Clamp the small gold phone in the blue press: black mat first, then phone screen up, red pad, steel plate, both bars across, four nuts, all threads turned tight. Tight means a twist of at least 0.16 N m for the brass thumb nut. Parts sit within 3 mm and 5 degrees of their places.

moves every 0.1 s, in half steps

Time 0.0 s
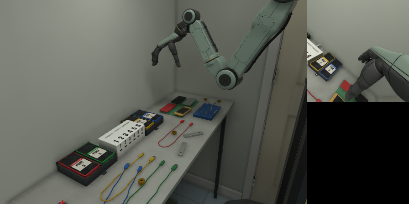C523 R516565537500600500408500539115t519487648i527625649m505626650r484626645e588573494

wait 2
Ri501500500m501500500r500488501
Ri502500500m502500500r500451492
Ri503500500m502500500r502430465
Rm502500500r503440438
Rr504472444
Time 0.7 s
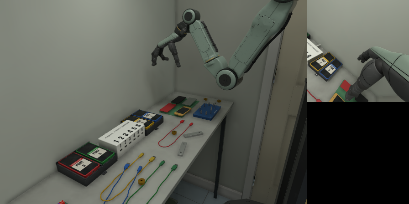C523 R516565537500600500408500539115t519487647i530625649m507626650r485554611e588573494

Rr501494469
hold
Ri500499500
R503506505t500504501i500494501m500496500r500500499
R506514515t500507501i500491501m500493500
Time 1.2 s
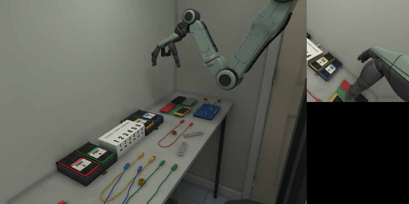C523 R517565537500600500408500539115t519488648i530623650m508625650r486548580e589574494

R512528532500502500500t500510501i500489500m500490500
R520544549500504500500t500510500i500489500m500489500
R525556562500504502500t500510500i500490500m500489500
R527560570500506502500t500510500i500490500m500489500
R529564571t500511500i500496500m500489500
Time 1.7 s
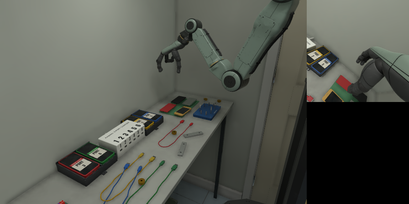C523 R522578551500600499409500542084t520503649i530605650m508608650r486549580e596576494

R529564571502504501500t500505500i500496500m500495500
R530566573502506501500t500504500i501497500m500496500
R529566571502506500500t500503500
R528564572502506500500t500512500i500494500m500494499r500500497
R528564573502506501500t500501500i499500500m500499500r500499500
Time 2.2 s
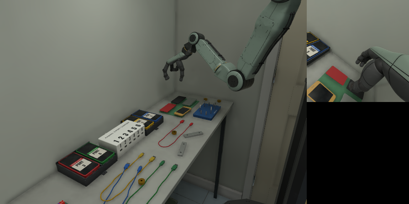C523 R530596571499600499411500546068t520513649i531600650m508600650r486549579e602576497

R528566572502504501500i500501500r500500501
R527566570502504501500
R527570568502506501500
R525576560502506500500
R519580547504504499500
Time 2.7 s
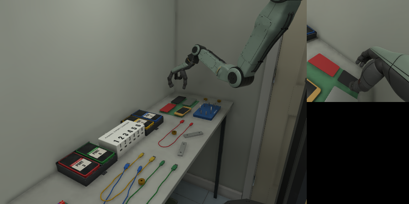C523 R538616590499600499413499550070t520512649i531600650m508600650r486548580e604574503

R512578532504504501500
R506566517
R502546508
R499524502
hold
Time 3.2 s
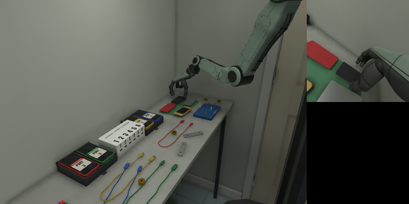C523 R540632595498600501414498552070t520512649i531600650m508600650r486548580e604574505

hold
hold
hold
R500510500t500502500i500498500m500498500
R500520502t500505500r500500499
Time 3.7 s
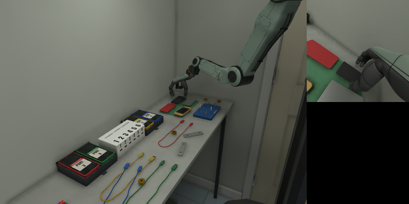C523 R540633595498600501414498552068t520512649i531600650m508600650r486548580e604574505

R500528502t500501500i500499500m500499500r500500499
R499530502r500499500
R500524500t500499500r500500501
R500514498
hold
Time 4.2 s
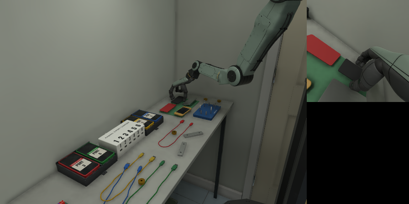C523 R540639596498600501414498552066t520514649i531599650m508599650r486548580e604574505

R500502500
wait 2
Rt500503500i500497500m500496500
Rt500505500i500495500m500495500
Ri500495500m500495500
Rt500504500i500495500m500495500
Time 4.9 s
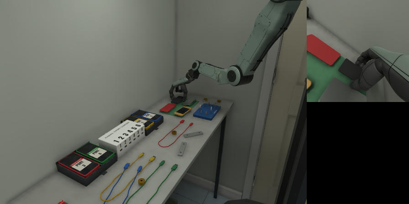C523 R540639596499600501414498552058t520517649i531595650m508595650r486548580e604573506

Rt500504500i500495500m500495500
Rt499499500i500495500m500495500
Rt500502500i500499500m500499500r500500499
Rr500500497
hold
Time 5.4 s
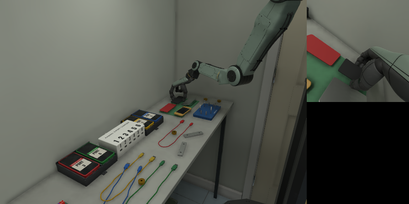C523 R540639596499600501414498552056t520517649i531592650m508592650r486548578e604573506

Rr500500497
hold
hold
R500492500
R500480500
R500460500
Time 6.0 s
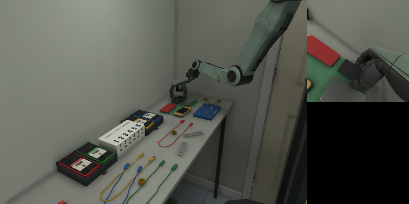C523 R540637596499600501414498552056t520518649i531592650m508592650r486548576e604574505

R501440498
R509422487
R521418474
R542444453
R560474432
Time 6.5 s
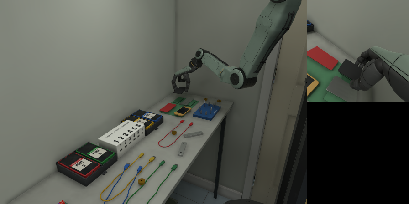C523 R545619590498600502414497552056t520518649i531592650m508592650r486548576e608577499

R568492424
R568500422
R568502422
R568502422
R570502422
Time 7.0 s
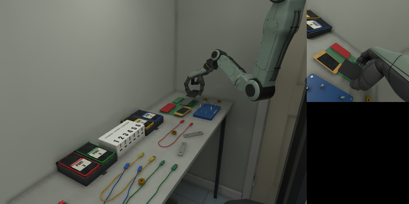C523 R563618568498600502414497552056t520518649i531592650m508592650r486548576e618583476

R568504422
R563510429
R555518437
R535524459
R516526482
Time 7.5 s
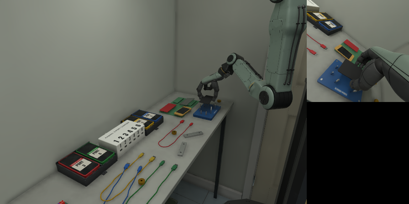C523 R579621551498600502414497552056t520518649i531592650m508592650r486548576e624583456

R507518494
R502506500
hold
hold
hold
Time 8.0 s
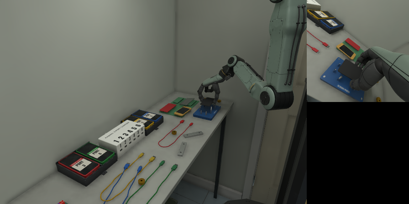C523 R580623550498600501414498552056t520518649i531592650m508592650r486548576e624583455

R498508500
R498520500
R500528498
R500534498
R500536500
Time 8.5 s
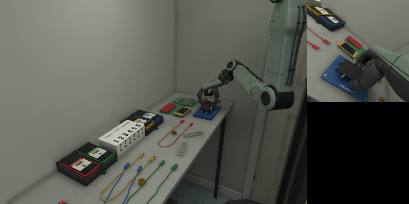C523 R579630550498600501414498552056t520518649i531592650m508592650r486548576e624583454

R500536500
R500528500
R500518500
R500510498
hold
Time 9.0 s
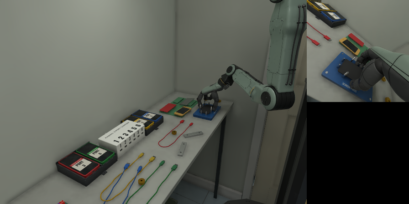C523 R579636550498600501414498552056t520518649i531592650m508592650r486548576e624583453

Rt501503500i499498500m500498499r500501499
hold
Ri500499500r500500499
Rt500501500m500500501r500499500
Rt500499500i501501500m500501501r500499501
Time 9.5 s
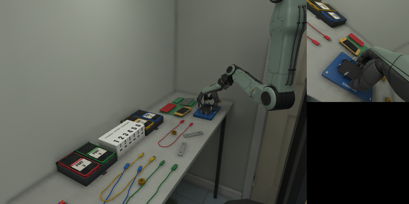C523 R579636550499600501414498552056t519518649i531592650m508593650r486549575e624583453

Rm500501500
Rt500498500i500502500m500501500
Rt500498500m500502500
Rt500495500i500504500m500503500
Rt500493500i500504500m500504500
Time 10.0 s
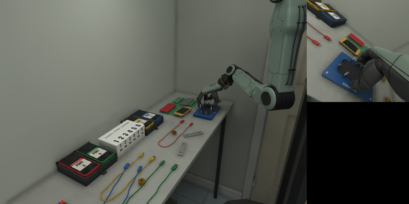C523 R579636550499600501414498552061t519515649i531596650m508596651r486548576e624583453

Rt500493500
Rt500494500
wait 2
Rt501499500
Rt501500500
Rt501501500
R500498500t501499500i500503500m500504500r500500501
R500486500m500503500r500500502
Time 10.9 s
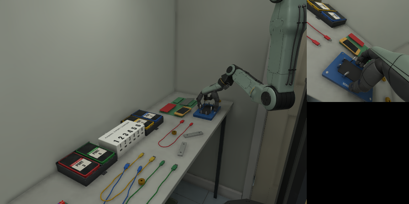C523 R579636550499600501414498552070t520509649i531598650m508599651r486548576e624583453

R500472500t500501500r500500503
R496450501500502500500t499502500
R486434501500504500500t499503500m500500499
R457440500500504500500
R425458497498504500500
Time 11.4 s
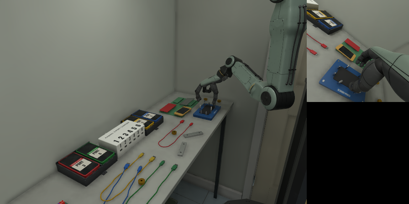C523 R575622550498600501416498554070t519511649i531601650m508600650r486548579e624583455

R409478497498504500500
R403494499500506500500
R403504499
R406512496500504502500
R427534497500504502500
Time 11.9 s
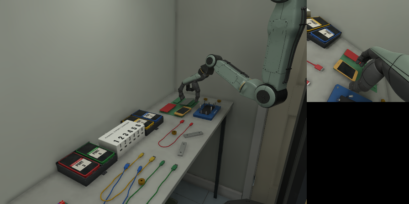C523 R549621549499600501418499558070t519511649i531601650m508601650r486548579e622583465

R454554499500504502500
R479552499
R494536499
R500518500
R502506500
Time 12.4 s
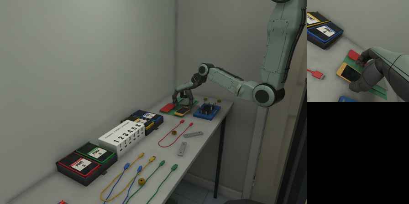C523 R542631549499600501419498559070t519512649i531601650m508601650r486548579e621583466

hold
hold
hold
R500510500
R500520500t500503500i500499500m500499500r500500499
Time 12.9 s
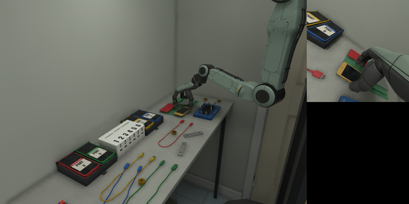C523 R542633549499600501419498559070t519512649i531601650m508601650r486548579e622583466

R502526500t500501500r500500501
R502526500t500502500r500501500
R500522500t500502500i500499500m500499500r500500499
R500514500t500501500i499500500r501500500
Rt500502500i500499500m500499500r500500499
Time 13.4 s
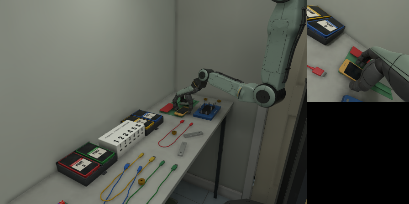C523 R542638549499600501419498559066t519514649i531600650m508599650r487548579e622583465

R500502500t500499500r500500501
hold
Rt500499500
Rt500501500i500499500m500499500
Rt500505500i500495500m500495500
hold
Rt500504500i500495500m500495500
Rt500504500i500494500m500495500
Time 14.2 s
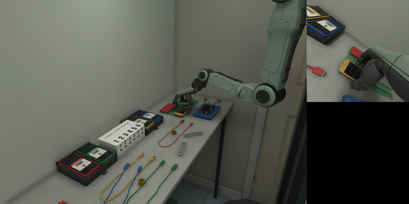C523 R542639549499600501419498559057t520518649i531594650m508594650r487549580e622583465

Rt500504500i500494500m500495500
Rt500501500i500499500m501500500
Rt500505499i499499499m500499499r500500499
Rt501510499i499497499m500497499r500500496
Rt501512499i499494499m500495499
Rt501511499m500495499r500500496
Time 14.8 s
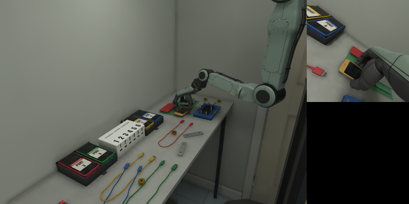C523 R542639549499600501419498559054t520519649i531592650m508592649r487549576e622583465

Rt501512498i500493499m500494499r500500497
Rr500500497
Rr500500497
Rr500501497
R500498500
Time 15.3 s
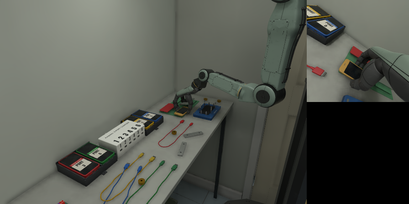C523 R542639549499600501419498559053t520519648i531592650m508592650r487549572e622583465

R500490500r500501497
R500480500
R500462500500498500500
R504444499r500501498
R519428502500496500500
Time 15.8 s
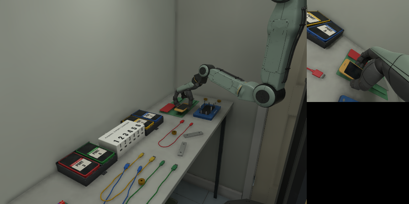C523 R542630549498600501419498558053t520519648i531592650m508592650r487550568e622583466

R539426501
R566450501498496500500
R589478501498494500500
R597494503500494498500
R597500503500496498500
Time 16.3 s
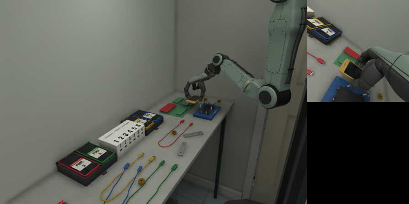C523 R562619549498600501416498554053t520519648i531592650m508592650r487551567e624583460

R591508503500496498500
R579516502500496498500
R552520502
R525522502
R509516502
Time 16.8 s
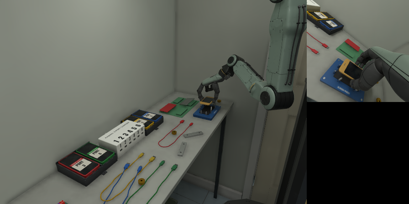C523 R579623550498600501415498552053t520519648i531592650m508592650r487551567e624583454

hold
hold
hold
hold
R500508500
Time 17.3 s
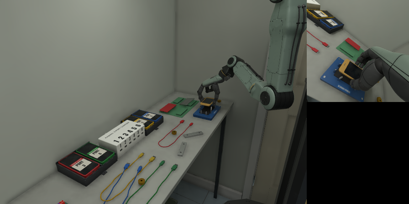C523 R579624550498600501415498552053t520519648i531592650m508592650r487551567e624583454

R500518500
R500526500
R500530500
R500534500
R500534500
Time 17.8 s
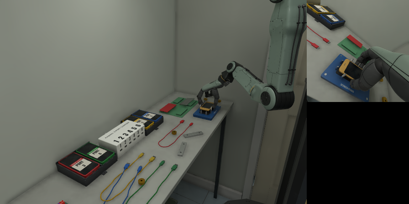C523 R579633550499600501415498552053t520519648i531592650m508592650r487551567e624583454

R500526498
R500516498
hold
R502500500
hold
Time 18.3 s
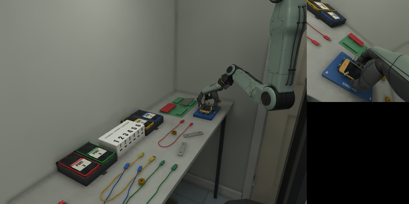C523 R579636550499600501415498552053t520519648i531592650m508592650r487551567e624583453

R500500500
Rt501509499i499495500m499495499r500501500
Rt500503500i500498500m500498500
Rt500499500i500501500m500501500r500499500
Rr500499500
Rt500499500i500501500m500501500
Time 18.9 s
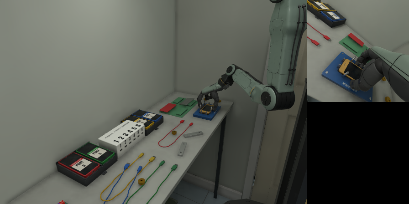C523 R579636550499600501415498552057t520518649i531593650m508593650r487551567e624583453

Ri500501500m500501500
Rt500497500i500503500m500503500
Rt500495500i500505500m500505500r500499504
Rt500496500r500499506
Rt500498500r500499506
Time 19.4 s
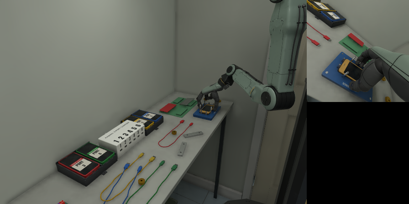C523 R579636550499600501415498552066t520513649i531598650m508598650r487549572e624583453

Rr500499507
Rr500499506
Rr500499505
hold
hold
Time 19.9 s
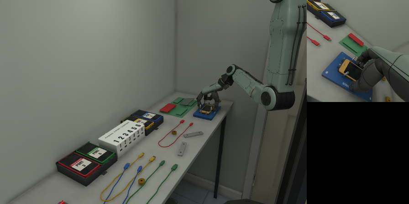C523 R579636550499600501415498552066t520513649i531598650m508598650r487548579e624583453

R500486500t500499500i499502500m500502500
R498468500
R494444501i500502500
R486428503t500499500
R457436510
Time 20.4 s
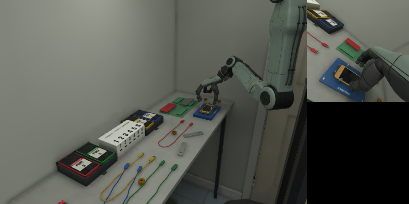C523 R577622550499600501415498552069t520512649i531600650m508600650r487548579e624583455

R426456518
R407478522
R401494524
R398498522
R398500522
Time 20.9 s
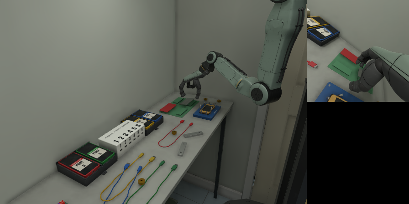C523 R550618556499600501415499552070t520512649i531600650m508600650r487548579e620583470

R399500524
R401502524
R401508524
R407518522
R431542514
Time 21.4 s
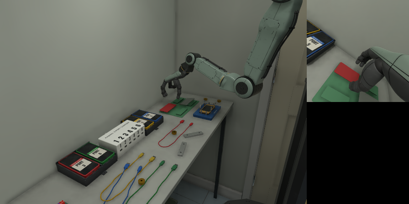C523 R524621563499600501415499552070t520512649i531601650m508600650r487548579e607580484

R461564507
R484560504
R499540502
R502520501
R502508500
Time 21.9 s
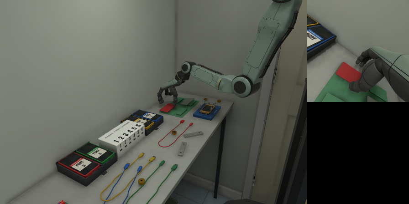C523 R520632564499600501415498552070t520512649i531601650m508600650r487548579e605580486

hold
hold
hold
R502516500t500502500m500499500
R502532500t500506500i500498500m500498500r500501499
R501534498t500502500i500499500m500499500r500500501
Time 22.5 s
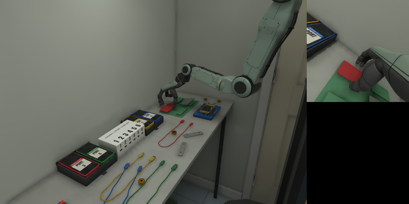C523 R520636563499600501415498552067t520514649i531600650m508600650r487548579e605580485

R500524500t500503500i500498500m500499500r500500501
R502514500t500498500r500500501
hold
hold
hold
Rt500502500i500498500m500498500
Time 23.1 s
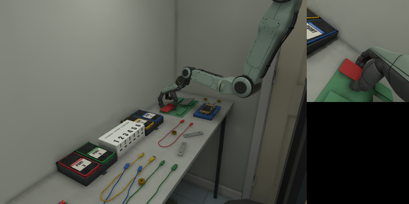C523 R521639563498600501415498552065t520514649i531598650m508599650r487548580e605580485

Rt500505500i500495500m500495500
Rm500495500
Rt500505500i500495500m500495500
Rt500504500i500495500m500495500
Rt500499500i500495500m500495500
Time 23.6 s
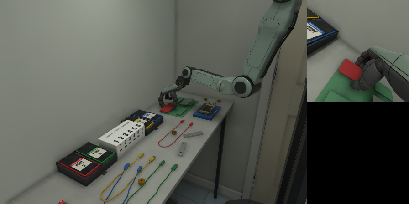C523 R521639563499600501415498552055t520518649i531592650m508592650r487548580e605580485

Rt500502500i500499500m500499500r500500499
Rr500500498
Rr500500497
Rt500504500i500499500m500499500r500500497
hold
hold
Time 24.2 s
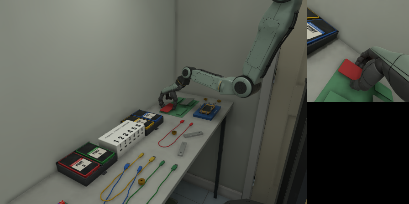C523 R521639563499600501415498552056t520517649i531592650m508592650r487548576e605580485

R498492500
R498480500
R500460500
R502440500
R514422497
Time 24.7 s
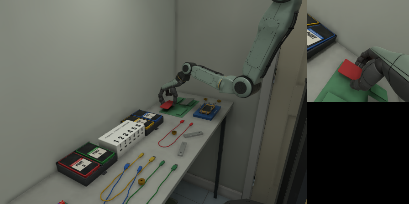C523 R521631563498600501415498552055t520518649i531592650m508592650r487548576e605580485

R531418493
R562444485
R588474481
R600492478
R600500478
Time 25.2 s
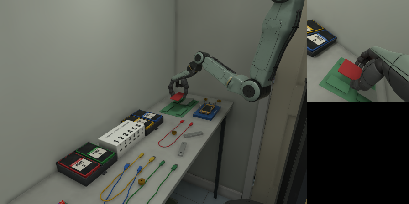C523 R539618559498600501415497552055t520518649i531592650m508592650r487548576e614582477

R602502478
R602502478
R602502478
R600504478
R592510480
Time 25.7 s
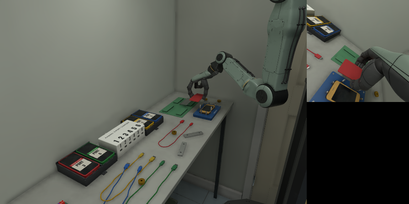C523 R567618553498600501415497552055t519518649i531592650m508592650r487548576e623583462

R580516481
R552524487
R525526494
R510518498
R502506501
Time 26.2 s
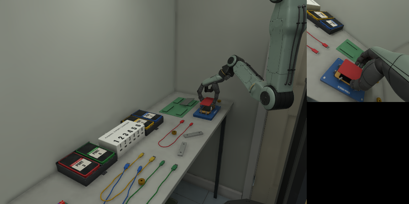C523 R579623550498600501415498552055t519518649i531592650m508592650r487548576e624583454

hold
hold
hold
R500508500
R500518502500498500500
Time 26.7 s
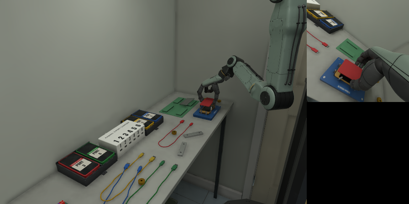C523 R579625550498600501415498552055t519518649i531592650m508592650r487548576e624583455

R500524502
R500528502500498500500
R500530500
R500530498
R500524498
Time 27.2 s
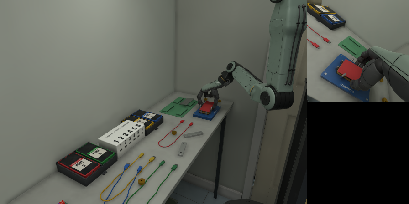C523 R579633550499600501414498551055t519518649i531592650m508592650r487548576e624583454

R500516500
R500508500
hold
hold
Rt501503500r500500499
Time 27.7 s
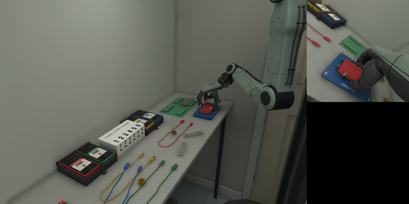C523 R579634550498600501414498551055t520518649i531592650m508592650r487548576e624583454

Rt500501500i500499500m500499500r500500499
Rt500499500i500501500m500501500r500500501
Rr500500501
Rt500499500i500502500m500501500
Rt500499500m500502500
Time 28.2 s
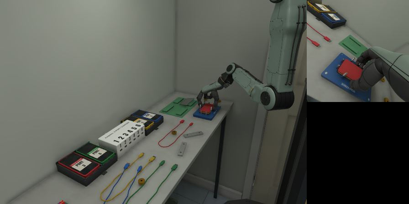C523 R579634550498600501414498551058t520516649i531594650m508593651r487548576e624583454

Rt500497500i500503500m500504500
Rt500496500i500505500m500506500r500500501
Rt500498500r500500502
Rr500500503
Rm500500499
hold
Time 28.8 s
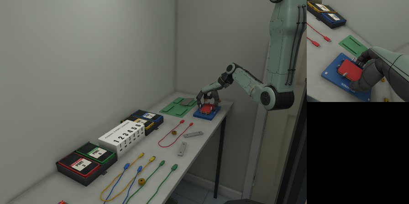C523 R579634550498600501414498551066t519514649i531599650m508599650r487548579e624583454

hold
R500486500t500497500i500503500m500503500
R499468502t500493500i500507500m500507501
R493446512
R484432527m500504500
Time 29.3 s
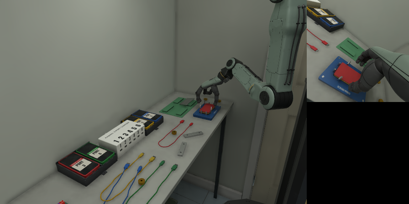C523 R578625552498600501414498551078t519508649i531605650m508605650r487548579e624583456

R468448553
R451474578
R443492588498502499500
R443498588
R445504587
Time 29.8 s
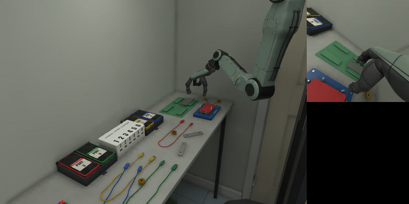C523 R564620574500600499414500552080t519507649i531605650m508606650r487548579e618582480

R448512583
R460538563502500500500
R475560541
R488558519
R497540503
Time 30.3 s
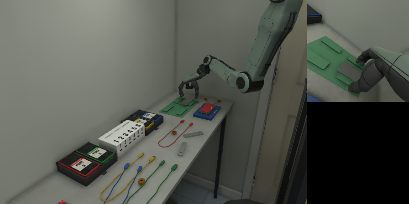C523 R556631586500600499414501552080t519507649i531605650m508606650r487548579e612579494

R501520498
R501506498
hold
hold
hold
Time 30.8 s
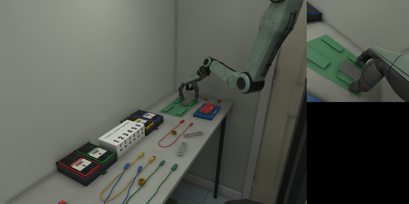C523 R556633586500600500414500552080t519507649i531605650m508606650r487548579e612579493

R502510500
R502520500
R500524502
R499524502
R500518502
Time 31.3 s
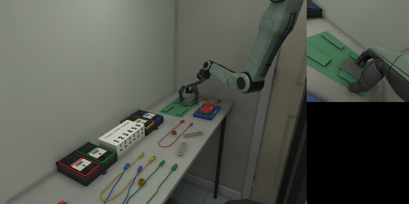C523 R556638586500600500414500552080t519507649i531605650m508606650r487548579e612579494

R502510500
R507504496
R512502491
R518502488
R520502487i499499500
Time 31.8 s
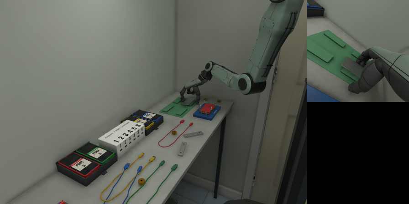C523 R559639585500600500414500552081t519507649i531606650m508606650r487548579e614580491

R520500489
R516500490
Rm499499500
R500498500
R497498503
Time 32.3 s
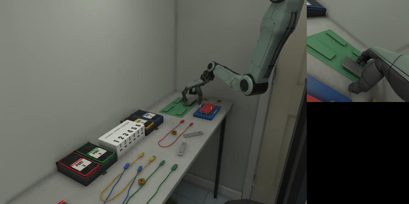C523 R561639583500600500414500552081t519506649i530607650m508606650r487548579e615580489

R499500502i500498500m500498500
Ri500498499
hold
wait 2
R503500497
R507498494
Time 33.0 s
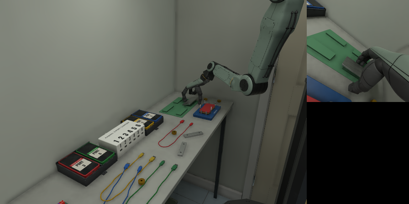C523 R562639583500600500414500552080t519506649i530605649m508606650r487548579e615580489

R511498493i500499501
R509496496
R505494497i500500501
R504492499m501497499
Rm501496499
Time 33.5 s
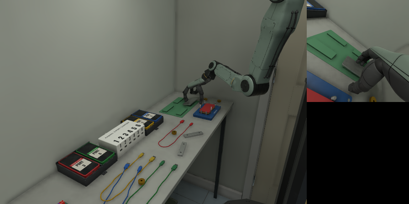C523 R563637582500600500414499552081t519506649i530605650m508607650r487548579e615581488

hold
Ri501501500
hold
Rm500497500
Ri500501499
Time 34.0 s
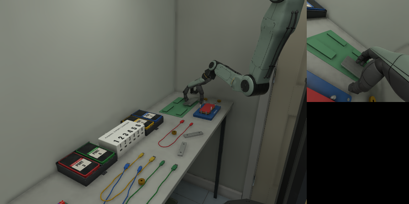C523 R563637582500600500414500552080t519506649i531605650m509606649r487548579e615581488

hold
Ri500502499
R500500498t500501500i500498500m500499500
R500496498500502500500t500504500i500494501
R498492500m500500501
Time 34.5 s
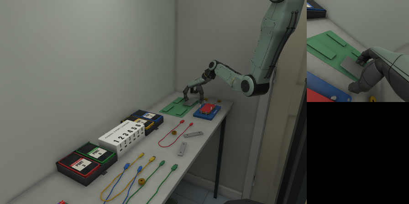C523 R563637582499600501415499552076t519508649i531603650m508605649r487548579e616581488

R491494504500504500500t500504500
R481496509500506502500t500504500i500501500
R480498509500506502500t500501500i499500500m500498500r500500499
R481498509t500501500i500499500m500497500r500500498
R489498507t500501500r500500501
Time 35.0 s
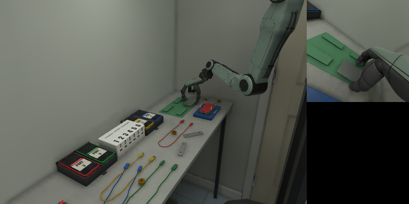C523 R559636584499600501417499556071t520512649i531600650m508604650r487549578e614580489

Rm500495500r500500501
Rt500502500m500499500r499500500
Rt500501500m500499500r500500501
Rm500499500r500500501
Rt500501500i500499500m500498500r500500499
Ri500500499m500499500r500500499
Rt500499500m500499500r501500500
R500502498t500499500r500500501
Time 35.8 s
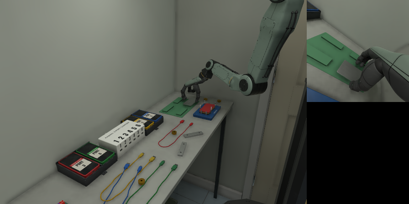C523 R559636585499600501417498556067t520514649i531599650m508600650r487548579e614580490

R500508498
R500514500
R502514500i500500501
R502512500
hold
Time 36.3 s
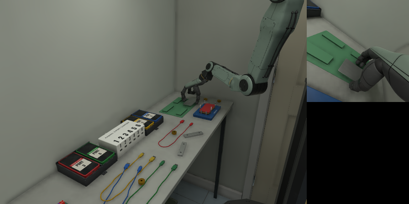C523 R559639584499600501417499556067t520513649i531600650m508599650r486548580e614580489

hold
hold
Rt500503500i500497500m500496500
Rt500505500i500496500m500494500
Ri500495500
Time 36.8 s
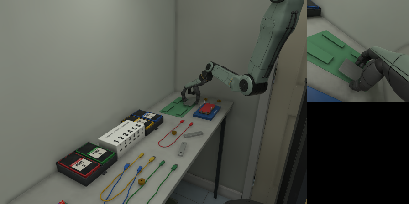C523 R559639584499600501417498556061t520516649i531596650m508595650r486548580e614580489

Rt500504500i500495500m500494500
Rt500504500i500494500m500494500
Ri500494500m500499500
Rt500500499i500498499m500498499
Rt500507499i499497499m500496498r500500499
Rt500513498i499494499m500493498r500500496
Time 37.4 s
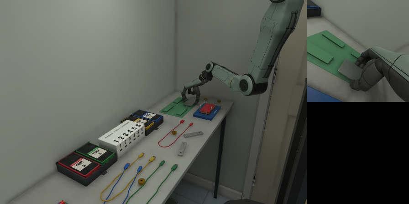C523 R559639584499600501417499556055t520517648i531591650m508591650r486548579e614580489

R500500500t501518498i499492499m500491498
Rr500500496
Rt501518498i499492499r500500497
Rm499491498r500500497
Rr500501497
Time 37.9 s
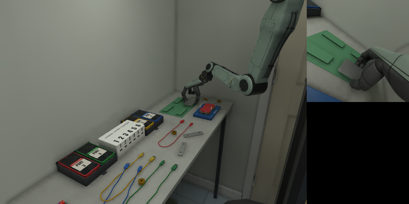C523 R559639584499600501417499556053t520519649i530591650m508591650r486549573e614580489

Rr500501497
R500494500
R500486500i500491499r500501497
R500468500
R500446500
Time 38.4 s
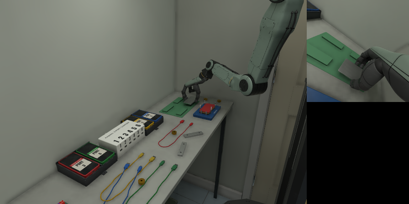C523 R559635584499600501417499556053t520519649i531591650m508591650r486550569e614580489

R506426490500498500500r500501498
R516416473500496500500
R529434450
R542464426500498500500
R551488412
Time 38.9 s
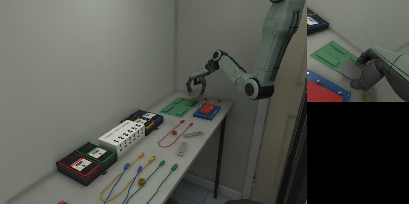C523 R567619571498600502416498554053t520519649i531591650m508591650r486551567e618582480

R554496407498496500500
R551502412
R545510421
R534518438500498498500
R520524464
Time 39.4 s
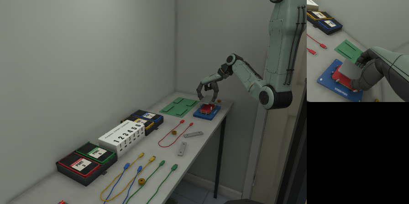C523 R578622550498600502415498552053t520519649i531590650m508591650r486551567e623583456

R509520486
hold
hold
hold
hold
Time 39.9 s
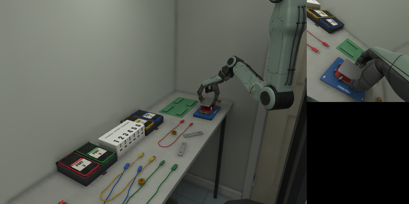C523 R579624550499600501415498552053t520519649i531591650m508591650r486551567e624583454

hold
R500508500
R500520500
R500528500
R500532500500502500500
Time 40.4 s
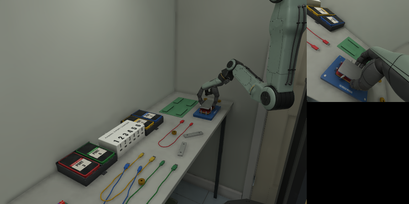C523 R579630550499600501415498552053t520519649i531591650m508591650r486551567e624583454

R500528500
R500518498500500500500
R500506498
R500500500
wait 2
R502500500t501513498i499494499m500494499
Rt500504500i500498500m500498500
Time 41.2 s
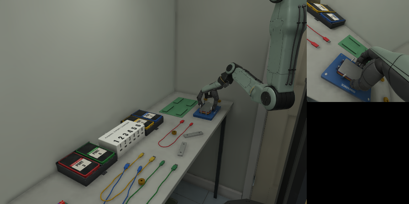C523 R579634550499600501415498552053t520519649i531591650m508591650r486551567e624583453

R500500498t500499500i500501500m500501500
hold
Rt500499500i500501500
Ri500501500m500501500
Rt500497500i500503500m500503500
Rt500494500i500507500m500507500r500499503
Rt500496500i500506500r500498507
Rt500499500m500503500r500498509
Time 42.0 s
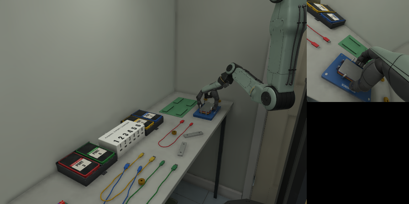C523 R579634550499600501415498552068t519512649i531599650m508599650r486549572e624583453

Rr500498508
Rr500499505
Rt500501500r500500503
hold
hold
R500488500
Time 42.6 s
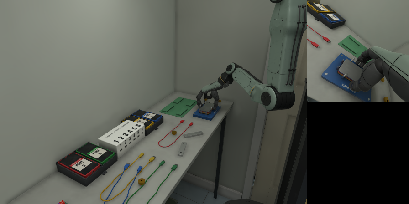C523 R579634550499600501415498552066t519513649i531599650m508599650r486549579e624583453

R500474500
R500456500
R500440502
R500432502
R500434500
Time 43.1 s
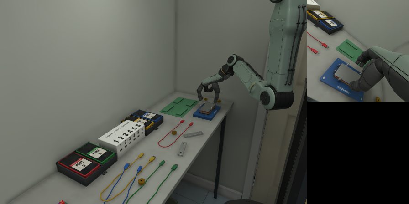C523 R579620550499600501415498553066t519513649i531599650m508598650r486549579e624583455

R500452500
R500470500
R500486500
hold
hold
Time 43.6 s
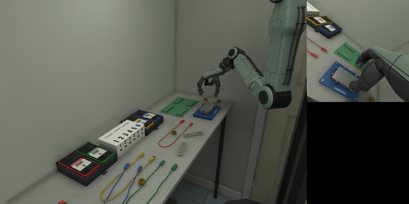C523 R579613550499600501415498552066t519513649i531599650m508598650r486549579e623583457

B499500500
B492500500
B479500500
B466500500
B457500500
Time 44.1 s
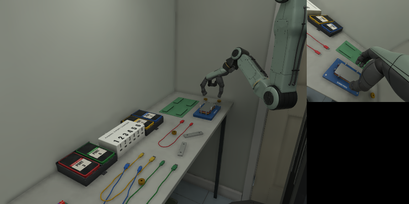C523 R586613547499600501415499552066t519513649i531599650m508598650r486549579e631583454

B454500500
B457500500
B466500500
B479500500
hold
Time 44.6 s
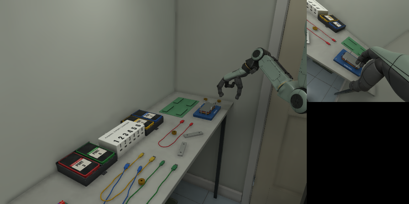C523 R606612538498600501415498552066t519513649i531599650m508598650r486549579e650583446

hold
B500500500
Rt500499500i499502500m500498499
Rt500492501i496510501m499481491
Rt500483501i493519501m498464473
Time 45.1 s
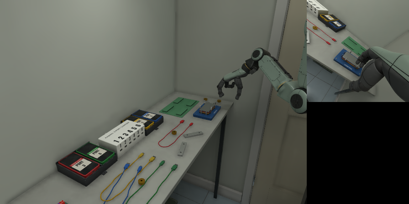C523 R606613538499600501415498552067t519511649i530602651m508593648r486549579e650583446

Rt500477499i493521499m499460453
Rt501482498i493515497m501474452
Rm501490472
Rt500496499i497503499m501496490
Rm501500495
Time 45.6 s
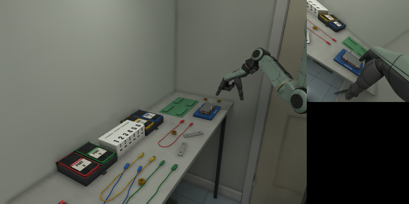C523 R606613538499600501415498552081t520487648i520624649m507552594r486549579e650583446

hold
Rt500501500i500496501
R491500498t500504501i500492501
R480502493500502500500t500507501i500489501
R461504485500506500500t500509501i500489500
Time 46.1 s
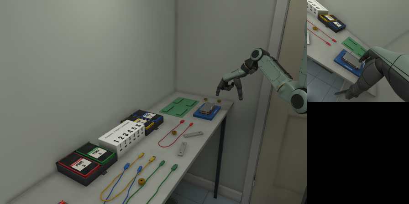C523 R604613538499600501415498553075t520491648i520616650m508553590r486549579e651583446

R441506477500512500500t500511500i500490500
R429506472500516500500t500511500i500490500
R427508468500518502500t500511500i500490496
R426508466500518502500t500510499i500489490
R428508464502518501500t500510495i501490485
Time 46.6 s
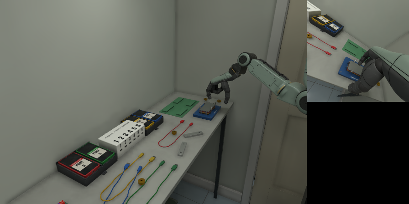C523 R585615530499600501424499565049t520507649i520598645m508553590r486549579e655583444

R427508460502518501500t501511487i502491485
R430508455500518502500t502511482i501496492
R433508452499518502500t501506488i501498496
R436508449499518502500t500504492
R441508444500518500500t499501501i500498499m500500499
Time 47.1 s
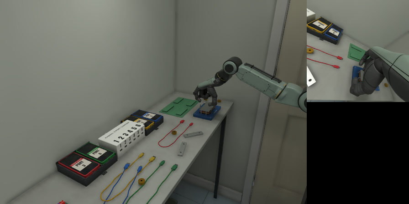C523 R566617517499600502437498578030t521522631i522589631m508553590r486549579e657583448

R450508436500518500500t500500499i500500499
R458508428499518502500t500500501i500498499
R465508422498518500500t501500499i500501500
R470508419498520500500i500499500
R472516418498520500500t501501498i500501501m500500501
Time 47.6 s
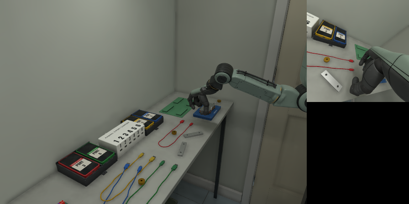C523 R554619497499600502452498588029t522522631i522589630m508553589r486549579e655583453

R476538428498520500500t500501498
R483558445498520500500
R491570469498518500500
R498568490498512499500
R500550500498506500500
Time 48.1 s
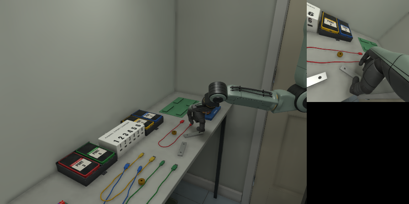C523 R550635485500600502468498595028t522523629i522589631m508553590r486549579e650583454

R500528500
R502512500
R500504500500500500500
R500500500
hold
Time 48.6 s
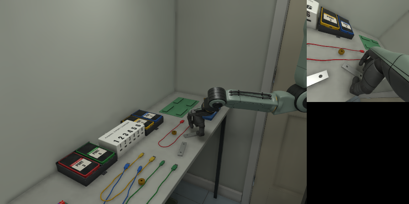C523 R550639485499600502469498595028t522523629i522589631m508553590r486549579e650583454

hold
R507484502
R514464505
R522442507
R531430509
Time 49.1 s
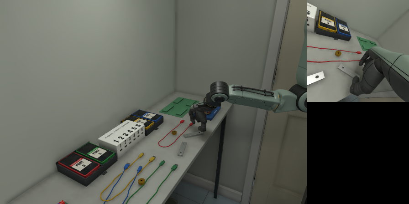C523 R553631485499600502469498595028t522523629i522589631m508553590r486549579e653583454

R527440510
R518458506
R509480502
R500494502
hold
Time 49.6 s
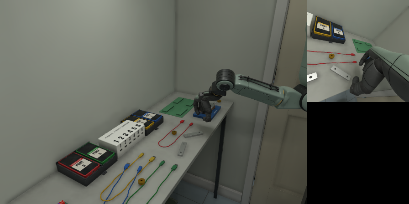C523 R557621487499600502469498595028t522523629i522589631m508553590r486549579e655583454

hold
hold
R491496496t500502500i500496500
R479496491t500504500i500495500
R471518489
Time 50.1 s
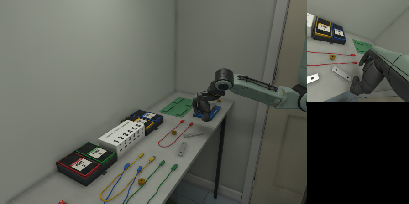C523 R555621486499600502469498595025t522525629i522586631m508553590r486549579e653583454

R469546489t500501500i500499499
R482566492t501504499i501496498m500500498r500500499
R493570496t500501500i500499500m499500500r500500501
R500554500t500501500i500498500m500500499r500499500
R502534500i500502501m500500501r500500501
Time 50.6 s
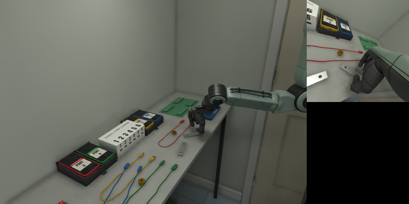C523 R551636484500600502469498595020t522528629i523583630m508553589r486548580e650583454

R500516500
hold
hold
hold
hold
R500516500t500501500
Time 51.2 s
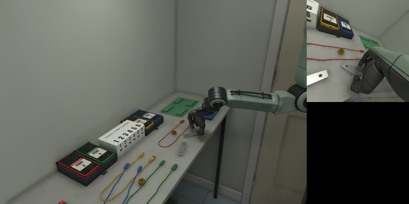C523 R551638484499600502469498595021t522528629i523584630m508553590r486549580e651583454

R500532500t500503499i500497499m500500499r500500499
R502532500t500501500i500499500m500499500r500500499
R500524500500498500500t500501500i500498500m500500499
R500514500t500504499i500496499m500500498r500500498
Rt500499500i499500500m500501500r500500501
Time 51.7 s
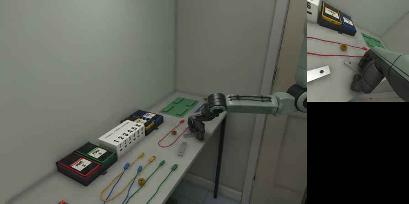C523 R551645484500600502468498595017t522531628i523581630m508553589r486549579e651583454

Rt500503499i500497499m500500499r500500499
Rt500499501i500501501m500500501r500500501
Ri500499501r500500501
Rt500502501i500497501m500500501
Rt500504500i500496500
Ri500495500
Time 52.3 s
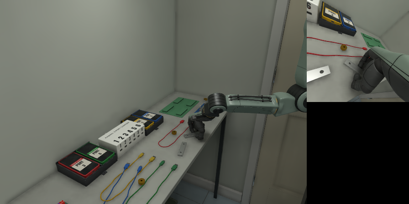C523 R551645484500600502468498595012t522534629i523577630m508553589r486548580e651583454

Rt500504500i501495500
hold
Rt500501500i500500501
Rt500500499i500498499r500500499
Rt501503498i501495498m500500496r500500496
Rt501506497i501493497
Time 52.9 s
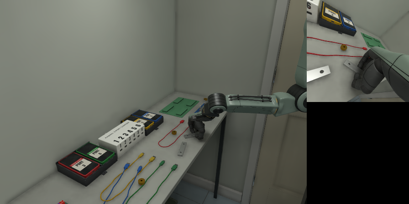C523 R551645484500600502468498595008t522536628i524574630m508553588r486549579e651583454

Rm500500496r500500496
Rt500508497i501493497m500500496r500500497
Rm500500496r500500497
Rm500500496r500501497
Ri501492497m500500496r500501497
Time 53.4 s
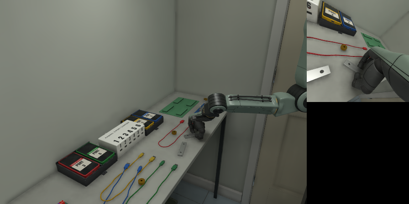C523 R551645484500600502468498595007t522537628i524573630m508553581r486549573e651583454

R500498502
R500490502m500500497r500501497
R500480500500504500500m500501497r500501497
R500458498500510500500
R500436502500516500500r500501498
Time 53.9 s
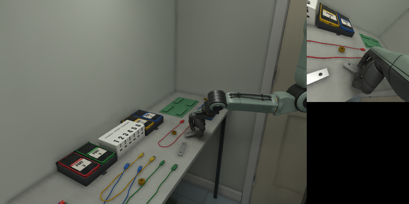C523 R551640484499600502472498596007t522537628i524573630m508554576r486551569e650583454

R505418511500524498500
R510414526500532498500
R526438556500536500500
R538468581500534500500
R545488594500534498500
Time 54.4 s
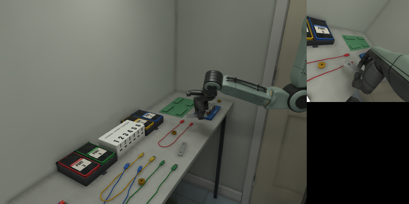C523 R556623496499600501500499600007t522537628i524573630m508554576r486551567e645583455

R548496597501536498500
R548500597501536498500
R546500598502534500500
R546500598502534500500
R548502595504534499500
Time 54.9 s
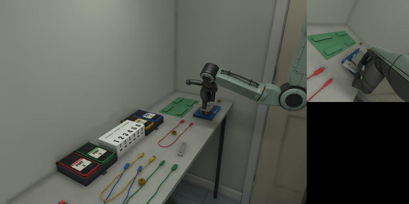C523 R569622522500600500532500595007t522537628i524573630m508554576r486551567e641583458

R544510590503532497500
R540518579501528498500t502507498
R525524552502518500500
R512526524
R504516507
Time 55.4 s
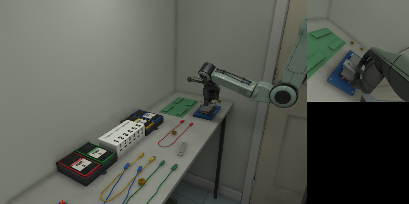C523 R578627540501600501551499586008t523537628i524573630m508554576r486551567e636582463

hold
hold
hold
hold
R497504503500498500500
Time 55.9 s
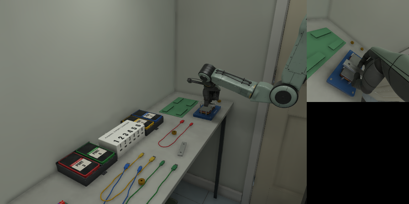C523 R578628540501600501551498586008t523537628i524573630m508554576r486551567e636582463

R493508506500496500500
hold
hold
hold
hold
R500502500
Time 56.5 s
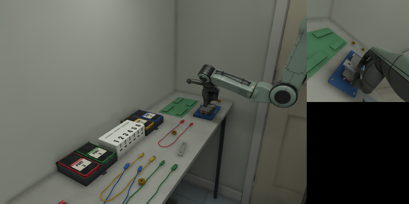C523 R577629541501600501549498587008t523537628i524573630m508554576r486551567e636582463

R500508500
R500510500
R500510500
R500510500
R500510500
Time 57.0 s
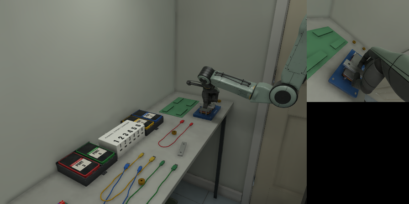C523 R577632541501600501549498587008t523537628i524573630m508554576r486551567e636582463

R500512500
R500512500
R500510500
R500510500
R500510500
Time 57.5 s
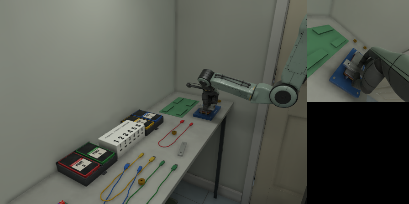C523 R577635541501600501549498587008t523537629i524573630m508554576r486551567e636582463

R500508500
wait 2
Rt500505498i501495497
Rt500501499i500498499
Rt500499500i500501500
hold
Rt500499500i500501500
Rt500498500i500501500
Rt500496501i499504500
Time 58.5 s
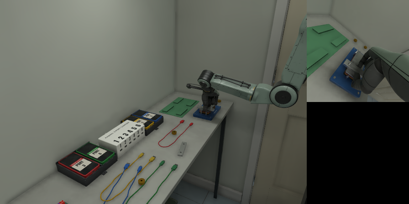C523 R577636541501600501549498587011t523534628i524575630m508554576r486551567e636582463

Rt500492500i499509500m500499504r500499504
Ri499510500m500500507r500499506
Rt499494500i499508500m500500507r500499506
Rm500500507r500499507
Rt499499500i499501500m500499507r500498507
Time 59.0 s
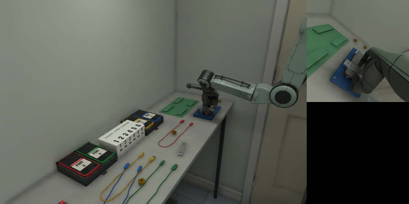C523 R577636541501600501549498587023t523527628i522585630m508553585r486549576e636582463

Rt500503500i501496500m500499504r500499504
Rt500507499i501493499m500500498r500500498
Rt500508498i501492498m500500496
R500496500m500500496r500500496
R500482500500496500500t500496501i499505501m500500504r500499504
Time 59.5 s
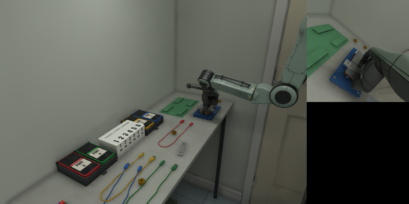C523 R577635541501600501549498587011t523535627i524577628m508552584r486549575e636582463

R500468500500492500500i499507502
R501476498i499506502r500500504
hold
hold
R500484500500498500500
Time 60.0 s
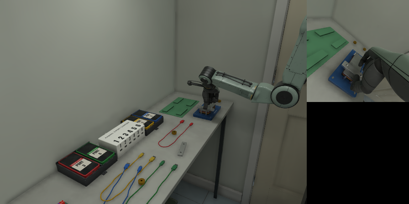C523 R577631540501600501546498589020t522529628i523584630m508553589r486548580e637582462

R500466498500492500500
R492450485500482500500
R485442471500472500500
R474456451500464500500
R466480434500462500500
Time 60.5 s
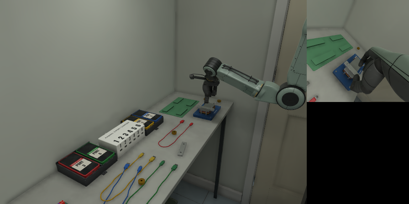C523 R573618532501600502523498597020t522529628i523584630m508553589r486548580e641583459

R459494425500464500500
R459498423498464500500
R459500423498462500500
R459502425498462500500
R459502425498462500500
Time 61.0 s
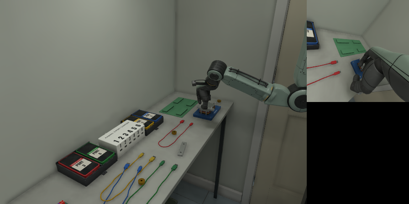C523 R561618511501600502487498599020t522529628i523584630m508553589r486548580e648583455

R459502425498464500500
R459502423498464500500
R457502424499462502500
R459502425499462502500
R459500425498462500500
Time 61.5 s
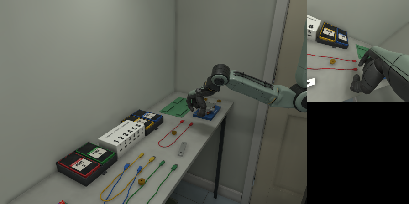C523 R550618490500600502454498589020t522529628i523584630m508553589r486548580e651583454

R459500425498462500500
R457502424498462500500
R457502424498464500500
R457502424496464501500
R459502425498462500500
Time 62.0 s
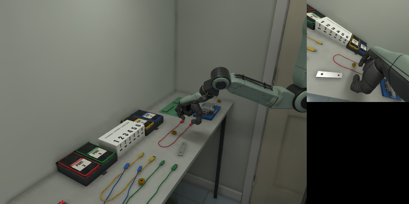C523 R538618469499600502425498567020t522529628i523584630m508553589r486548580e648583454

R462508427498462500500
R464528437499462502500
R471552449499462502500
R485572473498466500500
R496578491496470501500
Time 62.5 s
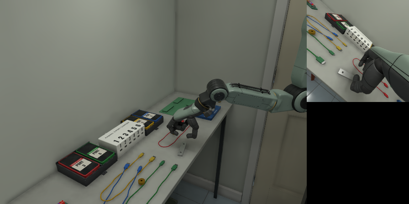C523 R531630456499600502407499537020t523529628i523584630m508553589r486548580e646583454

R500564500496480501500
R500542502499492502500
R500522502
R500508500500500500500
hold
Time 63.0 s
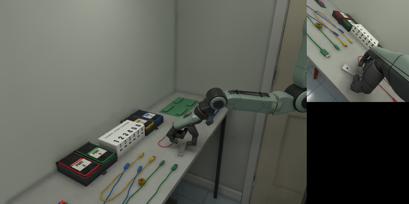C523 R531638456499600501405498531020t523529628i523584630m508553589r486548580e648583454

hold
hold
R500510500
R500520498500498500500t500502500i500498500r500500499
R500526498t500501500i500499500r500500501
R500526498t500501500i500499500r500500501
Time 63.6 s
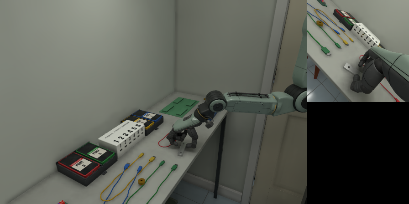C523 R531642455499600501405499530019t523530628i523583630m508553589r486548579e648583454

R500522500t500504499i501496499m500500498r500500498
R500514500t500499500i500499500m500500501r500500499
R500506500t500502499i500497499m500500499r500500499
Rt500499501i500501501m500500501r500500501
Ri500501501r500500501
hold
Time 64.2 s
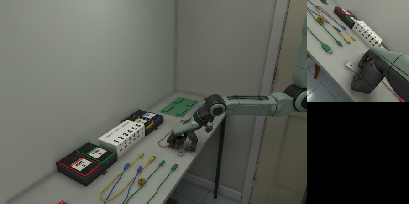C523 R531645455498600501405498530016t523531629i523581630m508553589r486548579e648583454

Rt500501500i500499500
Rt499505500i500495500
hold
Rt500504500i501496500
Ri500496500
Ri500496501
Rt500498500i500499500
Rt500501498i500498498m500500498r500500498
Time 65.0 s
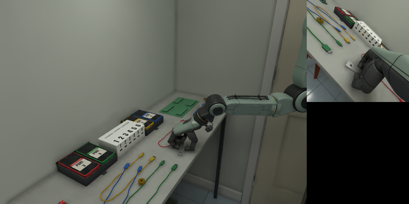C523 R531645455498600501405498530009t522535629i524574631m508553589r486548580e648583454

R502502500t501505497i501495497m500500496r500500496
Rt501507497
Rt501507498i501493498m500500496r500500496
Rm500500496r500500497
Rt500507498m500500496r500500497
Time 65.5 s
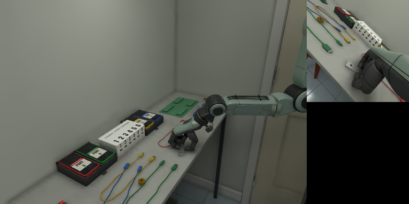C523 R531645455498600501405498530007t522537628i524573630m508553584r486549574e648583454

Rt500508497i501493497m500500496r500501497
Rm500500496r500501497
hold
R500492500m500500497r500501497
R500478500498504500500
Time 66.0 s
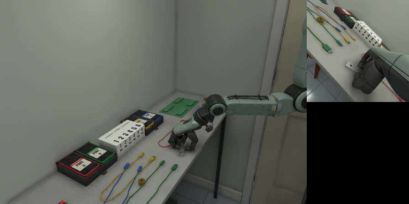C523 R531645455498600501405498530007t522537628i524573630m508553578r486550570e648583454

R500456500498512500500i501492497m500501498r500501498
R500434500500520500500
R500416502502528500500t501507498m500501499r500501499
R502408508502534500500
R513418530500538500500
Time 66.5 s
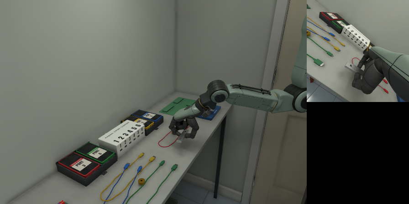C523 R531626456498600501413498550008t522537628i524573631m508554576r486551568e646583454

R528440555500538498500
R541468577500538498500
R545490586500538498500
R546498590501538498500
R546500590501538498500
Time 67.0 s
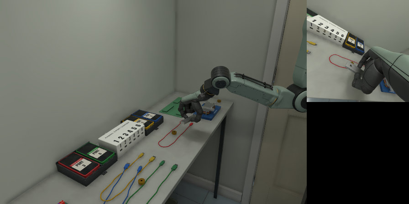C523 R542617476498600500437499577008t522537628i524573631m508554576r486551567e649583454

R546502588502538500500
R546502590502538500500
R546500590502538500500
R546500590501538498500
R546500590501538498500
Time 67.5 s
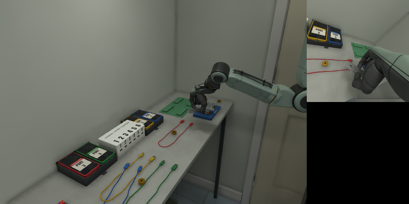C523 R555618501499600500468499595008t522537628i524573631m508554576r486551567e650583454

R546500590502538500500
R546500590504538499500
R548500589503538497500
R546500590501538498500
R546500590502538500500
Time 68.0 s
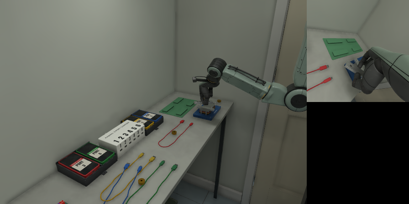C523 R568618525500600501503500600008t522537628i524573631m508554576r486551567e645583456

R546500590502538500500
R546500590501538498500
R546500590501538498500
R546506588501538498500
R539526577501536498500
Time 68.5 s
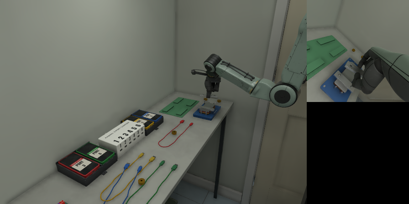C523 R581618549500600500539500592008t522537628i524573631m508554576r486551567e636582465

R531544560504530499500
R519546535504520499500
R507538511
R500520502502502500500
hold
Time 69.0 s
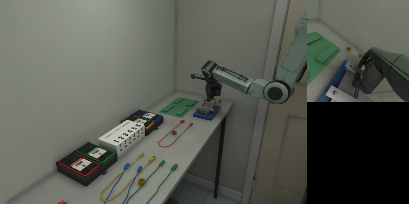C523 R585628558501600501553499585008t522537628i524573631m508554576r486551567e634581469

hold
hold
hold
R500502500
R500506500500502500500
R500510500
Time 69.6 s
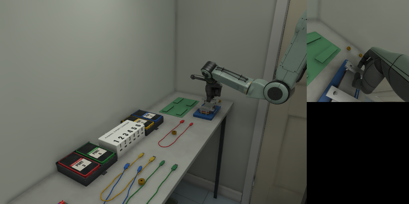C523 R585629558501600501553498584008t522537628i524573631m508554576r486551567e634581469

R498512499500502500500
R498510499
R500510500i502492496
R502510500
R502510500
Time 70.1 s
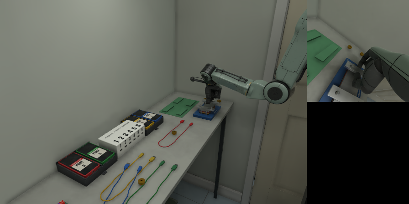C523 R585633558501600501554498584008t522537628i525573631m508554576r486551567e634581469

R500510500
R500512500
R500512500
R500510500
R500508500
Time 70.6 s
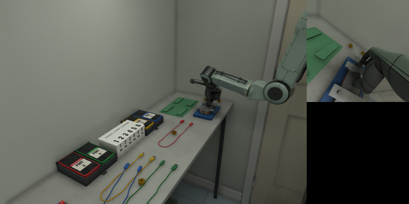C523 R585636558501600501554498584008t522537628i525573631m508554576r486551567e634581469

hold
R500502500
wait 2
Rt501504499i500495498
Rt500501500i500499500
Rt500499500i500501500
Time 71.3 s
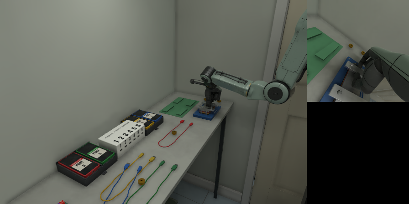C523 R585636558501600502554498584008t522536629i524573630m508554576r486551567e634581469

hold
Rt500499500i500501500
Rt500498500i500501500
Rt500495501i500505500
Rt500492500i499509500m500499506r500498505
Rt500492500i498510500m500498509r500499506
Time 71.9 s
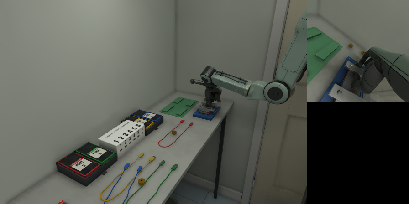C523 R585636558501600501554498584015t522532629i524578630m508554577r486551568e634581469

Rt500494500i498508500m500498509r500499506
Rm500500509r500499508
Rt501500500i499500500
Rt500504500i500495500m500501502r500499503
Rt500507499i501492498m500500496r500500497
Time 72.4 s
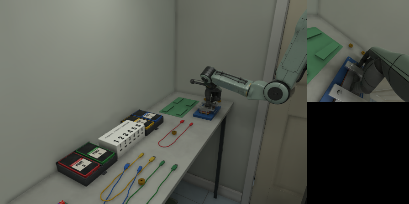C523 R585636558501600501554498584022t522527628i522585630m508553589r486549579e634581469

Rt500505499i501494499
Rt500501500i500497500m500500496r500500496
R500496500t500499500r500500498
R500482500t500497501i499503501m500500501r500500501
R500466500t500495501i499507501m500500504r500500504
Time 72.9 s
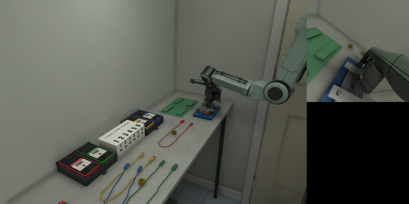C523 R585634558501600501554498584017t522531628i523580630m508553584r487549574e634581469

R500448500t500494501i499508501m500500505r500500505
R500442500i499506500
R498454500r500500502
R500472500
R500488500
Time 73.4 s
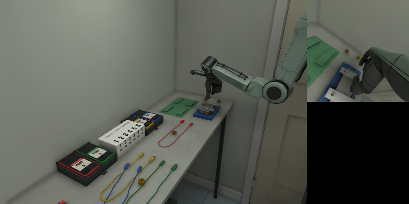C523 R585622558501600502554498584026t522525629i522588630m508553589r487549580e633581470

hold
hold
hold
Rt500498503i500503505m499500503
Rt500491513i501513515m499503521
Rt500477519i503526519m498521545
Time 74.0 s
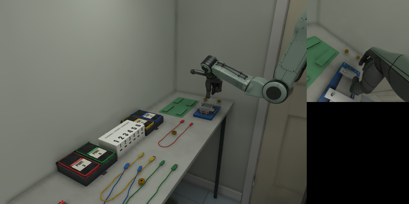C523 R585622558501600501554498584031t522522633i522593637m508552596r487549580e633581470

Rt498468515i506529513m500559554
Rt500472506i507521504m501563539
Rt498484499i506509499m502544515
Ri503503499m501524501
hold
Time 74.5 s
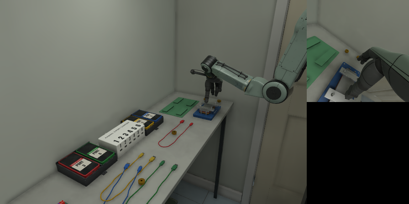C523 R585622558501600501554498584113t520488647i530621650m508619651r487549580e633581470

Rt499499500
Ri501504499
hold
Rt500506502i501500500m500499500
R506496507500496500500t500509501i500495500m500496499
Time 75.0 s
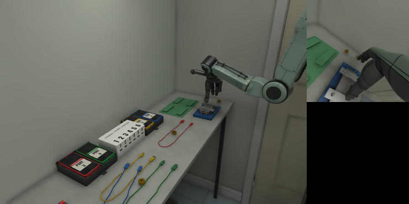C523 R585622558501600501554498584115t519488648i531624650m508626650r487549580e633581470

R510488514500492498500t500511501i500491501m500492500
R512488516501482498500t500510500i500490500m500490500
R510494516501470498500t500510500i500490500m500489500
R512498514501464496500t500510500i500490500m500489500
R509498512501462496500t500511500i500490500m500489500
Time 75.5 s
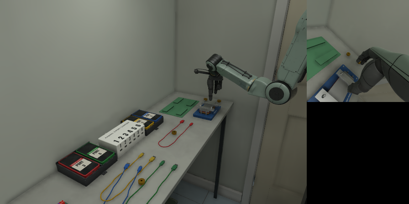C523 R588620562503600502535497594086t520505649i531609650m508611650r487549580e636582468

R509500512501462498500t500511500i500490500m500489500
R509498512501464498500t500511500i500490500m500489500
R509498512501464498500t500509500i500490500m500489500
R509498512501464498500t500509500i500490500m500489500
R509500512501464496500t500501500i500495500m500495500
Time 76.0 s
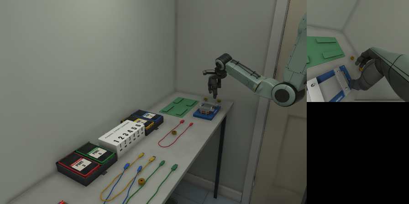C523 R591619565505600504499496600054t520520649i531593650m508594650r487549580e641583465

R509502512503464495500t500502500i500496500m500495500
R509500510501464498500t500499500m500499500
R509500510501464498500t500505499i500496499m500497499r500500499
R509500512501464498500t500501500i500499500m500499500r500499500
R509500512501464498500t500502500i500499500r500499500
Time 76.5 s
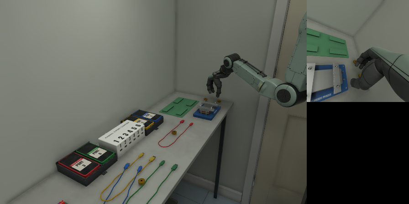C523 R593620569507599508464495593046t520523648i531587650m508589649r487548579e644583464

R510500514501464496500i500501500r500500501
R509500512501464496500
R509500512501464496500
R511500512501464496500
R511500512501464498500
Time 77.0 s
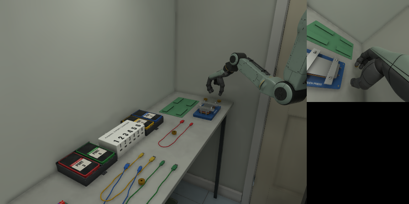C523 R596620572508599511434497575046t520523649i531588650m508589650r487548580e644582468

R509500512500464498500
R512498516499466496500
R515500521501468496500
R527502537501478498500
R540508554
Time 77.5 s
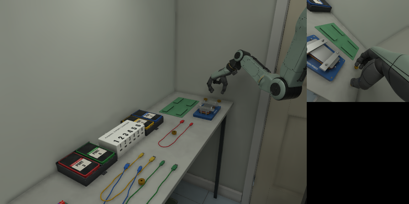C523 R600620579507599514414498551046t520523649i531588650m508589650r487548580e644581477

R540530554
R531558544
R518560522
R506544507
R500522498
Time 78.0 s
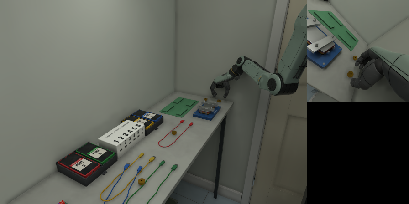C523 R607632588506599514414498551046t520523649i531588650m508589650r486548580e645579484

hold
hold
hold
R500502500
hold
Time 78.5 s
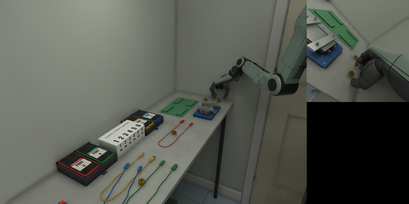C523 R607633588507599514414498551046t520523649i531588650m508589650r487548580e645579484

R500500500
hold
R500500500t500501500i500499500m500499500
R500512500t500505500i500496500m500495500
R500530498i500495500
R500532498t500501500i500499500m501500500
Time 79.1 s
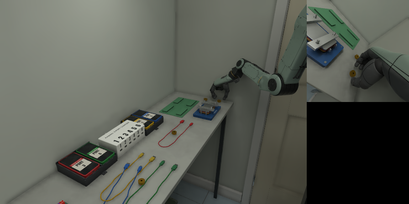C523 R607636588507599514414498551039t520527649i531585650m508585650r487548580e644579483

R500526498t500505499i500498500m500498499r500500499
R500516498t500502500m500498500
Rt500504500i500498500m500497500
R502502500t500508498i500496499m500496499r500500497
Rt500499500i500499500m501500500r500500501
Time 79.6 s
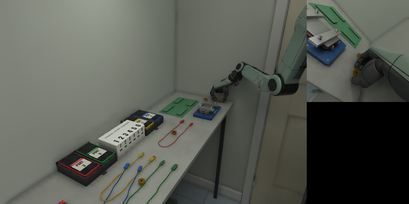C523 R607640588506599514414498551032t520532648i531583650m508582649r487548579e645579483

Rt500499500m500500501r500500501
Rt499500501i500498501m500497501
Ri500497500m500495500
Rt500504500i500496500m500494499
Rt500504500i500494500m500495500
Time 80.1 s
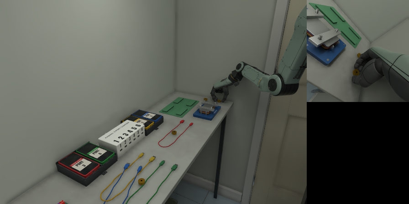C523 R607640588506599514414498551026t519534648i531580650m508578650r486548580e645579483

Rt500504500m500495500
Ri500495500m500495500
Rt500498500i500494500m500500499
Ri500494500m500501500
Rt500501500i500498500m500499500
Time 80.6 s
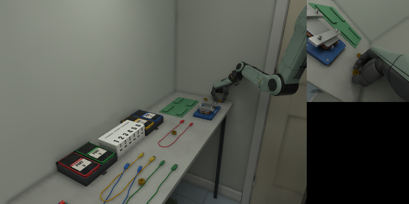C523 R607639588506599515414498551022t519534649i531574651m508575650r486548580e645579483

Rt501507499i499499499m500497500r500500499
Rt501512497i499498498m500495498r500500497
Rt501513497i499496498m499495498r500500496
Rt501511497i499495498
Ri499494499m500495498r500500497
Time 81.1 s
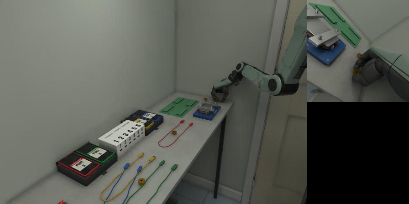C523 R607640588506599514414498551018t520537648i531574650m508574650r487548576e645579483

Rt500509498r500500497
Rr500500497
R500502500r500501497
R500494500r500501497
R500484500
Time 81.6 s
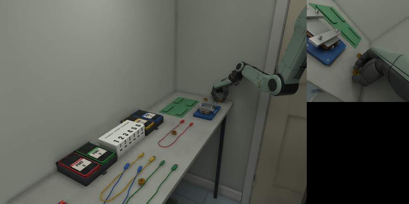C523 R607639588506599514414498551018t520536649i530574650m509573650r486549571e645579483

R499460502r500501497
R500438500
R493420487
R485414471r500502498
R473438447
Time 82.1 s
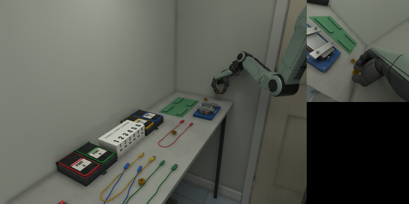C523 R606622585507599515414498551018t520536649i530574650m509573650r486551568e644580481

R461470423
R460490419498510500500
R465498430498522500500
R469502442498530500500
R471502449500536500500
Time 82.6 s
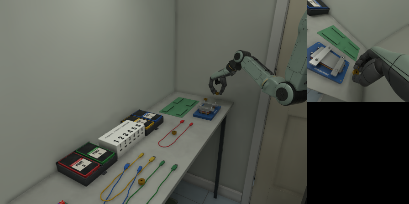C523 R596618565509599513423498564018t520536649i530573650m509573650r486552567e645583464

R474500451500536500500
R474498451500536500500
R473500449500536500500
R473500449500536500500
R474500451498536500500
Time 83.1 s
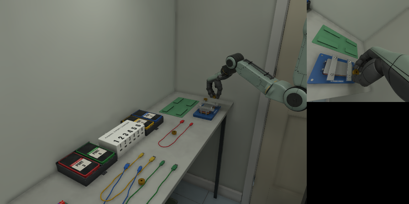C523 R589618551513599510450498587018t520536649i530573650m509573650r486552567e649583454

R474500451498536500500
R474506451500536500500
R474510451500534500500
R478518462498524500500
R487522479498510500500
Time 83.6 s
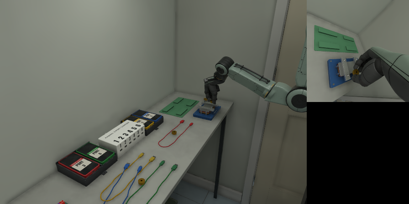C523 R582620538515599505479498598018t520536649i530573650m509573650r486552567e649583454

R495518489
hold
hold
hold
R498500500
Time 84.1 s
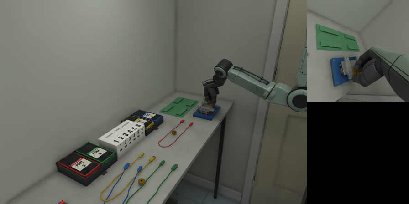C523 R581622537515599504480499598018t520536649i530573650m509573650r486552567e650583454

hold
hold
hold
R500500500
R500506500500502500500
R500510502
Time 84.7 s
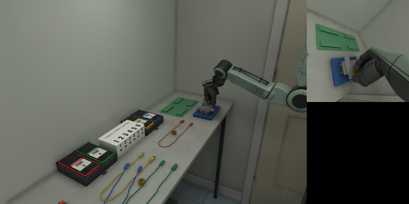C523 R581623537515599504481499598018t520536649i530573650m509573650r486552567e649583454

R500510502
R500510500
R500512500
R500512500
R500510500
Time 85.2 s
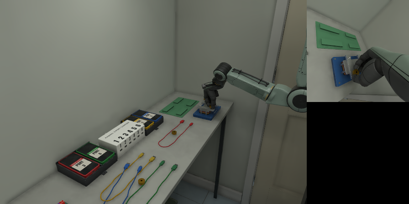C523 R581626537515599504481499598018t520536649i530573650m509573650r486552567e650583454

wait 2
Rt499507498i500497499m500497499
Rt500502500i500499500m500499500
Rt500499500i500501500m500501500
hold
Rt500499500i500501500m500501500
Ri500501500m500501500
Rt500497500i500504500m500504500
Rt500493500i500508500m500508500r500498504
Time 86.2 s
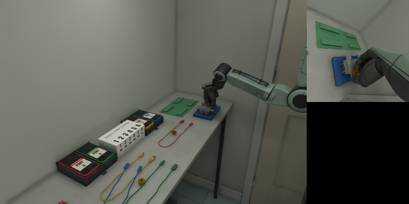C523 R581627537515599504481499598025t519533649i531577650m509577650r486552567e650583453

Ri500508500m500508500r500498506
Rt500497500r500499506
Rr500499507
Rr500499506
Rr500498505
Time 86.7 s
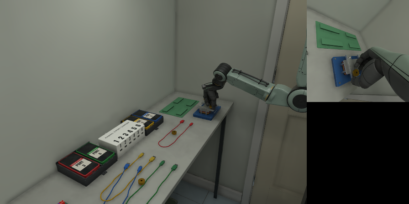C523 R581627537515599504481499598036t519528649i531584650m509584650r487549577e650583453

Rr500499503
hold
hold
R502500500500500508500
R504502501498500517500
R506502501494500520500
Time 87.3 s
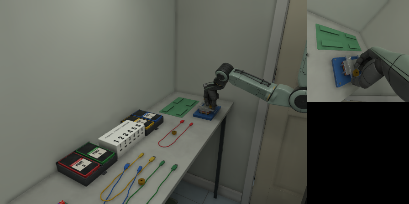C523 R581627537509600504481498598036t519528649i531584650m509584650r487548580e652583452

R504502501496500519500
R501500504499500513500
R500502502
R499502502
R497500505
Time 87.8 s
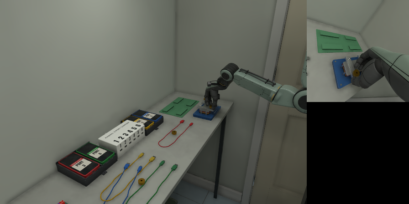C523 R581627538499600502481498598036t519528649i531584650m509584650r487548580e654583449

R483500516
R472500527
R474500537
R486500545t501507499
R506500544t498511498
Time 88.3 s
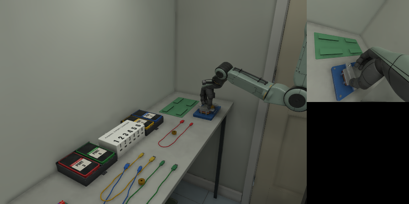C523 R576627545499600501481499598044t524521650i531584650m509584650r487548580e647583456

R527500535t495512498
R541500515t493508498
R539500493
R524500474t499498501
R507502459t501496501
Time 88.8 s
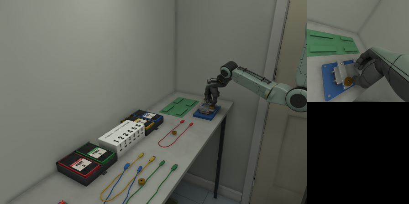C523 R584627547499600502481498598030t518534647i531584650m509584650r487548580e650583453

R489502462t502494502
R476502469t504492502
R464500486t508493502
R458502506t511498501
R468502528t511503500
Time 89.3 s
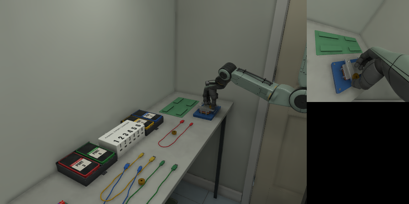C523 R579627541500600502481498598045t517520650i531584650m509584650r487548580e650583453

R484502543500500500500t508508499
R506500542t503510499
R524498533t498510499
R536498514t494506499
R537500493t492503499
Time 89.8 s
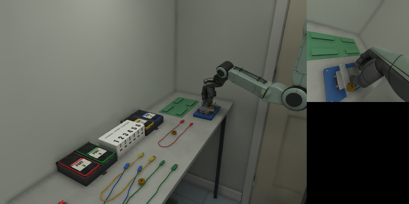C523 R581627549499600501481498598032t526532648i531584650m509584650r487548580e647583456

R524502474t493499500
R509502461t494496501
R490504459t497492501
R475504465t500489502
R463502484t506488502
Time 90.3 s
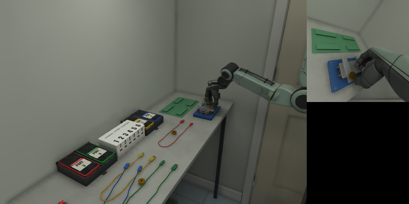C523 R583627541500600502481498598034t510530647i531584650m509584650r487548580e652583451

R460500505t510494502
R467502526t512500501
R483502541t510507500
R504500544t506512499
R523500536t500514499
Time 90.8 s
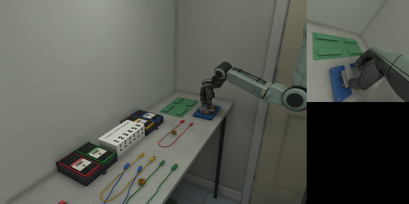C523 R577627547500600501481499598044t528520649i531584650m509584650r487548580e647583456

R537500516t495512499
R540502496t493507499
R528502473t492502500
R512502458t493498500
R492502457t495493502
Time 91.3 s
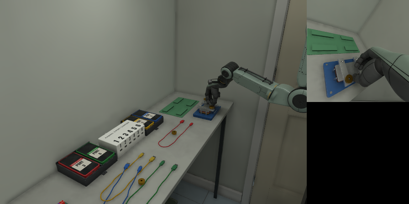C523 R584627545499600502481498598024t518540646i531584650m509584650r487548580e652583451

R475504465t499488502
R461502485t504486503
R456502504t510490502
R463504525t513498502
R479504542t512505501
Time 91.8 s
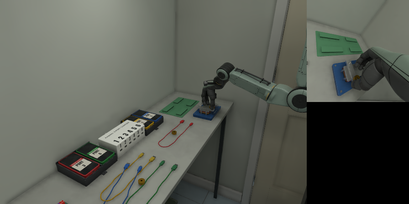C523 R577627542500600501480499598048t517517649i531584650m509584650r487548580e649583454

R503500547t507511500
R526500539t502513499
R542500519t497511498
R547500499t494507499
R530500472t493502499
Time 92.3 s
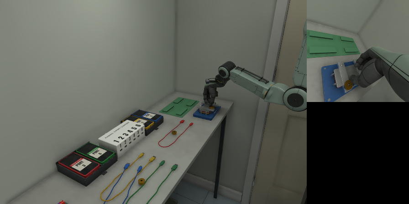C523 R583628549500600501481499598032t525532648i531584650m509584650r487548580e649583454

R507500453t495499500
R485500454t497495501
R469502464t500491502
R454502478t506490502
R443502495t509495501
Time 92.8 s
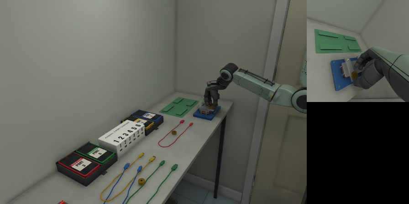C523 R580628539500600502480498598039t513526649i531584650m509584650r487548580e652583451

R453500526t510500501
R474500547t503502500
R492498537t500503500
Rt498503499
hold
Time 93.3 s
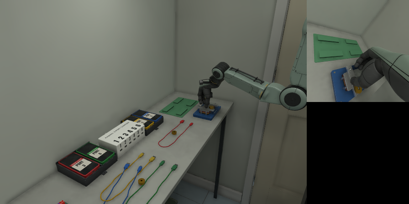C523 R574628546500600501480499598037t521528649i531584650m509584650r487548580e645583457

hold
hold
hold
R518500522
R540500538
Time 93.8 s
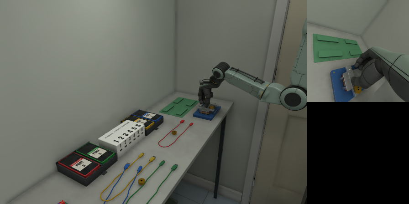C523 R575628548500600502481498598036t520529648i531584650m509584650r487548580e645583458

R556500517
R560500492
R540500488
hold
R500500500
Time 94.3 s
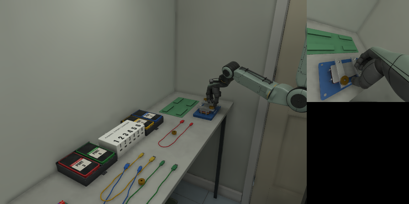C523 R586627549499600502481498598036t520529648i531584650m509584650r487548580e650583453

hold
hold
hold
R494500475
R487500454
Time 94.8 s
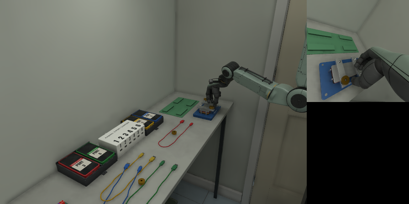C523 R586628547500600502481498598036t520529648i531584650m509584650r487548580e651583452

R479500454
R469500466t502496501
R454500478t507494502
R445500493t511496502
R452500524t514500501
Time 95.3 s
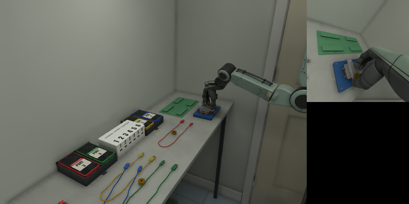C523 R577627539500600502480498598039t518525649i531584650m509584650r487548580e651583453

R475502551t505502500
R510500557t499502500
R538498548
R554498520t497501500
R553500489
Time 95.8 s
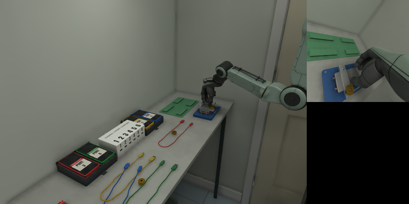C523 R581628551500600501480499598036t520528649i531584650m509584650r487548580e647583457

R532500463
R504500450
R483500455
R471502464
R453500476t507494501
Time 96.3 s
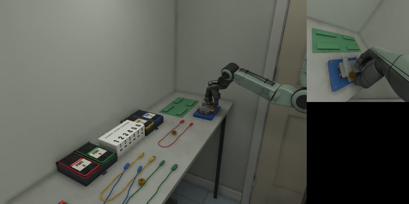C523 R583628541500600502480498598034t511531648i531584650m509584650r487548580e653583450

R443500493t511496501
R452500524t513501500
R477502551t504502500
R510500559t499502500
R536498549t497502500
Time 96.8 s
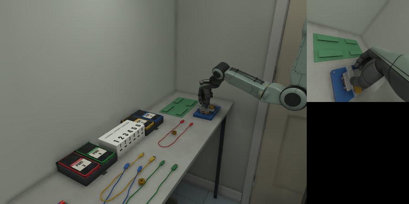C523 R575628548500600501480499598037t522527649i531584650m509584650r487548580e645583458

R557498515t497501500
R561498489
R540500486
hold
hold
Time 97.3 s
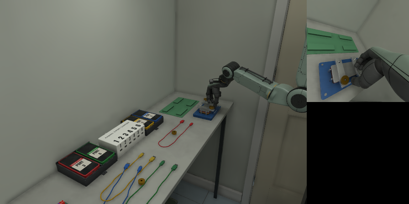C523 R586628549499600502480498598036t520528649i531584650m509583650r487548580e650583453

hold
hold
hold
R501484498504480501500t500502500i500498500m500499500
R500470498507458502500t500506499i500496499m500497499r500500499
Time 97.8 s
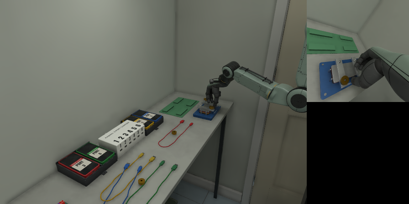C523 R586626549499600503474497597036t520529649i531583650m509583650r487548580e651583452

R499476494504450501500t500502500i500498500m500499500r500500501
R498486490500448502500m500499500r500500501
R495490489500446502500i500501500r500500501
R495494487500444500500
R494498485500442500500
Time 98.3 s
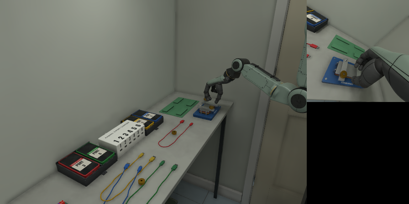C523 R585622546497600504430495571032t519531649i531581650m509582650r487548580e650583451

R494500485498440500500
R494500483498438500500
R491500481498432500500
R491502480498426499500
R493506479500418498500
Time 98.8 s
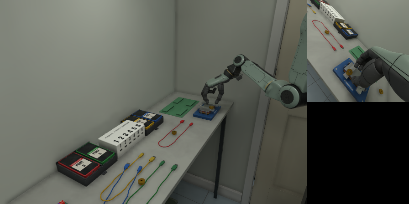C523 R583622541495600501401495516032t519531649i531582650m509582650r487548580e646583462

R493510479498412500500
R492518485498424500500
R496526493498440499500
R499524496498464499500
R500514500
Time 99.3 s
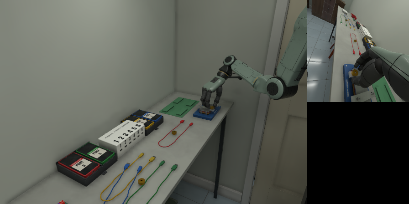C523 R581627538495600498411494455032t519531649i531582650m509582650r487548580e640580477

hold
hold
hold
hold
Rt500503500i500498500m500498500
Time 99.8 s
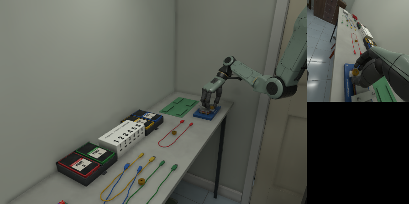C523 R581628538495600498411494455032t519531649i531582650m509582650r487548580e640580478

Rt500506500i500495500m500495500
hold
Rt500505500i500495500m500495500
Rt500499500i500495500m500495500
Ri500495500m500495500
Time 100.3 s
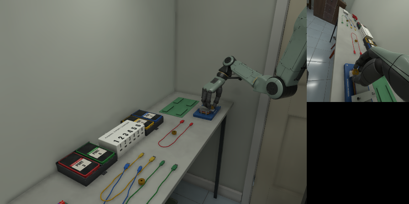C523 R581628538495600497411494455021t519535649i531575650m509574650r487548580e640580478

Ri500499500m500495500
Ri500501499m500495500
Rt500504499i500497499m500499499
Rt501517496i499491498m499494497r500500497
Rt503529491i498485496m499488494r500500496
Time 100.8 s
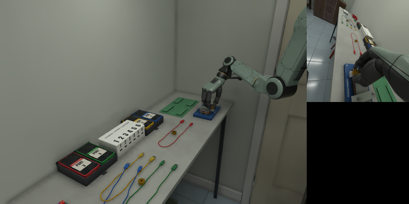C523 R581628538495600497411495455017t519536649i531573650m508571649r487548579e640580478

Rt503528490i497485495
R500500498500508500500i497485495m499488495r500500496
R501502498500536498500i497484495
R501502498500560498500t505529489i497483494m499487494r500500497
R501502498502570500500t507533487i497481493m499484492r500501497
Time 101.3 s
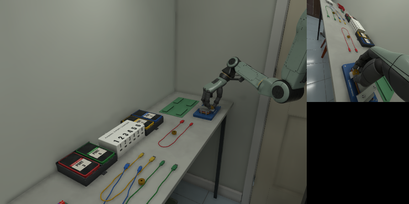C523 R582628537496600498401495485014t515538648i531572650m508571650r487548573e643582471

R502502500502564501500t509537485i496481492m499482491r500501497
R500500500502536501500t511537485r500501497
R500500502502512500500t513536485m499481491r500501497
Rt514537485r500501497
hold
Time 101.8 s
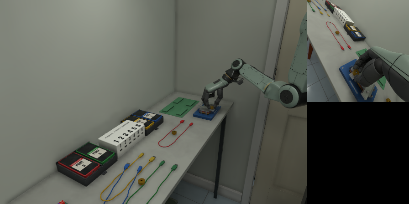C523 R582628537495600500400495507014t514538648i531571650m509571650r486550568e646583461

R500500502500508500500t514537484i496481492r500502498
R500502500500534500500
R502502500500548500500
R502500500500530500500t515537484
hold
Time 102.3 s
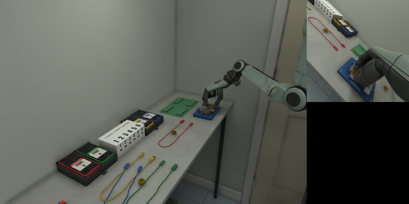C523 R582628537495600501405495531014t515538648i531571650m509571650r486552567e649583454

hold
R500502500500522500500
R500502498500544500500
R500500498502552500500
R500500498502548500500
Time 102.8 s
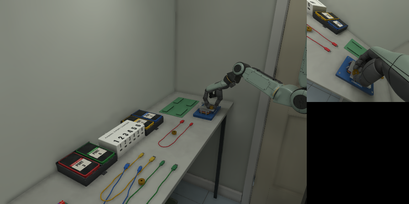C523 R582628537496600503419495558014t516538648i531572650m509570650r486552567e652583448

R500500498500530500500t514537484i496479492m498482490
hold
hold
R498502499500522500500t515537484i495479491
R498502499500544500500
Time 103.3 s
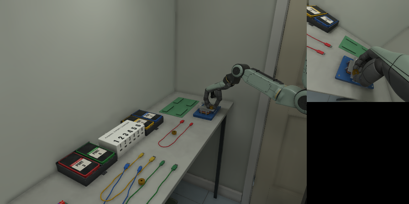C523 R582628538497600503431495573014t517538648i532571650m509570649r486552567e654583446

R497502497500550500500
R498502499500548500500
R498502499500530500500t516538484
hold
hold
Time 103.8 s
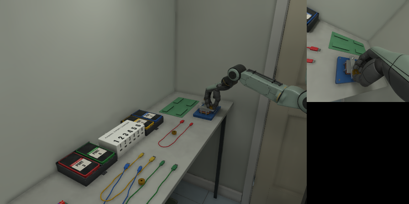C523 R582628537497600504453495588014t518538648i532571650m509570649r486552567e657583445

hold
R498500499500522498500
R498500499500544498500
R496502499502552500500t516538483i495478490
R496502499502556500500
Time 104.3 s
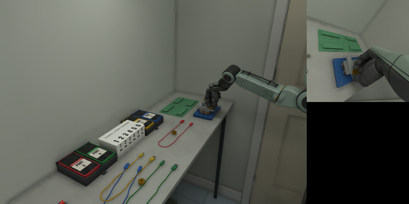C523 R582628537499600505483495598013t518538648i533571650m509570649r486552567e656583447

R496500499500560500500
R494500499500548500500
hold
R494500501500506500500
Rt518538483i492478490m498483492
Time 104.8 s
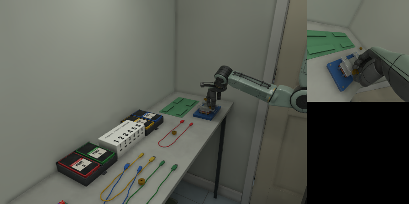C523 R582628537501600505509495599013t517538648i534570649m509569649r486552567e652583452

hold
R494500501500520500500
R494502501500552500500
R492502502500572500500i496476490m498486493
R492502502500576500500
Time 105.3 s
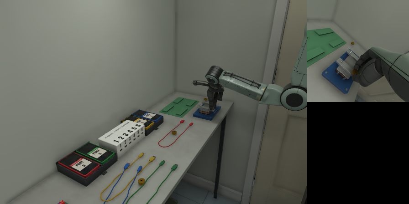C523 R582628537502600505547495588014t519537648i529573650m509568649r486552567e644583457

R492500502500556498500
R492500502500526498500
hold
hold
R500500500500500500500
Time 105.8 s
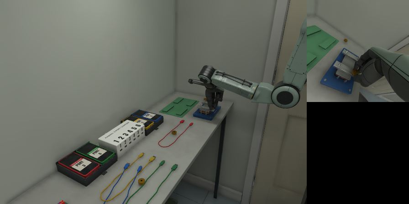C523 R582628537504600504561494579014t515538648i528573650m508569649r486552567e637582462

hold
R498500500t521538483
hold
hold
R500500500500500500500
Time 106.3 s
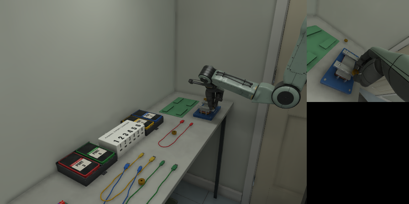C523 R582628537504600504560494580014t516538648i528573650m508569649r486552567e637582461

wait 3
Rt514526491i499484494m499490495
Rt504506499i500496499m500498499
Rt500499500i500501500m500501500
Ri499501500
Rt501500500i499501500m500501500
Rt502500500i499501500
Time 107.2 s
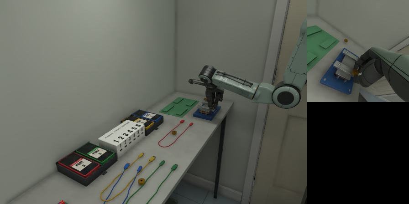C523 R582628537504600504560494580019t515535648i529575650m508571650r486552567e638582461

Rt502497500i499504500m500503500
Rt504494500i500508500m500510500r500498504
Rt504493500i502509499m500510500r500497508
Rt503497500i502504499r500497509
Ri502500500r500498508
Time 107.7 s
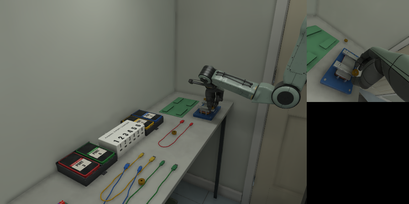C523 R582628537504600504560494580034t519529648i530583649m508581650r487549575e637582461

Rt500501500
Rr500500503
Ri500499500
hold
Rt500501500
hold
R500500500500492500500
R499500502498462500500
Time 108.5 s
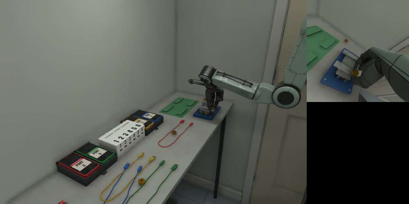C523 R582628537504600505558494581032t519531648i531582650m508581650r487548579e638583461

R497502505498430500500
R500500502500424502500
R502498500500430502500
R502498500502434501500
R500500502502440501500
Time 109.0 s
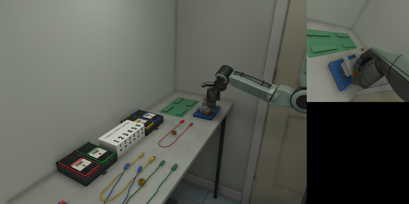C523 R582628537501600505496495600032t519531648i531582650m508582650r487548579e653583451

R500500502500446502500
R500500500500448502500
R500500500500450502500
R502500500500452500500
R500500502500452500500
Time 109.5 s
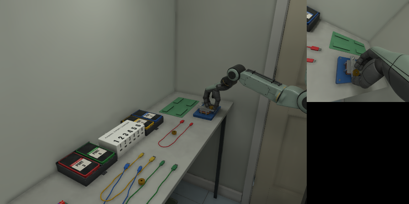C523 R582628537498600504448495586032t519531648i531582650m508582650r487548579e656583445

R500500502500452502500
R500498502500452502500
R500498500500448500500
R500500500500446500500
R500502502498446500500
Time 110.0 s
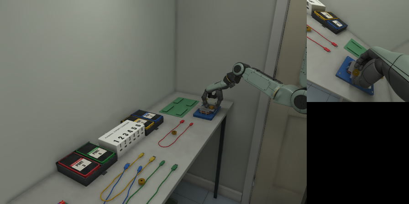C523 R582628537496600503414495551032t519531648i531582650m508582650r487548579e652583449

R500500502498442500500
R499500502500434500500
R498500500500426498500
R500500500498418499500
R500500502498410499500
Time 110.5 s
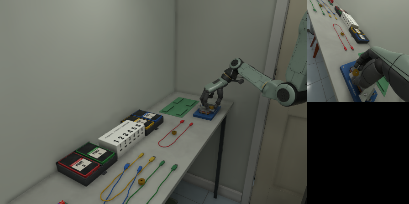C523 R581628537495600500401495487032t519531648i531582650m508582650r487548579e644582467

R500500502498424499500
R498500500498462499500
R500500498
hold
hold
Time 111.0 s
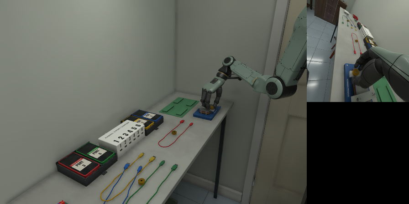C523 R581628538495600498411495454032t519531648i531582650m508582650r487548579e640580478

hold
hold
R498502500
hold
R500500500
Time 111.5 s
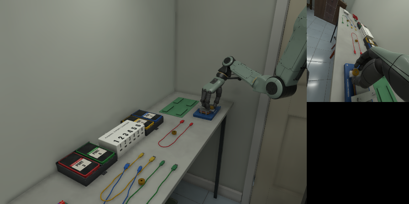C523 R581628538496600497411495454032t519531648i531582650m508582650r487548579e639580478

hold
hold
Ri500498500m500499500
Rt500504500i500495500m500495500
Ri500495500
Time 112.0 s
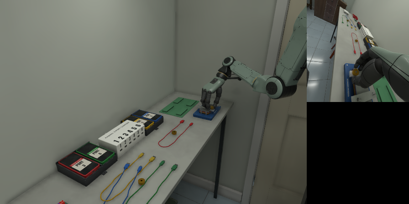C523 R581628538496600497411495454027t519533648i531579650m508579650r487548579e639580478

Ri500495500m500495500
Rt500503500i500495500m500495500
Rt500499500i500495500m500495500
Rt500498500i500499500m500495500
Rm500495500
Rm500495500
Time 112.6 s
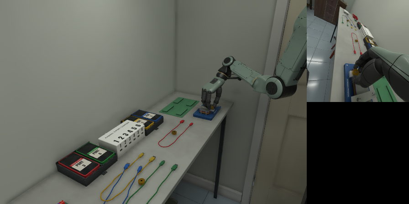C523 R581628538496600497411495454021t519533648i531575650m508571650r487548579e639580478

Rt500505499i500496499m500498499
Rt502519495i499489497m499492496r500500498
Rt503532489i497483494m499486492r500500496
R502500500500502500500t503529490
R502500500500528500500t504525492i497485495m499488495r500500496
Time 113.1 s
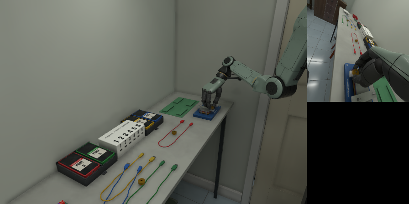C523 R581628538496600497411495455015t518537648i531573650m508569649r487549576e640580478

R504500499500556500500t505526491i498484494m499488494r500500497
R504498499502570500500t506530489i497482493m499486493r500500497
R502500500502570500500t509533487i496481492m499483491r500501497
R500500500502546501500t510534486i496481492m499482490r500501497
R500498502t513534486i496482493r500501497
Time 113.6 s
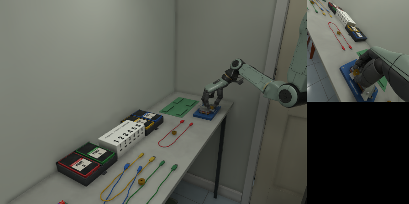C523 R581628537495600500400495506013t512538647i531571649m508570649r487549571e646583461

R501498504500504500500t515534486m499481490r500501497
hold
Rt516534486r500501498
R502498500500504500500
R502500500500526500500
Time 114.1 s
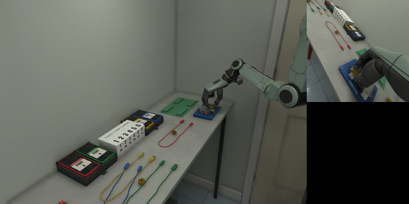C523 R581628538495600500400495508013t514538647i531572650m510570649r487551568e646583461

R501500498502546500500t516535486i496480492r500501500
R501498496502536500500
R501498498500516500500
Rt520534486m496481490
hold
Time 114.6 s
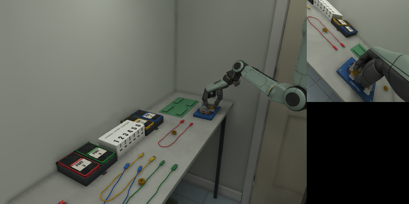C523 R581628538495600501405495531012t512539647i531571650m510569649r486552568e649583454

R501498498500504500500t521535485
R501500496500520500500t521535485i496479491m499487493
R501500496502534500500
R501498496502528500500
Rt523534485m500490495
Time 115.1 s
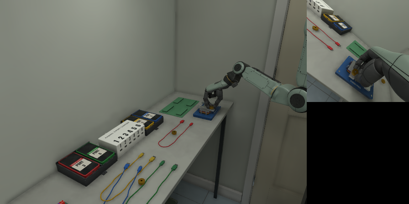C523 R582628539495600503411495546006t512541646i530573650m506560645r486552568e651583450

Ri496476490m501496498
hold
R500500498500500500500
hold
Rt522533485i497475489
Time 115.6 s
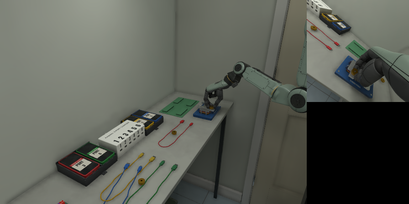C523 R582628539495600503412494546006t514541646i529573650m508560645r486552568e651583450

hold
Rt518530488i498476491m499497499
Rt510514496i499489497m500499500
Rt499500500i499500500m500501500
Rt500499500i498500500
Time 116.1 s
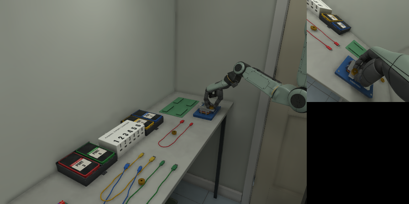C523 R582628539495600503412494547007t513540647i531575651m507559645r486552568e651583450

R497500495i499501499m500502500
Rt502499500i499501500m500503501
Rt502498500i499502500m501504501
Rt503494500i499505500m501511502r500499502
Rt505490501i500509499m501522504r500498506
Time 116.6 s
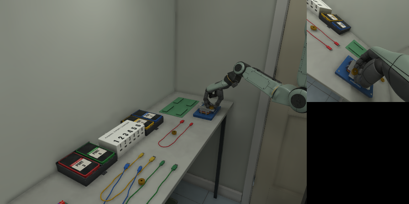C523 R583628539495600503412494547016t515536647i529579650m508563644r487551569e651583450

Rt505491502i500509499m501527505r500497508
Rt503496501i501504499m500524504r500498508
Rt502500501i501499500m500505502r500499506
Ri501496500m500496500
R500500502m500493500r500500502
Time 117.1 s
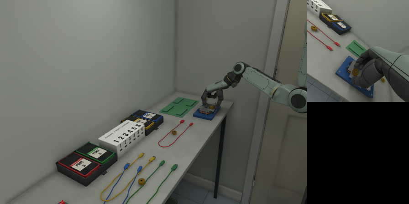C523 R582628538495600503412494547034t519530649i531582650m508584650r487548579e651583450

hold
hold
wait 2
R500498500
R502498500
R502498500498502499500
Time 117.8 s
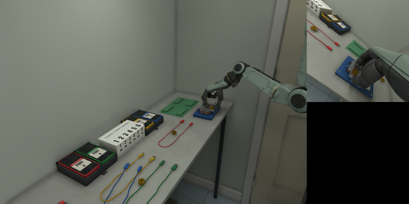C523 R582628538495600503412495547032t519531649i531581649m508582650r487548579e651583450

hold
R500500500500500500500
R500500500
R500494498
R497480497500498500500
R497472495500494500500
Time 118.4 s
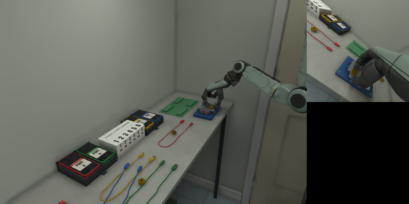C523 R582626538496600502412495547032t519531649i531581649m508582650r487548579e651583450

R497476497500492500500
R498486500500492500500
R500498502500492500500
R500510500500492500500
R498524500500492500500
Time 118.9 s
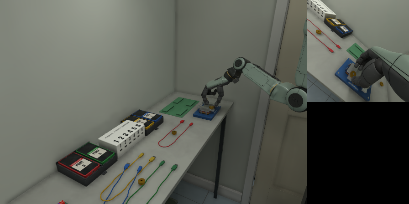C523 R582624538495600502408495540032t519531649i531581649m508582650r487548579e650583452

R500528500
R500518500
R500508500
hold
hold
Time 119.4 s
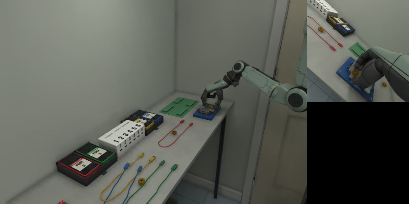C523 R582628538495600502408495538032t519531649i531581649m508582650r487548579e650583452

Ri500501500
Rt500503500i500497500m500496500
Rt500504500m500495500
Rt500505500m500495500
Rt500504500i500496500m500495500
Rt500499500m500495500
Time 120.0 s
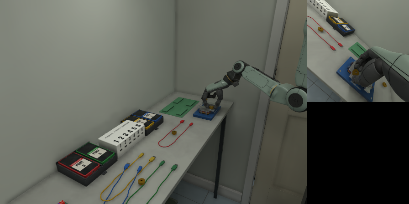C523 R582628538495600502408495538023t519534649i531577650m508575650r487548579e650583452

Ri500496501m500495500
Ri500496501m500495500
Ri500495500m500495500
Ri500493500m500498500
Rt500504499i500497499m500498499
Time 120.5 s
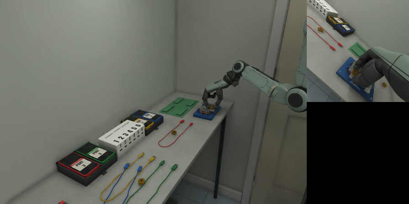C523 R581628538495600502408495538020t519532649i531572651m508570650r487548579e650583452

Rt502519495i498491497m499492496r500500498
Rt503533489i497485493m499486492r500500496
Rt504532488i497484493m499485492
R500500500t503526492i497486495m499489495r500500496
R500500500500516500500i497486495r500500497
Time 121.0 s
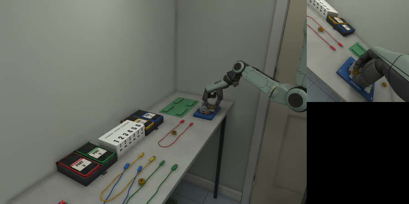C523 R582628538495600502408495540015t519536648i531572650m508568649r487549574e650583452

R501500498500540500500r500500497
R501500498500552500500t505525491r500501497
R501500498500552500500t507528490i497484494m499486493r500501497
R501500498500552500500t510532488i497482493m499484492r500501497
R502500500500546500500t512535486i496481492m499481490r500501497
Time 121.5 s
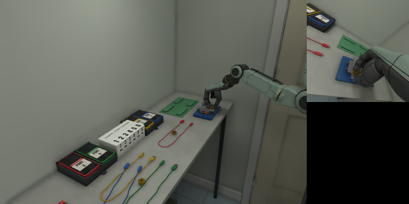C523 R582628537497600503436495577013t512538647i532570650m507569649r487550570e655583445

R502500500502526500500
Rt515534486m500483491r500501498
Ri496481492r500502499
hold
R502498501500506500500t517534486
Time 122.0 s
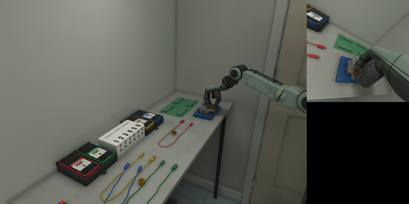C523 R582628537497600504442495581012t511538647i531570650m506569649r487552567e656583444

R500498502500526500500
R500498502500544498500
R502498501500536500500
R502498501500518500500t520534486i496481492
hold
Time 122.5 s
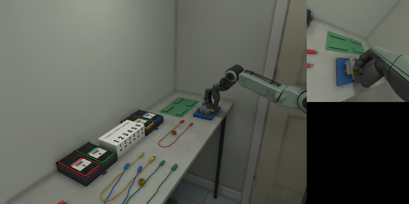C523 R581628537498600505463495593011t509539647i531569649m506570649r487552567e657583446

hold
R502500500500500500500t523534486m501481490
hold
Rt524535485
hold
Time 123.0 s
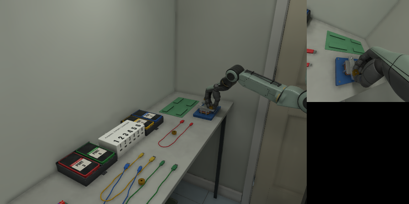C523 R582628538498600505462495592013t513538647i531571650m510569649r487552567e657583446

R497500497t522535485i496479491
hold
R495500495t515525492i496485494m497486493
Rt505508499i498496499m499496499
Rt499500500i499501500m500501500
Rt501500500i500501500
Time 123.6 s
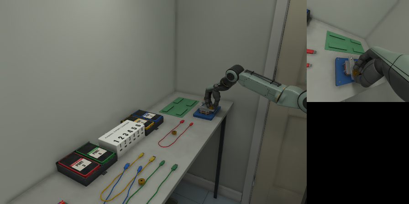C523 R582628538498600505462495593015t511537648i532571650m510570650r487552567e657583446

R497500497t502500500m501500499
Rt503499500i499501500m500500499
Rt503497500i499503500m501502499
Rt505493500i499508499m500509499r500498504
Rt507491501i500510500m500512500r500499506
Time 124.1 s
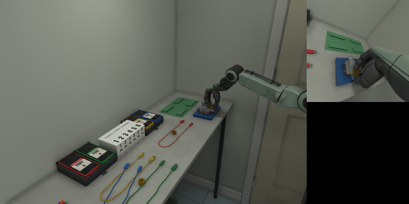C523 R582628537498600505463495593023t514533648i531576650m511575649r487552568e657583446

Rt505495501i500506500m498511500r500499506
Rt503500501m498503501r500499506
Rt501503500r500498505
Rm499497500r500498505
hold
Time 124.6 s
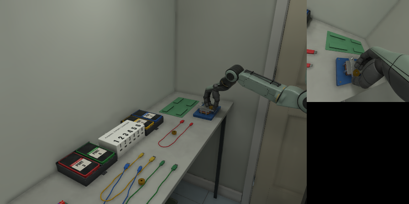C523 R581628537498600505463495593033t519530648i531582650m508583650r487549578e657583446

Rm500499500
R500496500t500498500i500502500m500502500
R503484503
R505470511500498498500
R505458536500490498500
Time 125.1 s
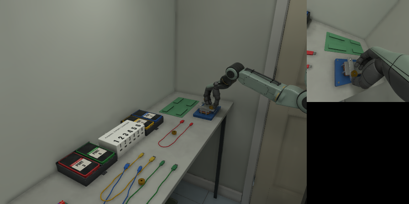C523 R582624538498600505462495592036t519529648i531584650m508584650r487548579e656583446

R503456565501482498500
R505474589501478496500
R506492603501476496500
R509500607501476496500
R509500607501476496500
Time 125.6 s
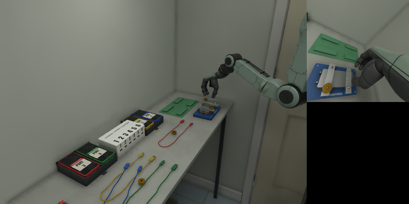C523 R584619563501600505443496582036t519528648i531584650m508584650r487548579e644583464

R509500605501476498500
R507500605501476498500
R507506605501476498500
R507518597501476498500
R506546568503478497500
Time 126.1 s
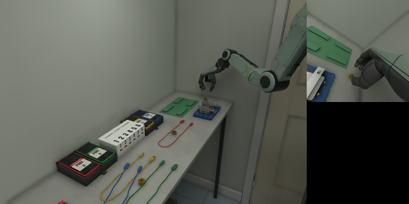C523 R586621592502600505425498566036t519528648i531584650m508584650r487548579e637576491

R503566538503482497500
R501558512501490498500
R498538500502496500500
R499520496
hold
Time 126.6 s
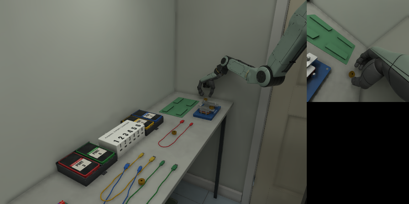C523 R587633597503600506419499559036t519528648i531584650m508584650r487548579e636573497

hold
hold
hold
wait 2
R498502499
hold
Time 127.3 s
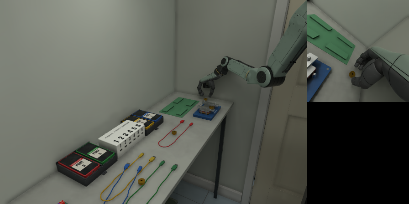C523 R586633597503600506419499559036t519528648i531584650m508584650r487548579e636573497

hold
R500502498
R500516498t501500500
R500530498t501506499i500497499m500498499r500500499
R500530498t500501500i500499500m500499500r500500501
R500524498t500503500i500499500m500499500r500500501
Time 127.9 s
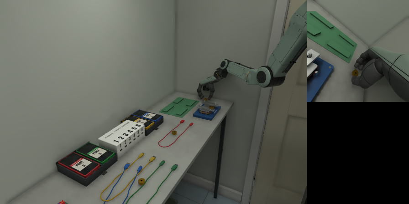C523 R586638596503600506419499559032t520532648i531582649m508583649r487548579e636573497

Rt501509498i499495499m500495499r500500498
R502502500t500499500i500499500m500500501r500501500
Rt500502500i500499500m500499500r500500499
Rt499495502i501502501m500502501r500500501
Ri500500501m500499500
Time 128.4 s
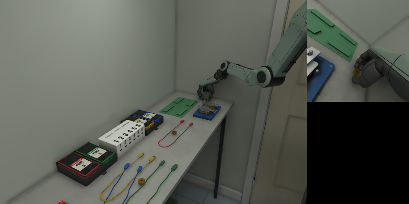C523 R586640596503600506419499559029t520533648i531581650m508582650r487549579e636573497

Rt500501500i500496500m500496500
Rt500505500i500495500m500495500
Ri500494500m500495500
Ri500495500m500495500
Rt500504500i500495500m500495500
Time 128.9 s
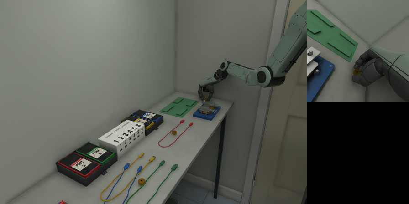C523 R586640596503600506419499559020t520536649i531575650m508576650r487549579e636573497

Rt500501500i500499500m500499500
Rt500505499i500498499m500499499
Rt501509497i499497498m500498498r500500497
Rt501511497i499495498m500496498
Rr500500496
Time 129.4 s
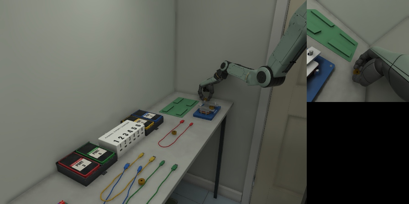C523 R587640596503600506419499559018t519538648i531574650m508575650r487549577e636573497

Ri499494499m500495499r500500497
Rr500500497
Rr500500497
Rm499495498r500501497
R500500500
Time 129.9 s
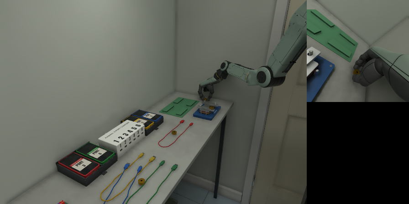C523 R586640596503600506419499559017t519538648i531573650m508575650r487549572e636573497

R500492500r500501497
R500478500500504500500
R498454500500514500500r500501497
R498434499500524500500
R498420490500530500500
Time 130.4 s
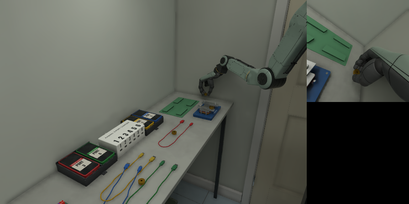C523 R586628596504600506428498569017t519538648i531573650m508575650r487551568e636574494

R497420478500536500500r500501499
R494446450500538500500
R492474426500538500500
R499492412500538498500
R509498409500538498500
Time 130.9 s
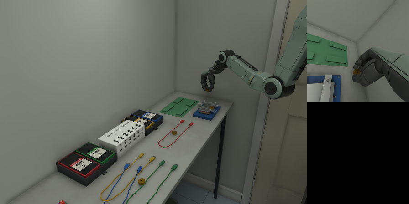C523 R586618578505600505458498591017t519538648i531573650m508575650r487552567e637580478

R515502410500538500500
R518504411498536500500
R518508411498536499500
R516512420498534499500
R511522444498520499500
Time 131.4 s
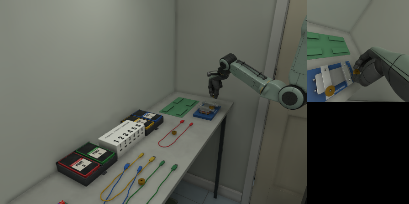C523 R590619555506600503490497599017t519538648i531573650m508575650r487552567e645583459

R507526469498508499500
R503518487
hold
R500502500
hold
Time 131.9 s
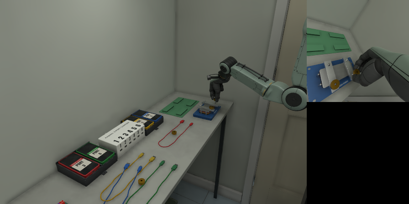C523 R591622553507600502492498600017t519538648i531573650m508575650r487552567e647583456

hold
hold
R500506502
R500510502
R500510500
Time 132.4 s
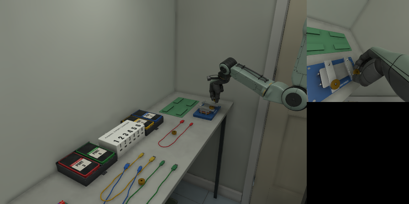C523 R591624553507600502492499600017t519538648i531573650m508575650r487552567e647583456

R500510500
R500510500
R500510500
R500512500
R500508500
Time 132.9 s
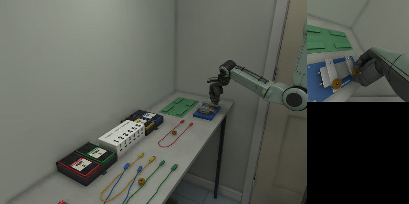C523 R591627553507600502492499600017t519538648i531573650m508575650r487552567e648583456

hold
Rt501508498i499496499m500496499
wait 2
R500502500t500504499i500498499m500498499
Rt500499500i500499500m500500499
Ri500501500m500501500
hold
Rt500499500i500501500m500501500
Rt500498500i500502500m500502500
Rt500494500i500506500m500506500r500499501
Rt500493500i500510499m500509500r500498506
Ri500507500m500506500
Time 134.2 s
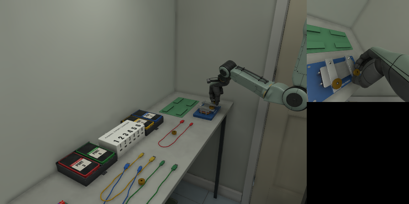C523 R591627553507600502492499600031t519531649i531580650m508581650r487550569e648583456

Rr500499507
Rr500499507
hold
hold
R502500501499498506500
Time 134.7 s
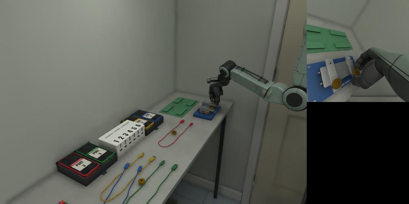C523 R591627553507600502492499600037t519528648i531584650m508584650r487549579e648583456

R505500503499498515500r500500501
R505500503
R503500503
R501502504
R498502507
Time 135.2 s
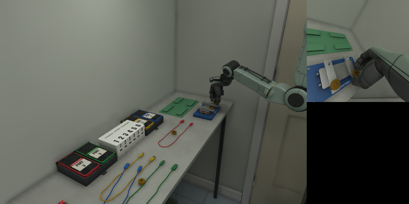C523 R592627554500600502491498600037t519528648i531584650m508584650r487549580e649583454

R484500518
R475498531
R478498538t501502500
R490500544t502508499
R510500543t499513499
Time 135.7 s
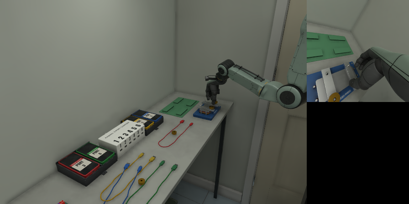C523 R587627561500600501491499600045t524520650i531584650m508584650r487549580e644583462

R531500534t496513498
R542500511t492509499
R540500488t493503499
R524500470t498498500
R501502461t500496501
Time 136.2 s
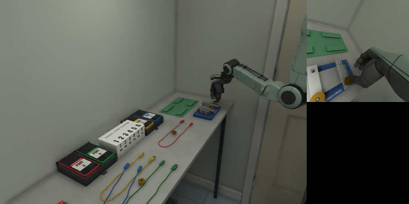C523 R595627562500600502491498600031t518534648i531584650m508584650r487549580e646583459

R483502463t502495501
R473502472t504493502
R465502490t508494501
R462502511t510498501
R473502531t510503500
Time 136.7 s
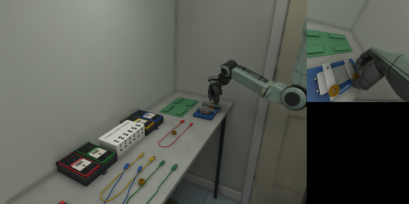C523 R589627557500600502491498600044t517521649i531584650m508584650r487549580e646583458

R490500544t507507500
R510500543t502510499
R528500532t498511499
R538500511t494508499
R537500491t492503499
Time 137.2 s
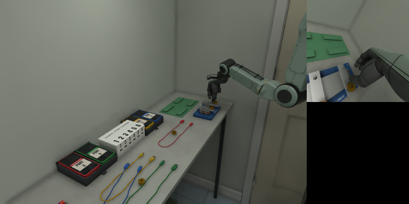C523 R592627566500600501491499600032t526533648i531584650m508584650r487549580e644583462

R524502470t492499500
R504502458t494496500
R486502460500500500500t497493501
R472502470t501490502
R463502490t506491502
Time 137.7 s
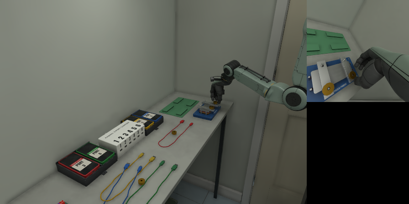C523 R593627557500600502491498600035t511530648i531584650m508584650r487549580e648583456

R462502511t509496502
R473502531t510501501
R488502544t509507500
R508502543t505512499
R528500532t499514498
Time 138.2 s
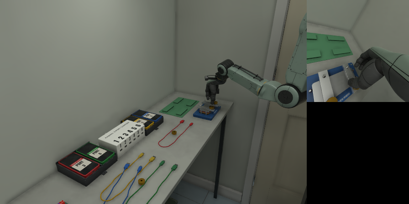C523 R588628563500600501491499600043t528522650i531584650m508584650r487549580e643583462

R540500513t495512498
R539500493t492505499
R524502470t492500500
R504502458t494498501
R486502460t496494501
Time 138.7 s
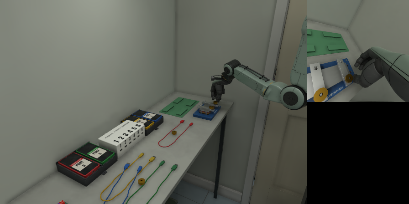C523 R595628560500600502491498600027t517538647i531584650m508584650r487549580e647583457

R472502470t500491502
R460502489t505490502
R457500510t509494502
R469500532t511500501
R487502546t509506500
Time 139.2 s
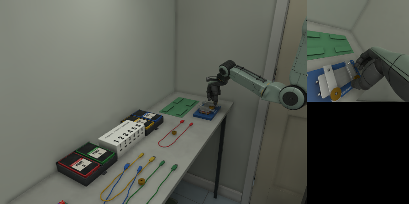C523 R587628559500600502491499600047t519518650i531584650m508584650r487549580e645583460

R509502545t505511499
R531500536t500512499
R545500514t495510499
R546500495t492505499
R527500469t493501499
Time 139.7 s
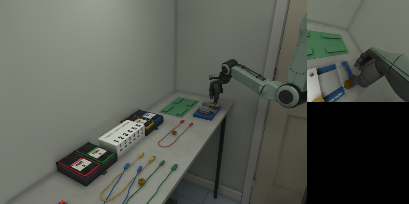C523 R595628565500600501491499600032t523533648i531584650m508584650r487549580e645583461

R501498454t496497500
R480500458t498495501
R466502469t501493502
R453502485t506494502
R447502502t508498501
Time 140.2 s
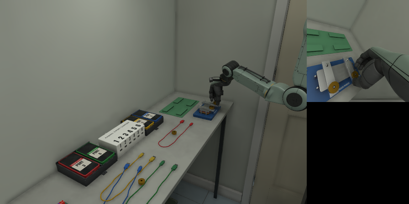C523 R590628555500600502491498600039t516526649i531584650m508584650r487549580e647583456

R460500532t506500500
R484500553t502501499
R516498556t499502499
R536498545
R532498529t493513499
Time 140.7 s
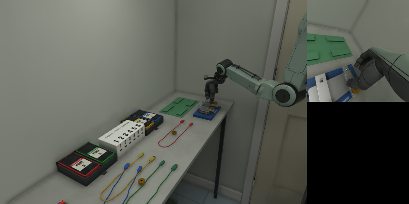C523 R587628566500600501491499600052t532513650i531584650m508584650r487549580e642583465

R519498518t487520498
R513498513t484525498
Rt482529497
Rt481533496
R515498511t479536494
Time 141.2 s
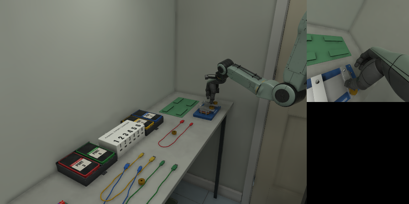C523 R588628566499600500492499600054t534511650i531584650m508584650r487549580e642583465

R536498504t478539493
R564498493t476541491
R561498496t475541490
R544500502t472531491
Rt497492502
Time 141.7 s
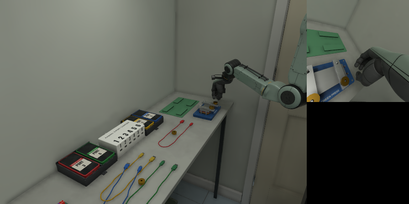C523 R598628565499600501493498600012t512553641i531584650m508584650r487549580e646583460

R495500497t505478507
R490500494t506477507
R487500479t505486504
R481502457500498500500
R475502457
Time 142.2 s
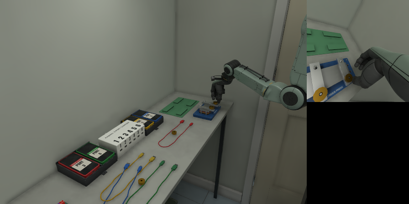C523 R595628560500600502491498600031t516534648i531584650m508584650r487549580e647583457

R467502465t504494501
R451500477t508491502
R440500492t512494501
R454500523t510499500
R484500551t502501500
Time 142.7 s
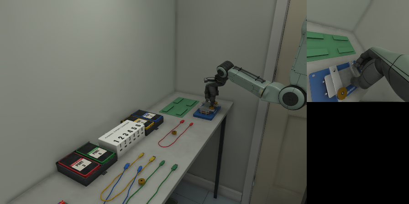C523 R584628557501600502490498599039t522526649i531583650m508584650r487549580e644583460

R514500558t498502500
R536498549
R552500518t497502500
R555500491t498502500
R535500465t499501500
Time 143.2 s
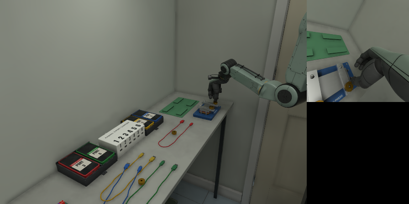C523 R594628566500600501490499600036t520529649i531584650m508584650r487549580e644583462

R506500447
R482500451t501498500
R466502463t503491502
R453504474t508486503
R439506488t513485504
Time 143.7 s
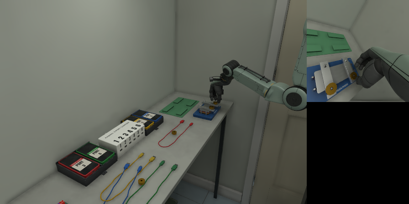C523 R591627557501600503490497599029t505536646i531584650m508584650r487549580e647583456

R446510515t516486504
R469516542t520490503
R504506559t506500500
R537498551t499504499
R560496518t494507499
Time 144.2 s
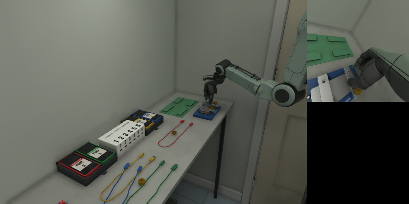C523 R586628566500600501490499600050t532515650i531584650m508584650r487549580e642583464

R570496491t491515499
R555498491503500497500t485520499
R537502499t478513499
R525506500t474504500
Rt471502500
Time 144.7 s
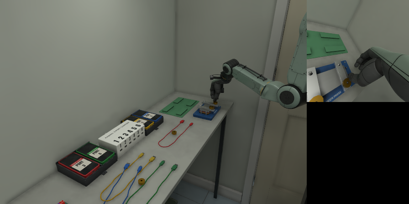C523 R596628565500600502492498600030t526535648i531584650m508584650r487549580e645583460

R503500497t487497500
Rt498494501
R491500496t503494501
R491500498
R496498499t503498501
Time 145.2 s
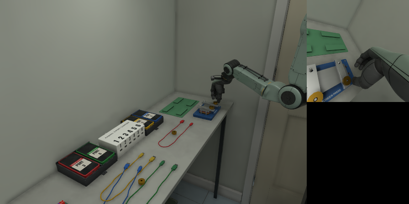C523 R596628564501600502491498600036t518529648i531584650m508584650r487549580e646583459

hold
Rt501500500
R500500500
hold
hold
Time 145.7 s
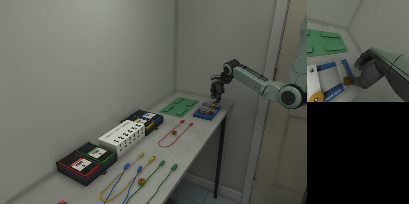C523 R595628564500600502491498600036t519529648i531584650m508584650r487549580e646583460

R501486498502480501500i500499500
R499472496507458502500t500504499i500497499m500498499r500500499
R499476494505448503500t500501500i500498500m500499500r500499500
R498486490500446502500i500499500r500499500
R495490489500446500500t500503500i500498500m500499500r500500499
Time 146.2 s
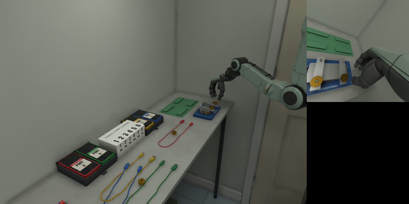C523 R595623563498600505455495589034t520530648i531582650m508583650r487548580e647583457

R495494489500442500500t500500501i500499500m500499500r500501500
R495498487500440500500t500501500i500499500
R494500485498438500500t500499500i500501500r500500501
R494500483498436500500
R492502483498430500500
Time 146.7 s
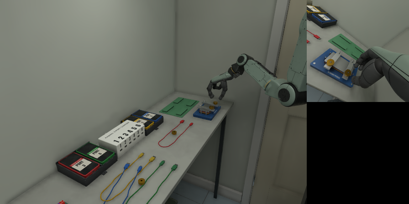C523 R593622559496600503413495550032t520531648i531581650m508582649r487548580e646583464

R491502481498424500500
R493506481498416500500
R494512483498414499500
R495520489498426499500
R497526495498444500500
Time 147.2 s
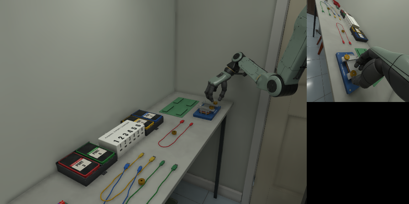C523 R591625554495600499403495477032t520531648i531582650m508582649r487548580e642579483

R498522499498470500500
R500512498
R501504498500498498500
hold
hold
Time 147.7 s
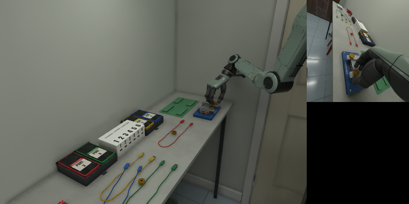C523 R591628553495600498407495463032t520531648i531582650m508582649r487548580e641577487

R499502502500502500500
hold
Rt500501500i500499500
R501498498t500504500i500495500m500496500
hold
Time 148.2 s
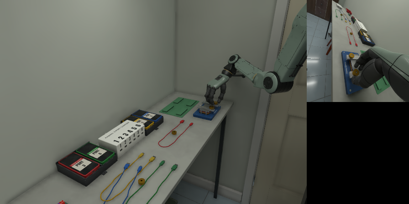C523 R591628554495600498407495464030t520532648i531580650m508582650r487548580e641578487

R500500500t500504500i500495500m500496500
Rt500504500i500495500m501496500
Rt500498500i500495500m501496500
Ri500495500m500496500
Ri500499500m500495500
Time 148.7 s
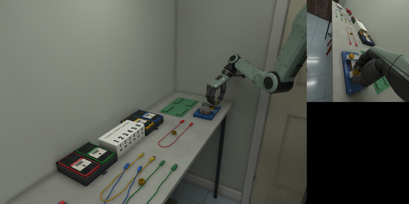C523 R591628554495600498407495464022t520533649i531573650m508575650r487548580e641578487

hold
Rm500495500
Rm500495500
Rt501513498i499493498m499495498r500500499
Rt502527492i498486495m499489494r500500496
Rt504538485i497480492m499483490
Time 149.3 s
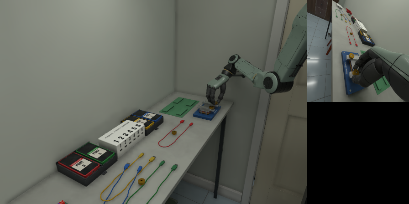C523 R591628554495600498407495464017t520535648i531572650m508570650r487548578e641578487

R500500500500502500500t503531489i497484494m499486493r500500496
R502500500500528500500t502524492i497487496m499489495r500500497
R504498499500558500500r500500497
R504498499500570500500t504527490i497485494m499487493r500500497
R504500499502570500500t507530488i497483493m499484491r500501497
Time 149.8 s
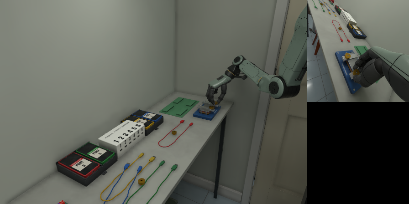C523 R591628553495600499400495499015t515537647i531570650m508571650r487548573e644581476

R502498501502546500500t510533486i496482492m499481490r500501497
Rt513533487r500501497
Rr500501497
Rt515532487m498480490
R503498503500506500500
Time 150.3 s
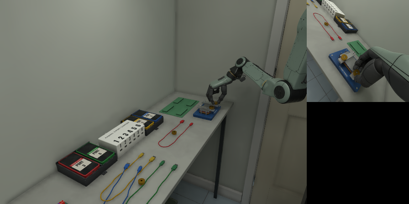C523 R591628553495600501402495518013t512538647i532569649m509572650r487550568e645582469

R503498503500528500500t516533487r500502499
R502498501502548500500
R502498501502538500500
Rt516533486
hold
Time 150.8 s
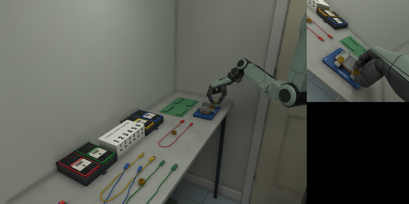C523 R592628553495600502409495541014t514538647i532570649m509572650r487552567e647583462

Rt517533486i495482492
R502498501500504500500
R502498501500522500500
R502498501502540500500
R502498500502550500500t516534486i497479492
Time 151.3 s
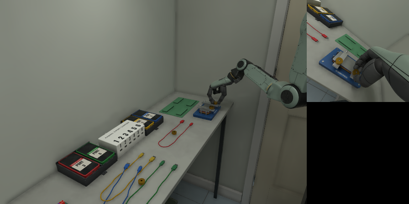C523 R592628554495600503416495554014t516538647i530572650m509570649r487552567e647583458

R501498498500550500500
R500498498500532500500
Rt518534485i494479491
R500498498502504500500
hold
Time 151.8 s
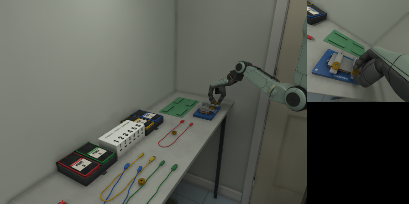C523 R592628554496600504431494572014t516538647i530572650m509570649r487552567e649583453

hold
R500498498498524500500
R500498498498546500500
R499498496500552498500t519535485m497483491
R499500496501548498500
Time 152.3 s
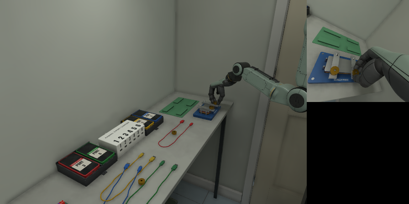C523 R592628554497600504452495587014t517537648i529572650m508569649r487552567e650583451

R500500498502530500500
R500498498500512500500m501488494
Rm501492496
hold
R498498499500506500500
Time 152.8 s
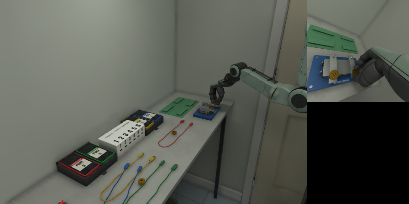C523 R592628554498600505463495593013t518537648i529573650m506565648r487552567e651583450

R496498499500524500500i497476490
R496498499500542500500
R496498499500550500500
R496498499500550500500
R496498499502532500500
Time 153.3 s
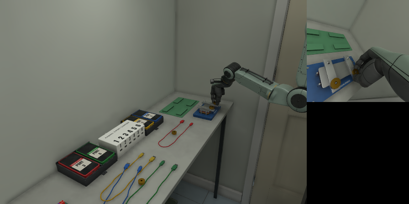C523 R592628553500600505496495600013t518537648i529573650m506566648r487552567e650583453

hold
R496498501500504500500
hold
R496498501500506500500
R496498501500524500500
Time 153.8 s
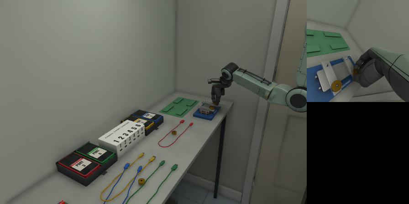C523 R592628553500600506501494600013t518537648i529573650m506566648r487552567e650583453

R494498501500544500500
R494498501500552500500t516535485m501492497
R494498501500550500500
R496498501500532500500
Rm500489494
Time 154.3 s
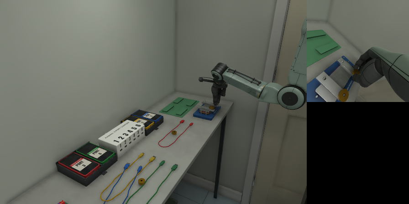C523 R592628553502600506537494593014t519537648i530572650m507568649r487552567e644583459

hold
hold
R499500502498524500500
R499500502498546500500
R499500502500552498500
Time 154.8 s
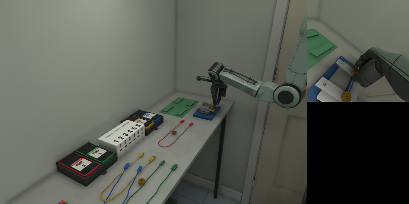C523 R592628553502600504552495585014t519537648i530572650m507569649r487552567e640583463

R499500502500550498500
R498498500500532500500
hold
hold
R500500502500524500500
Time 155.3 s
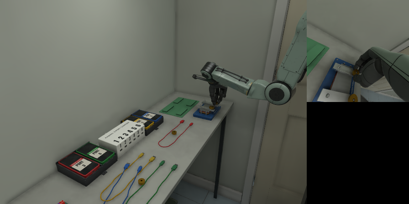C523 R592628553504600504569495572014t517537647i530572650m507569649r487552567e634581468

R499500502500540500500
R497498503500528498500
Rt520535485
hold
R499498502500504502500
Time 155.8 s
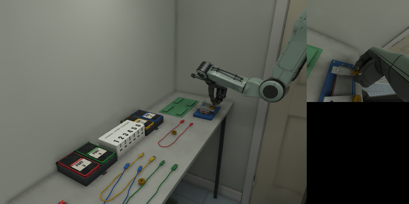C523 R592628553505600503581494559014t515538647i529572650m507569649r487552567e630580472

hold
Rt522535484i497477490m499487494
R500500500500500500500
hold
hold
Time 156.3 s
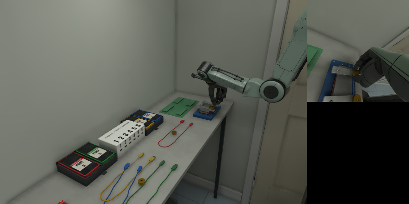C523 R592628553505600503580494559013t515538647i529572650m506568649r487552567e630580471

Ri498476489m501489495
R500500500500500500500
hold
Ri493475489
Ri491474488m499492496
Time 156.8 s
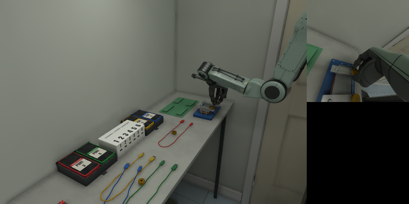C523 R592628552505600503580494560011t519538647i536571650m508565648r487552567e631580471

Rt517533486m499493497
Rt509516495i493487495m500498499
Rt500500499i501500500m501501500
Rt500499500i501501500m501502500
hold
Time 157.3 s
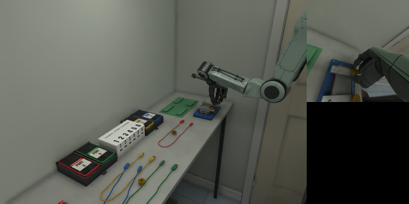C523 R592628552505600503580494559015t516536647i536573650m508566648r487552567e631580471

Rt502500500i500501500m500502500
Rt502500500i500502500m500502500
Rt503496500i500506500m500508501r500499501
Rt503492501i498509500m500517502r500498506
Rt503491501i497507500m500519502r500497508
Rt501496501i496503500m500512501r500497508
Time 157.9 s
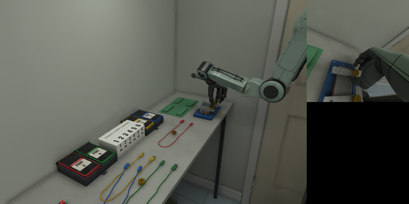C523 R592628553505600503581494559036t520528648i534582650m508584649r487549574e630580471

Rt500501500i497501500m500502500r500499506
Rt499503500i498500500m500497500r500500504
Rr500500503
Ri499500500
hold
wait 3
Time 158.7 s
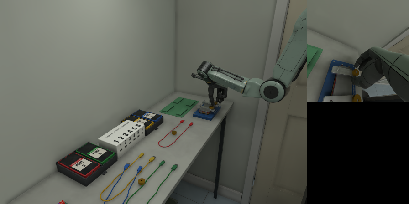C523 R592628553505600503580494559033t519530648i531582650m508582649r487548580e630580471

R502500501500502500500
R505500503500504500500
R507500502500504500500
hold
Rt500501500
hold
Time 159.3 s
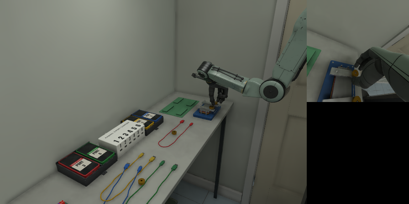C523 R593628553505600503582494557033t519530648i531582650m508582649r487548580e630580472

hold
R500500502500462500500
R499500502500424500500
R502498500500416500500t501502500
R504498499500424502500
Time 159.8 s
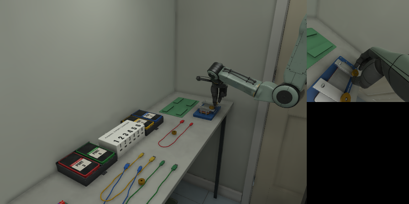C523 R593628554503600504543495590032t520531648i531582650m508582649r487548580e640583463

R502498501500428502500t500501500
R500500502502434501500
R500500502502442501500t500499500
R500500500500446502500t500499500
R500500500500448502500
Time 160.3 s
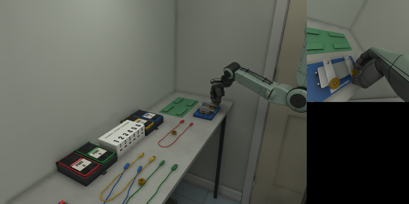C523 R593628554500600504486496599032t520531648i531582650m508582649r487548580e650583453

R500498500500448502500
R502500500500448500500
R500500502500450500500
R500498502500450502500
R500500500500450502500
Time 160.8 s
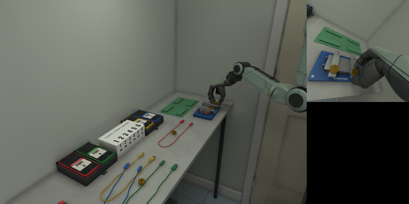C523 R593628554497600504441495580033t520530648i531582650m508582649r487548580e650583452

R500500500500446500500
R500498502500444500500
R500498502500444500500
R500500502500440500500
R500502500498432500500
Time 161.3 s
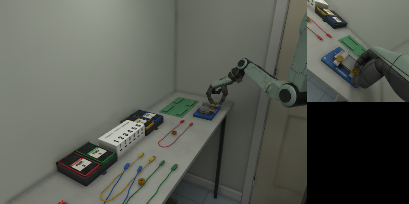C523 R593628554495600503407495536033t520530648i531582650m508582649r487548580e647583462

R500502500498426500500
R500500502498420499500
R499500502500412498500
R499498502498422500500
R500498500498458499500
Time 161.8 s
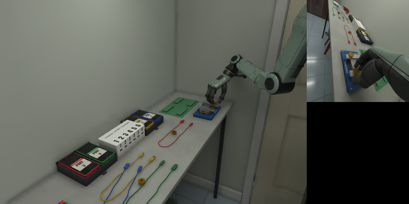C523 R592628555494600499406494465033t520530648i531582650m508582649r487548580e642578486

hold
hold
hold
hold
hold
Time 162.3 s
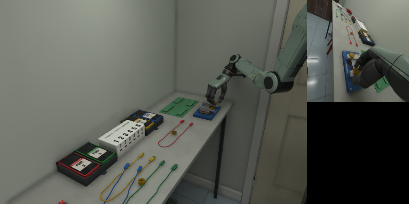C523 R592628554495600498407495464033t520530648i531582650m508582649r487548580e641577487

R499502502
R498502500
hold
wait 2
Rt500502500i500498500m500498500
Rt500504500i500496500m500496500
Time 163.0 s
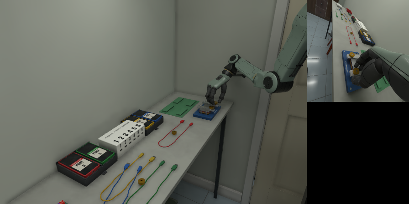C523 R592628554496600498407495464031t520531648i531581650m508581649r487548580e641577488

Rt500504500i500495500
Rt500504500i500495500m500496500
Rt500504500i500501500m500496500
Rm500496500
R502500500t500503500m500496500
Rt499503500m500501500
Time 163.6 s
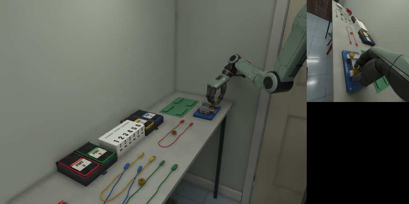C523 R592628554495600498407495464021t520538648i531580650m508575650r487548580e641577488

Rt499503500m500501500
Rt500501500i500499500
Rt501507498i499495499m500494498r500500499
Rt502515495i499491498m500490497r500500496
R500500500500512500500t502517494i499490497m500489496
R502500500500540500500t502520493i499489497m499489496r500500496
R504498499500562500500t503524491i498488496m499488495r500500497
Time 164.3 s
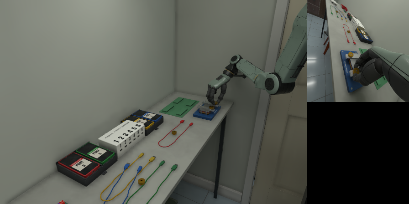C523 R592628554495600498403495477016t518541648i531578650m508574649r487548576e642579483

R502498500502572500500t505526490i498487496m499487494r500500497
R500498500502562501500t508529488i497486495m499484492r500500497
R500498502502532501500t510532486i497484495m499483492r500501497
Rt511533486r500501497
R499498504500502500500t512532486i496484495m500483492r500501497
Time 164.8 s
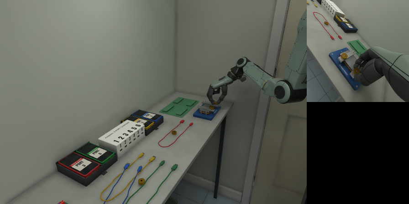C523 R593628554495600501402495518012t514543647i532576649m507573649r487549571e645582470

Ri496484494
Rt513532485r500501498
R499498504502510500500
R499498504502536500500
R499498504500546500500t514532485r500502499
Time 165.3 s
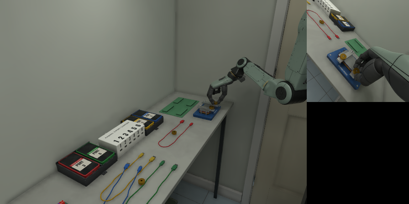C523 R593628554495600501405495530012t514543647i532576649m507572649r487550568e646583466

R500498502500528500500
Rt514532486i496481493m500491496
hold
hold
R498498499502522500500t515532486i495480493
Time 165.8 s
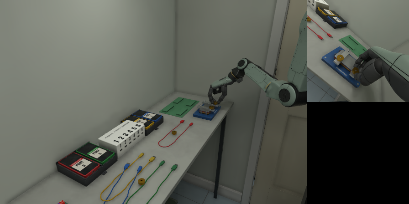C523 R593628554495600502409495542009t515544647i532577649m507568647r487552567e647583462

R498498499502544500500
R498498499500550500500t516532485
R498498499500548500500
R495498497502530500500t518531485i497479492m500499500
hold
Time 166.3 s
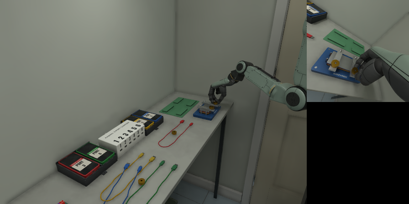C523 R594628554497600504431495572004t514546646i531577649m507561644r487552567e649583453

R493498498500502500500t518529486i497480493m500497498
hold
R498500500500500500500
Rt519529486
R498500499
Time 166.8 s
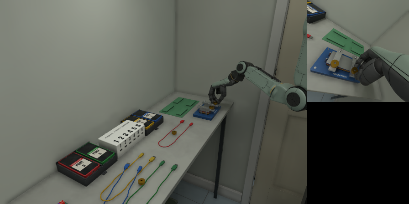C523 R594629555496600504431494573004t515546646i531578649m507560643r487552567e649583453

hold
R500500500500500500500t519529486i496479492
hold
hold
hold
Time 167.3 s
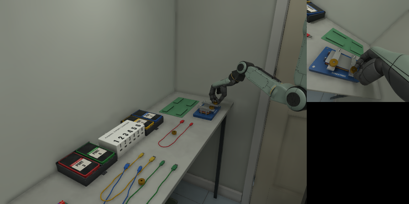C523 R595629555496600505432494573002t520547646i529577649m507559643r487552567e649583453

Rt514527487
hold
Rt508516494i499489497
Rt501502500i500499500m500499500
Rt500499500i500501500m500501500
hold
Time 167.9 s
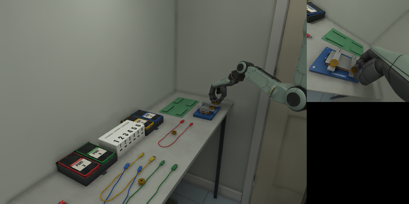C523 R594628555496600505432494573005t518544647i529579650m507559643r487552567e649583453

Rt502500499i500501499m500502500
Ri500501500m500502501
Rt504497500i500504500m500505501
Rt504489501i501508501m501515504r500498505
Rt505486502m501517505r500496508
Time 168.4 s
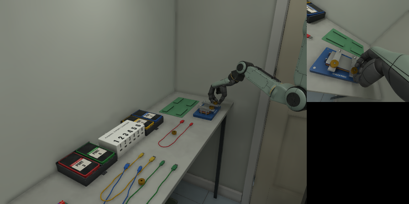C523 R594628555496600505432494573021t520537647i529585650m508570646r487551570e649583453

Rt503486502m501514505r500497509
Rt500495501i501500500m500508503r500499507
Rt498500500r500500505
Rt498503500i501498500
Rm500501500
Ri500498500
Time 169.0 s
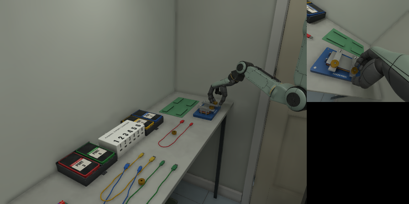C523 R594628555496600504432494573034t519530648i531586650m508581650r487548579e649583453

hold
hold
R496484499500494500500
R493468498498488500500
R496470499498482500500
R498484499500476498500i500499500
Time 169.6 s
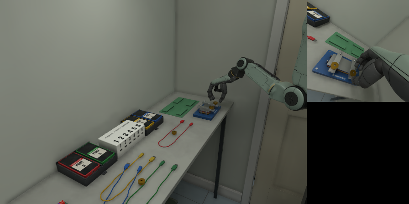C523 R593624554496600504426495566033t519531648i531584650m508581650r487548579e648583456

R498496500500474500500i500498500
R499508502500474500500i500498500
R500520502500478500500i500498500
R500526500498486500500
R500522500500494500500
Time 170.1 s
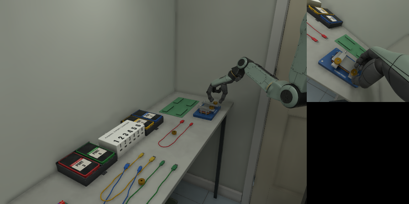C523 R592627554495600502413495549032t519531648i531582650m508581650r487548579e647583460

R500512500500498500500
hold
hold
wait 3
R501498498
hold
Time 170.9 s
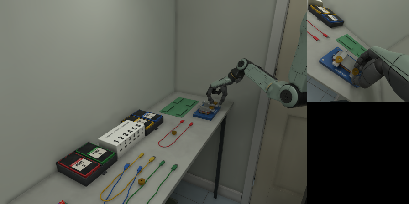C523 R593628554495600502413495548032t519531649i531582650m508581650r487548579e647583460

R500500500
hold
hold
R496500499
R493498498
hold
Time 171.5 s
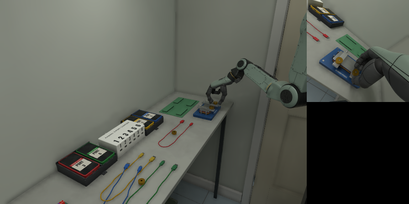C523 R592628554495600502413495548032t519531649i531582650m508581650r487548579e647583460

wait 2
Rt500503500i500497500m500497500
Rt500504500i500495500m500495500
Rt500504500
Rt500504500i500495500m500495500
Rt500504500i500495500m500495500
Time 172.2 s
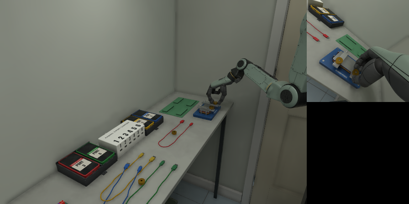C523 R592628554495600502413495548023t519534649i531576650m508576650r487548579e647583460

Rt500499500i500495500m500495500
Ri500499500m500495500
Rm500495500
Rt501508499i499496499m500498499
Rt502522494i498489497m499492496r500500497
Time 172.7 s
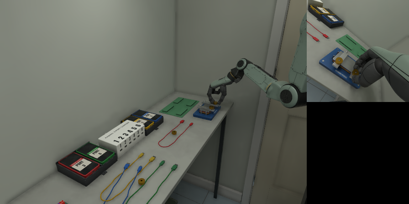C523 R592628554495600502413495548018t520535649i531573650m508571650r487548579e647583460

Rt503529490i498485495m499488493r500500496
hold
R500500500500512500500i498485495r500500497
R500500500500538500500t502526491r500500497
R500500498502554500500m500489495r500500497
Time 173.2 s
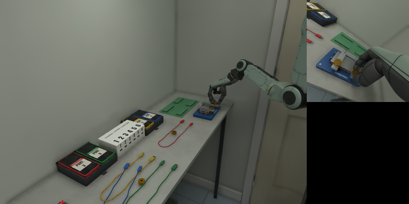C523 R592628554496600503424495564014t517538648i532572650m508570649r487549574e648583457

R500500498502556500500t505527490i496484494m499488495r500501497
R500500500500554500500m499487494r500501497
R502500501500544500500t511532488i496482493m499483492r500501497
R502500501502522500500t513536485i496480492m499482491r500501497
Rt515536485
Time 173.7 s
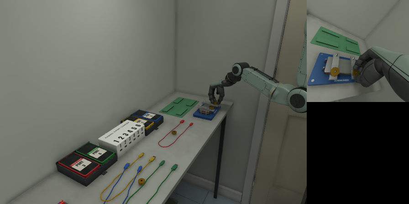C523 R592628554497600505451494587012t512539647i532571650m507570649r487550569e650583451

Rr500501498
Rt516535485r499502499
R500498500500510500500
R500498500500530500500t517535485i495480491m501486493
R500498500500544500500
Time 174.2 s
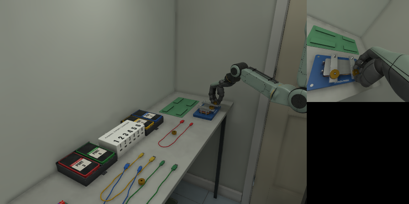C523 R592628554498600505464494593011t511540647i531571650m508568649r486552568e651583450

R500498500500534500500
Rt520535485i496479491m499485492
hold
Rt522535485
R498498499500502498500
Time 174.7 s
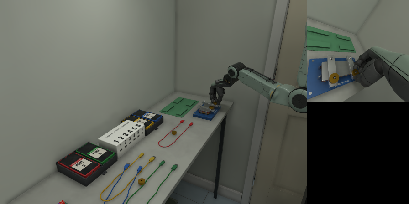C523 R592628554499600505473494596011t512540647i532571650m509568648r486552568e651583450

R498498499500516498500
R498498499500534500500t522536485i495478491
R495498497500530502500
Rt523535484i494477490m498491495
hold
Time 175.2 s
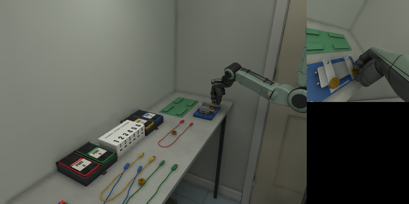C523 R593628554499600506491494599008t512541647i531573650m507563646r486552568e651583452

Rt524535484i494475489m499492497
R498500500500500500500i497475489m500494498
hold
hold
R496500499i496474489m500496498
hold
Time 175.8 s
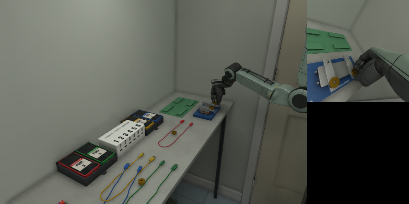C523 R593628554499600506490494599007t513541647i532573650m507561646r486552568e651583451

Rt516526491i495479492m500498499
Rt506509498i497493498m500501500
Rt499499500i499500500m500502501
Rt500499500i499501500m500502501
Rt501499500m500502501
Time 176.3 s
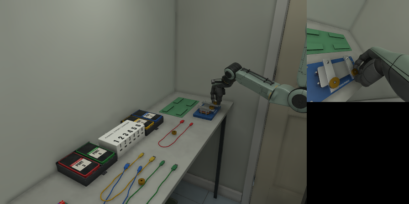C523 R593628554499600506491494599009t511539647i533574651m507561646r486552568e651583451

Rt502499500i499501500m500503501
Rt502498500i500503500m500505501
Rt504494500i500506499m500514502r500498503
Rt507490501i499509499m501522503r501497507
Rt508491501i499505499m502523503r501497508
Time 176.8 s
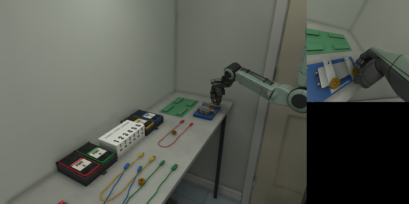C523 R592628554499600506491494599025t515533647i531581650m507574648r486550571e651583452

Rt504496501i499501500m501509502r501498508
Rt501500501m501500501
Rt500502500i500499500r500500503
Rt500502500
Rm500499500r500500501
hold
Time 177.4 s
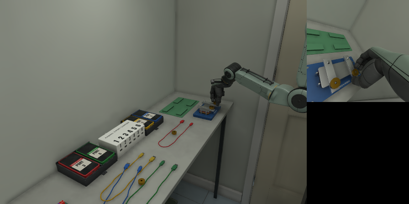C523 R592628554499600506491494599032t520531648i531582650m508582650r487548579e651583452

hold
R498500500498478499500
R498500500498458499500
R499498502500452500500
R499498502500460502500
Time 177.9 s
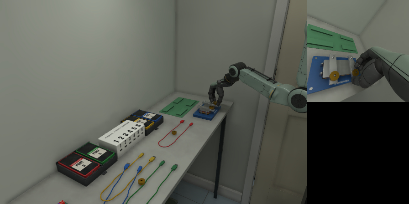C523 R592628554499600505462495592032t520531648i531582650m508582650r487548579e651583451

R498498500500480502500
hold
R500500500500500500500
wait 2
Rt500502500i500498500m500497500
Rt500504500i500496500m500495500
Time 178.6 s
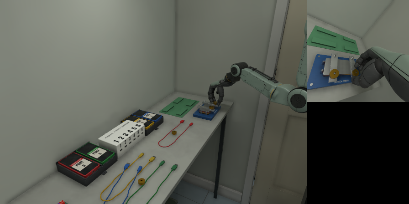C523 R592628554498600505457495590030t520532648i531581650m508580650r487548579e651583451

Rm500495500
Rt500504500i500496500m500495500
Rt500499500i500496500m500495500
Ri500496500m500495500
Ri500496500m500495500
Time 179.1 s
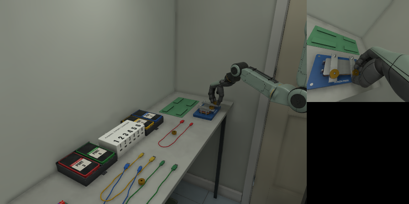C523 R592628554498600505457495590022t520532649i531574650m508572650r487548579e651583451

Ri500496500m500495500
Ri500495500m500495500
Rt500505499i500498499m500497498
Rt502520495i499492497m499491495r500501498
Rt503534488i497486494m499485492r500500496
R501500498500510500500t504538485i497483493m498483491
R500500498500530500500i497481493m498482491r500500497
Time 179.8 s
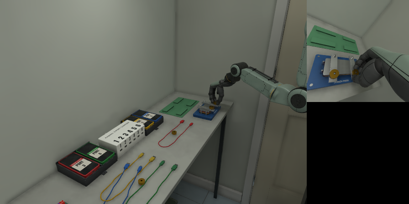C523 R592628554498600505460495592015t519536648i531572649m508569649r487548576e651583451

R500500498500544500500r500500497
R500500500500550500500t506529490i496484494m501486494r500500497
R500498500500554498500t507524492i496487495m502489495r500500497
R500498500500552498500t510529490i496484494m501486493r500501497
R500498498500534500500t512533487i496482493m499482491r500501497
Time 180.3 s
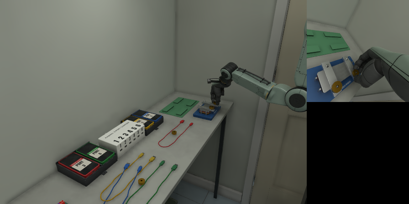C523 R592628554501600505506495600013t513537647i531570649m508569650r487549572e649583454

R500498498t514535486m499481490r500501497
R500498500500504500500i496482492
Rt516534486r499501498
R498498499500500500500
R498498499500502500500
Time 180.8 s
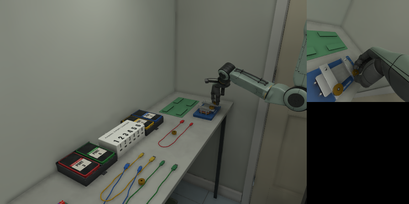C523 R592628554501600506511494599011t512538647i533570649m508568649r486550568e648583455

R498498499500524500500t517534486i494482492r500501499
R498498499500548500500
R498498500500538500500t518534486i494481492
R500498500498516500500t519535486
hold
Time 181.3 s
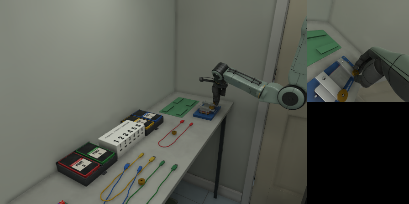C523 R592628554502600505535495594013t512538647i530571650m509568650r486551567e644583459

Rt520536485
R496500499500504498500
R496500499500522498500t520536485
R496500499500540500500
R496498499500532500500t522536485
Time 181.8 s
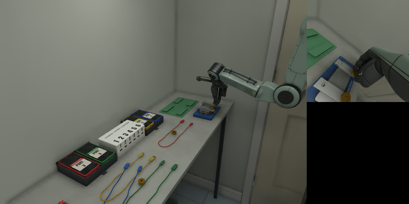C523 R592628553503600505551494586012t512538647i530571650m509567649r486551567e641583462

hold
hold
R500500498500500500500t524536484i497479491m498484491
hold
Rt523535484i497477490m499490494
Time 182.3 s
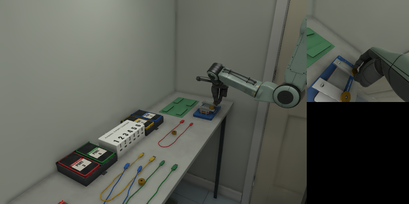C523 R593628552504600505552494585004t516540647i530574650m507554642r486551567e640583462

Rt519533486
hold
hold
Rt514527490i495479492m500499500
Rt507510498i498492498
Rt500499500i501500500m500501500
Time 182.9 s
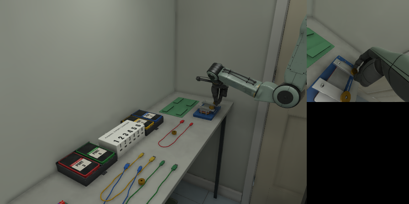C523 R593628552504600505553494585005t515540647i532574651m507554643r486551567e640583462

Ri501501500
Rt502500500m500502500
Rt503500500i499501500
Rt503498500i500503500m500504501
Rt504494500i499506499m500514504r500499503
Rt506490501i499508500m501526507r500497507
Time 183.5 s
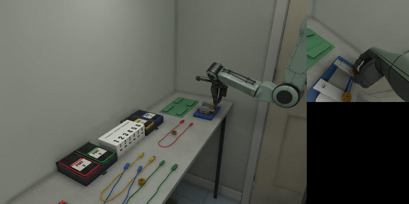C523 R593628553504600505553494585016t517534647i532579650m507559642r486551569e640583463

Rt506491501i499505500m501532508r501497508
Rt502496501i499501500m502530507r500498508
R500502502t500501500m501507502r500500506
Rt499503500m500496500
Rm500492500
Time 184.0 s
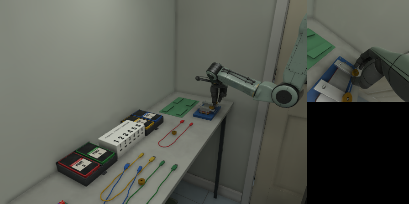C523 R592628553504600505553494585035t520530648i531582650m508585650r486548579e640583463

Rr500500501
hold
hold
R498486500t500498500i500502500m500502500
R494468499499500502500
R486446491498492500500
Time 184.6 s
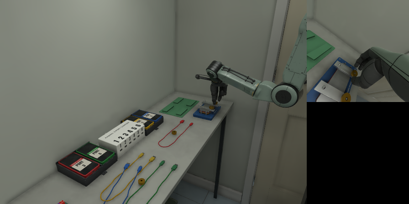C523 R592625553503600505553495585035t520529648i531583650m508584650r486548580e639582464

R476436479500486500500
R457452457500482500500
R437476437498478500500
R427492429498478500500
R425500428498478500500
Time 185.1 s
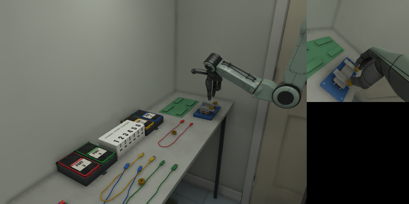C523 R578614540502600505537495593037t520528648i531584650m508584650r486548580e638583461

R427502427498478500500
R427502427496478501500
R425502428496478501500
R425502428498478500500
R425500428498478500500
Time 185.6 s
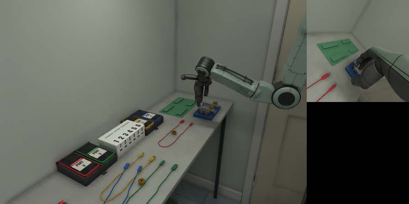C523 R558614520502600504517495598037t520528648i531584650m508584650r486548580e634582459

R425500428496478501500
R425502428496476501500
R425502428498476500500
R427502427498478500500
R427504429497478503500
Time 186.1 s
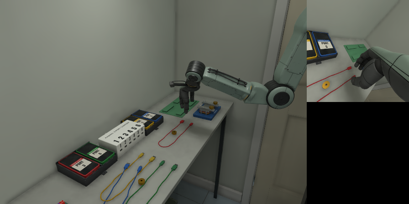C523 R537614500501600504495496600037t520528648i531584650m508584650r486548580e625580457

R433522436497478503500
R444544446498478500500
R465566467498480500500
R487578487499484502500
R500564498499490502500
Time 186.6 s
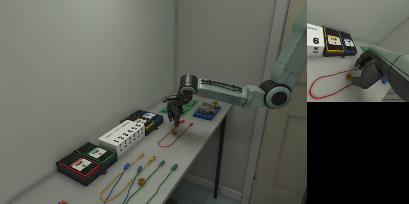C523 R525628488501600503476498597037t520528648i531584650m508584650r486548580e621580455

R502540501
R500520502
hold
R500502500
hold
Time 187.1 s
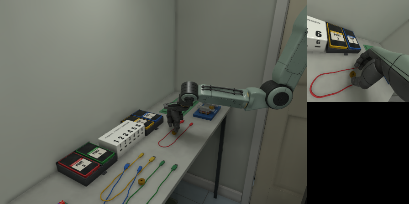C523 R525633488500600502475498597037t520528648i531584650m508584650r486548580e623580455

hold
hold
R500516500i500499500
R500532500t500505499i500497499m500497499r500500499
R500532500t500501500i500498500m500498500r501500500
R500524500t500502500i500498500m500498500r501500500
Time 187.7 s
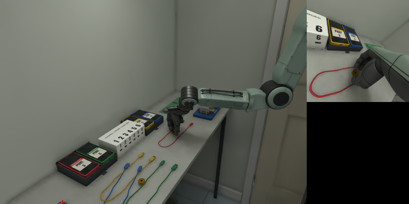C523 R525639488500600502475498597032t520531648i531582650m508582649r487548579e623580455

R500512500t500508499i499495500m500496499r500500498
R502504500498498500500t500499500i500501500m500499500r499500500
Rt500498500i500501500m500501500
Rt500496501m500502501
Rt500499501i500499500m500499500r500500501
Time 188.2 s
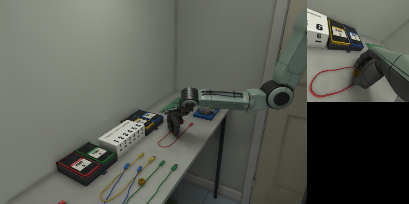C523 R525640488499600502474498597032t520531648i531582650m508582650r486548579e623580455

Rt500503500i500496500m500495500
Rt500505500
Rt500505500i500496500m500495500
Ri500495500m500495500
Rt500503500i500494500m500495500
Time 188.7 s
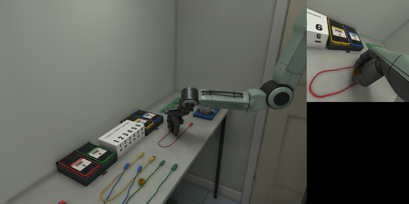C523 R525639488499600502474498597022t520535649i531579650m508574650r486548580e623580455

Rt500504500i500499500m500495500
Rt500503499i500497499m500499499
Rt500507498i499495498m500496498r500500498
Rt500511497i499492498m499494498r500500496
hold
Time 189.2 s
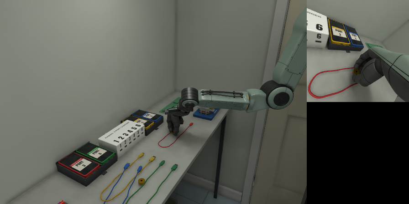C523 R525640488499600502474498597018t520538648i531576649m508573650r486548577e623580455

Rr500500496
Rr500500497
Rr500500497
Rr500501497
hold
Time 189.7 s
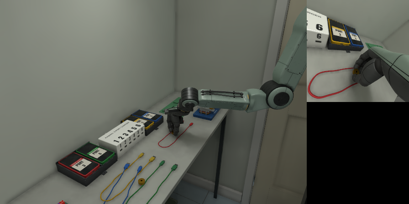C523 R525640488499600502474498597017t520538648i531575650m508573650r486549572e623580455

R502496500r500501497
R502482500500498498500
R500458500500492500500t500508498i499496499m500495498r500501497
R500436502500484500500t500506498i500497499m500496498
R506418509500474500500t500507498r500502498
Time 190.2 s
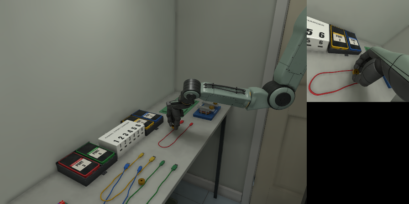C523 R525629488499600502465498594018t520537648i531575649m508573650r486550568e625581456

R515412521500468500500t500508498
R536436545500466500500t500510498i499496499m500495498
R552468570500466500500
R561488582500466500500
R563496582500468500500
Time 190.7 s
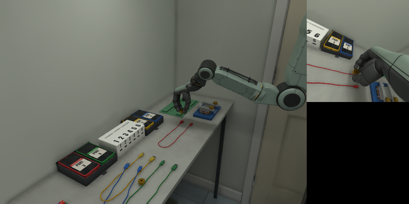C523 R537617505499600501437498577017t520537649i531575649m508573650r486552567e638583457

R560500578500470500500
R555502573502470500500
R555502573502470500500
R555502573502472500500
R555500573502472500500
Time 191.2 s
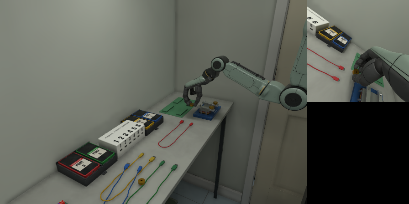C523 R553617526498600501417498556017t520537649i531575649m508573650r486552567e645583458

R555500575502470500500
R558502577501470498500
R555508573500472498500
R548516564500476498500
R530524540502484500500
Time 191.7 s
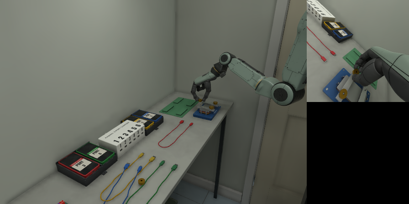C523 R568619545498600500406498533017t520537649i531575649m508573650r486552567e641582466

R512526518502494500500
R503516503
Rt501509498m500496499
R500500498t501507498i500497500m500497499
hold
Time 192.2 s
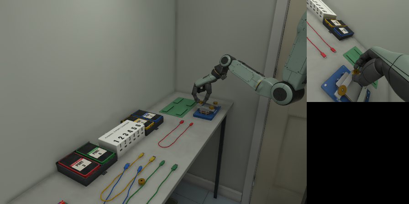C523 R568622546498600501405498532018t520538649i531575650m508573650r486552567e641582467

Rm500496498
Ri499497499
hold
hold
hold
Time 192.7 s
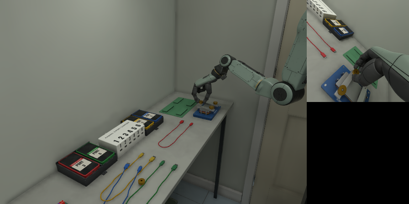C523 R568622546499600501405498532018t520537649i530575650m508573650r486552567e641582467

R500504500498498500500
R498510500
R498510500
R500510498
R500512498
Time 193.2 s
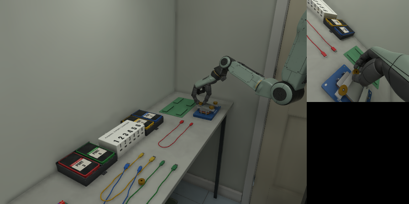C523 R568625546498600500405498531018t521537648i530575650m508573650r486552567e641582467

R500512500
R500508500
R500504500
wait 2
Rt500504499i500498499m500498499
R498502500t500501500i500499500m500499500
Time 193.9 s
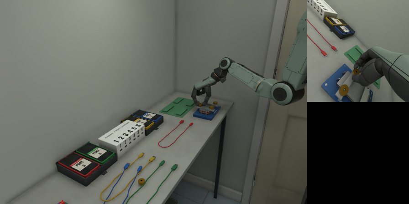C523 R568627546498600500405498531018t520537649i531575650m508573650r486552567e641582467

R496502501t500499500i500501500m500501500
R492500500
R475500492t500500499i500502500m500502500
R458500488t500500499i500502500m500502500
R452500495t502501499i500505500m500504500
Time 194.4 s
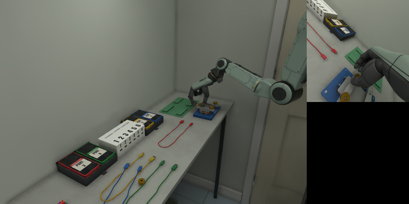C523 R562627544499600500405499531032t521525650i531577650m508575650r486552567e640582468

R453500511t501503499i500507500m500509500r500498505
R466500529t497504499r500497508
R483500541i500503500r500497508
R506500542t492502499r500499506
R524500531t492499499r500500504
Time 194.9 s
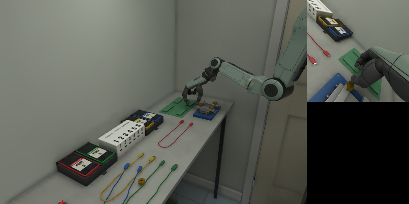C523 R557627552498600500405499531032t521533648i531584650m508584650r486548577e635580475

R537500510t493496500r500500503
R540500486
R530500470t499495501
R516502463t502494501r500500501
R495502464t506495502
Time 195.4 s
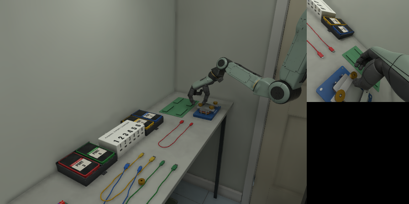C523 R565627547498600500405498531039t512526648i531584650m508584650r486548580e640582470

R476502471t508498501
R462502489t509502501
R459502508t508507500
R465500527t504510500
R481500540t499513499
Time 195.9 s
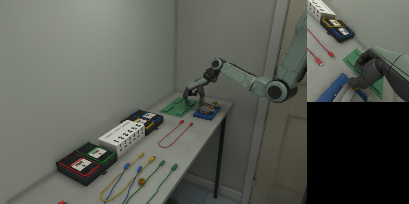C523 R557627547499600500405499531041t529523650i531584650m508584650r486548580e637581472

R502500543t494511499
R521500536t491507499
R536500514t490500500
R543500490t492496500
R532500470t494491501
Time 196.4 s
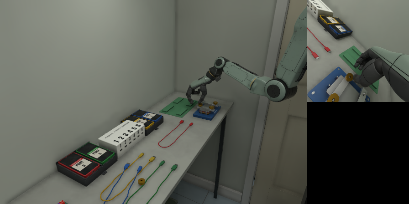C523 R563627551498600500405498532027t515538647i531584650m508584650r486548580e638581473

R517502461t499488501
R495504462t505488502
R476504471t509492502
R462504487t511498501
R458504506t510504501
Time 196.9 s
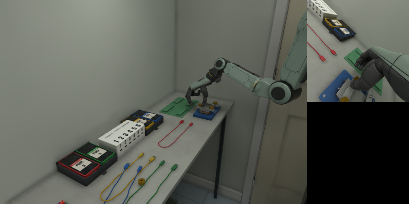C523 R560627544499600500405499531049t520516649i531584650m508584650r486548580e639582469

R465504525t506510500
R481502540t501514499
R502502543t495512499
R520498538t493512499
R536498522t487509499
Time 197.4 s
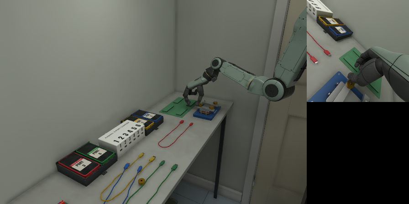C523 R559627551498600500405498532027t535538647i531584650m508584650r486548580e636580475

R546500501t484499500
R538504480t484490502
R524506463t482482504
R503508462t484475505
R484512467t489468506
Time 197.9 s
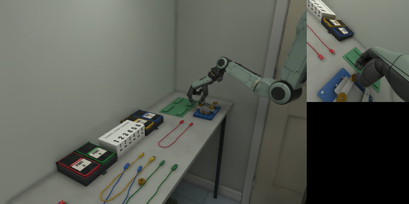C523 R563625546497600501405497532020t511544644i531584650m508584650r486548580e640582469

R470514485t496469505
R466516502t500470505
R474518519t504474504
R487520532t509481503
R507522539t511487502
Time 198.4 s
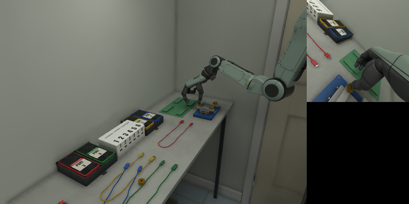C523 R556624550499600500405499531048t517517650i531584650m508584650r486548580e635580474

R527522537t508494501
R545522514t501497500
R550522486t494498500
R540522468t492498500
R523522458t492493501
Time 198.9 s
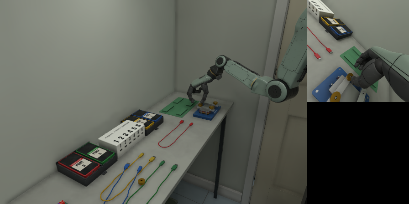C523 R564624549499600500405499532034t520531648i531584650m508584650r486548580e638581472

R504522450t495489502
R482512453t499497501
R460498481t501507499
R449498508t502509499
R456500537
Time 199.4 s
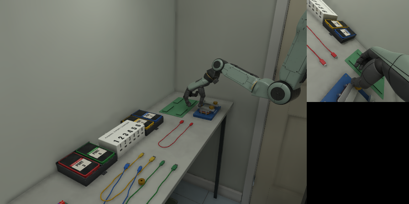C523 R556627544499600500405499531038t519527649i531584650m508584650r486548580e638582469

R476502555
R512500557
R538498548
R531498525
R510498508
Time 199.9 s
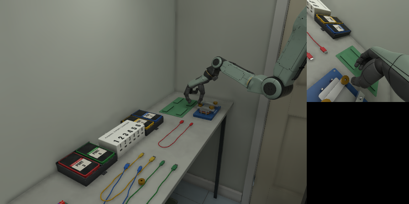C523 R560627555498600500405498531037t519528649i531584650m508584650r486548580e635580477

hold
hold
hold
R519500483
R535500465
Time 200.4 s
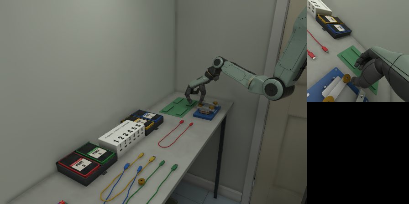C523 R562627553498600500405498531036t519528649i531584650m508584650r486548580e636580476

R529500458
R514500455
R496502450t505498500
R480504449t508498500
R459502475t508502500
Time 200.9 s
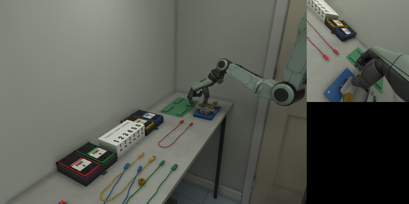C523 R562627541498600500405498531037t520528649i531584650m508584650r486548580e641582466

R447502509t502501500
R456500539t499501500
R476500555
R507500554
R535500541
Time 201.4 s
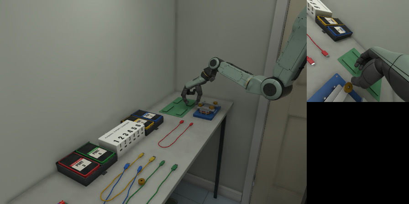C523 R556627553499600500405499531036t520529648i531584650m508584650r486548580e634580476

R547498509
R548498478
R534500461
R516502455t502496501
R496504450t505495501
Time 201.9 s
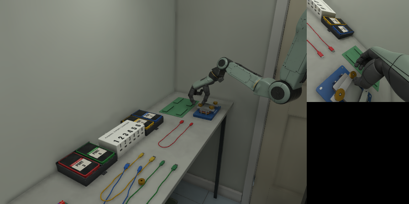C523 R565626547498600501405498531035t512530648i531584650m508584650r486548580e640582469

R479504447t509495502
R458504471t510499501
R446502507t503501500
R454500538t499502500
R476500555
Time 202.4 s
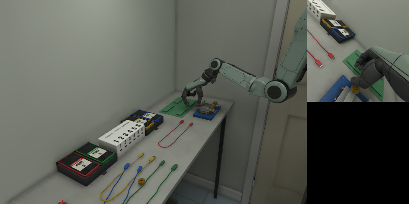C523 R554627547499600500405499531037t521528649i531584650m508584650r486548580e636581471

R512498557t498501500
R538498548
R531498525
R510500508
hold
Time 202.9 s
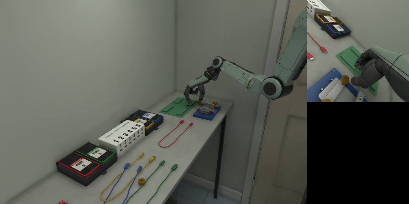C523 R560627555498600500405498531036t520528649i531584650m508584650r486548580e635580477

hold
R501484498501484504500t500502500i500498500m500498500
R507470494502466508500t500504499i500499500r500500499
R519474483501450504500t500508498i500497499m500497499r500500497
R527488469500436500500t500501500i500499500m500499500r501500500
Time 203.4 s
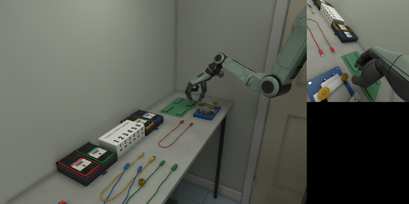C523 R562622552495600500400495502029t520534648i531581649m508581649r486548578e635579481

R530498462500430500500r500500501
R528506464498430500500
R521518476498442499500
R508526490498458499500t500499500
R501522496498478499500
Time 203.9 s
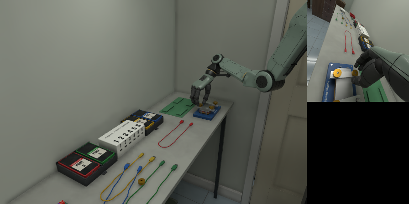C523 R567626546495600497413495452032t519531649i531582650m508582650r486548580e632576489

R500510500
R500502500500500500500
R502500500
hold
hold
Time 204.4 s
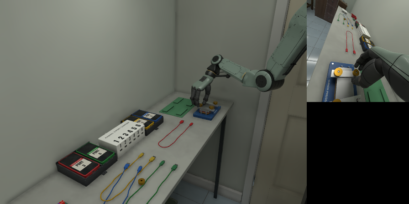C523 R568627546495600497413495451032t519530649i531582650m508582650r486548580e632575490

Rt500502500i500499500m500498500
Rt500505500i500495500m500495500
Rt500505500m500495500
Rt500505500i500495500m500495500
Rt500504500i500495500m500495500
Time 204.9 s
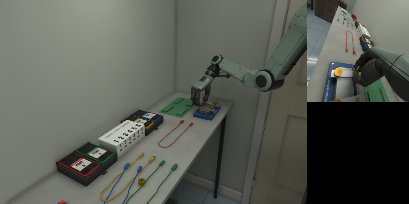C523 R568627546496600497413495451022t519535649i531576650m508576650r486548580e632575490

Rt500499500i500495500m500495500
Rt500499500i500495500m500495500
Rt501508498i499497499m500497498
Rt502524492i498491496m499491495r500500497
Rt504537485i497485493m499486492r500500496
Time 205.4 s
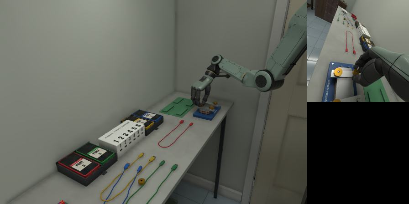C523 R568627546496600497413495451016t520537648i530573650m508572649r486549578e632575490

R500500500500504500500t504539484i498483493m499484492
R500500500500530500500t504537484i498482493r500500497
R500500500500560500500r500500497
R500500498500572500500r500500497
R500498498502568501500t507535485m499483492r500501497
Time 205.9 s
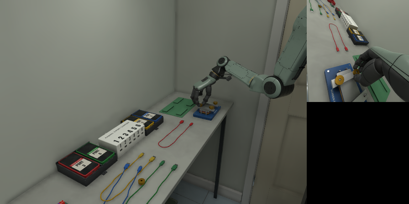C523 R568627546495600499400495493013t515540647i532572649m507573649r486549573e637580479

R500498498502542501500t509535485r500501497
R498498500t510532487i496485494m500484492r500501497
Rt510526491i496488496m501487494r500501497
Rt510530488i496486495m500486493r500501497
R498498500500502500500t510536485i496483494m499483492r500501498
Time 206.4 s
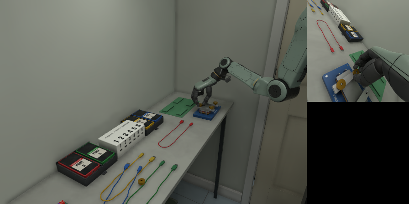C523 R568627546495600500400495505014t517539648i532573649m507572649r486550568e640581473

R500500500500520500500i496482493r500502498
R498500500500540500500r500501499
R498498499500550500500
R498498500502548500500
R498498500502528500500
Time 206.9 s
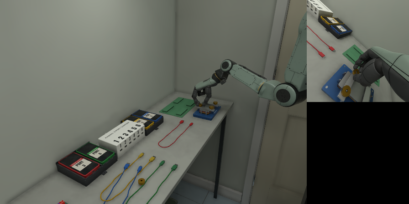C523 R568627546496600502408495540014t517539648i531573650m506571649r486552567e643583464

hold
hold
R498500500500524500500
R498500500500548500500t510536484i496481492
R500498500500554500500
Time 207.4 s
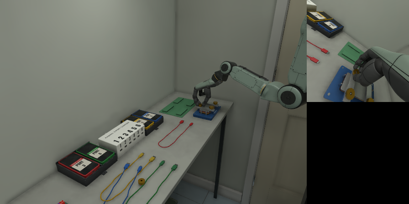C523 R568627546496600502421495561014t518539648i531573649m506571649r486552567e645583460

R498500500502554500500
R498500500502552500500
R500498500500542500500
R500498502500522500500
hold
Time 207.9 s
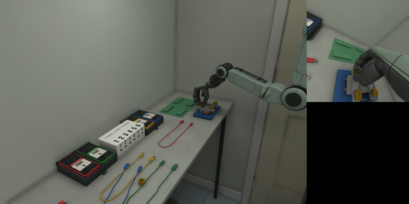C523 R568627545497600504446495584014t518539648i531572649m506571649r486552567e647583457

hold
R500500502500522500500
R498500500500546500500
R498500500500554498500t511536484m501485493
R500500500500558498500
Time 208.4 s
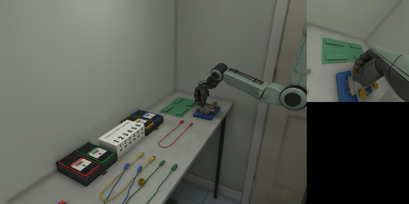C523 R568627545499600505476495597014t518539648i532572649m508572649r486552567e645583458

R500500500500560500500
R498500500502542500500
R498498500500518498500
hold
hold
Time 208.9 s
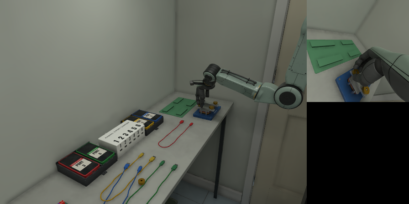C523 R568627545500600505501495600014t518539648i532572649m509572649r486552567e640583461

R500500502500526500500
R499500502500554500500
R498500500500564498500
R499500502500564498500
R499500502498564499500
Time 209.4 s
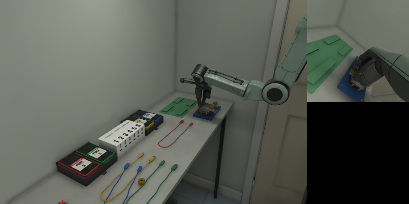C523 R568628545502600505549495587014t518539648i532572649m509572649r486552567e629581467

R499498502498562499500t512537484i495480492m498484492
R500498502500538498500
R500498502500514498500
hold
hold
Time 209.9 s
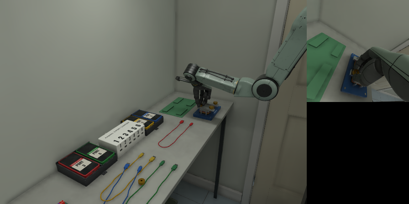C523 R567627545503600504567495574014t519539648i530573650m507571649r486552567e621578472

Rt506519494i498490497m500492497
Rt498500500i500499500m500501500
Rt498500500i500500499
Rt499500500i500501500m500501500
R502500500t500501500m500501500
Rt500500499i500501500m500502500
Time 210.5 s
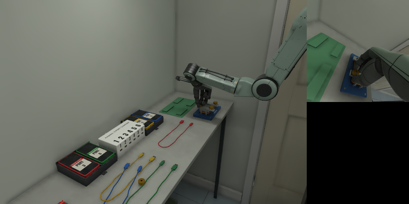C523 R567627545504600504568495573020t518535649i530575650m506573650r486552567e621578472

Rt500497499i500505500m500506500r500500501
Rt501494499i500509500m501509500r500498506
Rt501494500m501507500r500497508
Rt501497500i500503500r500497508
Ri500499500m501501500r500499506
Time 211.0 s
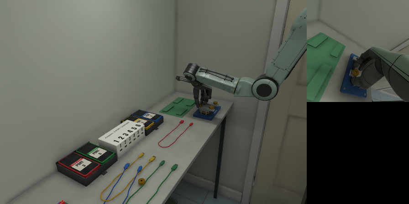C523 R568627545504600504568495573034t519530648i530583650m507582650r486548576e621578472

Rr500500504
Rt500501501r500500503
hold
hold
R500500500500462500500
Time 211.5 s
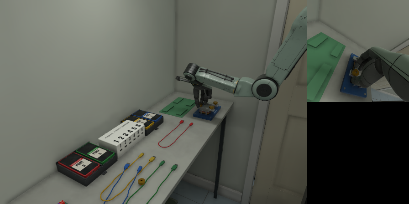C523 R567627546503600504564495576032t519531649i530582650m508582650r486548579e621578472

R500502502500424500500
R506500499500418500500
R506498499500424502500
R502500501500426502500
R500500502500432502500
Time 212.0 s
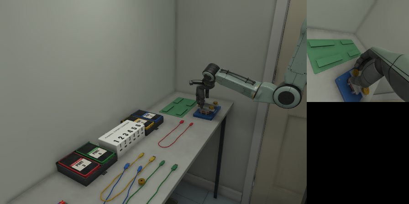C523 R568627546501600504496496600032t519531649i530582650m508582650r486548579e639583461

R500500500500440502500
R500500500500444502500
R502500500500446502500
R502500500500446502500
R500500502500448502500
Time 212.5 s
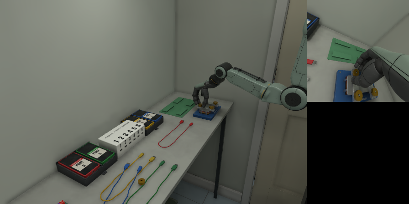C523 R568627546497600504445495584032t519531649i530582650m508582650r486548579e646583457

R500500502500448502500
R500500502500448500500
R500500500500446500500
R500500500500444500500
R500500502500444500500
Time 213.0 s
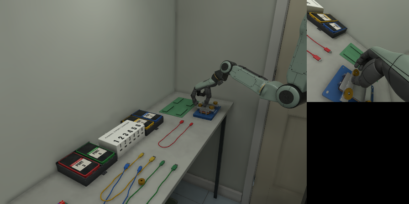C523 R567627546496600503411495545032t519531649i530582650m508582650r486548579e644583461

R500500502498442500500
R500500500498436500500
R500500500500432500500
R500500500500426500500
R498500500498418499500
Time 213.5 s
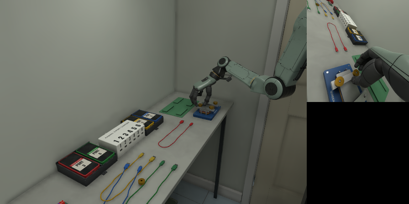C523 R567627546494600500402494481032t519531649i530582650m508582650r486548579e638580477

R499500502498418499500
R500500502498448499500
R500500500500482498500
hold
hold
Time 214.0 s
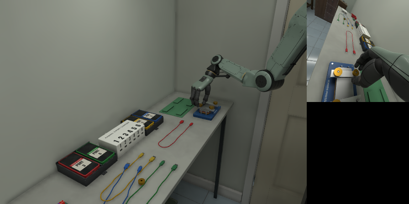C523 R567627546495600498413495451032t519531649i530582650m508582650r486548579e632575490

Rt500503500i501498500m500499500
Rt500506500i501495500m500496500
hold
Rt500506500i500495500m500495500
Rt500500499i500495500m500495500
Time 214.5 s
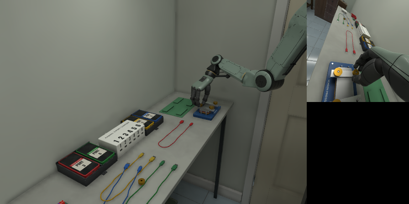C523 R567627546496600497413495451022t519535649i531576650m508577650r486548579e632575490

Ri500495500m500495500
Ri500495500m500495500
Ri499500500m500495500
Rm500495500
Rt501507499i499495499m500498499
Rt502521494i498487496m499492495r500501497
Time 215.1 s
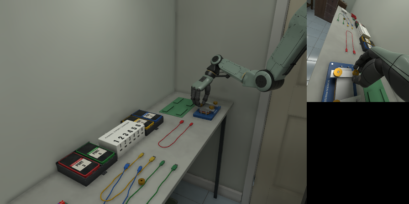C523 R567627546495600497413495451018t519534648i531572650m508571650r486548579e631575490

Rt503528491i498484495m499488494r500500496
R502500500500504500500i498486495
R502498500500530500500t503527491i498485495r500500497
R502498500500558500500m499488494r500500497
R502500500500570500500t504528490i497485494r500500497
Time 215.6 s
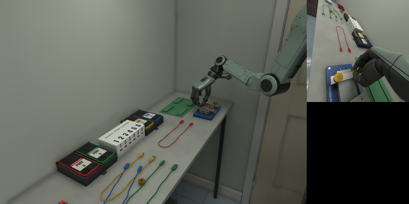C523 R567627546495600498402495479015t516537648i532570650m507571650r486549574e635578483

R502500500500568500500t507531488i496484493m499484492r500501497
R502498500502542501500t510534487i496482493m500483492r500501497
Rt513535486i496482493m500481491r500501497
Rr500501497
Rt514535486m499481490
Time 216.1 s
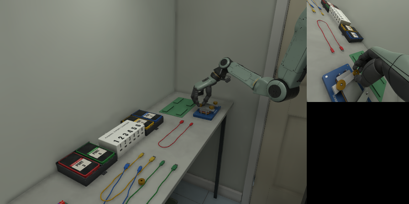C523 R568627546494600500400494504013t513539647i533569650m508572650r486550569e639581473

R500498502500506500500t514535486r500501498
R500500500500528498500
R502498500500548498500t515535485i494482492m497480490r500501499
R502498500500534500500
R502498500502512501500t516535485i494481492
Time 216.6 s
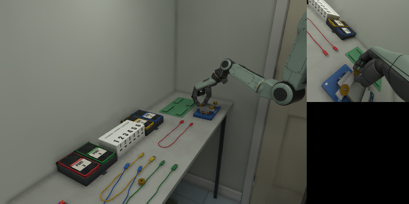C523 R568627545495600501404495528012t514539647i532570650m505570649r486551567e642582467

R500498502
hold
R500498502500504500500t516535485i495479491m502484491
R500498502500522498500
R500500500500542498500
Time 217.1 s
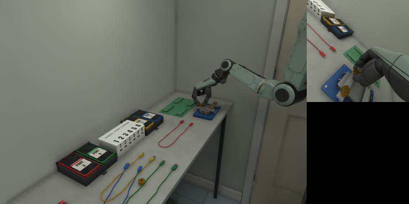C523 R568627546496600502408495539014t518538648i531572650m507569649r486551567e643583465

R501500498500550500500
R501498498502548500500
R500498498502530500500
hold
hold
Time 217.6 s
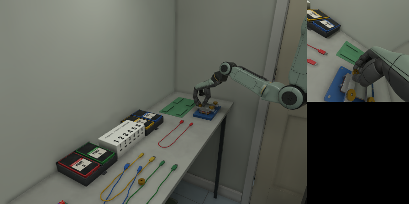C523 R568627546496600503422495562014t519538648i530572651m507569649r486551567e645583459

R500500498500522500500
R500500498500544500500
R500498498500550500500
R500498498500548500500
R500498500502530500500
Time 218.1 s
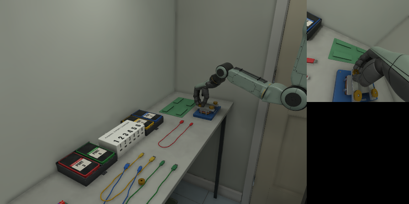C523 R568627546497600504449495586014t518538648i530572650m507569649r486551567e646583457

R500498500502512500500
hold
Ri496476490m500485493
R500498500500506500500
R500500500500524500500
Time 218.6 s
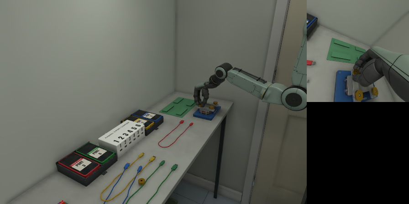C523 R568627546497600505454494588014t518538648i531572650m507569649r486551567e647583457

R500500498500542498500
R500500498500550498500
R500500500500548500500
R500498500500530500500
hold
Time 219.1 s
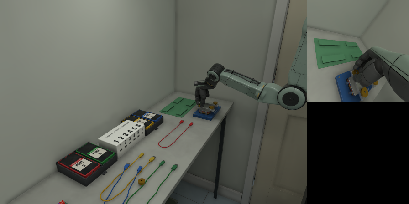C523 R568627546499600505486494599014t517538648i531572650m507570650r486551567e643583459

hold
R500500500500524498500
R500500500500544498500
R500500500500550500500
R500498500500548500500
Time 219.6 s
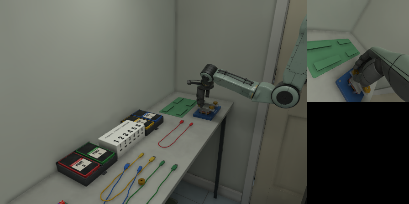C523 R568627546500600506516494599014t517538648i531572650m507570650r486551567e638582462

R500498500500530498500
R500500500500512498500
hold
Rt516536484i496476489m500483491
R500498500498506500500
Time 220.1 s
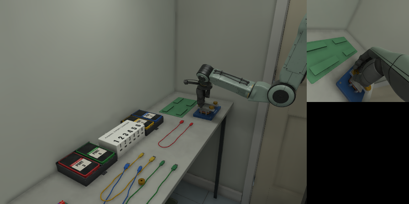C523 R568627545502600505525494597013t518538648i533570650m508570650r486551567e634582464

R500498500498524500500
R496500501500542500500i492476489
R496500501500550500500
R498498500500548500500
R498498499500530500500t517537484i497476490m498484492
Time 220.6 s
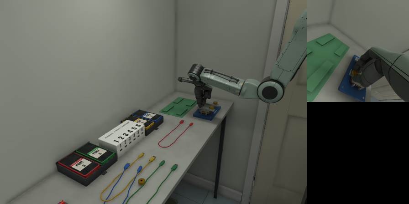C523 R568627546503600504557495582015t516537648i528572650m509570649r486551567e625580469

hold
hold
R496498501500502500500t518537484i494475489
R494498501500506500500
R493498504500524500500i491474488
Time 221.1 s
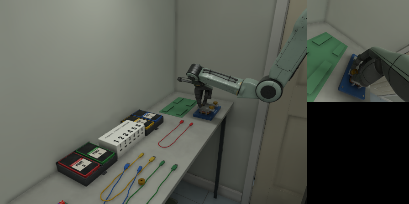C523 R569628545504600504562495578010t519538648i539569650m508565648r486551567e624579470

R491498506500540500500i487473486m499489494
R491498506500528500500t517536484i489472486m499491495
R493498504500510502500i499474489
Rt518537483i497473488m499492496
Ri493472487
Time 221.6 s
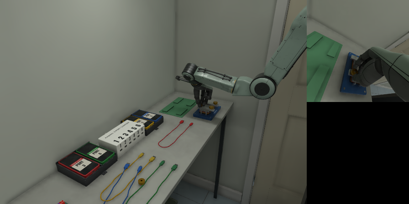C523 R569627545504600503574495567011t518538648i532573651m508564647r486551567e619577473

R498502500500500500500
Ri493470486m499494497
R495500505t516534484i486471485m499495497
hold
Ri494469487m500498499
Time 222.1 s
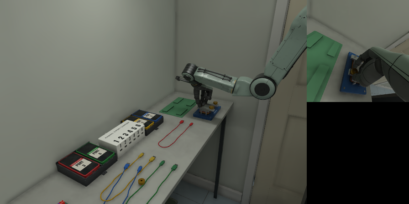C523 R569628544505600503574494567006t519539647i534574651m507555642r486551567e619577473

hold
R500500500500500500500
Rt517533485i502473489
Rt513532486i504476491
Rt510531487i502475490
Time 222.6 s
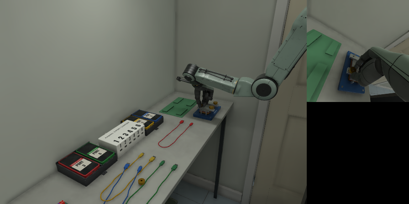C523 R570628543505600503574494567005t526540647i529574651m507555642r486551567e620577472

Rt498532486i498477491
hold
hold
Rt506530487
Rt504520493i499484495
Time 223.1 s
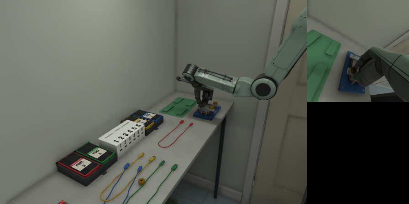C523 R570628543505600503574494566003t520543646i529574651m507555642r486551567e619577473

Rt501505499i500496499
Rt500499500i500501500
Rm500501500
Rt501500499m500502500
Ri500500499m500502500
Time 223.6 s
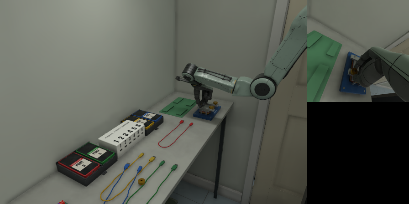C523 R569628544505600503574494567008t517539647i529577651m507556642r486551567e619577473

Rt503498499i499503499m500504500
Rt504493501i500506499m501514504r500498504
Rt504489502i501507499m501520506r500499506
Rt503489502i502503500m501518506r500499506
Rt500496501m500512504r500499507
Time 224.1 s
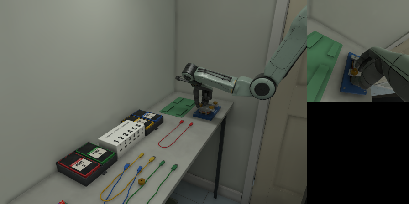C523 R568628544505600503574494567033t521528648i530583650m508577648r486550573e619577473

Rt499501500r500499506
Ri501499500m500503501r500499505
Rt499502500
hold
hold
R497484505500480502500
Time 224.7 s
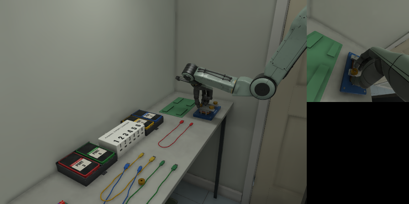C523 R569628544505600503574494567033t520530648i531582650m508581650r486549579e619577473

R494470508500454502500
R497476505500434500500
R500490502500422500500
R502496500500420502500
R502496500500426502500
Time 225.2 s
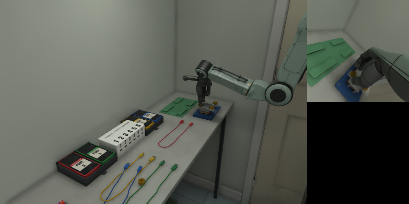C523 R568623546502600504521495598033t520530648i531582650m508581650r486549579e634582464

R500496500500432502500
R500498500500436502500
R500500502500442502500
R500502502500446502500
R500502502500446502500
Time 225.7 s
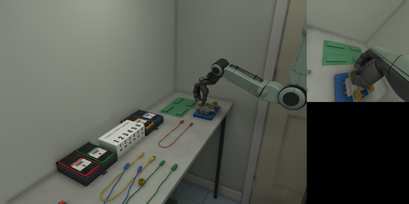C523 R567622546499600505462495592033t520530648i531582650m508581650r486549579e645583458

R502502501500446502500
R502502501500446502500
R500502500500446500500
R500502500500446500500
R500510502498446500500
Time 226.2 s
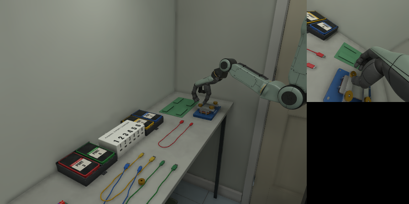C523 R568623546496600504420495560033t520530648i531582650m508581650r486549579e645583460

R500524502498446500500
R500524502500460500500
R500516500500482500500
R500508500
hold
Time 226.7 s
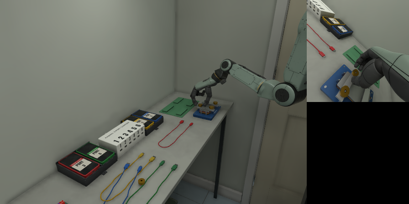C523 R567627546495600502406495535033t520530648i531582650m508581650r486549579e643583465

hold
hold
Rt500503500i500495500m500497500
Rt500504500i500494500m500495500
Ri500494500m500495500
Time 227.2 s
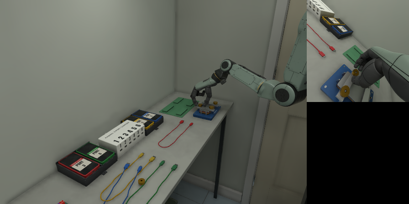C523 R568627546495600502407495535027t520532648i531578650m508579650r486549579e643583465

Rt500504500i500494500m500495500
Ri500494500m500495500
Rt500504500i500493499m500495500
Rt500498500i499499499m500495500
Rt500501500i499497499m500499500
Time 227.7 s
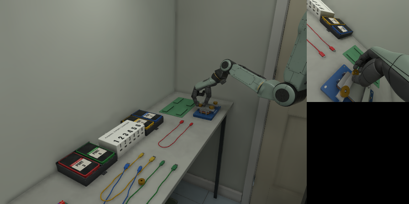C523 R567627546495600502407495535019t520534649i531573651m508572650r486549579e643583465

Rt501515496i498491497m500494497r500500499
Rt503530490i497483495m499488494r500500496
Rt503531489i497483494m499487493
Rt503527491m499488495r500500496
R500498500500512500500r500500497
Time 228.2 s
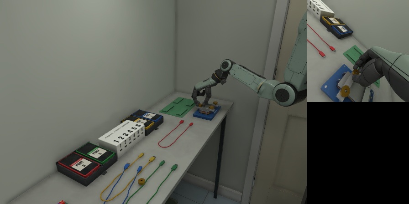C523 R568628546495600502407495535015t519537648i531572650m508570649r486549575e643583465

R502498500500536500500r500500497
R501498498500554500500r500501497
R501500498500556500500t506528490i497483494m500488494r500501497
R502500500502552500500t509531488i497482493m499485492r500501497
R502500500502546500500t512536485i496480492m499482490r500501497
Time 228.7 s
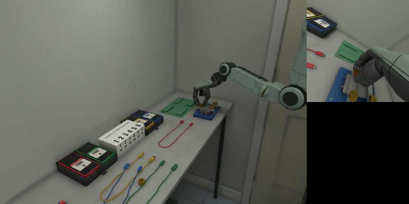C523 R567628546496600503430495571014t513538648i532570650m508572650r486550570e646583458

R502498501500526500500t513536485m499481490
R502498501500508500500t515536485r500501498
Rr500501499
hold
R504498501500508498500t516536485m497480490
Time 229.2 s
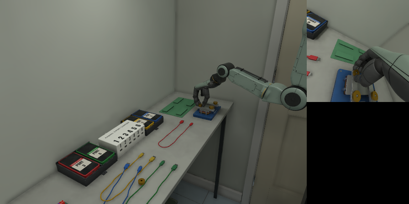C523 R567628546496600504439495579014t513538648i532569650m509572650r486551568e647583457

R502498501500528498500
R502498500502544500500
R502498501502534500500t517536485i495480492m501483492
R502498501500514500500
Rt520535485m501483491
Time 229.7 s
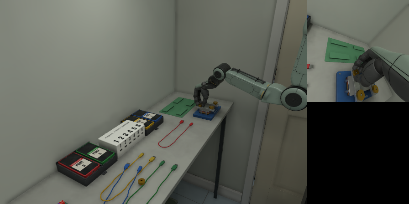C523 R568627546497600505459494591011t512540647i534568650m508571650r486551568e646583457

hold
R500498500500504498500t521535484i493480491m498481490
R500500500500518498500
R500500500500534500500
R500498502500530500500t522535484i492479490
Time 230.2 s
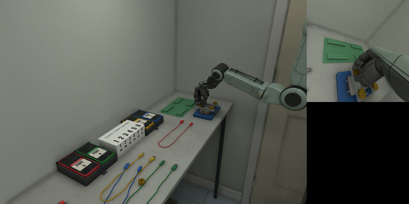C523 R568628545498600505471495596010t512540647i534569650m506571649r486551568e645583458

hold
Rt524535484m501482490
hold
R502498500500500500500
hold
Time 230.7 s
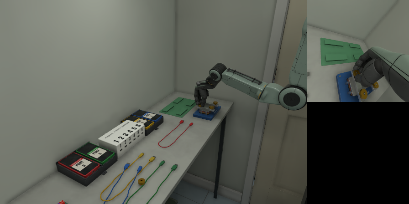C523 R567627545498600505474495597012t511539647i530570650m506571650r486551568e644583458

hold
hold
R500500500500500500500
hold
hold
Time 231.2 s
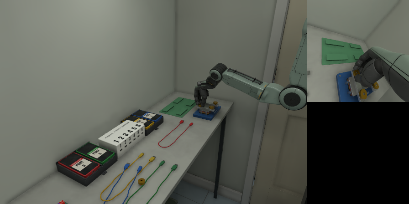C523 R567627545498600505472495596012t511539647i530570650m506571649r486551568e645583458

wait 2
Rt515521494i498488495m500489495
Rt502502500i500499500m500499500
Rt500499500i500501500m500501500
hold
Rt502499500i499501500
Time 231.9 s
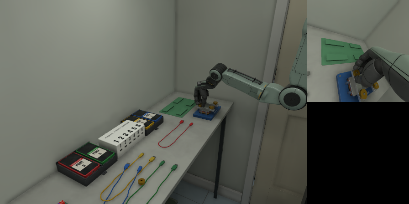C523 R567627545498600505473495596016t509537647i531571650m506573650r486551568e644583458

Rt502499500i499502500m500501500
Rt502496500i499505500m500504500
Rt506493501i499511500m501509500r500498505
Rt508493501i500512499m502510499r500497508
Rt507496502i500507500m502505500r500497508
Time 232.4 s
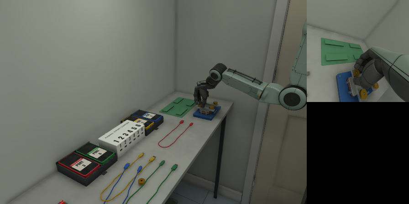C523 R567627545498600505474495596031t515531648i530581650m507581650r486549572e644583458

Rt504499501i501501500r500499507
Rm500499500
Rt501501500m500499500
Rr500500501
Rr500500501
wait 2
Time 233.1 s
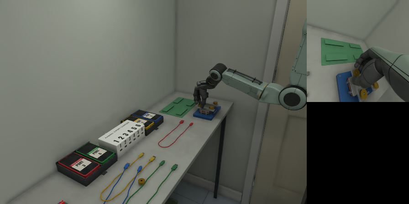C523 R567627545498600505474495596033t519530649i531582650m508582650r486548580e644583458

R502484501500504500500t500498500i500502500m500502500
R504464499
R494444485500498498500
R483434465500492498500
R467450438500490498500
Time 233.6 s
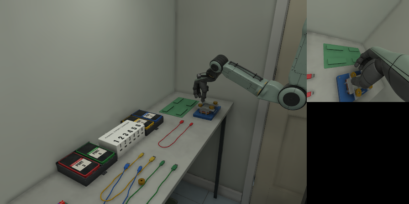C523 R565615540499600505472494596037t519528649i531584650m508584650r486548580e643583459

R453478415498488499500
R448496404498488500500
R448500404498488500500
R448502404498486499500
R446500402498486500500
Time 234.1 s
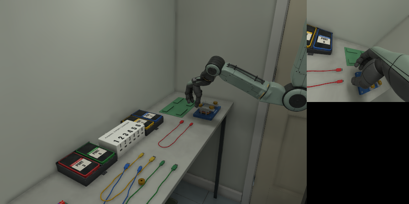C523 R551613514499600505461495592037t519528649i531584650m508584650r486548580e644583456

R446500402498488500500
R446502404498488499500
R446502404496486499500
R446502402496486501500
R446500402498488500500
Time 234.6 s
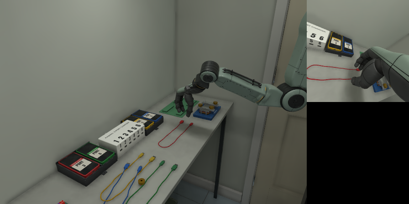C523 R535613487499600504450496587037t519528649i531584650m508584650r486548580e638583455

R448500404498488500500
R446500404498486500500
R446500404498486500500
R448500404496488499500
R448500404496488499500
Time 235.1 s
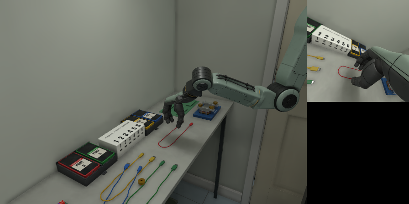C523 R521613460499600503441497580037t519528649i531584650m508584650r486548580e626581451

R446500404498486500500
R446500404498486500500
R448500404498488500500
R448500405498488500500
R448498405498488500500
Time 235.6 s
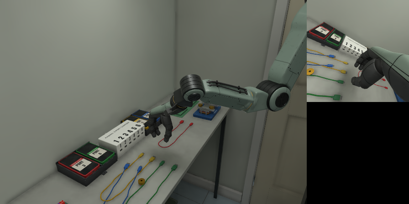C523 R506613433499600503431497573037t519528649i531584650m508584650r486548580e611575442

R448498405498488500500
R446500406498486500500
R446502406498486500500
R452518411498488500500
R459540423498488500500
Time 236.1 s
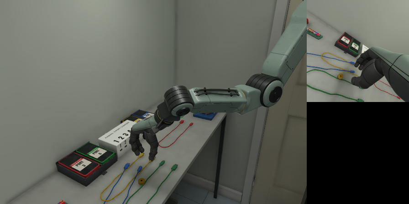C523 R492616407499600502423498564037t519528649i531584650m508584650r486548580e597565429

R475566455498488500500
R490582484497490503500
R500570498497494503500
R501546504
R499520504
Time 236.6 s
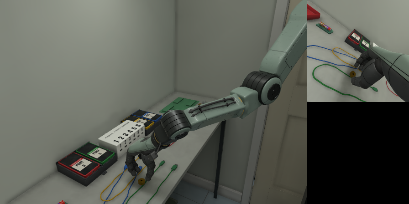C523 R489633403499600501419499559037t519528649i531584650m508584650r486548580e593562426

R500508502
hold
hold
hold
hold
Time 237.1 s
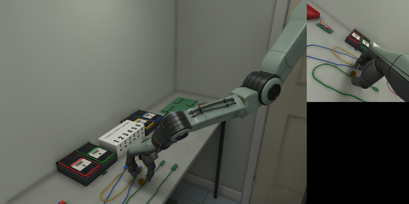C523 R489633403498600501419498559037t519528649i531584650m508584650r486548580e593562426

R499516502t500502500i500498500m500498500
R499532502t501504500m500499500
R499532502t501509498i499496499m500497499r500500498
R499524502t500501500i500499500m500499500r501500500
R500512500r500500501
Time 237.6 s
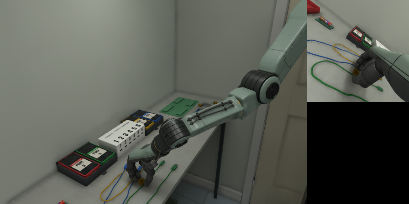C523 R489640403499600501419499559029t520534648i531581650m508582649r487548579e591561426

Rr500500501
Rt500497500
hold
Rt500501500i500498500m500499500
Rt500504500i500495500m500495500
Ri500495500
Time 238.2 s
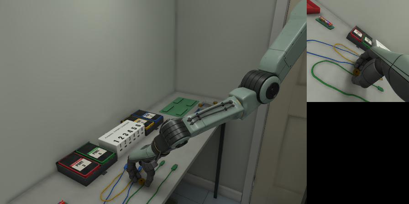C523 R489640403499600501419499559027t519533648i531579650m508579650r487548580e591561426

Rt500504500i500495500m500495500
Rt500503500i500495500m500495500
Rt500503500i500495500m500495500
Rt500501500i500499500m500495500
Rt500499500m500495500
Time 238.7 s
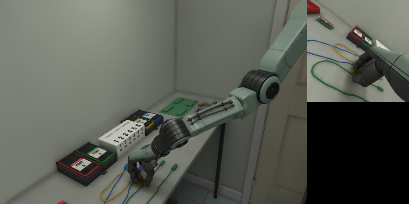C523 R489640403499600501419498559020t519535649i531574650m508573650r487548580e591561426

Rt500504499i499497499m500499499
Rt501508498i499495498m500498498r500500497
Rt501507499i499496499m500500499r500500496
Rt501508498m500498499
Rr500500496
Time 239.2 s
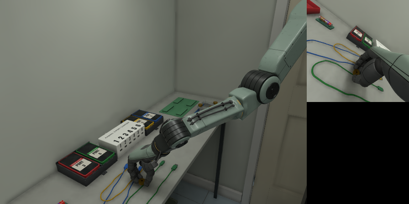C523 R489640403499600501419499559018t519536648i531573650m508573650r487548576e591561426

Ri500495499m500497499
Rr500500497
R500498500t501508499r500501497
R500492500r500501497
R500484500t501508498r500501497
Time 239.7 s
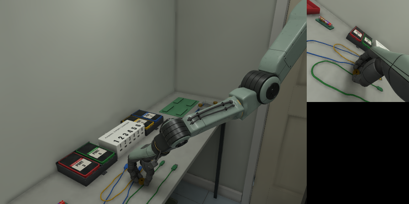C523 R489639403499600501419498559018t519536649i531573650m508573650r487549571e592561426

R500470500m500496499r500501497
R500460500
R500462500t501508498r500501498
R500472502t501509498r500502499
R500486502t501510498i498494498m499496498
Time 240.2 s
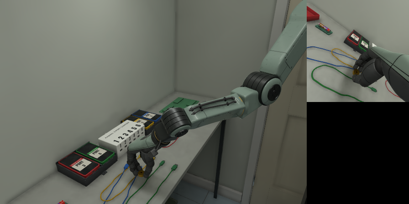C523 R489630403498600501419498559018t519536648i531573650m508573650r487551568e594563427

hold
hold
R500488500m500496498
R500474500
R500452502502496500500
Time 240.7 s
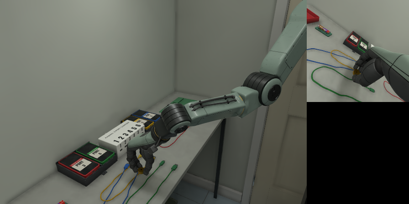C523 R489626403498600501419498559017t519536649i530573650m508572649r487552568e594563427

R504434507502494500500
R518438531500494500500
R530454555500492498500
R540472573500492498500
R547488585500492500500
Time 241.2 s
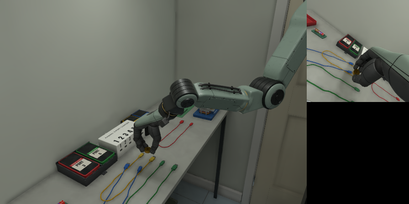C523 R496613417498600501415498553017t519536649i530573650m508572649r487552568e602570434

R551500591500490500500
R549502593500490500500
R551502593502490500500
R551500591501492498500
R551500591500492498500
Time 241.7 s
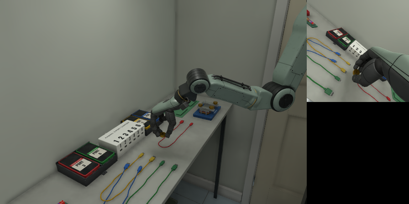C523 R510613442498600501410498544017t519536649i530573650m508572649r487552568e620579448

R551502591500490500500
R549502591500490500500
R549500591502492500500
R551500591502492500500
R551500591500492500500
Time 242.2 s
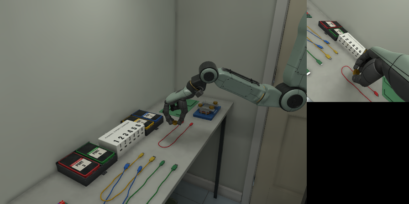C523 R525613468498600500407498536017t519536649i530573650m508572649r487552568e636583455

R551500591500492500500
R549500591502490500500
R549500591502490500500
R551500591501492498500
R551500591501492498500
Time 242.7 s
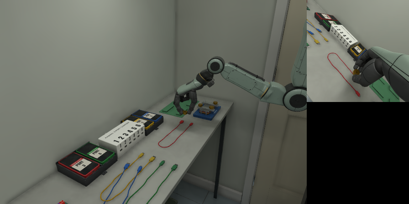C523 R539613493498600500404498527017t519536649i530573650m508572649r487552568e645583456

R551500591502492500500
R549500591500492500500
R549500591500490498500
R549500591501490498500
R551500591502492500500
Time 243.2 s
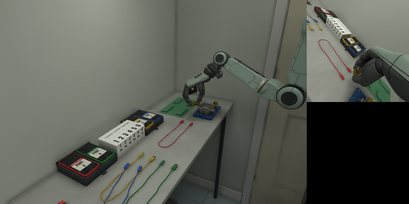C523 R553613519498600500402498518017t519536649i530573650m508572649r487552568e643583460

R551500591502492500500
R549500591501490498500
R549500591501490498500
R549500591500492498500
R551500591500492500500
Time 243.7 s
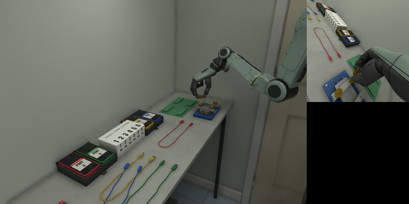C523 R567613545498600499400498509017t519536649i530573650m508572649r487552568e638581473

R551500591502490500500
R544514582501492498500
R537534567501494498500
R522542542502496500500
R510538516
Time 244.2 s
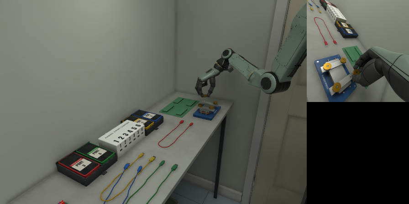C523 R577620562498600500400498502017t519536649i530573650m508572649r487552568e637577487

R502522501m500497499
R500508498
hold
hold
hold
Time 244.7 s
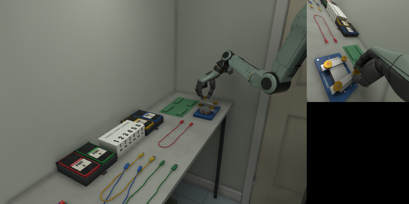C523 R577622562498600500400498503017t519536649i530573650m508573650r487552568e637578486

R500500500
R500504498
R501510498
R502512500
R500510500
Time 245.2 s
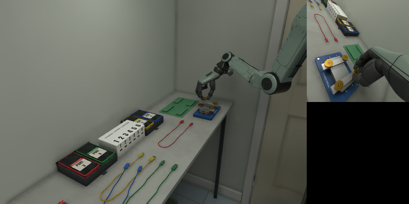C523 R577625562498600501400498503017t519536649i530573650m508573650r487552568e638578486

R500510500
R500510500498498499500
R500510500
R500508500500500500500
hold
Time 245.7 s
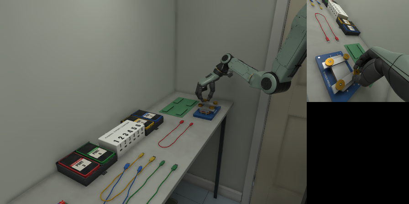C523 R577627562499600500400499502017t519536649i530573650m508572650r487552568e637578486

hold
R498502500t502507498i500496499m500498499
R496502501t500502500i500499500m500499500
R496502499t500499500i500501500m500501500
R491502498
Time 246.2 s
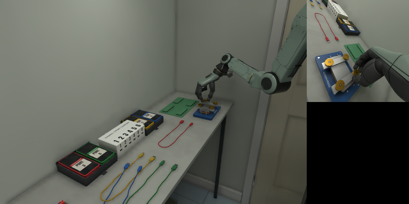C523 R577627562499600500400499502020t519534649i531573650m508573650r487552568e637578486

R480500486i500502500m500502500
R467498475t500501499i500502500m500502500
R456500480t502502499i500504500m500504500
R452500495t503504499i500508500m500508500r500498504
R457500517t500507498i500508500m500508500r500497507
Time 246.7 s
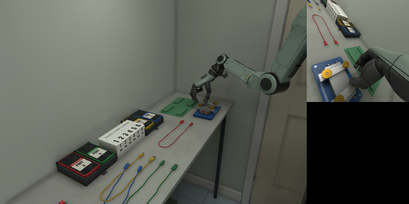C523 R568627558499600499400499503037t524524650i531580650m508579649r487551570e635578485

R469500534t496507498i500506500m500506500r500497508
R492500543t492506498r500499507
R514498540t491502499r500500505
R534500521t493498500r500500503
R541500498t496496501
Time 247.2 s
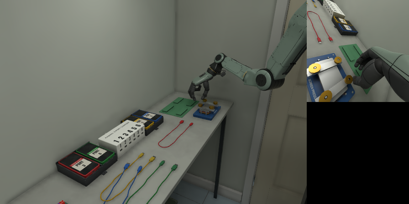C523 R570627566499600500400499502031t516534647i531584650m508583650r487549579e633575492

R536500479t499495501r500500501
R525502469t502493502
R506502464t506493502
R485502464t509497501
R468502477t509501501
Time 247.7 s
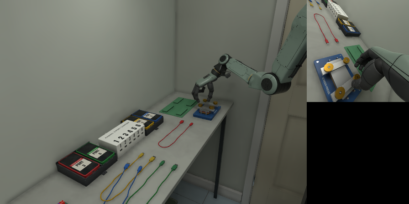C523 R573627559499600500400499502045t516520649i531584650m508583650r487549580e636578485

R457500494t508506500
R458498514t505510500
R469500532t500513499
R489500542t495510499
R510500543t492507499
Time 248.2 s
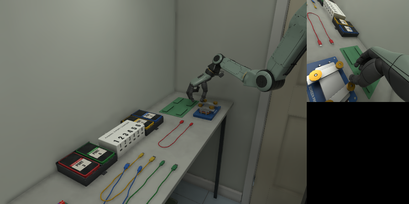C523 R566627564499600499400499503030t527534648i531584650m508583650r487549580e632576490

R530500524t490500499
R543500500t491495500
R540500480t493491501
R529502468t498486503
R510504463t504485503
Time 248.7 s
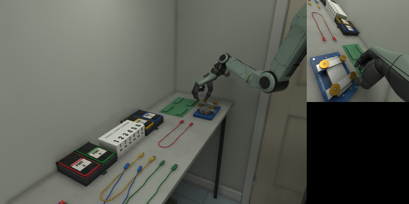C523 R574627563498600500400498502035t509530647i531584650m508583650r487549580e636577488

R487504462t509489503
R467506475t511495502
R457504494t511502501
R460500514t507508500
R468500530t502514499
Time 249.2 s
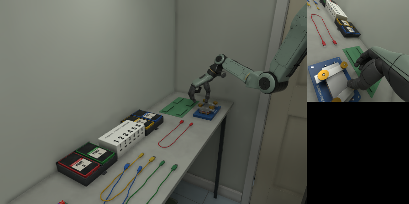C523 R567627560499600499400499503048t529517650i531584650m508583650r487549580e634577487

R487500540t496516499
R508500541t490514498
R528500532t485511499
R545500514t483499500
R544502487t487491501
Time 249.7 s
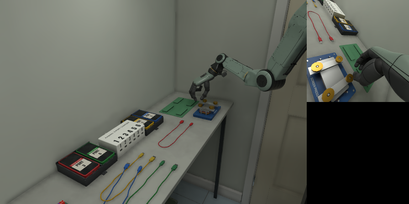C523 R571627566498600500400498503019t518545644i531584650m508583650r487549580e634576491

R534500469t491482503
R511504458t498479504
R488506458t504481504
R469508473t508487503
R457510492t512494502
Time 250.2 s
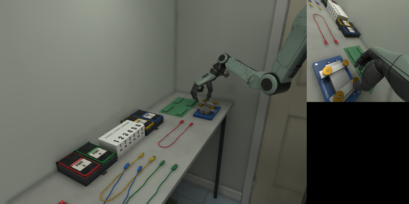C523 R570626559499600501400499502049t509516648i531584650m508583650r487549580e636578485

R460512512t513501502
R470514528t513509501
R487514538t510517500
R503514538t504523500
R524514523t498527499
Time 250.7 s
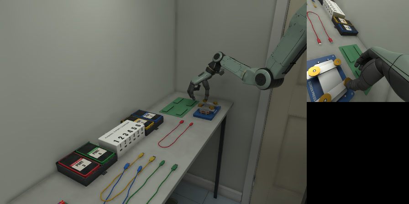C523 R568625566501600499400501503052t531513650i531584650m508583650r487549580e632574493

R539514501t496527498
R537514483t491524497
R523514468
R506514455t491509498
R490512449t496503499
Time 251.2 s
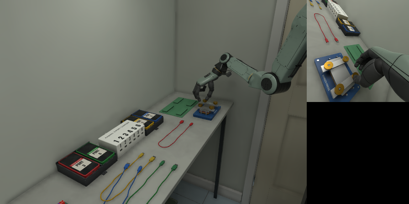C523 R575626560499600500400499502029t514536647i531584650m508583650r487549580e637578485

R466512461t501501500
R445512484t505501500
R441508520t505502500
R458502547t503495501
R494498559t501493501
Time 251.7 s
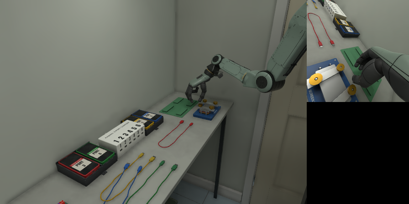C523 R564628563499600499400499502031t520534648i531584650m508583650r487549580e632576488

R522496558t500494501
R521498534
R506498509
R500500500
hold
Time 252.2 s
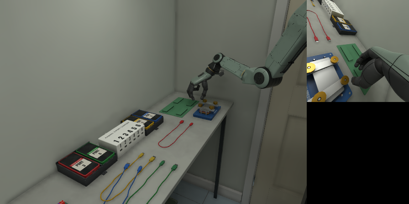C523 R567627569499600500400499502035t519529648i531584650m508583650r487549580e632574495

R503502497
R522500489
R540500478
R538500468
R526500461
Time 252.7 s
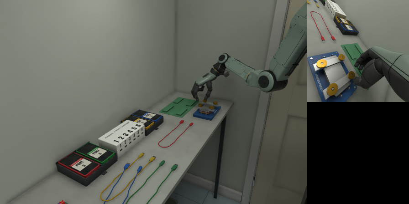C523 R574627565498600500400498502033t513532647i531584650m508583650r487549580e635576489

R511502452t506496501
R495504444t510496502
R467504458t512500501
R446502490t504501500
R446500523t499501500
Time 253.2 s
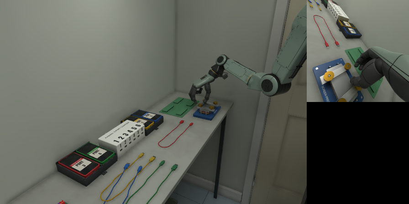C523 R567627557499600500400499502037t522527649i531584650m508583650r487549580e636578483

R462500546
R493500555
R520498551t499501500
R542498523
R552498494
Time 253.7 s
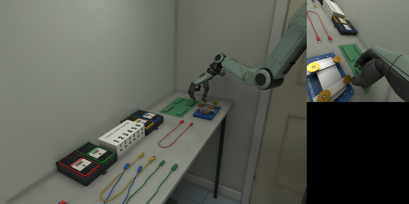C523 R570627567498600499400498502034t519530649i531584650m508583650r487549580e633574493

R541500474
R528502460t502497500
R513502450t506494501
R495504444t510495501
R468504460t511499501
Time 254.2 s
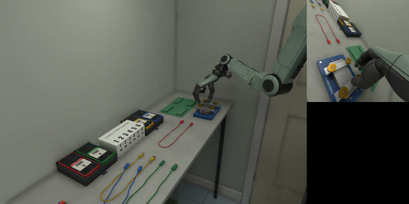C523 R574627556499600500400499502038t520527649i531584650m508583650r487549580e637579483

R446502490t503501500
R446500523t499502500
R462500546t497502500
R493500557
R522498556
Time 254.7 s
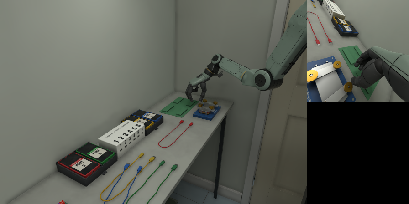C523 R565628566499600499400499502036t520528649i531584650m508583650r487549580e632575491

R523498536
hold
hold
hold
hold
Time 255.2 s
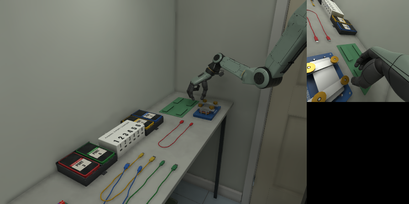C523 R567627569499600500400499502036t520528649i531584650m508583650r487549580e632574495

R502484500501492504500t500502500i500498500m500499500
R507470496500482508500t500504499
R521474487499474506500t500507498i500497499m500497499r500500498
R536486477500466502500t500501500i500499500m500501500r500499500
R541496474500462500500m500500501r500500501
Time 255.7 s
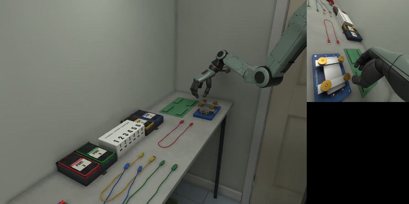C523 R573622565494600500402494479030t520533648i531581650m508582649r487548579e633573496

R539508474498464499500m500500501r500500501
R527520483498470499500
R511528493500478498500
R501522498
R500512498
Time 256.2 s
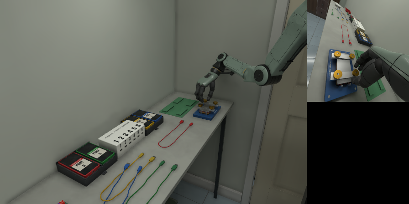C523 R577627562495600498408495460032t519531649i531581650m508582650r487549580e634572499

hold
hold
hold
hold
Rt500502500i500498500m500498500
R500500500t500506500i500495500m500495500
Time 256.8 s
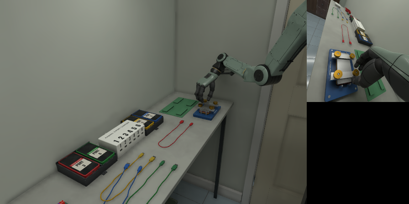C523 R577628562496600498408495460031t520531649i531581650m508581650r487549580e634572499

Ri500495500m500495500
R500500500500498500500t500505500i500495500m500495500
Rt500499500i500495500m500495500
Ri500495500m500495500
Ri500494500m500495500
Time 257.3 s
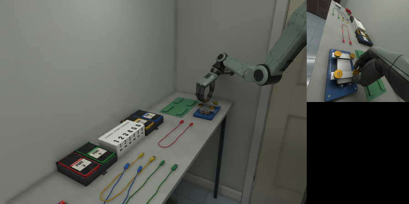C523 R577628562496600498409495460020t520534649i531574650m508574650r487549580e633572499

Ri500500499m500494500
Rt501515496i499493497m500494497r500500499
Rt503530490i498487495m499489494r500500496
R502500501500506500500t504535487i497484494m499486492
R502500500500532500500t503527491i497487496m499488494r500500496
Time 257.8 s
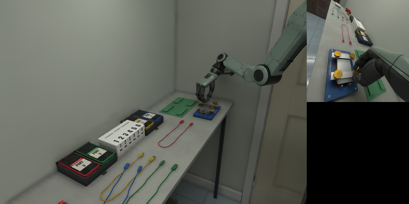C523 R577628562496600498408495461015t520537648i531572650m508571650r487549576e634572499

R502500500500558500500i497486495r500500497
R502500500500570502500t504529489i497484494m500486493r500500497
R502500500500568502500t507533487i497483493m500483491r500501497
R500498502500542500500t509536485i496482493m499481490r500501497
Rr500501497
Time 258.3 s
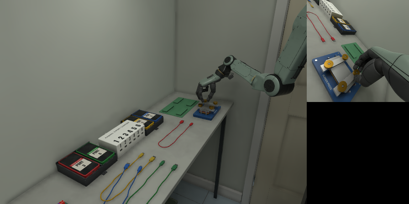C523 R577628562495600500401495513014t514538648i532570649m509573650r487549572e639579482

R500498502502502500500t512535485m498480490r500501497
Rr500501497
hold
R501498504500504500500
R500500502500522500500t512535485i497481492r500501499
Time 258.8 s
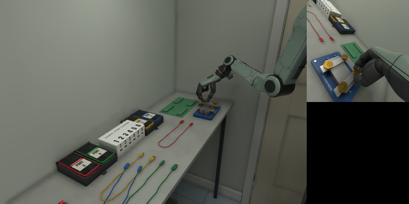C523 R578628562495600500401495515014t515539648i531571650m507572650r487551568e639579481

R500500502502540500500
R500498502502548500500
R500498500500546500500
R500498500500528500500t513535485i494481492
R500498502502510500500
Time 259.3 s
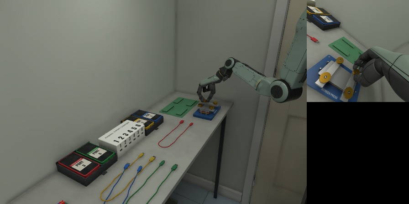C523 R578628562495600502413495549013t515539647i533570649m507571649r487552567e642582471

hold
R500498502
R500500502500504500500t514536485m500482491
R500500502500522500500
R500500500500542500500
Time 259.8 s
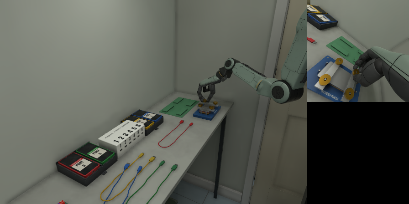C523 R578628562495600503417495556014t517538648i532571650m508571649r487552567e642582469

R500500500500550500500
R500500500500548498500
R500498500500530500500
Rt515536484i495479491
hold
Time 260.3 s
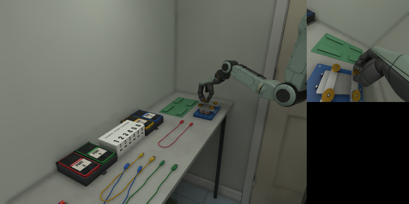C523 R578628562496600504438495578014t516538648i531571650m508571649r487552567e643583464

hold
R500500500500524498500
R500500500500546498500
R500500500502552500500
R500500500502548500500t516537484
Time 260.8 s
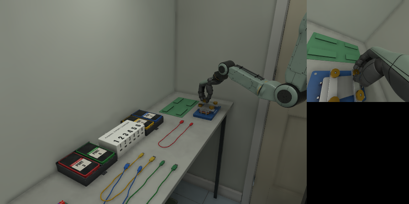C523 R577628562498600505460495592014t516538648i531571650m508571649r487552567e643583463

R502498500500530500500
hold
hold
R500500500500524498500t518538483
R500500500500546498500
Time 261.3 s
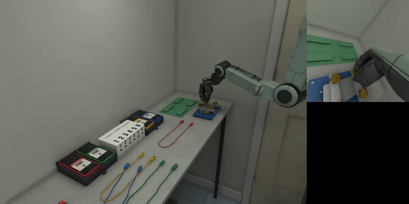C523 R577628562499600505478495598015t516538648i530571650m508571650r487552567e642583463

R500500500500552500500
R502500500500548500500
R502498500500530500500
Rt518537484i497480492m498480490
hold
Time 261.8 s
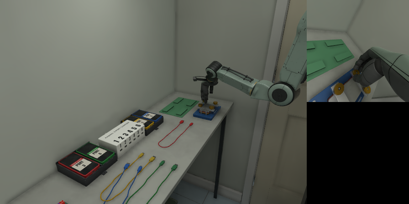C523 R577628562500600505509495599015t516538648i530571650m508572650r487552567e638582466

Rt519538484
R502500501500506500500
R500500502500524500500t518537483i495479490m501484491
R500500500500542500500
R499500502500552498500
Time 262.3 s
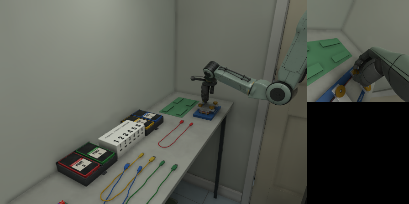C523 R578628562501600505525495597013t517538648i533571649m508570649r487552567e635581468

R498500500500550498500
R498498500500530500500
R500498502500512500500t521537483i494479492m498482491
hold
hold
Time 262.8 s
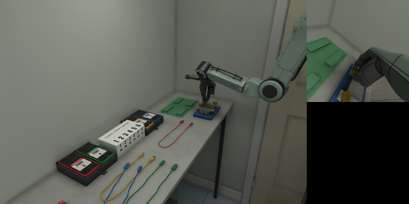C523 R577628562503600505546494589013t516539648i532571650m507570649r487552567e629580472

R500500502498524500500
R500500502498546500500
R500500500500552500500
R500500500500550498500
R500500500500532498500
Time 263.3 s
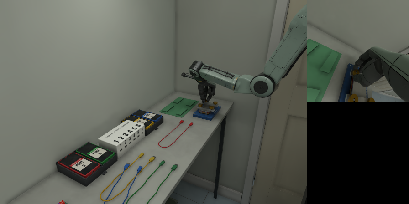C523 R577628562504600504573495568013t515538648i531571650m507570649r487552567e620576479

R502500500498514500500
R502498500498506500500
hold
R502500500500508500500
R502500500500526500500i495478490m500483491
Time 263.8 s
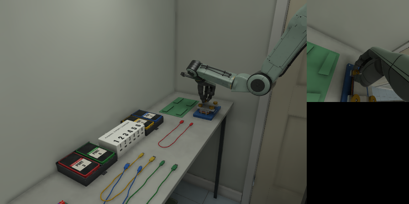C523 R577628562504600503576495564013t514538648i531570650m507571649r487552567e619575480

R502500500500540500500
R502500500500530498500
R502500500498514499500
hold
hold
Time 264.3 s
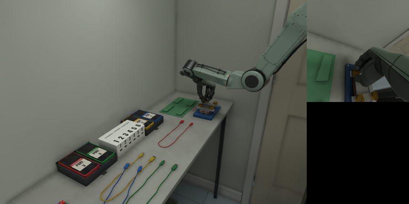C523 R577628562505600502586494550013t513539647i531570650m507571649r487552567e614573485

Rt513520494i497489496m500490496
Rt500501500i500499500m500499500
Rt500499500i500501500m500501500
hold
Rt503500500i499502500m500501500
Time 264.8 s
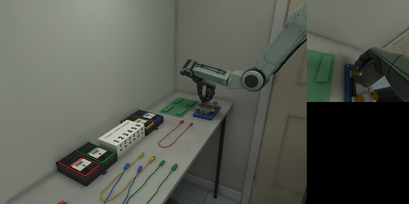C523 R577628562505600502587494549017t510536648i531572650m507573650r487552567e614572485

Rt503499500m500501500
Rt503496500i500505500m500505500r500500501
Rt506493500i500510499m501508500r500498506
Rt507493501i500510500r500497508
Rt505497501i500505500r500497508
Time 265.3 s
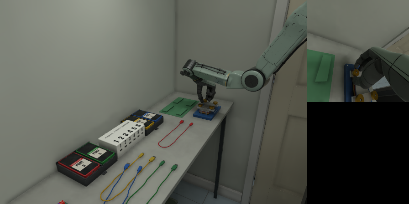C523 R577628562505600502587495548031t517530648i531581649m507580650r487549572e614572485

Rt502500501m501502500r500499506
Rr500500504
Rr500500503
hold
hold
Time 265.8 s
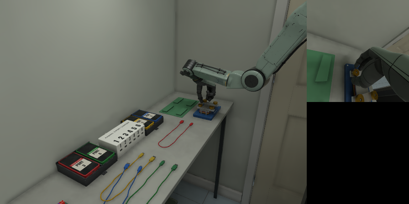C523 R577628562505600502587495548033t519530649i531582650m508582650r487548579e614572485

R500500500500464502500
R502500500500426502500
R506498499500416500500
R504498499502420500500
R502500500502422501500
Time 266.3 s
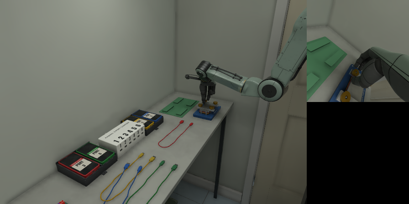C523 R578628562503600504540495592033t519530649i531582650m508582650r487548580e629580473

R500500502500428502500
R500500502500434502500
R500498500502436501500
R502498500502440501500
R502498500500444502500
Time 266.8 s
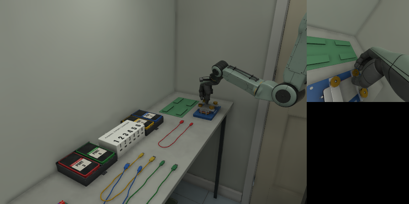C523 R578628562500600505479495598033t519530649i531582650m508582650r487548580e641583464

R500500500500446502500
R500500502500448502500
R500500502500448502500
R500498502500446502500
R500500502500446500500t500501500
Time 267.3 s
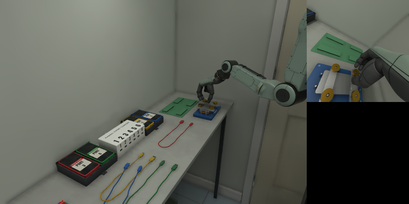C523 R578628562497600504433495574033t519530649i531582650m508582650r487548580e643583465

R500500502500446500500
R500500500498444500500
R500500500498440500500
R500500500498436500500
R500500502500430500500
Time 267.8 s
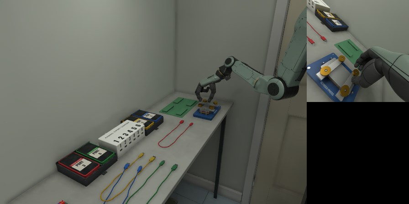C523 R577628562495600501403495525032t519531649i531582650m508582650r487548580e640581476

R500502502500426500500
R500500502498420500500
R500500500498414499500
R498500500498434499500
R498500500498472499500
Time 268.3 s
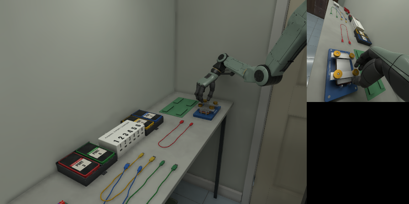C523 R577628563495600498409494460032t519531649i531582650m508582650r487548580e634572498

hold
R501498498
R502498500500500500500t500501500
Rt500504500i500497500m500496500
Rt500505500i500496500m500495500
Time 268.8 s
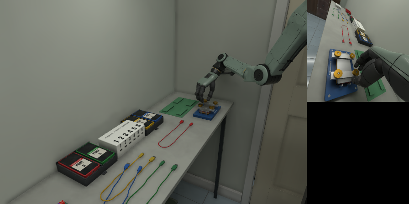C523 R577628562495600497409494460028t519533649i531581650m508580650r487548580e634572500

Rt500505500i500496500m500495500
R500500498t500505500i500496500m500495500
Rt500505500i500496500m500495500
Rt500499500i500495500m500495500
Rt500499499i500495500m500499500
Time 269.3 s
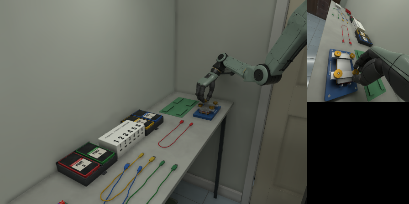C523 R577628562495600497409494460020t519535649i531575650m508573650r487548580e633572500

Rt501504499i499500500m500499499
Rt502521495i499494498m499493497r500500498
Rt504533489i498488496m499487494r500500496
Rt503530489
Rt504532488i497486495m499486494r500500496
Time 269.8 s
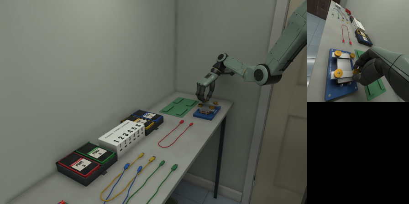C523 R578628563495600497409494460015t519539649i531574650m508573650r487548576e634572500

R498500499500520500500t504534486i497484494m499484493r500500497
R500500498500550500500t505538483i497482492m499482491r500500497
R500500498502566500500i497482493m500483492r500501497
R500498498502572500500r500501497
R498498500500554502500t511537484i496484494r500501497
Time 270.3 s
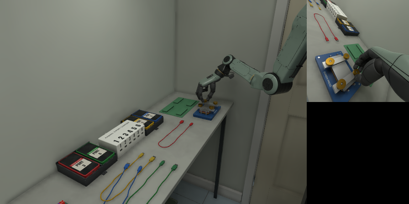C523 R578628562495600500400495508013t511541647i532572649m509573650r487549571e638578485

R499498502500524502500t514536484m498481490r500501497
hold
Rt517537484r500501498
hold
R499498502502518500500t518536484m500482491r500502499
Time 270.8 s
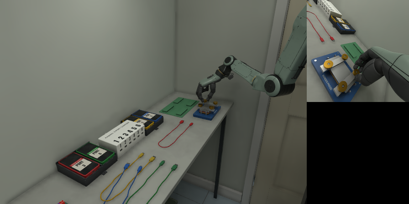C523 R578628562495600500401495516012t511541647i531572649m507572649r487551568e639579482

R499498502500544500500
R500498500500542500500t519537484i496483493m500483492
R500498498502520500500
Rt521536484i496482493
R500498500500504500500
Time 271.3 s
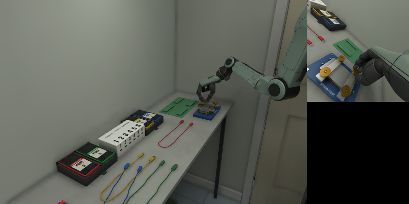C523 R578628562495600502407495536011t510542647i532572649m508571649r487552567e641581475

Rt523536484
hold
R500498500500514500500t524536483i495482492
R500498498500532498500
R500498498500532500500t525537483
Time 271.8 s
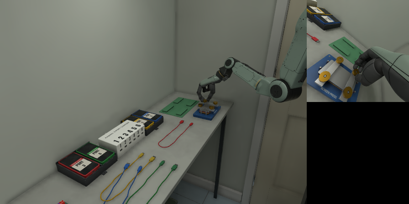C523 R578628562496600502413495549011t510542647i533572649m509572649r487552567e642581472

R500498500
R500498500502506500500t526538482i495481492m498482491
hold
R497498497m499487493
R495498495498514500500i494477490m500495497
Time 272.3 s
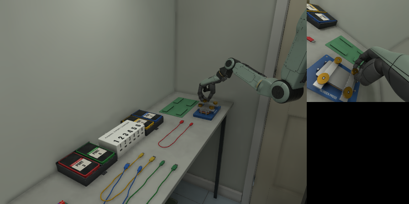C523 R578628563495600503416495554008t514542647i533574649m507563645r487552567e642582470

R494498493498532500500
R494498493500530500500
R495498495500516500500
hold
Ri495476490m500495499
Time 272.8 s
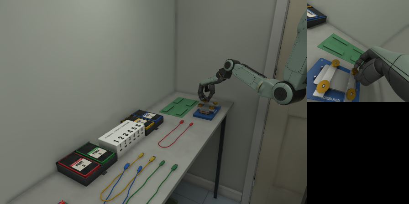C523 R579628563496600503426495567005t514543647i531575649m507560644r487552567e643582467

R500500498500500500500i496475490m500500502
Rt523535484i497476491m500497499
hold
hold
Rt520533484i495474489
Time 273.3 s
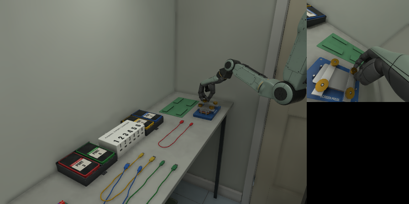C523 R579628564496600504426494567004t517544647i532576650m507558643r487552567e643582467

hold
Rt518532486i496475490
Rt510516495i500488496
Rt501500500i501500500m500501500
R492500494i501501500
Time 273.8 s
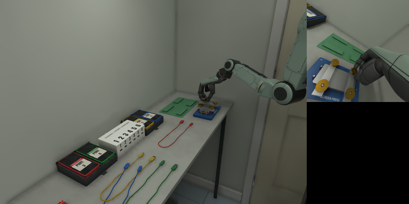C523 R579628564496600504426494567006t515542648i530577650m507558643r487552567e643582467

Rt501500499
Rt503500499i500501500m500502500
Rt504500500i500502500m500502500
R500500498t505496500i500505500m500508502r500499501
Rt507490501i500508500m501519505r500498506
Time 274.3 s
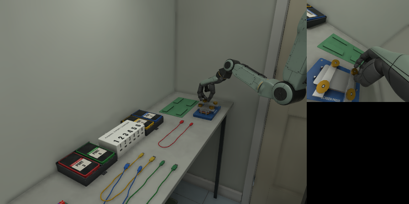C523 R579628563496600503426495567015t516538647i531581650m507564644r487551568e643582467

Rt507488501m501518505r500497508
Ri500503500m501513504r500497508
Rt500498501i500499500r500499506
Ri500498500m500503501r500500504
Rt498502500i500497500r500500503
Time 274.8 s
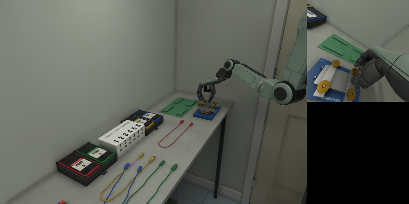C523 R579628563496600503426495567034t521529649i531584650m508581649r487549578e643582467

Rt498502500
Rt498502500i500498500
hold
R498500499
hold
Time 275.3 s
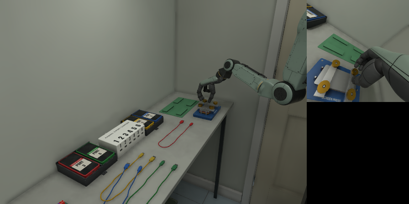C523 R578628563496600503426495567031t519531649i531582650m508582650r487548580e643582467

R498494499500498500500
R497478497500494500500
R495470497500488500500t501500500
R497478497500480500500t501499500
R500490500500476500500
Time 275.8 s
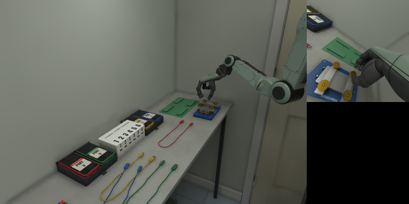C523 R578623562496600503418495557032t519531649i531582650m508582650r487548580e642582469

R500500502500476500500
R499512502500478500500
R498524500498484500500
R500526498498490500500
R500516500
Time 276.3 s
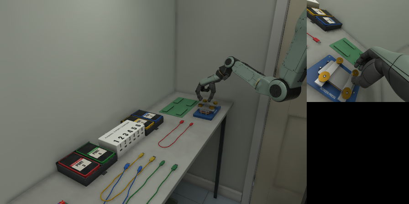C523 R577627562495600502410495544032t519530649i531582650m508582650r487548580e641581473

R500508500
hold
hold
Rt500502500i500498500m500499500
Rt500505500i500495500m500496500
Rt500506500i500494500
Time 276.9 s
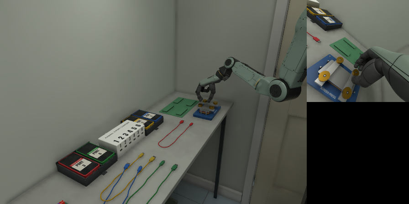C523 R577628562495600502410495544027t520533649i531578650m508579650r487548580e641581473

Rt500505500i500494500m500496500
R500500500t500500499i500494500m500496500
Rt500499500i500494500m500496501
Ri500499499m500496500
Rm500495500
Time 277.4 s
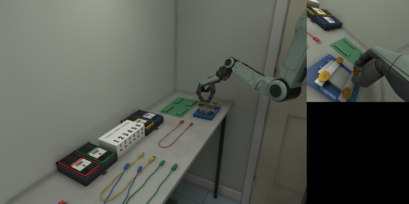C523 R577628562495600502410495544021t519533649i531573650m508573650r487548580e641581473

Rm500494500
hold
Rt501508498i499497499m500498498
Rt502523493i498491497m500491494r500501497
Rt504535487i497485495m499486492r500500496
Rt503527491i498488496m499488494
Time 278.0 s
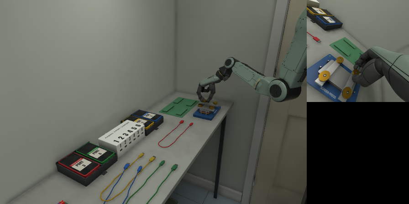C523 R577628562495600502410495544016t520536648i531573649m508570649r487549577e641581473

R500498500500502500500i498487496r500500497
R500498498502522500500r500500497
R501500498502546500500t502525491r500500497
R501498498502556500500t503526491r500501497
R501500498502556500500t505529489i498487495m500486493r500501497
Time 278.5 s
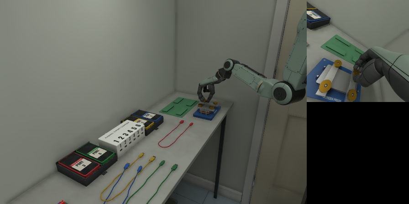C523 R577628562496600503426495568015t516538648i531572649m507572650r487549573e643582466

R502500500500554500500t508533487i497484494m500482491r500501497
R502498500500538500500t511535486i497484494m499480491r500501497
Rt513534486m498480490
Rr500501498
R502498501500502498500t515534486i496485494r500502498
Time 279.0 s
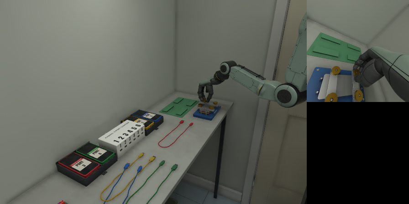C523 R577628562497600504447495585012t512540647i532570649m506571650r487551568e643583463

hold
R502498501t516534486i496484493
R502498501500518500500
R502498501500540500500
R502498501502542500500t518534486
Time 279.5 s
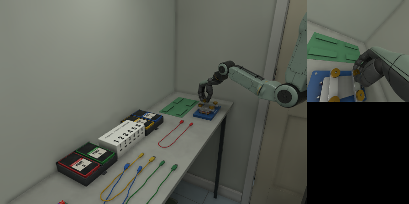C523 R577628562498600504459495591012t511540647i532569649m506571649r487552567e643583463

R504498501502526500500
Rt521534486
Rt521534486i495483493m501483492
Rt520533485i494480492m501486493
hold
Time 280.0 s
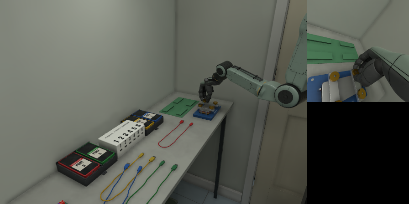C523 R578628562498600506469494595011t513540647i533572649m508568648r487552567e643583462

Rt520534485i494479491
R498498499500516498500
R498498499500536500500
R498498499500530500500t521534485
R495498497
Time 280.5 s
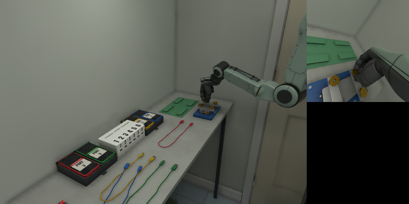C523 R579628562499600506485494599010t513541647i530573650m508566648r487552567e642583463

R493498498500504500500t522534484i497477490m499489494
hold
R498500499500500500500
Rt522533485i494475489m499496498
Ri493474488m499500501
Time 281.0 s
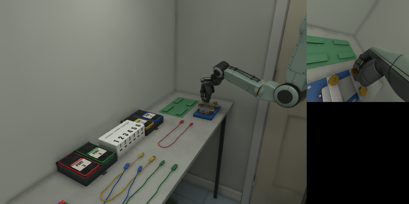C523 R579628562500600506486494599006t516542647i532574650m508559644r487552567e642583463

Ri494473488m500502502
Rt519532486i498475490
Rt509515495i502487496m500501500
Rt497499500i501500500m500498498
Ri499501500m500499499
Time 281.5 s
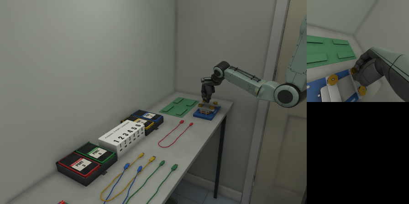C523 R580628562500600506486494599008t517541647i529576650m507560645r487552567e642583463

Rt499499500m500500499
Ri500501500m500502500
Rt502499500i500501500
Rt503495500i500505500m500509502r500499501
Rt505490501i501508500m500521505r500498506
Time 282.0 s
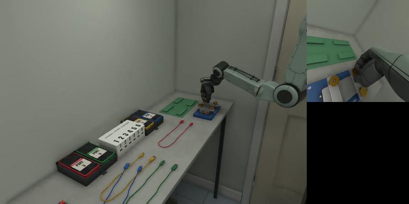C523 R579628562500600506486494599013t515538647i529579650m507561643r487552567e642583463

R496500501t505490501i501506500m501526506
Rt503495501i501502500m501525505r500499506
Rt501499501i501499500m501506502r500499506
Rt500501501i501498500m500497501r500499506
Ri501498500r500499505
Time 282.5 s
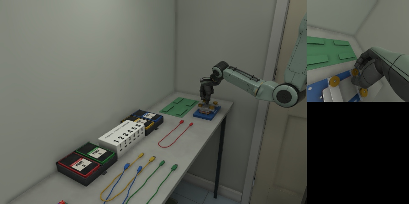C523 R579628562500600506486494599036t520530649i530583650m508585650r487549577e641583463

Rt500501500
hold
hold
R498482499498484500500
R493468498498464500500
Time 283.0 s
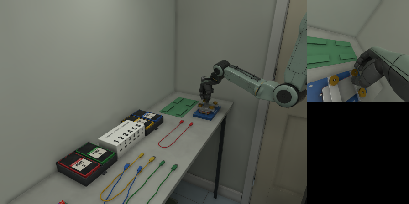C523 R578625562499600505477495597033t520531649i531582650m508582650r487549580e642583463

R495474497500454500500
R500486500500448500500
R500492502500446500500
R500496502500446500500
R500504502498444500500
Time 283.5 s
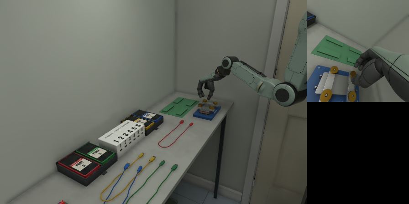C523 R578622562497600504433495574033t520531649i531582650m508582650r487549580e643583465

R500508502498444500500
R500516502500450500500
R500526500500458500500
R500524500498474500500
R500512500
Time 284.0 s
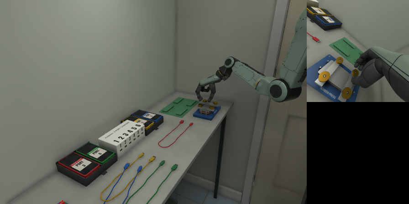C523 R577627562496600502411495544033t520531649i531582650m508582650r487549580e641581473

hold
hold
R500500500
hold
hold
hold
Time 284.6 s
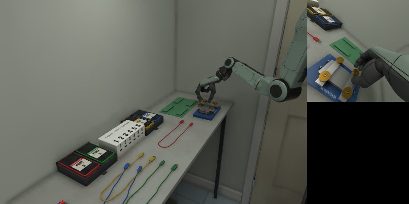C523 R577628562496600502411495545033t520531649i531582650m508582650r487549580e641581473

Rt500503500i500496500m500496500
Rt500505500i500494500m500495500
Ri500494500m500494500
Rt500505500i500494500m500494500
Rt500499500i500494500m500494500
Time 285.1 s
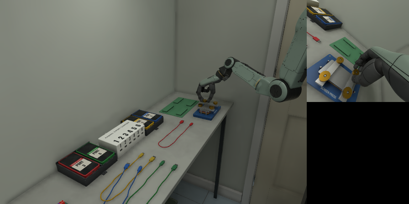C523 R578628562496600502411495545021t520535649i531575650m508575650r487549580e641581473

Rt500499500i500494500m500494500
Ri499499500m500494500
Rt501514496i498493497m500494497r500500499
Rt502529491i497486495m499489494r500500496
Rt504540484i497480492m499484491
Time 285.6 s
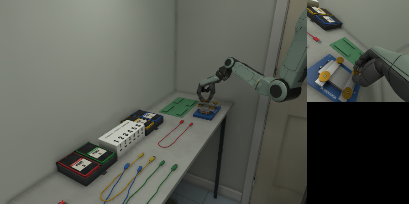C523 R577628562496600502411495545016t520536648i531572650m508571650r487549577e641581473

R502500500502510500500t503533488i497483494m499486493r500500496
R502500500502536500500t502526491i497485495m500489495r500500497
R501498498500554502500m500489494r500500497
R502500500500556500500t504529489i497484494m499486493r500500497
R502500500500554500500t507532487i497483493m499482491r500501497
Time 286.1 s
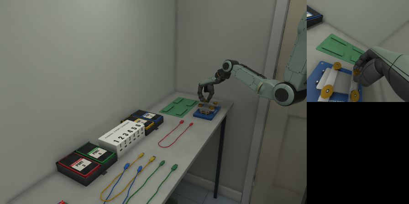C523 R577628562497600503435495575015t514538648i531571650m508573650r487549572e643583466

R504500501502546500500t510536485i497482492m499480490r500501497
R505498503502526500500t513535486r500501497
Rm498479489r500501497
Rt515535485
hold
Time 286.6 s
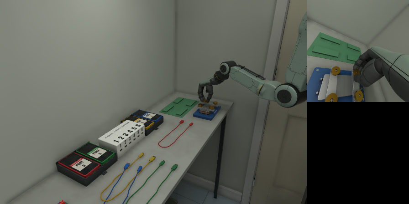C523 R577628562497600505447494585013t512539647i532569649m510573650r487551568e643583463

R504498501500510500500t516535485i496484494r500501499
R504498501500530500500
R502498501500544500500t517535485m497478489
R502498501500534500500
Rt520535485i494484493
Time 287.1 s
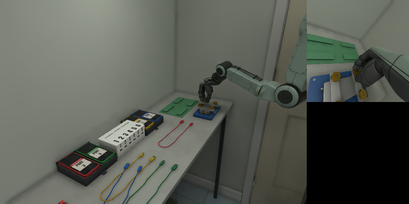C523 R577628562498600505468494595012t510540647i533568649m509573650r487552567e643583462

Rt522535485
hold
R502500500500500500500t524535485
hold
Rt526536484i496482492
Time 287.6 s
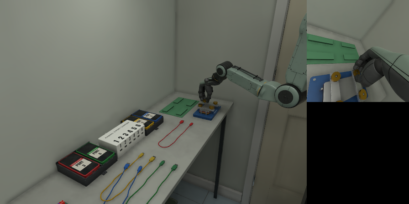C523 R577628562497600506467494594013t510540647i531570650m508573650r487552567e643583462

hold
R500500500500500500500
hold
hold
hold
hold
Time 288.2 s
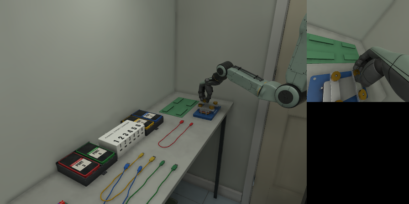C523 R577628562497600506466494594013t510539647i532569649m508573650r487552567e643583462

Rt514519495i497491497m499488495
Rt501500500i500500501m500499500
Rt500499500i500501500m500501500
hold
Rt502500500i500502499m500500499
Rt502499500m500500499
Rt503495500i500506500m500504500r500500501
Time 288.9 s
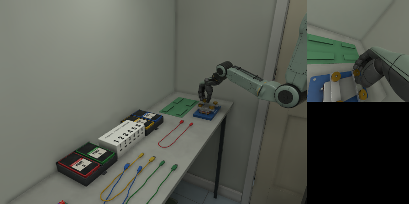C523 R577628562497600506467494594018t509537647i532572649m508576650r487552567e643583462

Rt508492501i500511500m500508500r500498506
Rt510492502i499512501r500497508
Rt507497502i499506501m500503500r500497508
Rt503500501r500499506
Ri499498500m500499500r500500504
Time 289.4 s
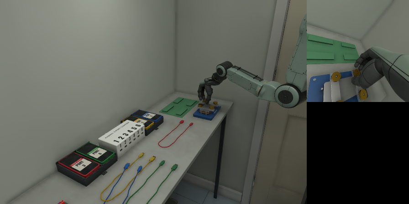C523 R577628562497600506467494594034t519530649i531583650m508583650r487548577e643583462

Rt501501500r500500503
hold
hold
R502486501500506498500t500497500i500503500m500503500
R507468502499504496500t500494500i500507500m500506500
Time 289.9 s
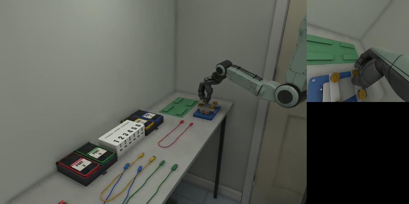C523 R577626562498600506469494595035t519529649i531583650m508584650r487548580e643583462

R504448501498490499500t500492500i500509500m500508500
R500432500498478499500i500506500
R499424502498472499500
R499426502496472499500
R500444500496476499500
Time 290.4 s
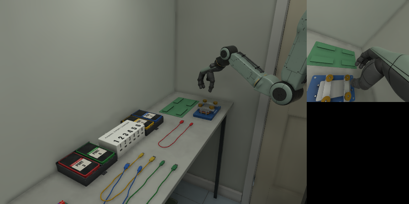C523 R578607562498600503449497586049t519522649i531590650m508591650r487548580e640582467

R500464500498484499500
R500482500498492499500
hold
hold
hold
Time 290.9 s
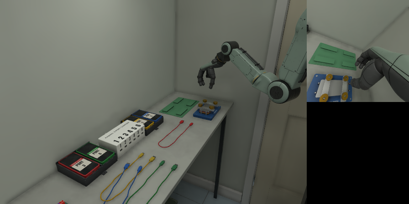C523 R578604562499600502445498583049t519522649i531590650m508591650r487548580e639582471

hold
hold
hold
hold
hold
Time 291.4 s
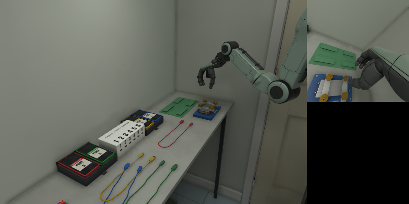C523 R578604562499600502445498583049t519522649i531590650m508591650r487548580e639582471

done
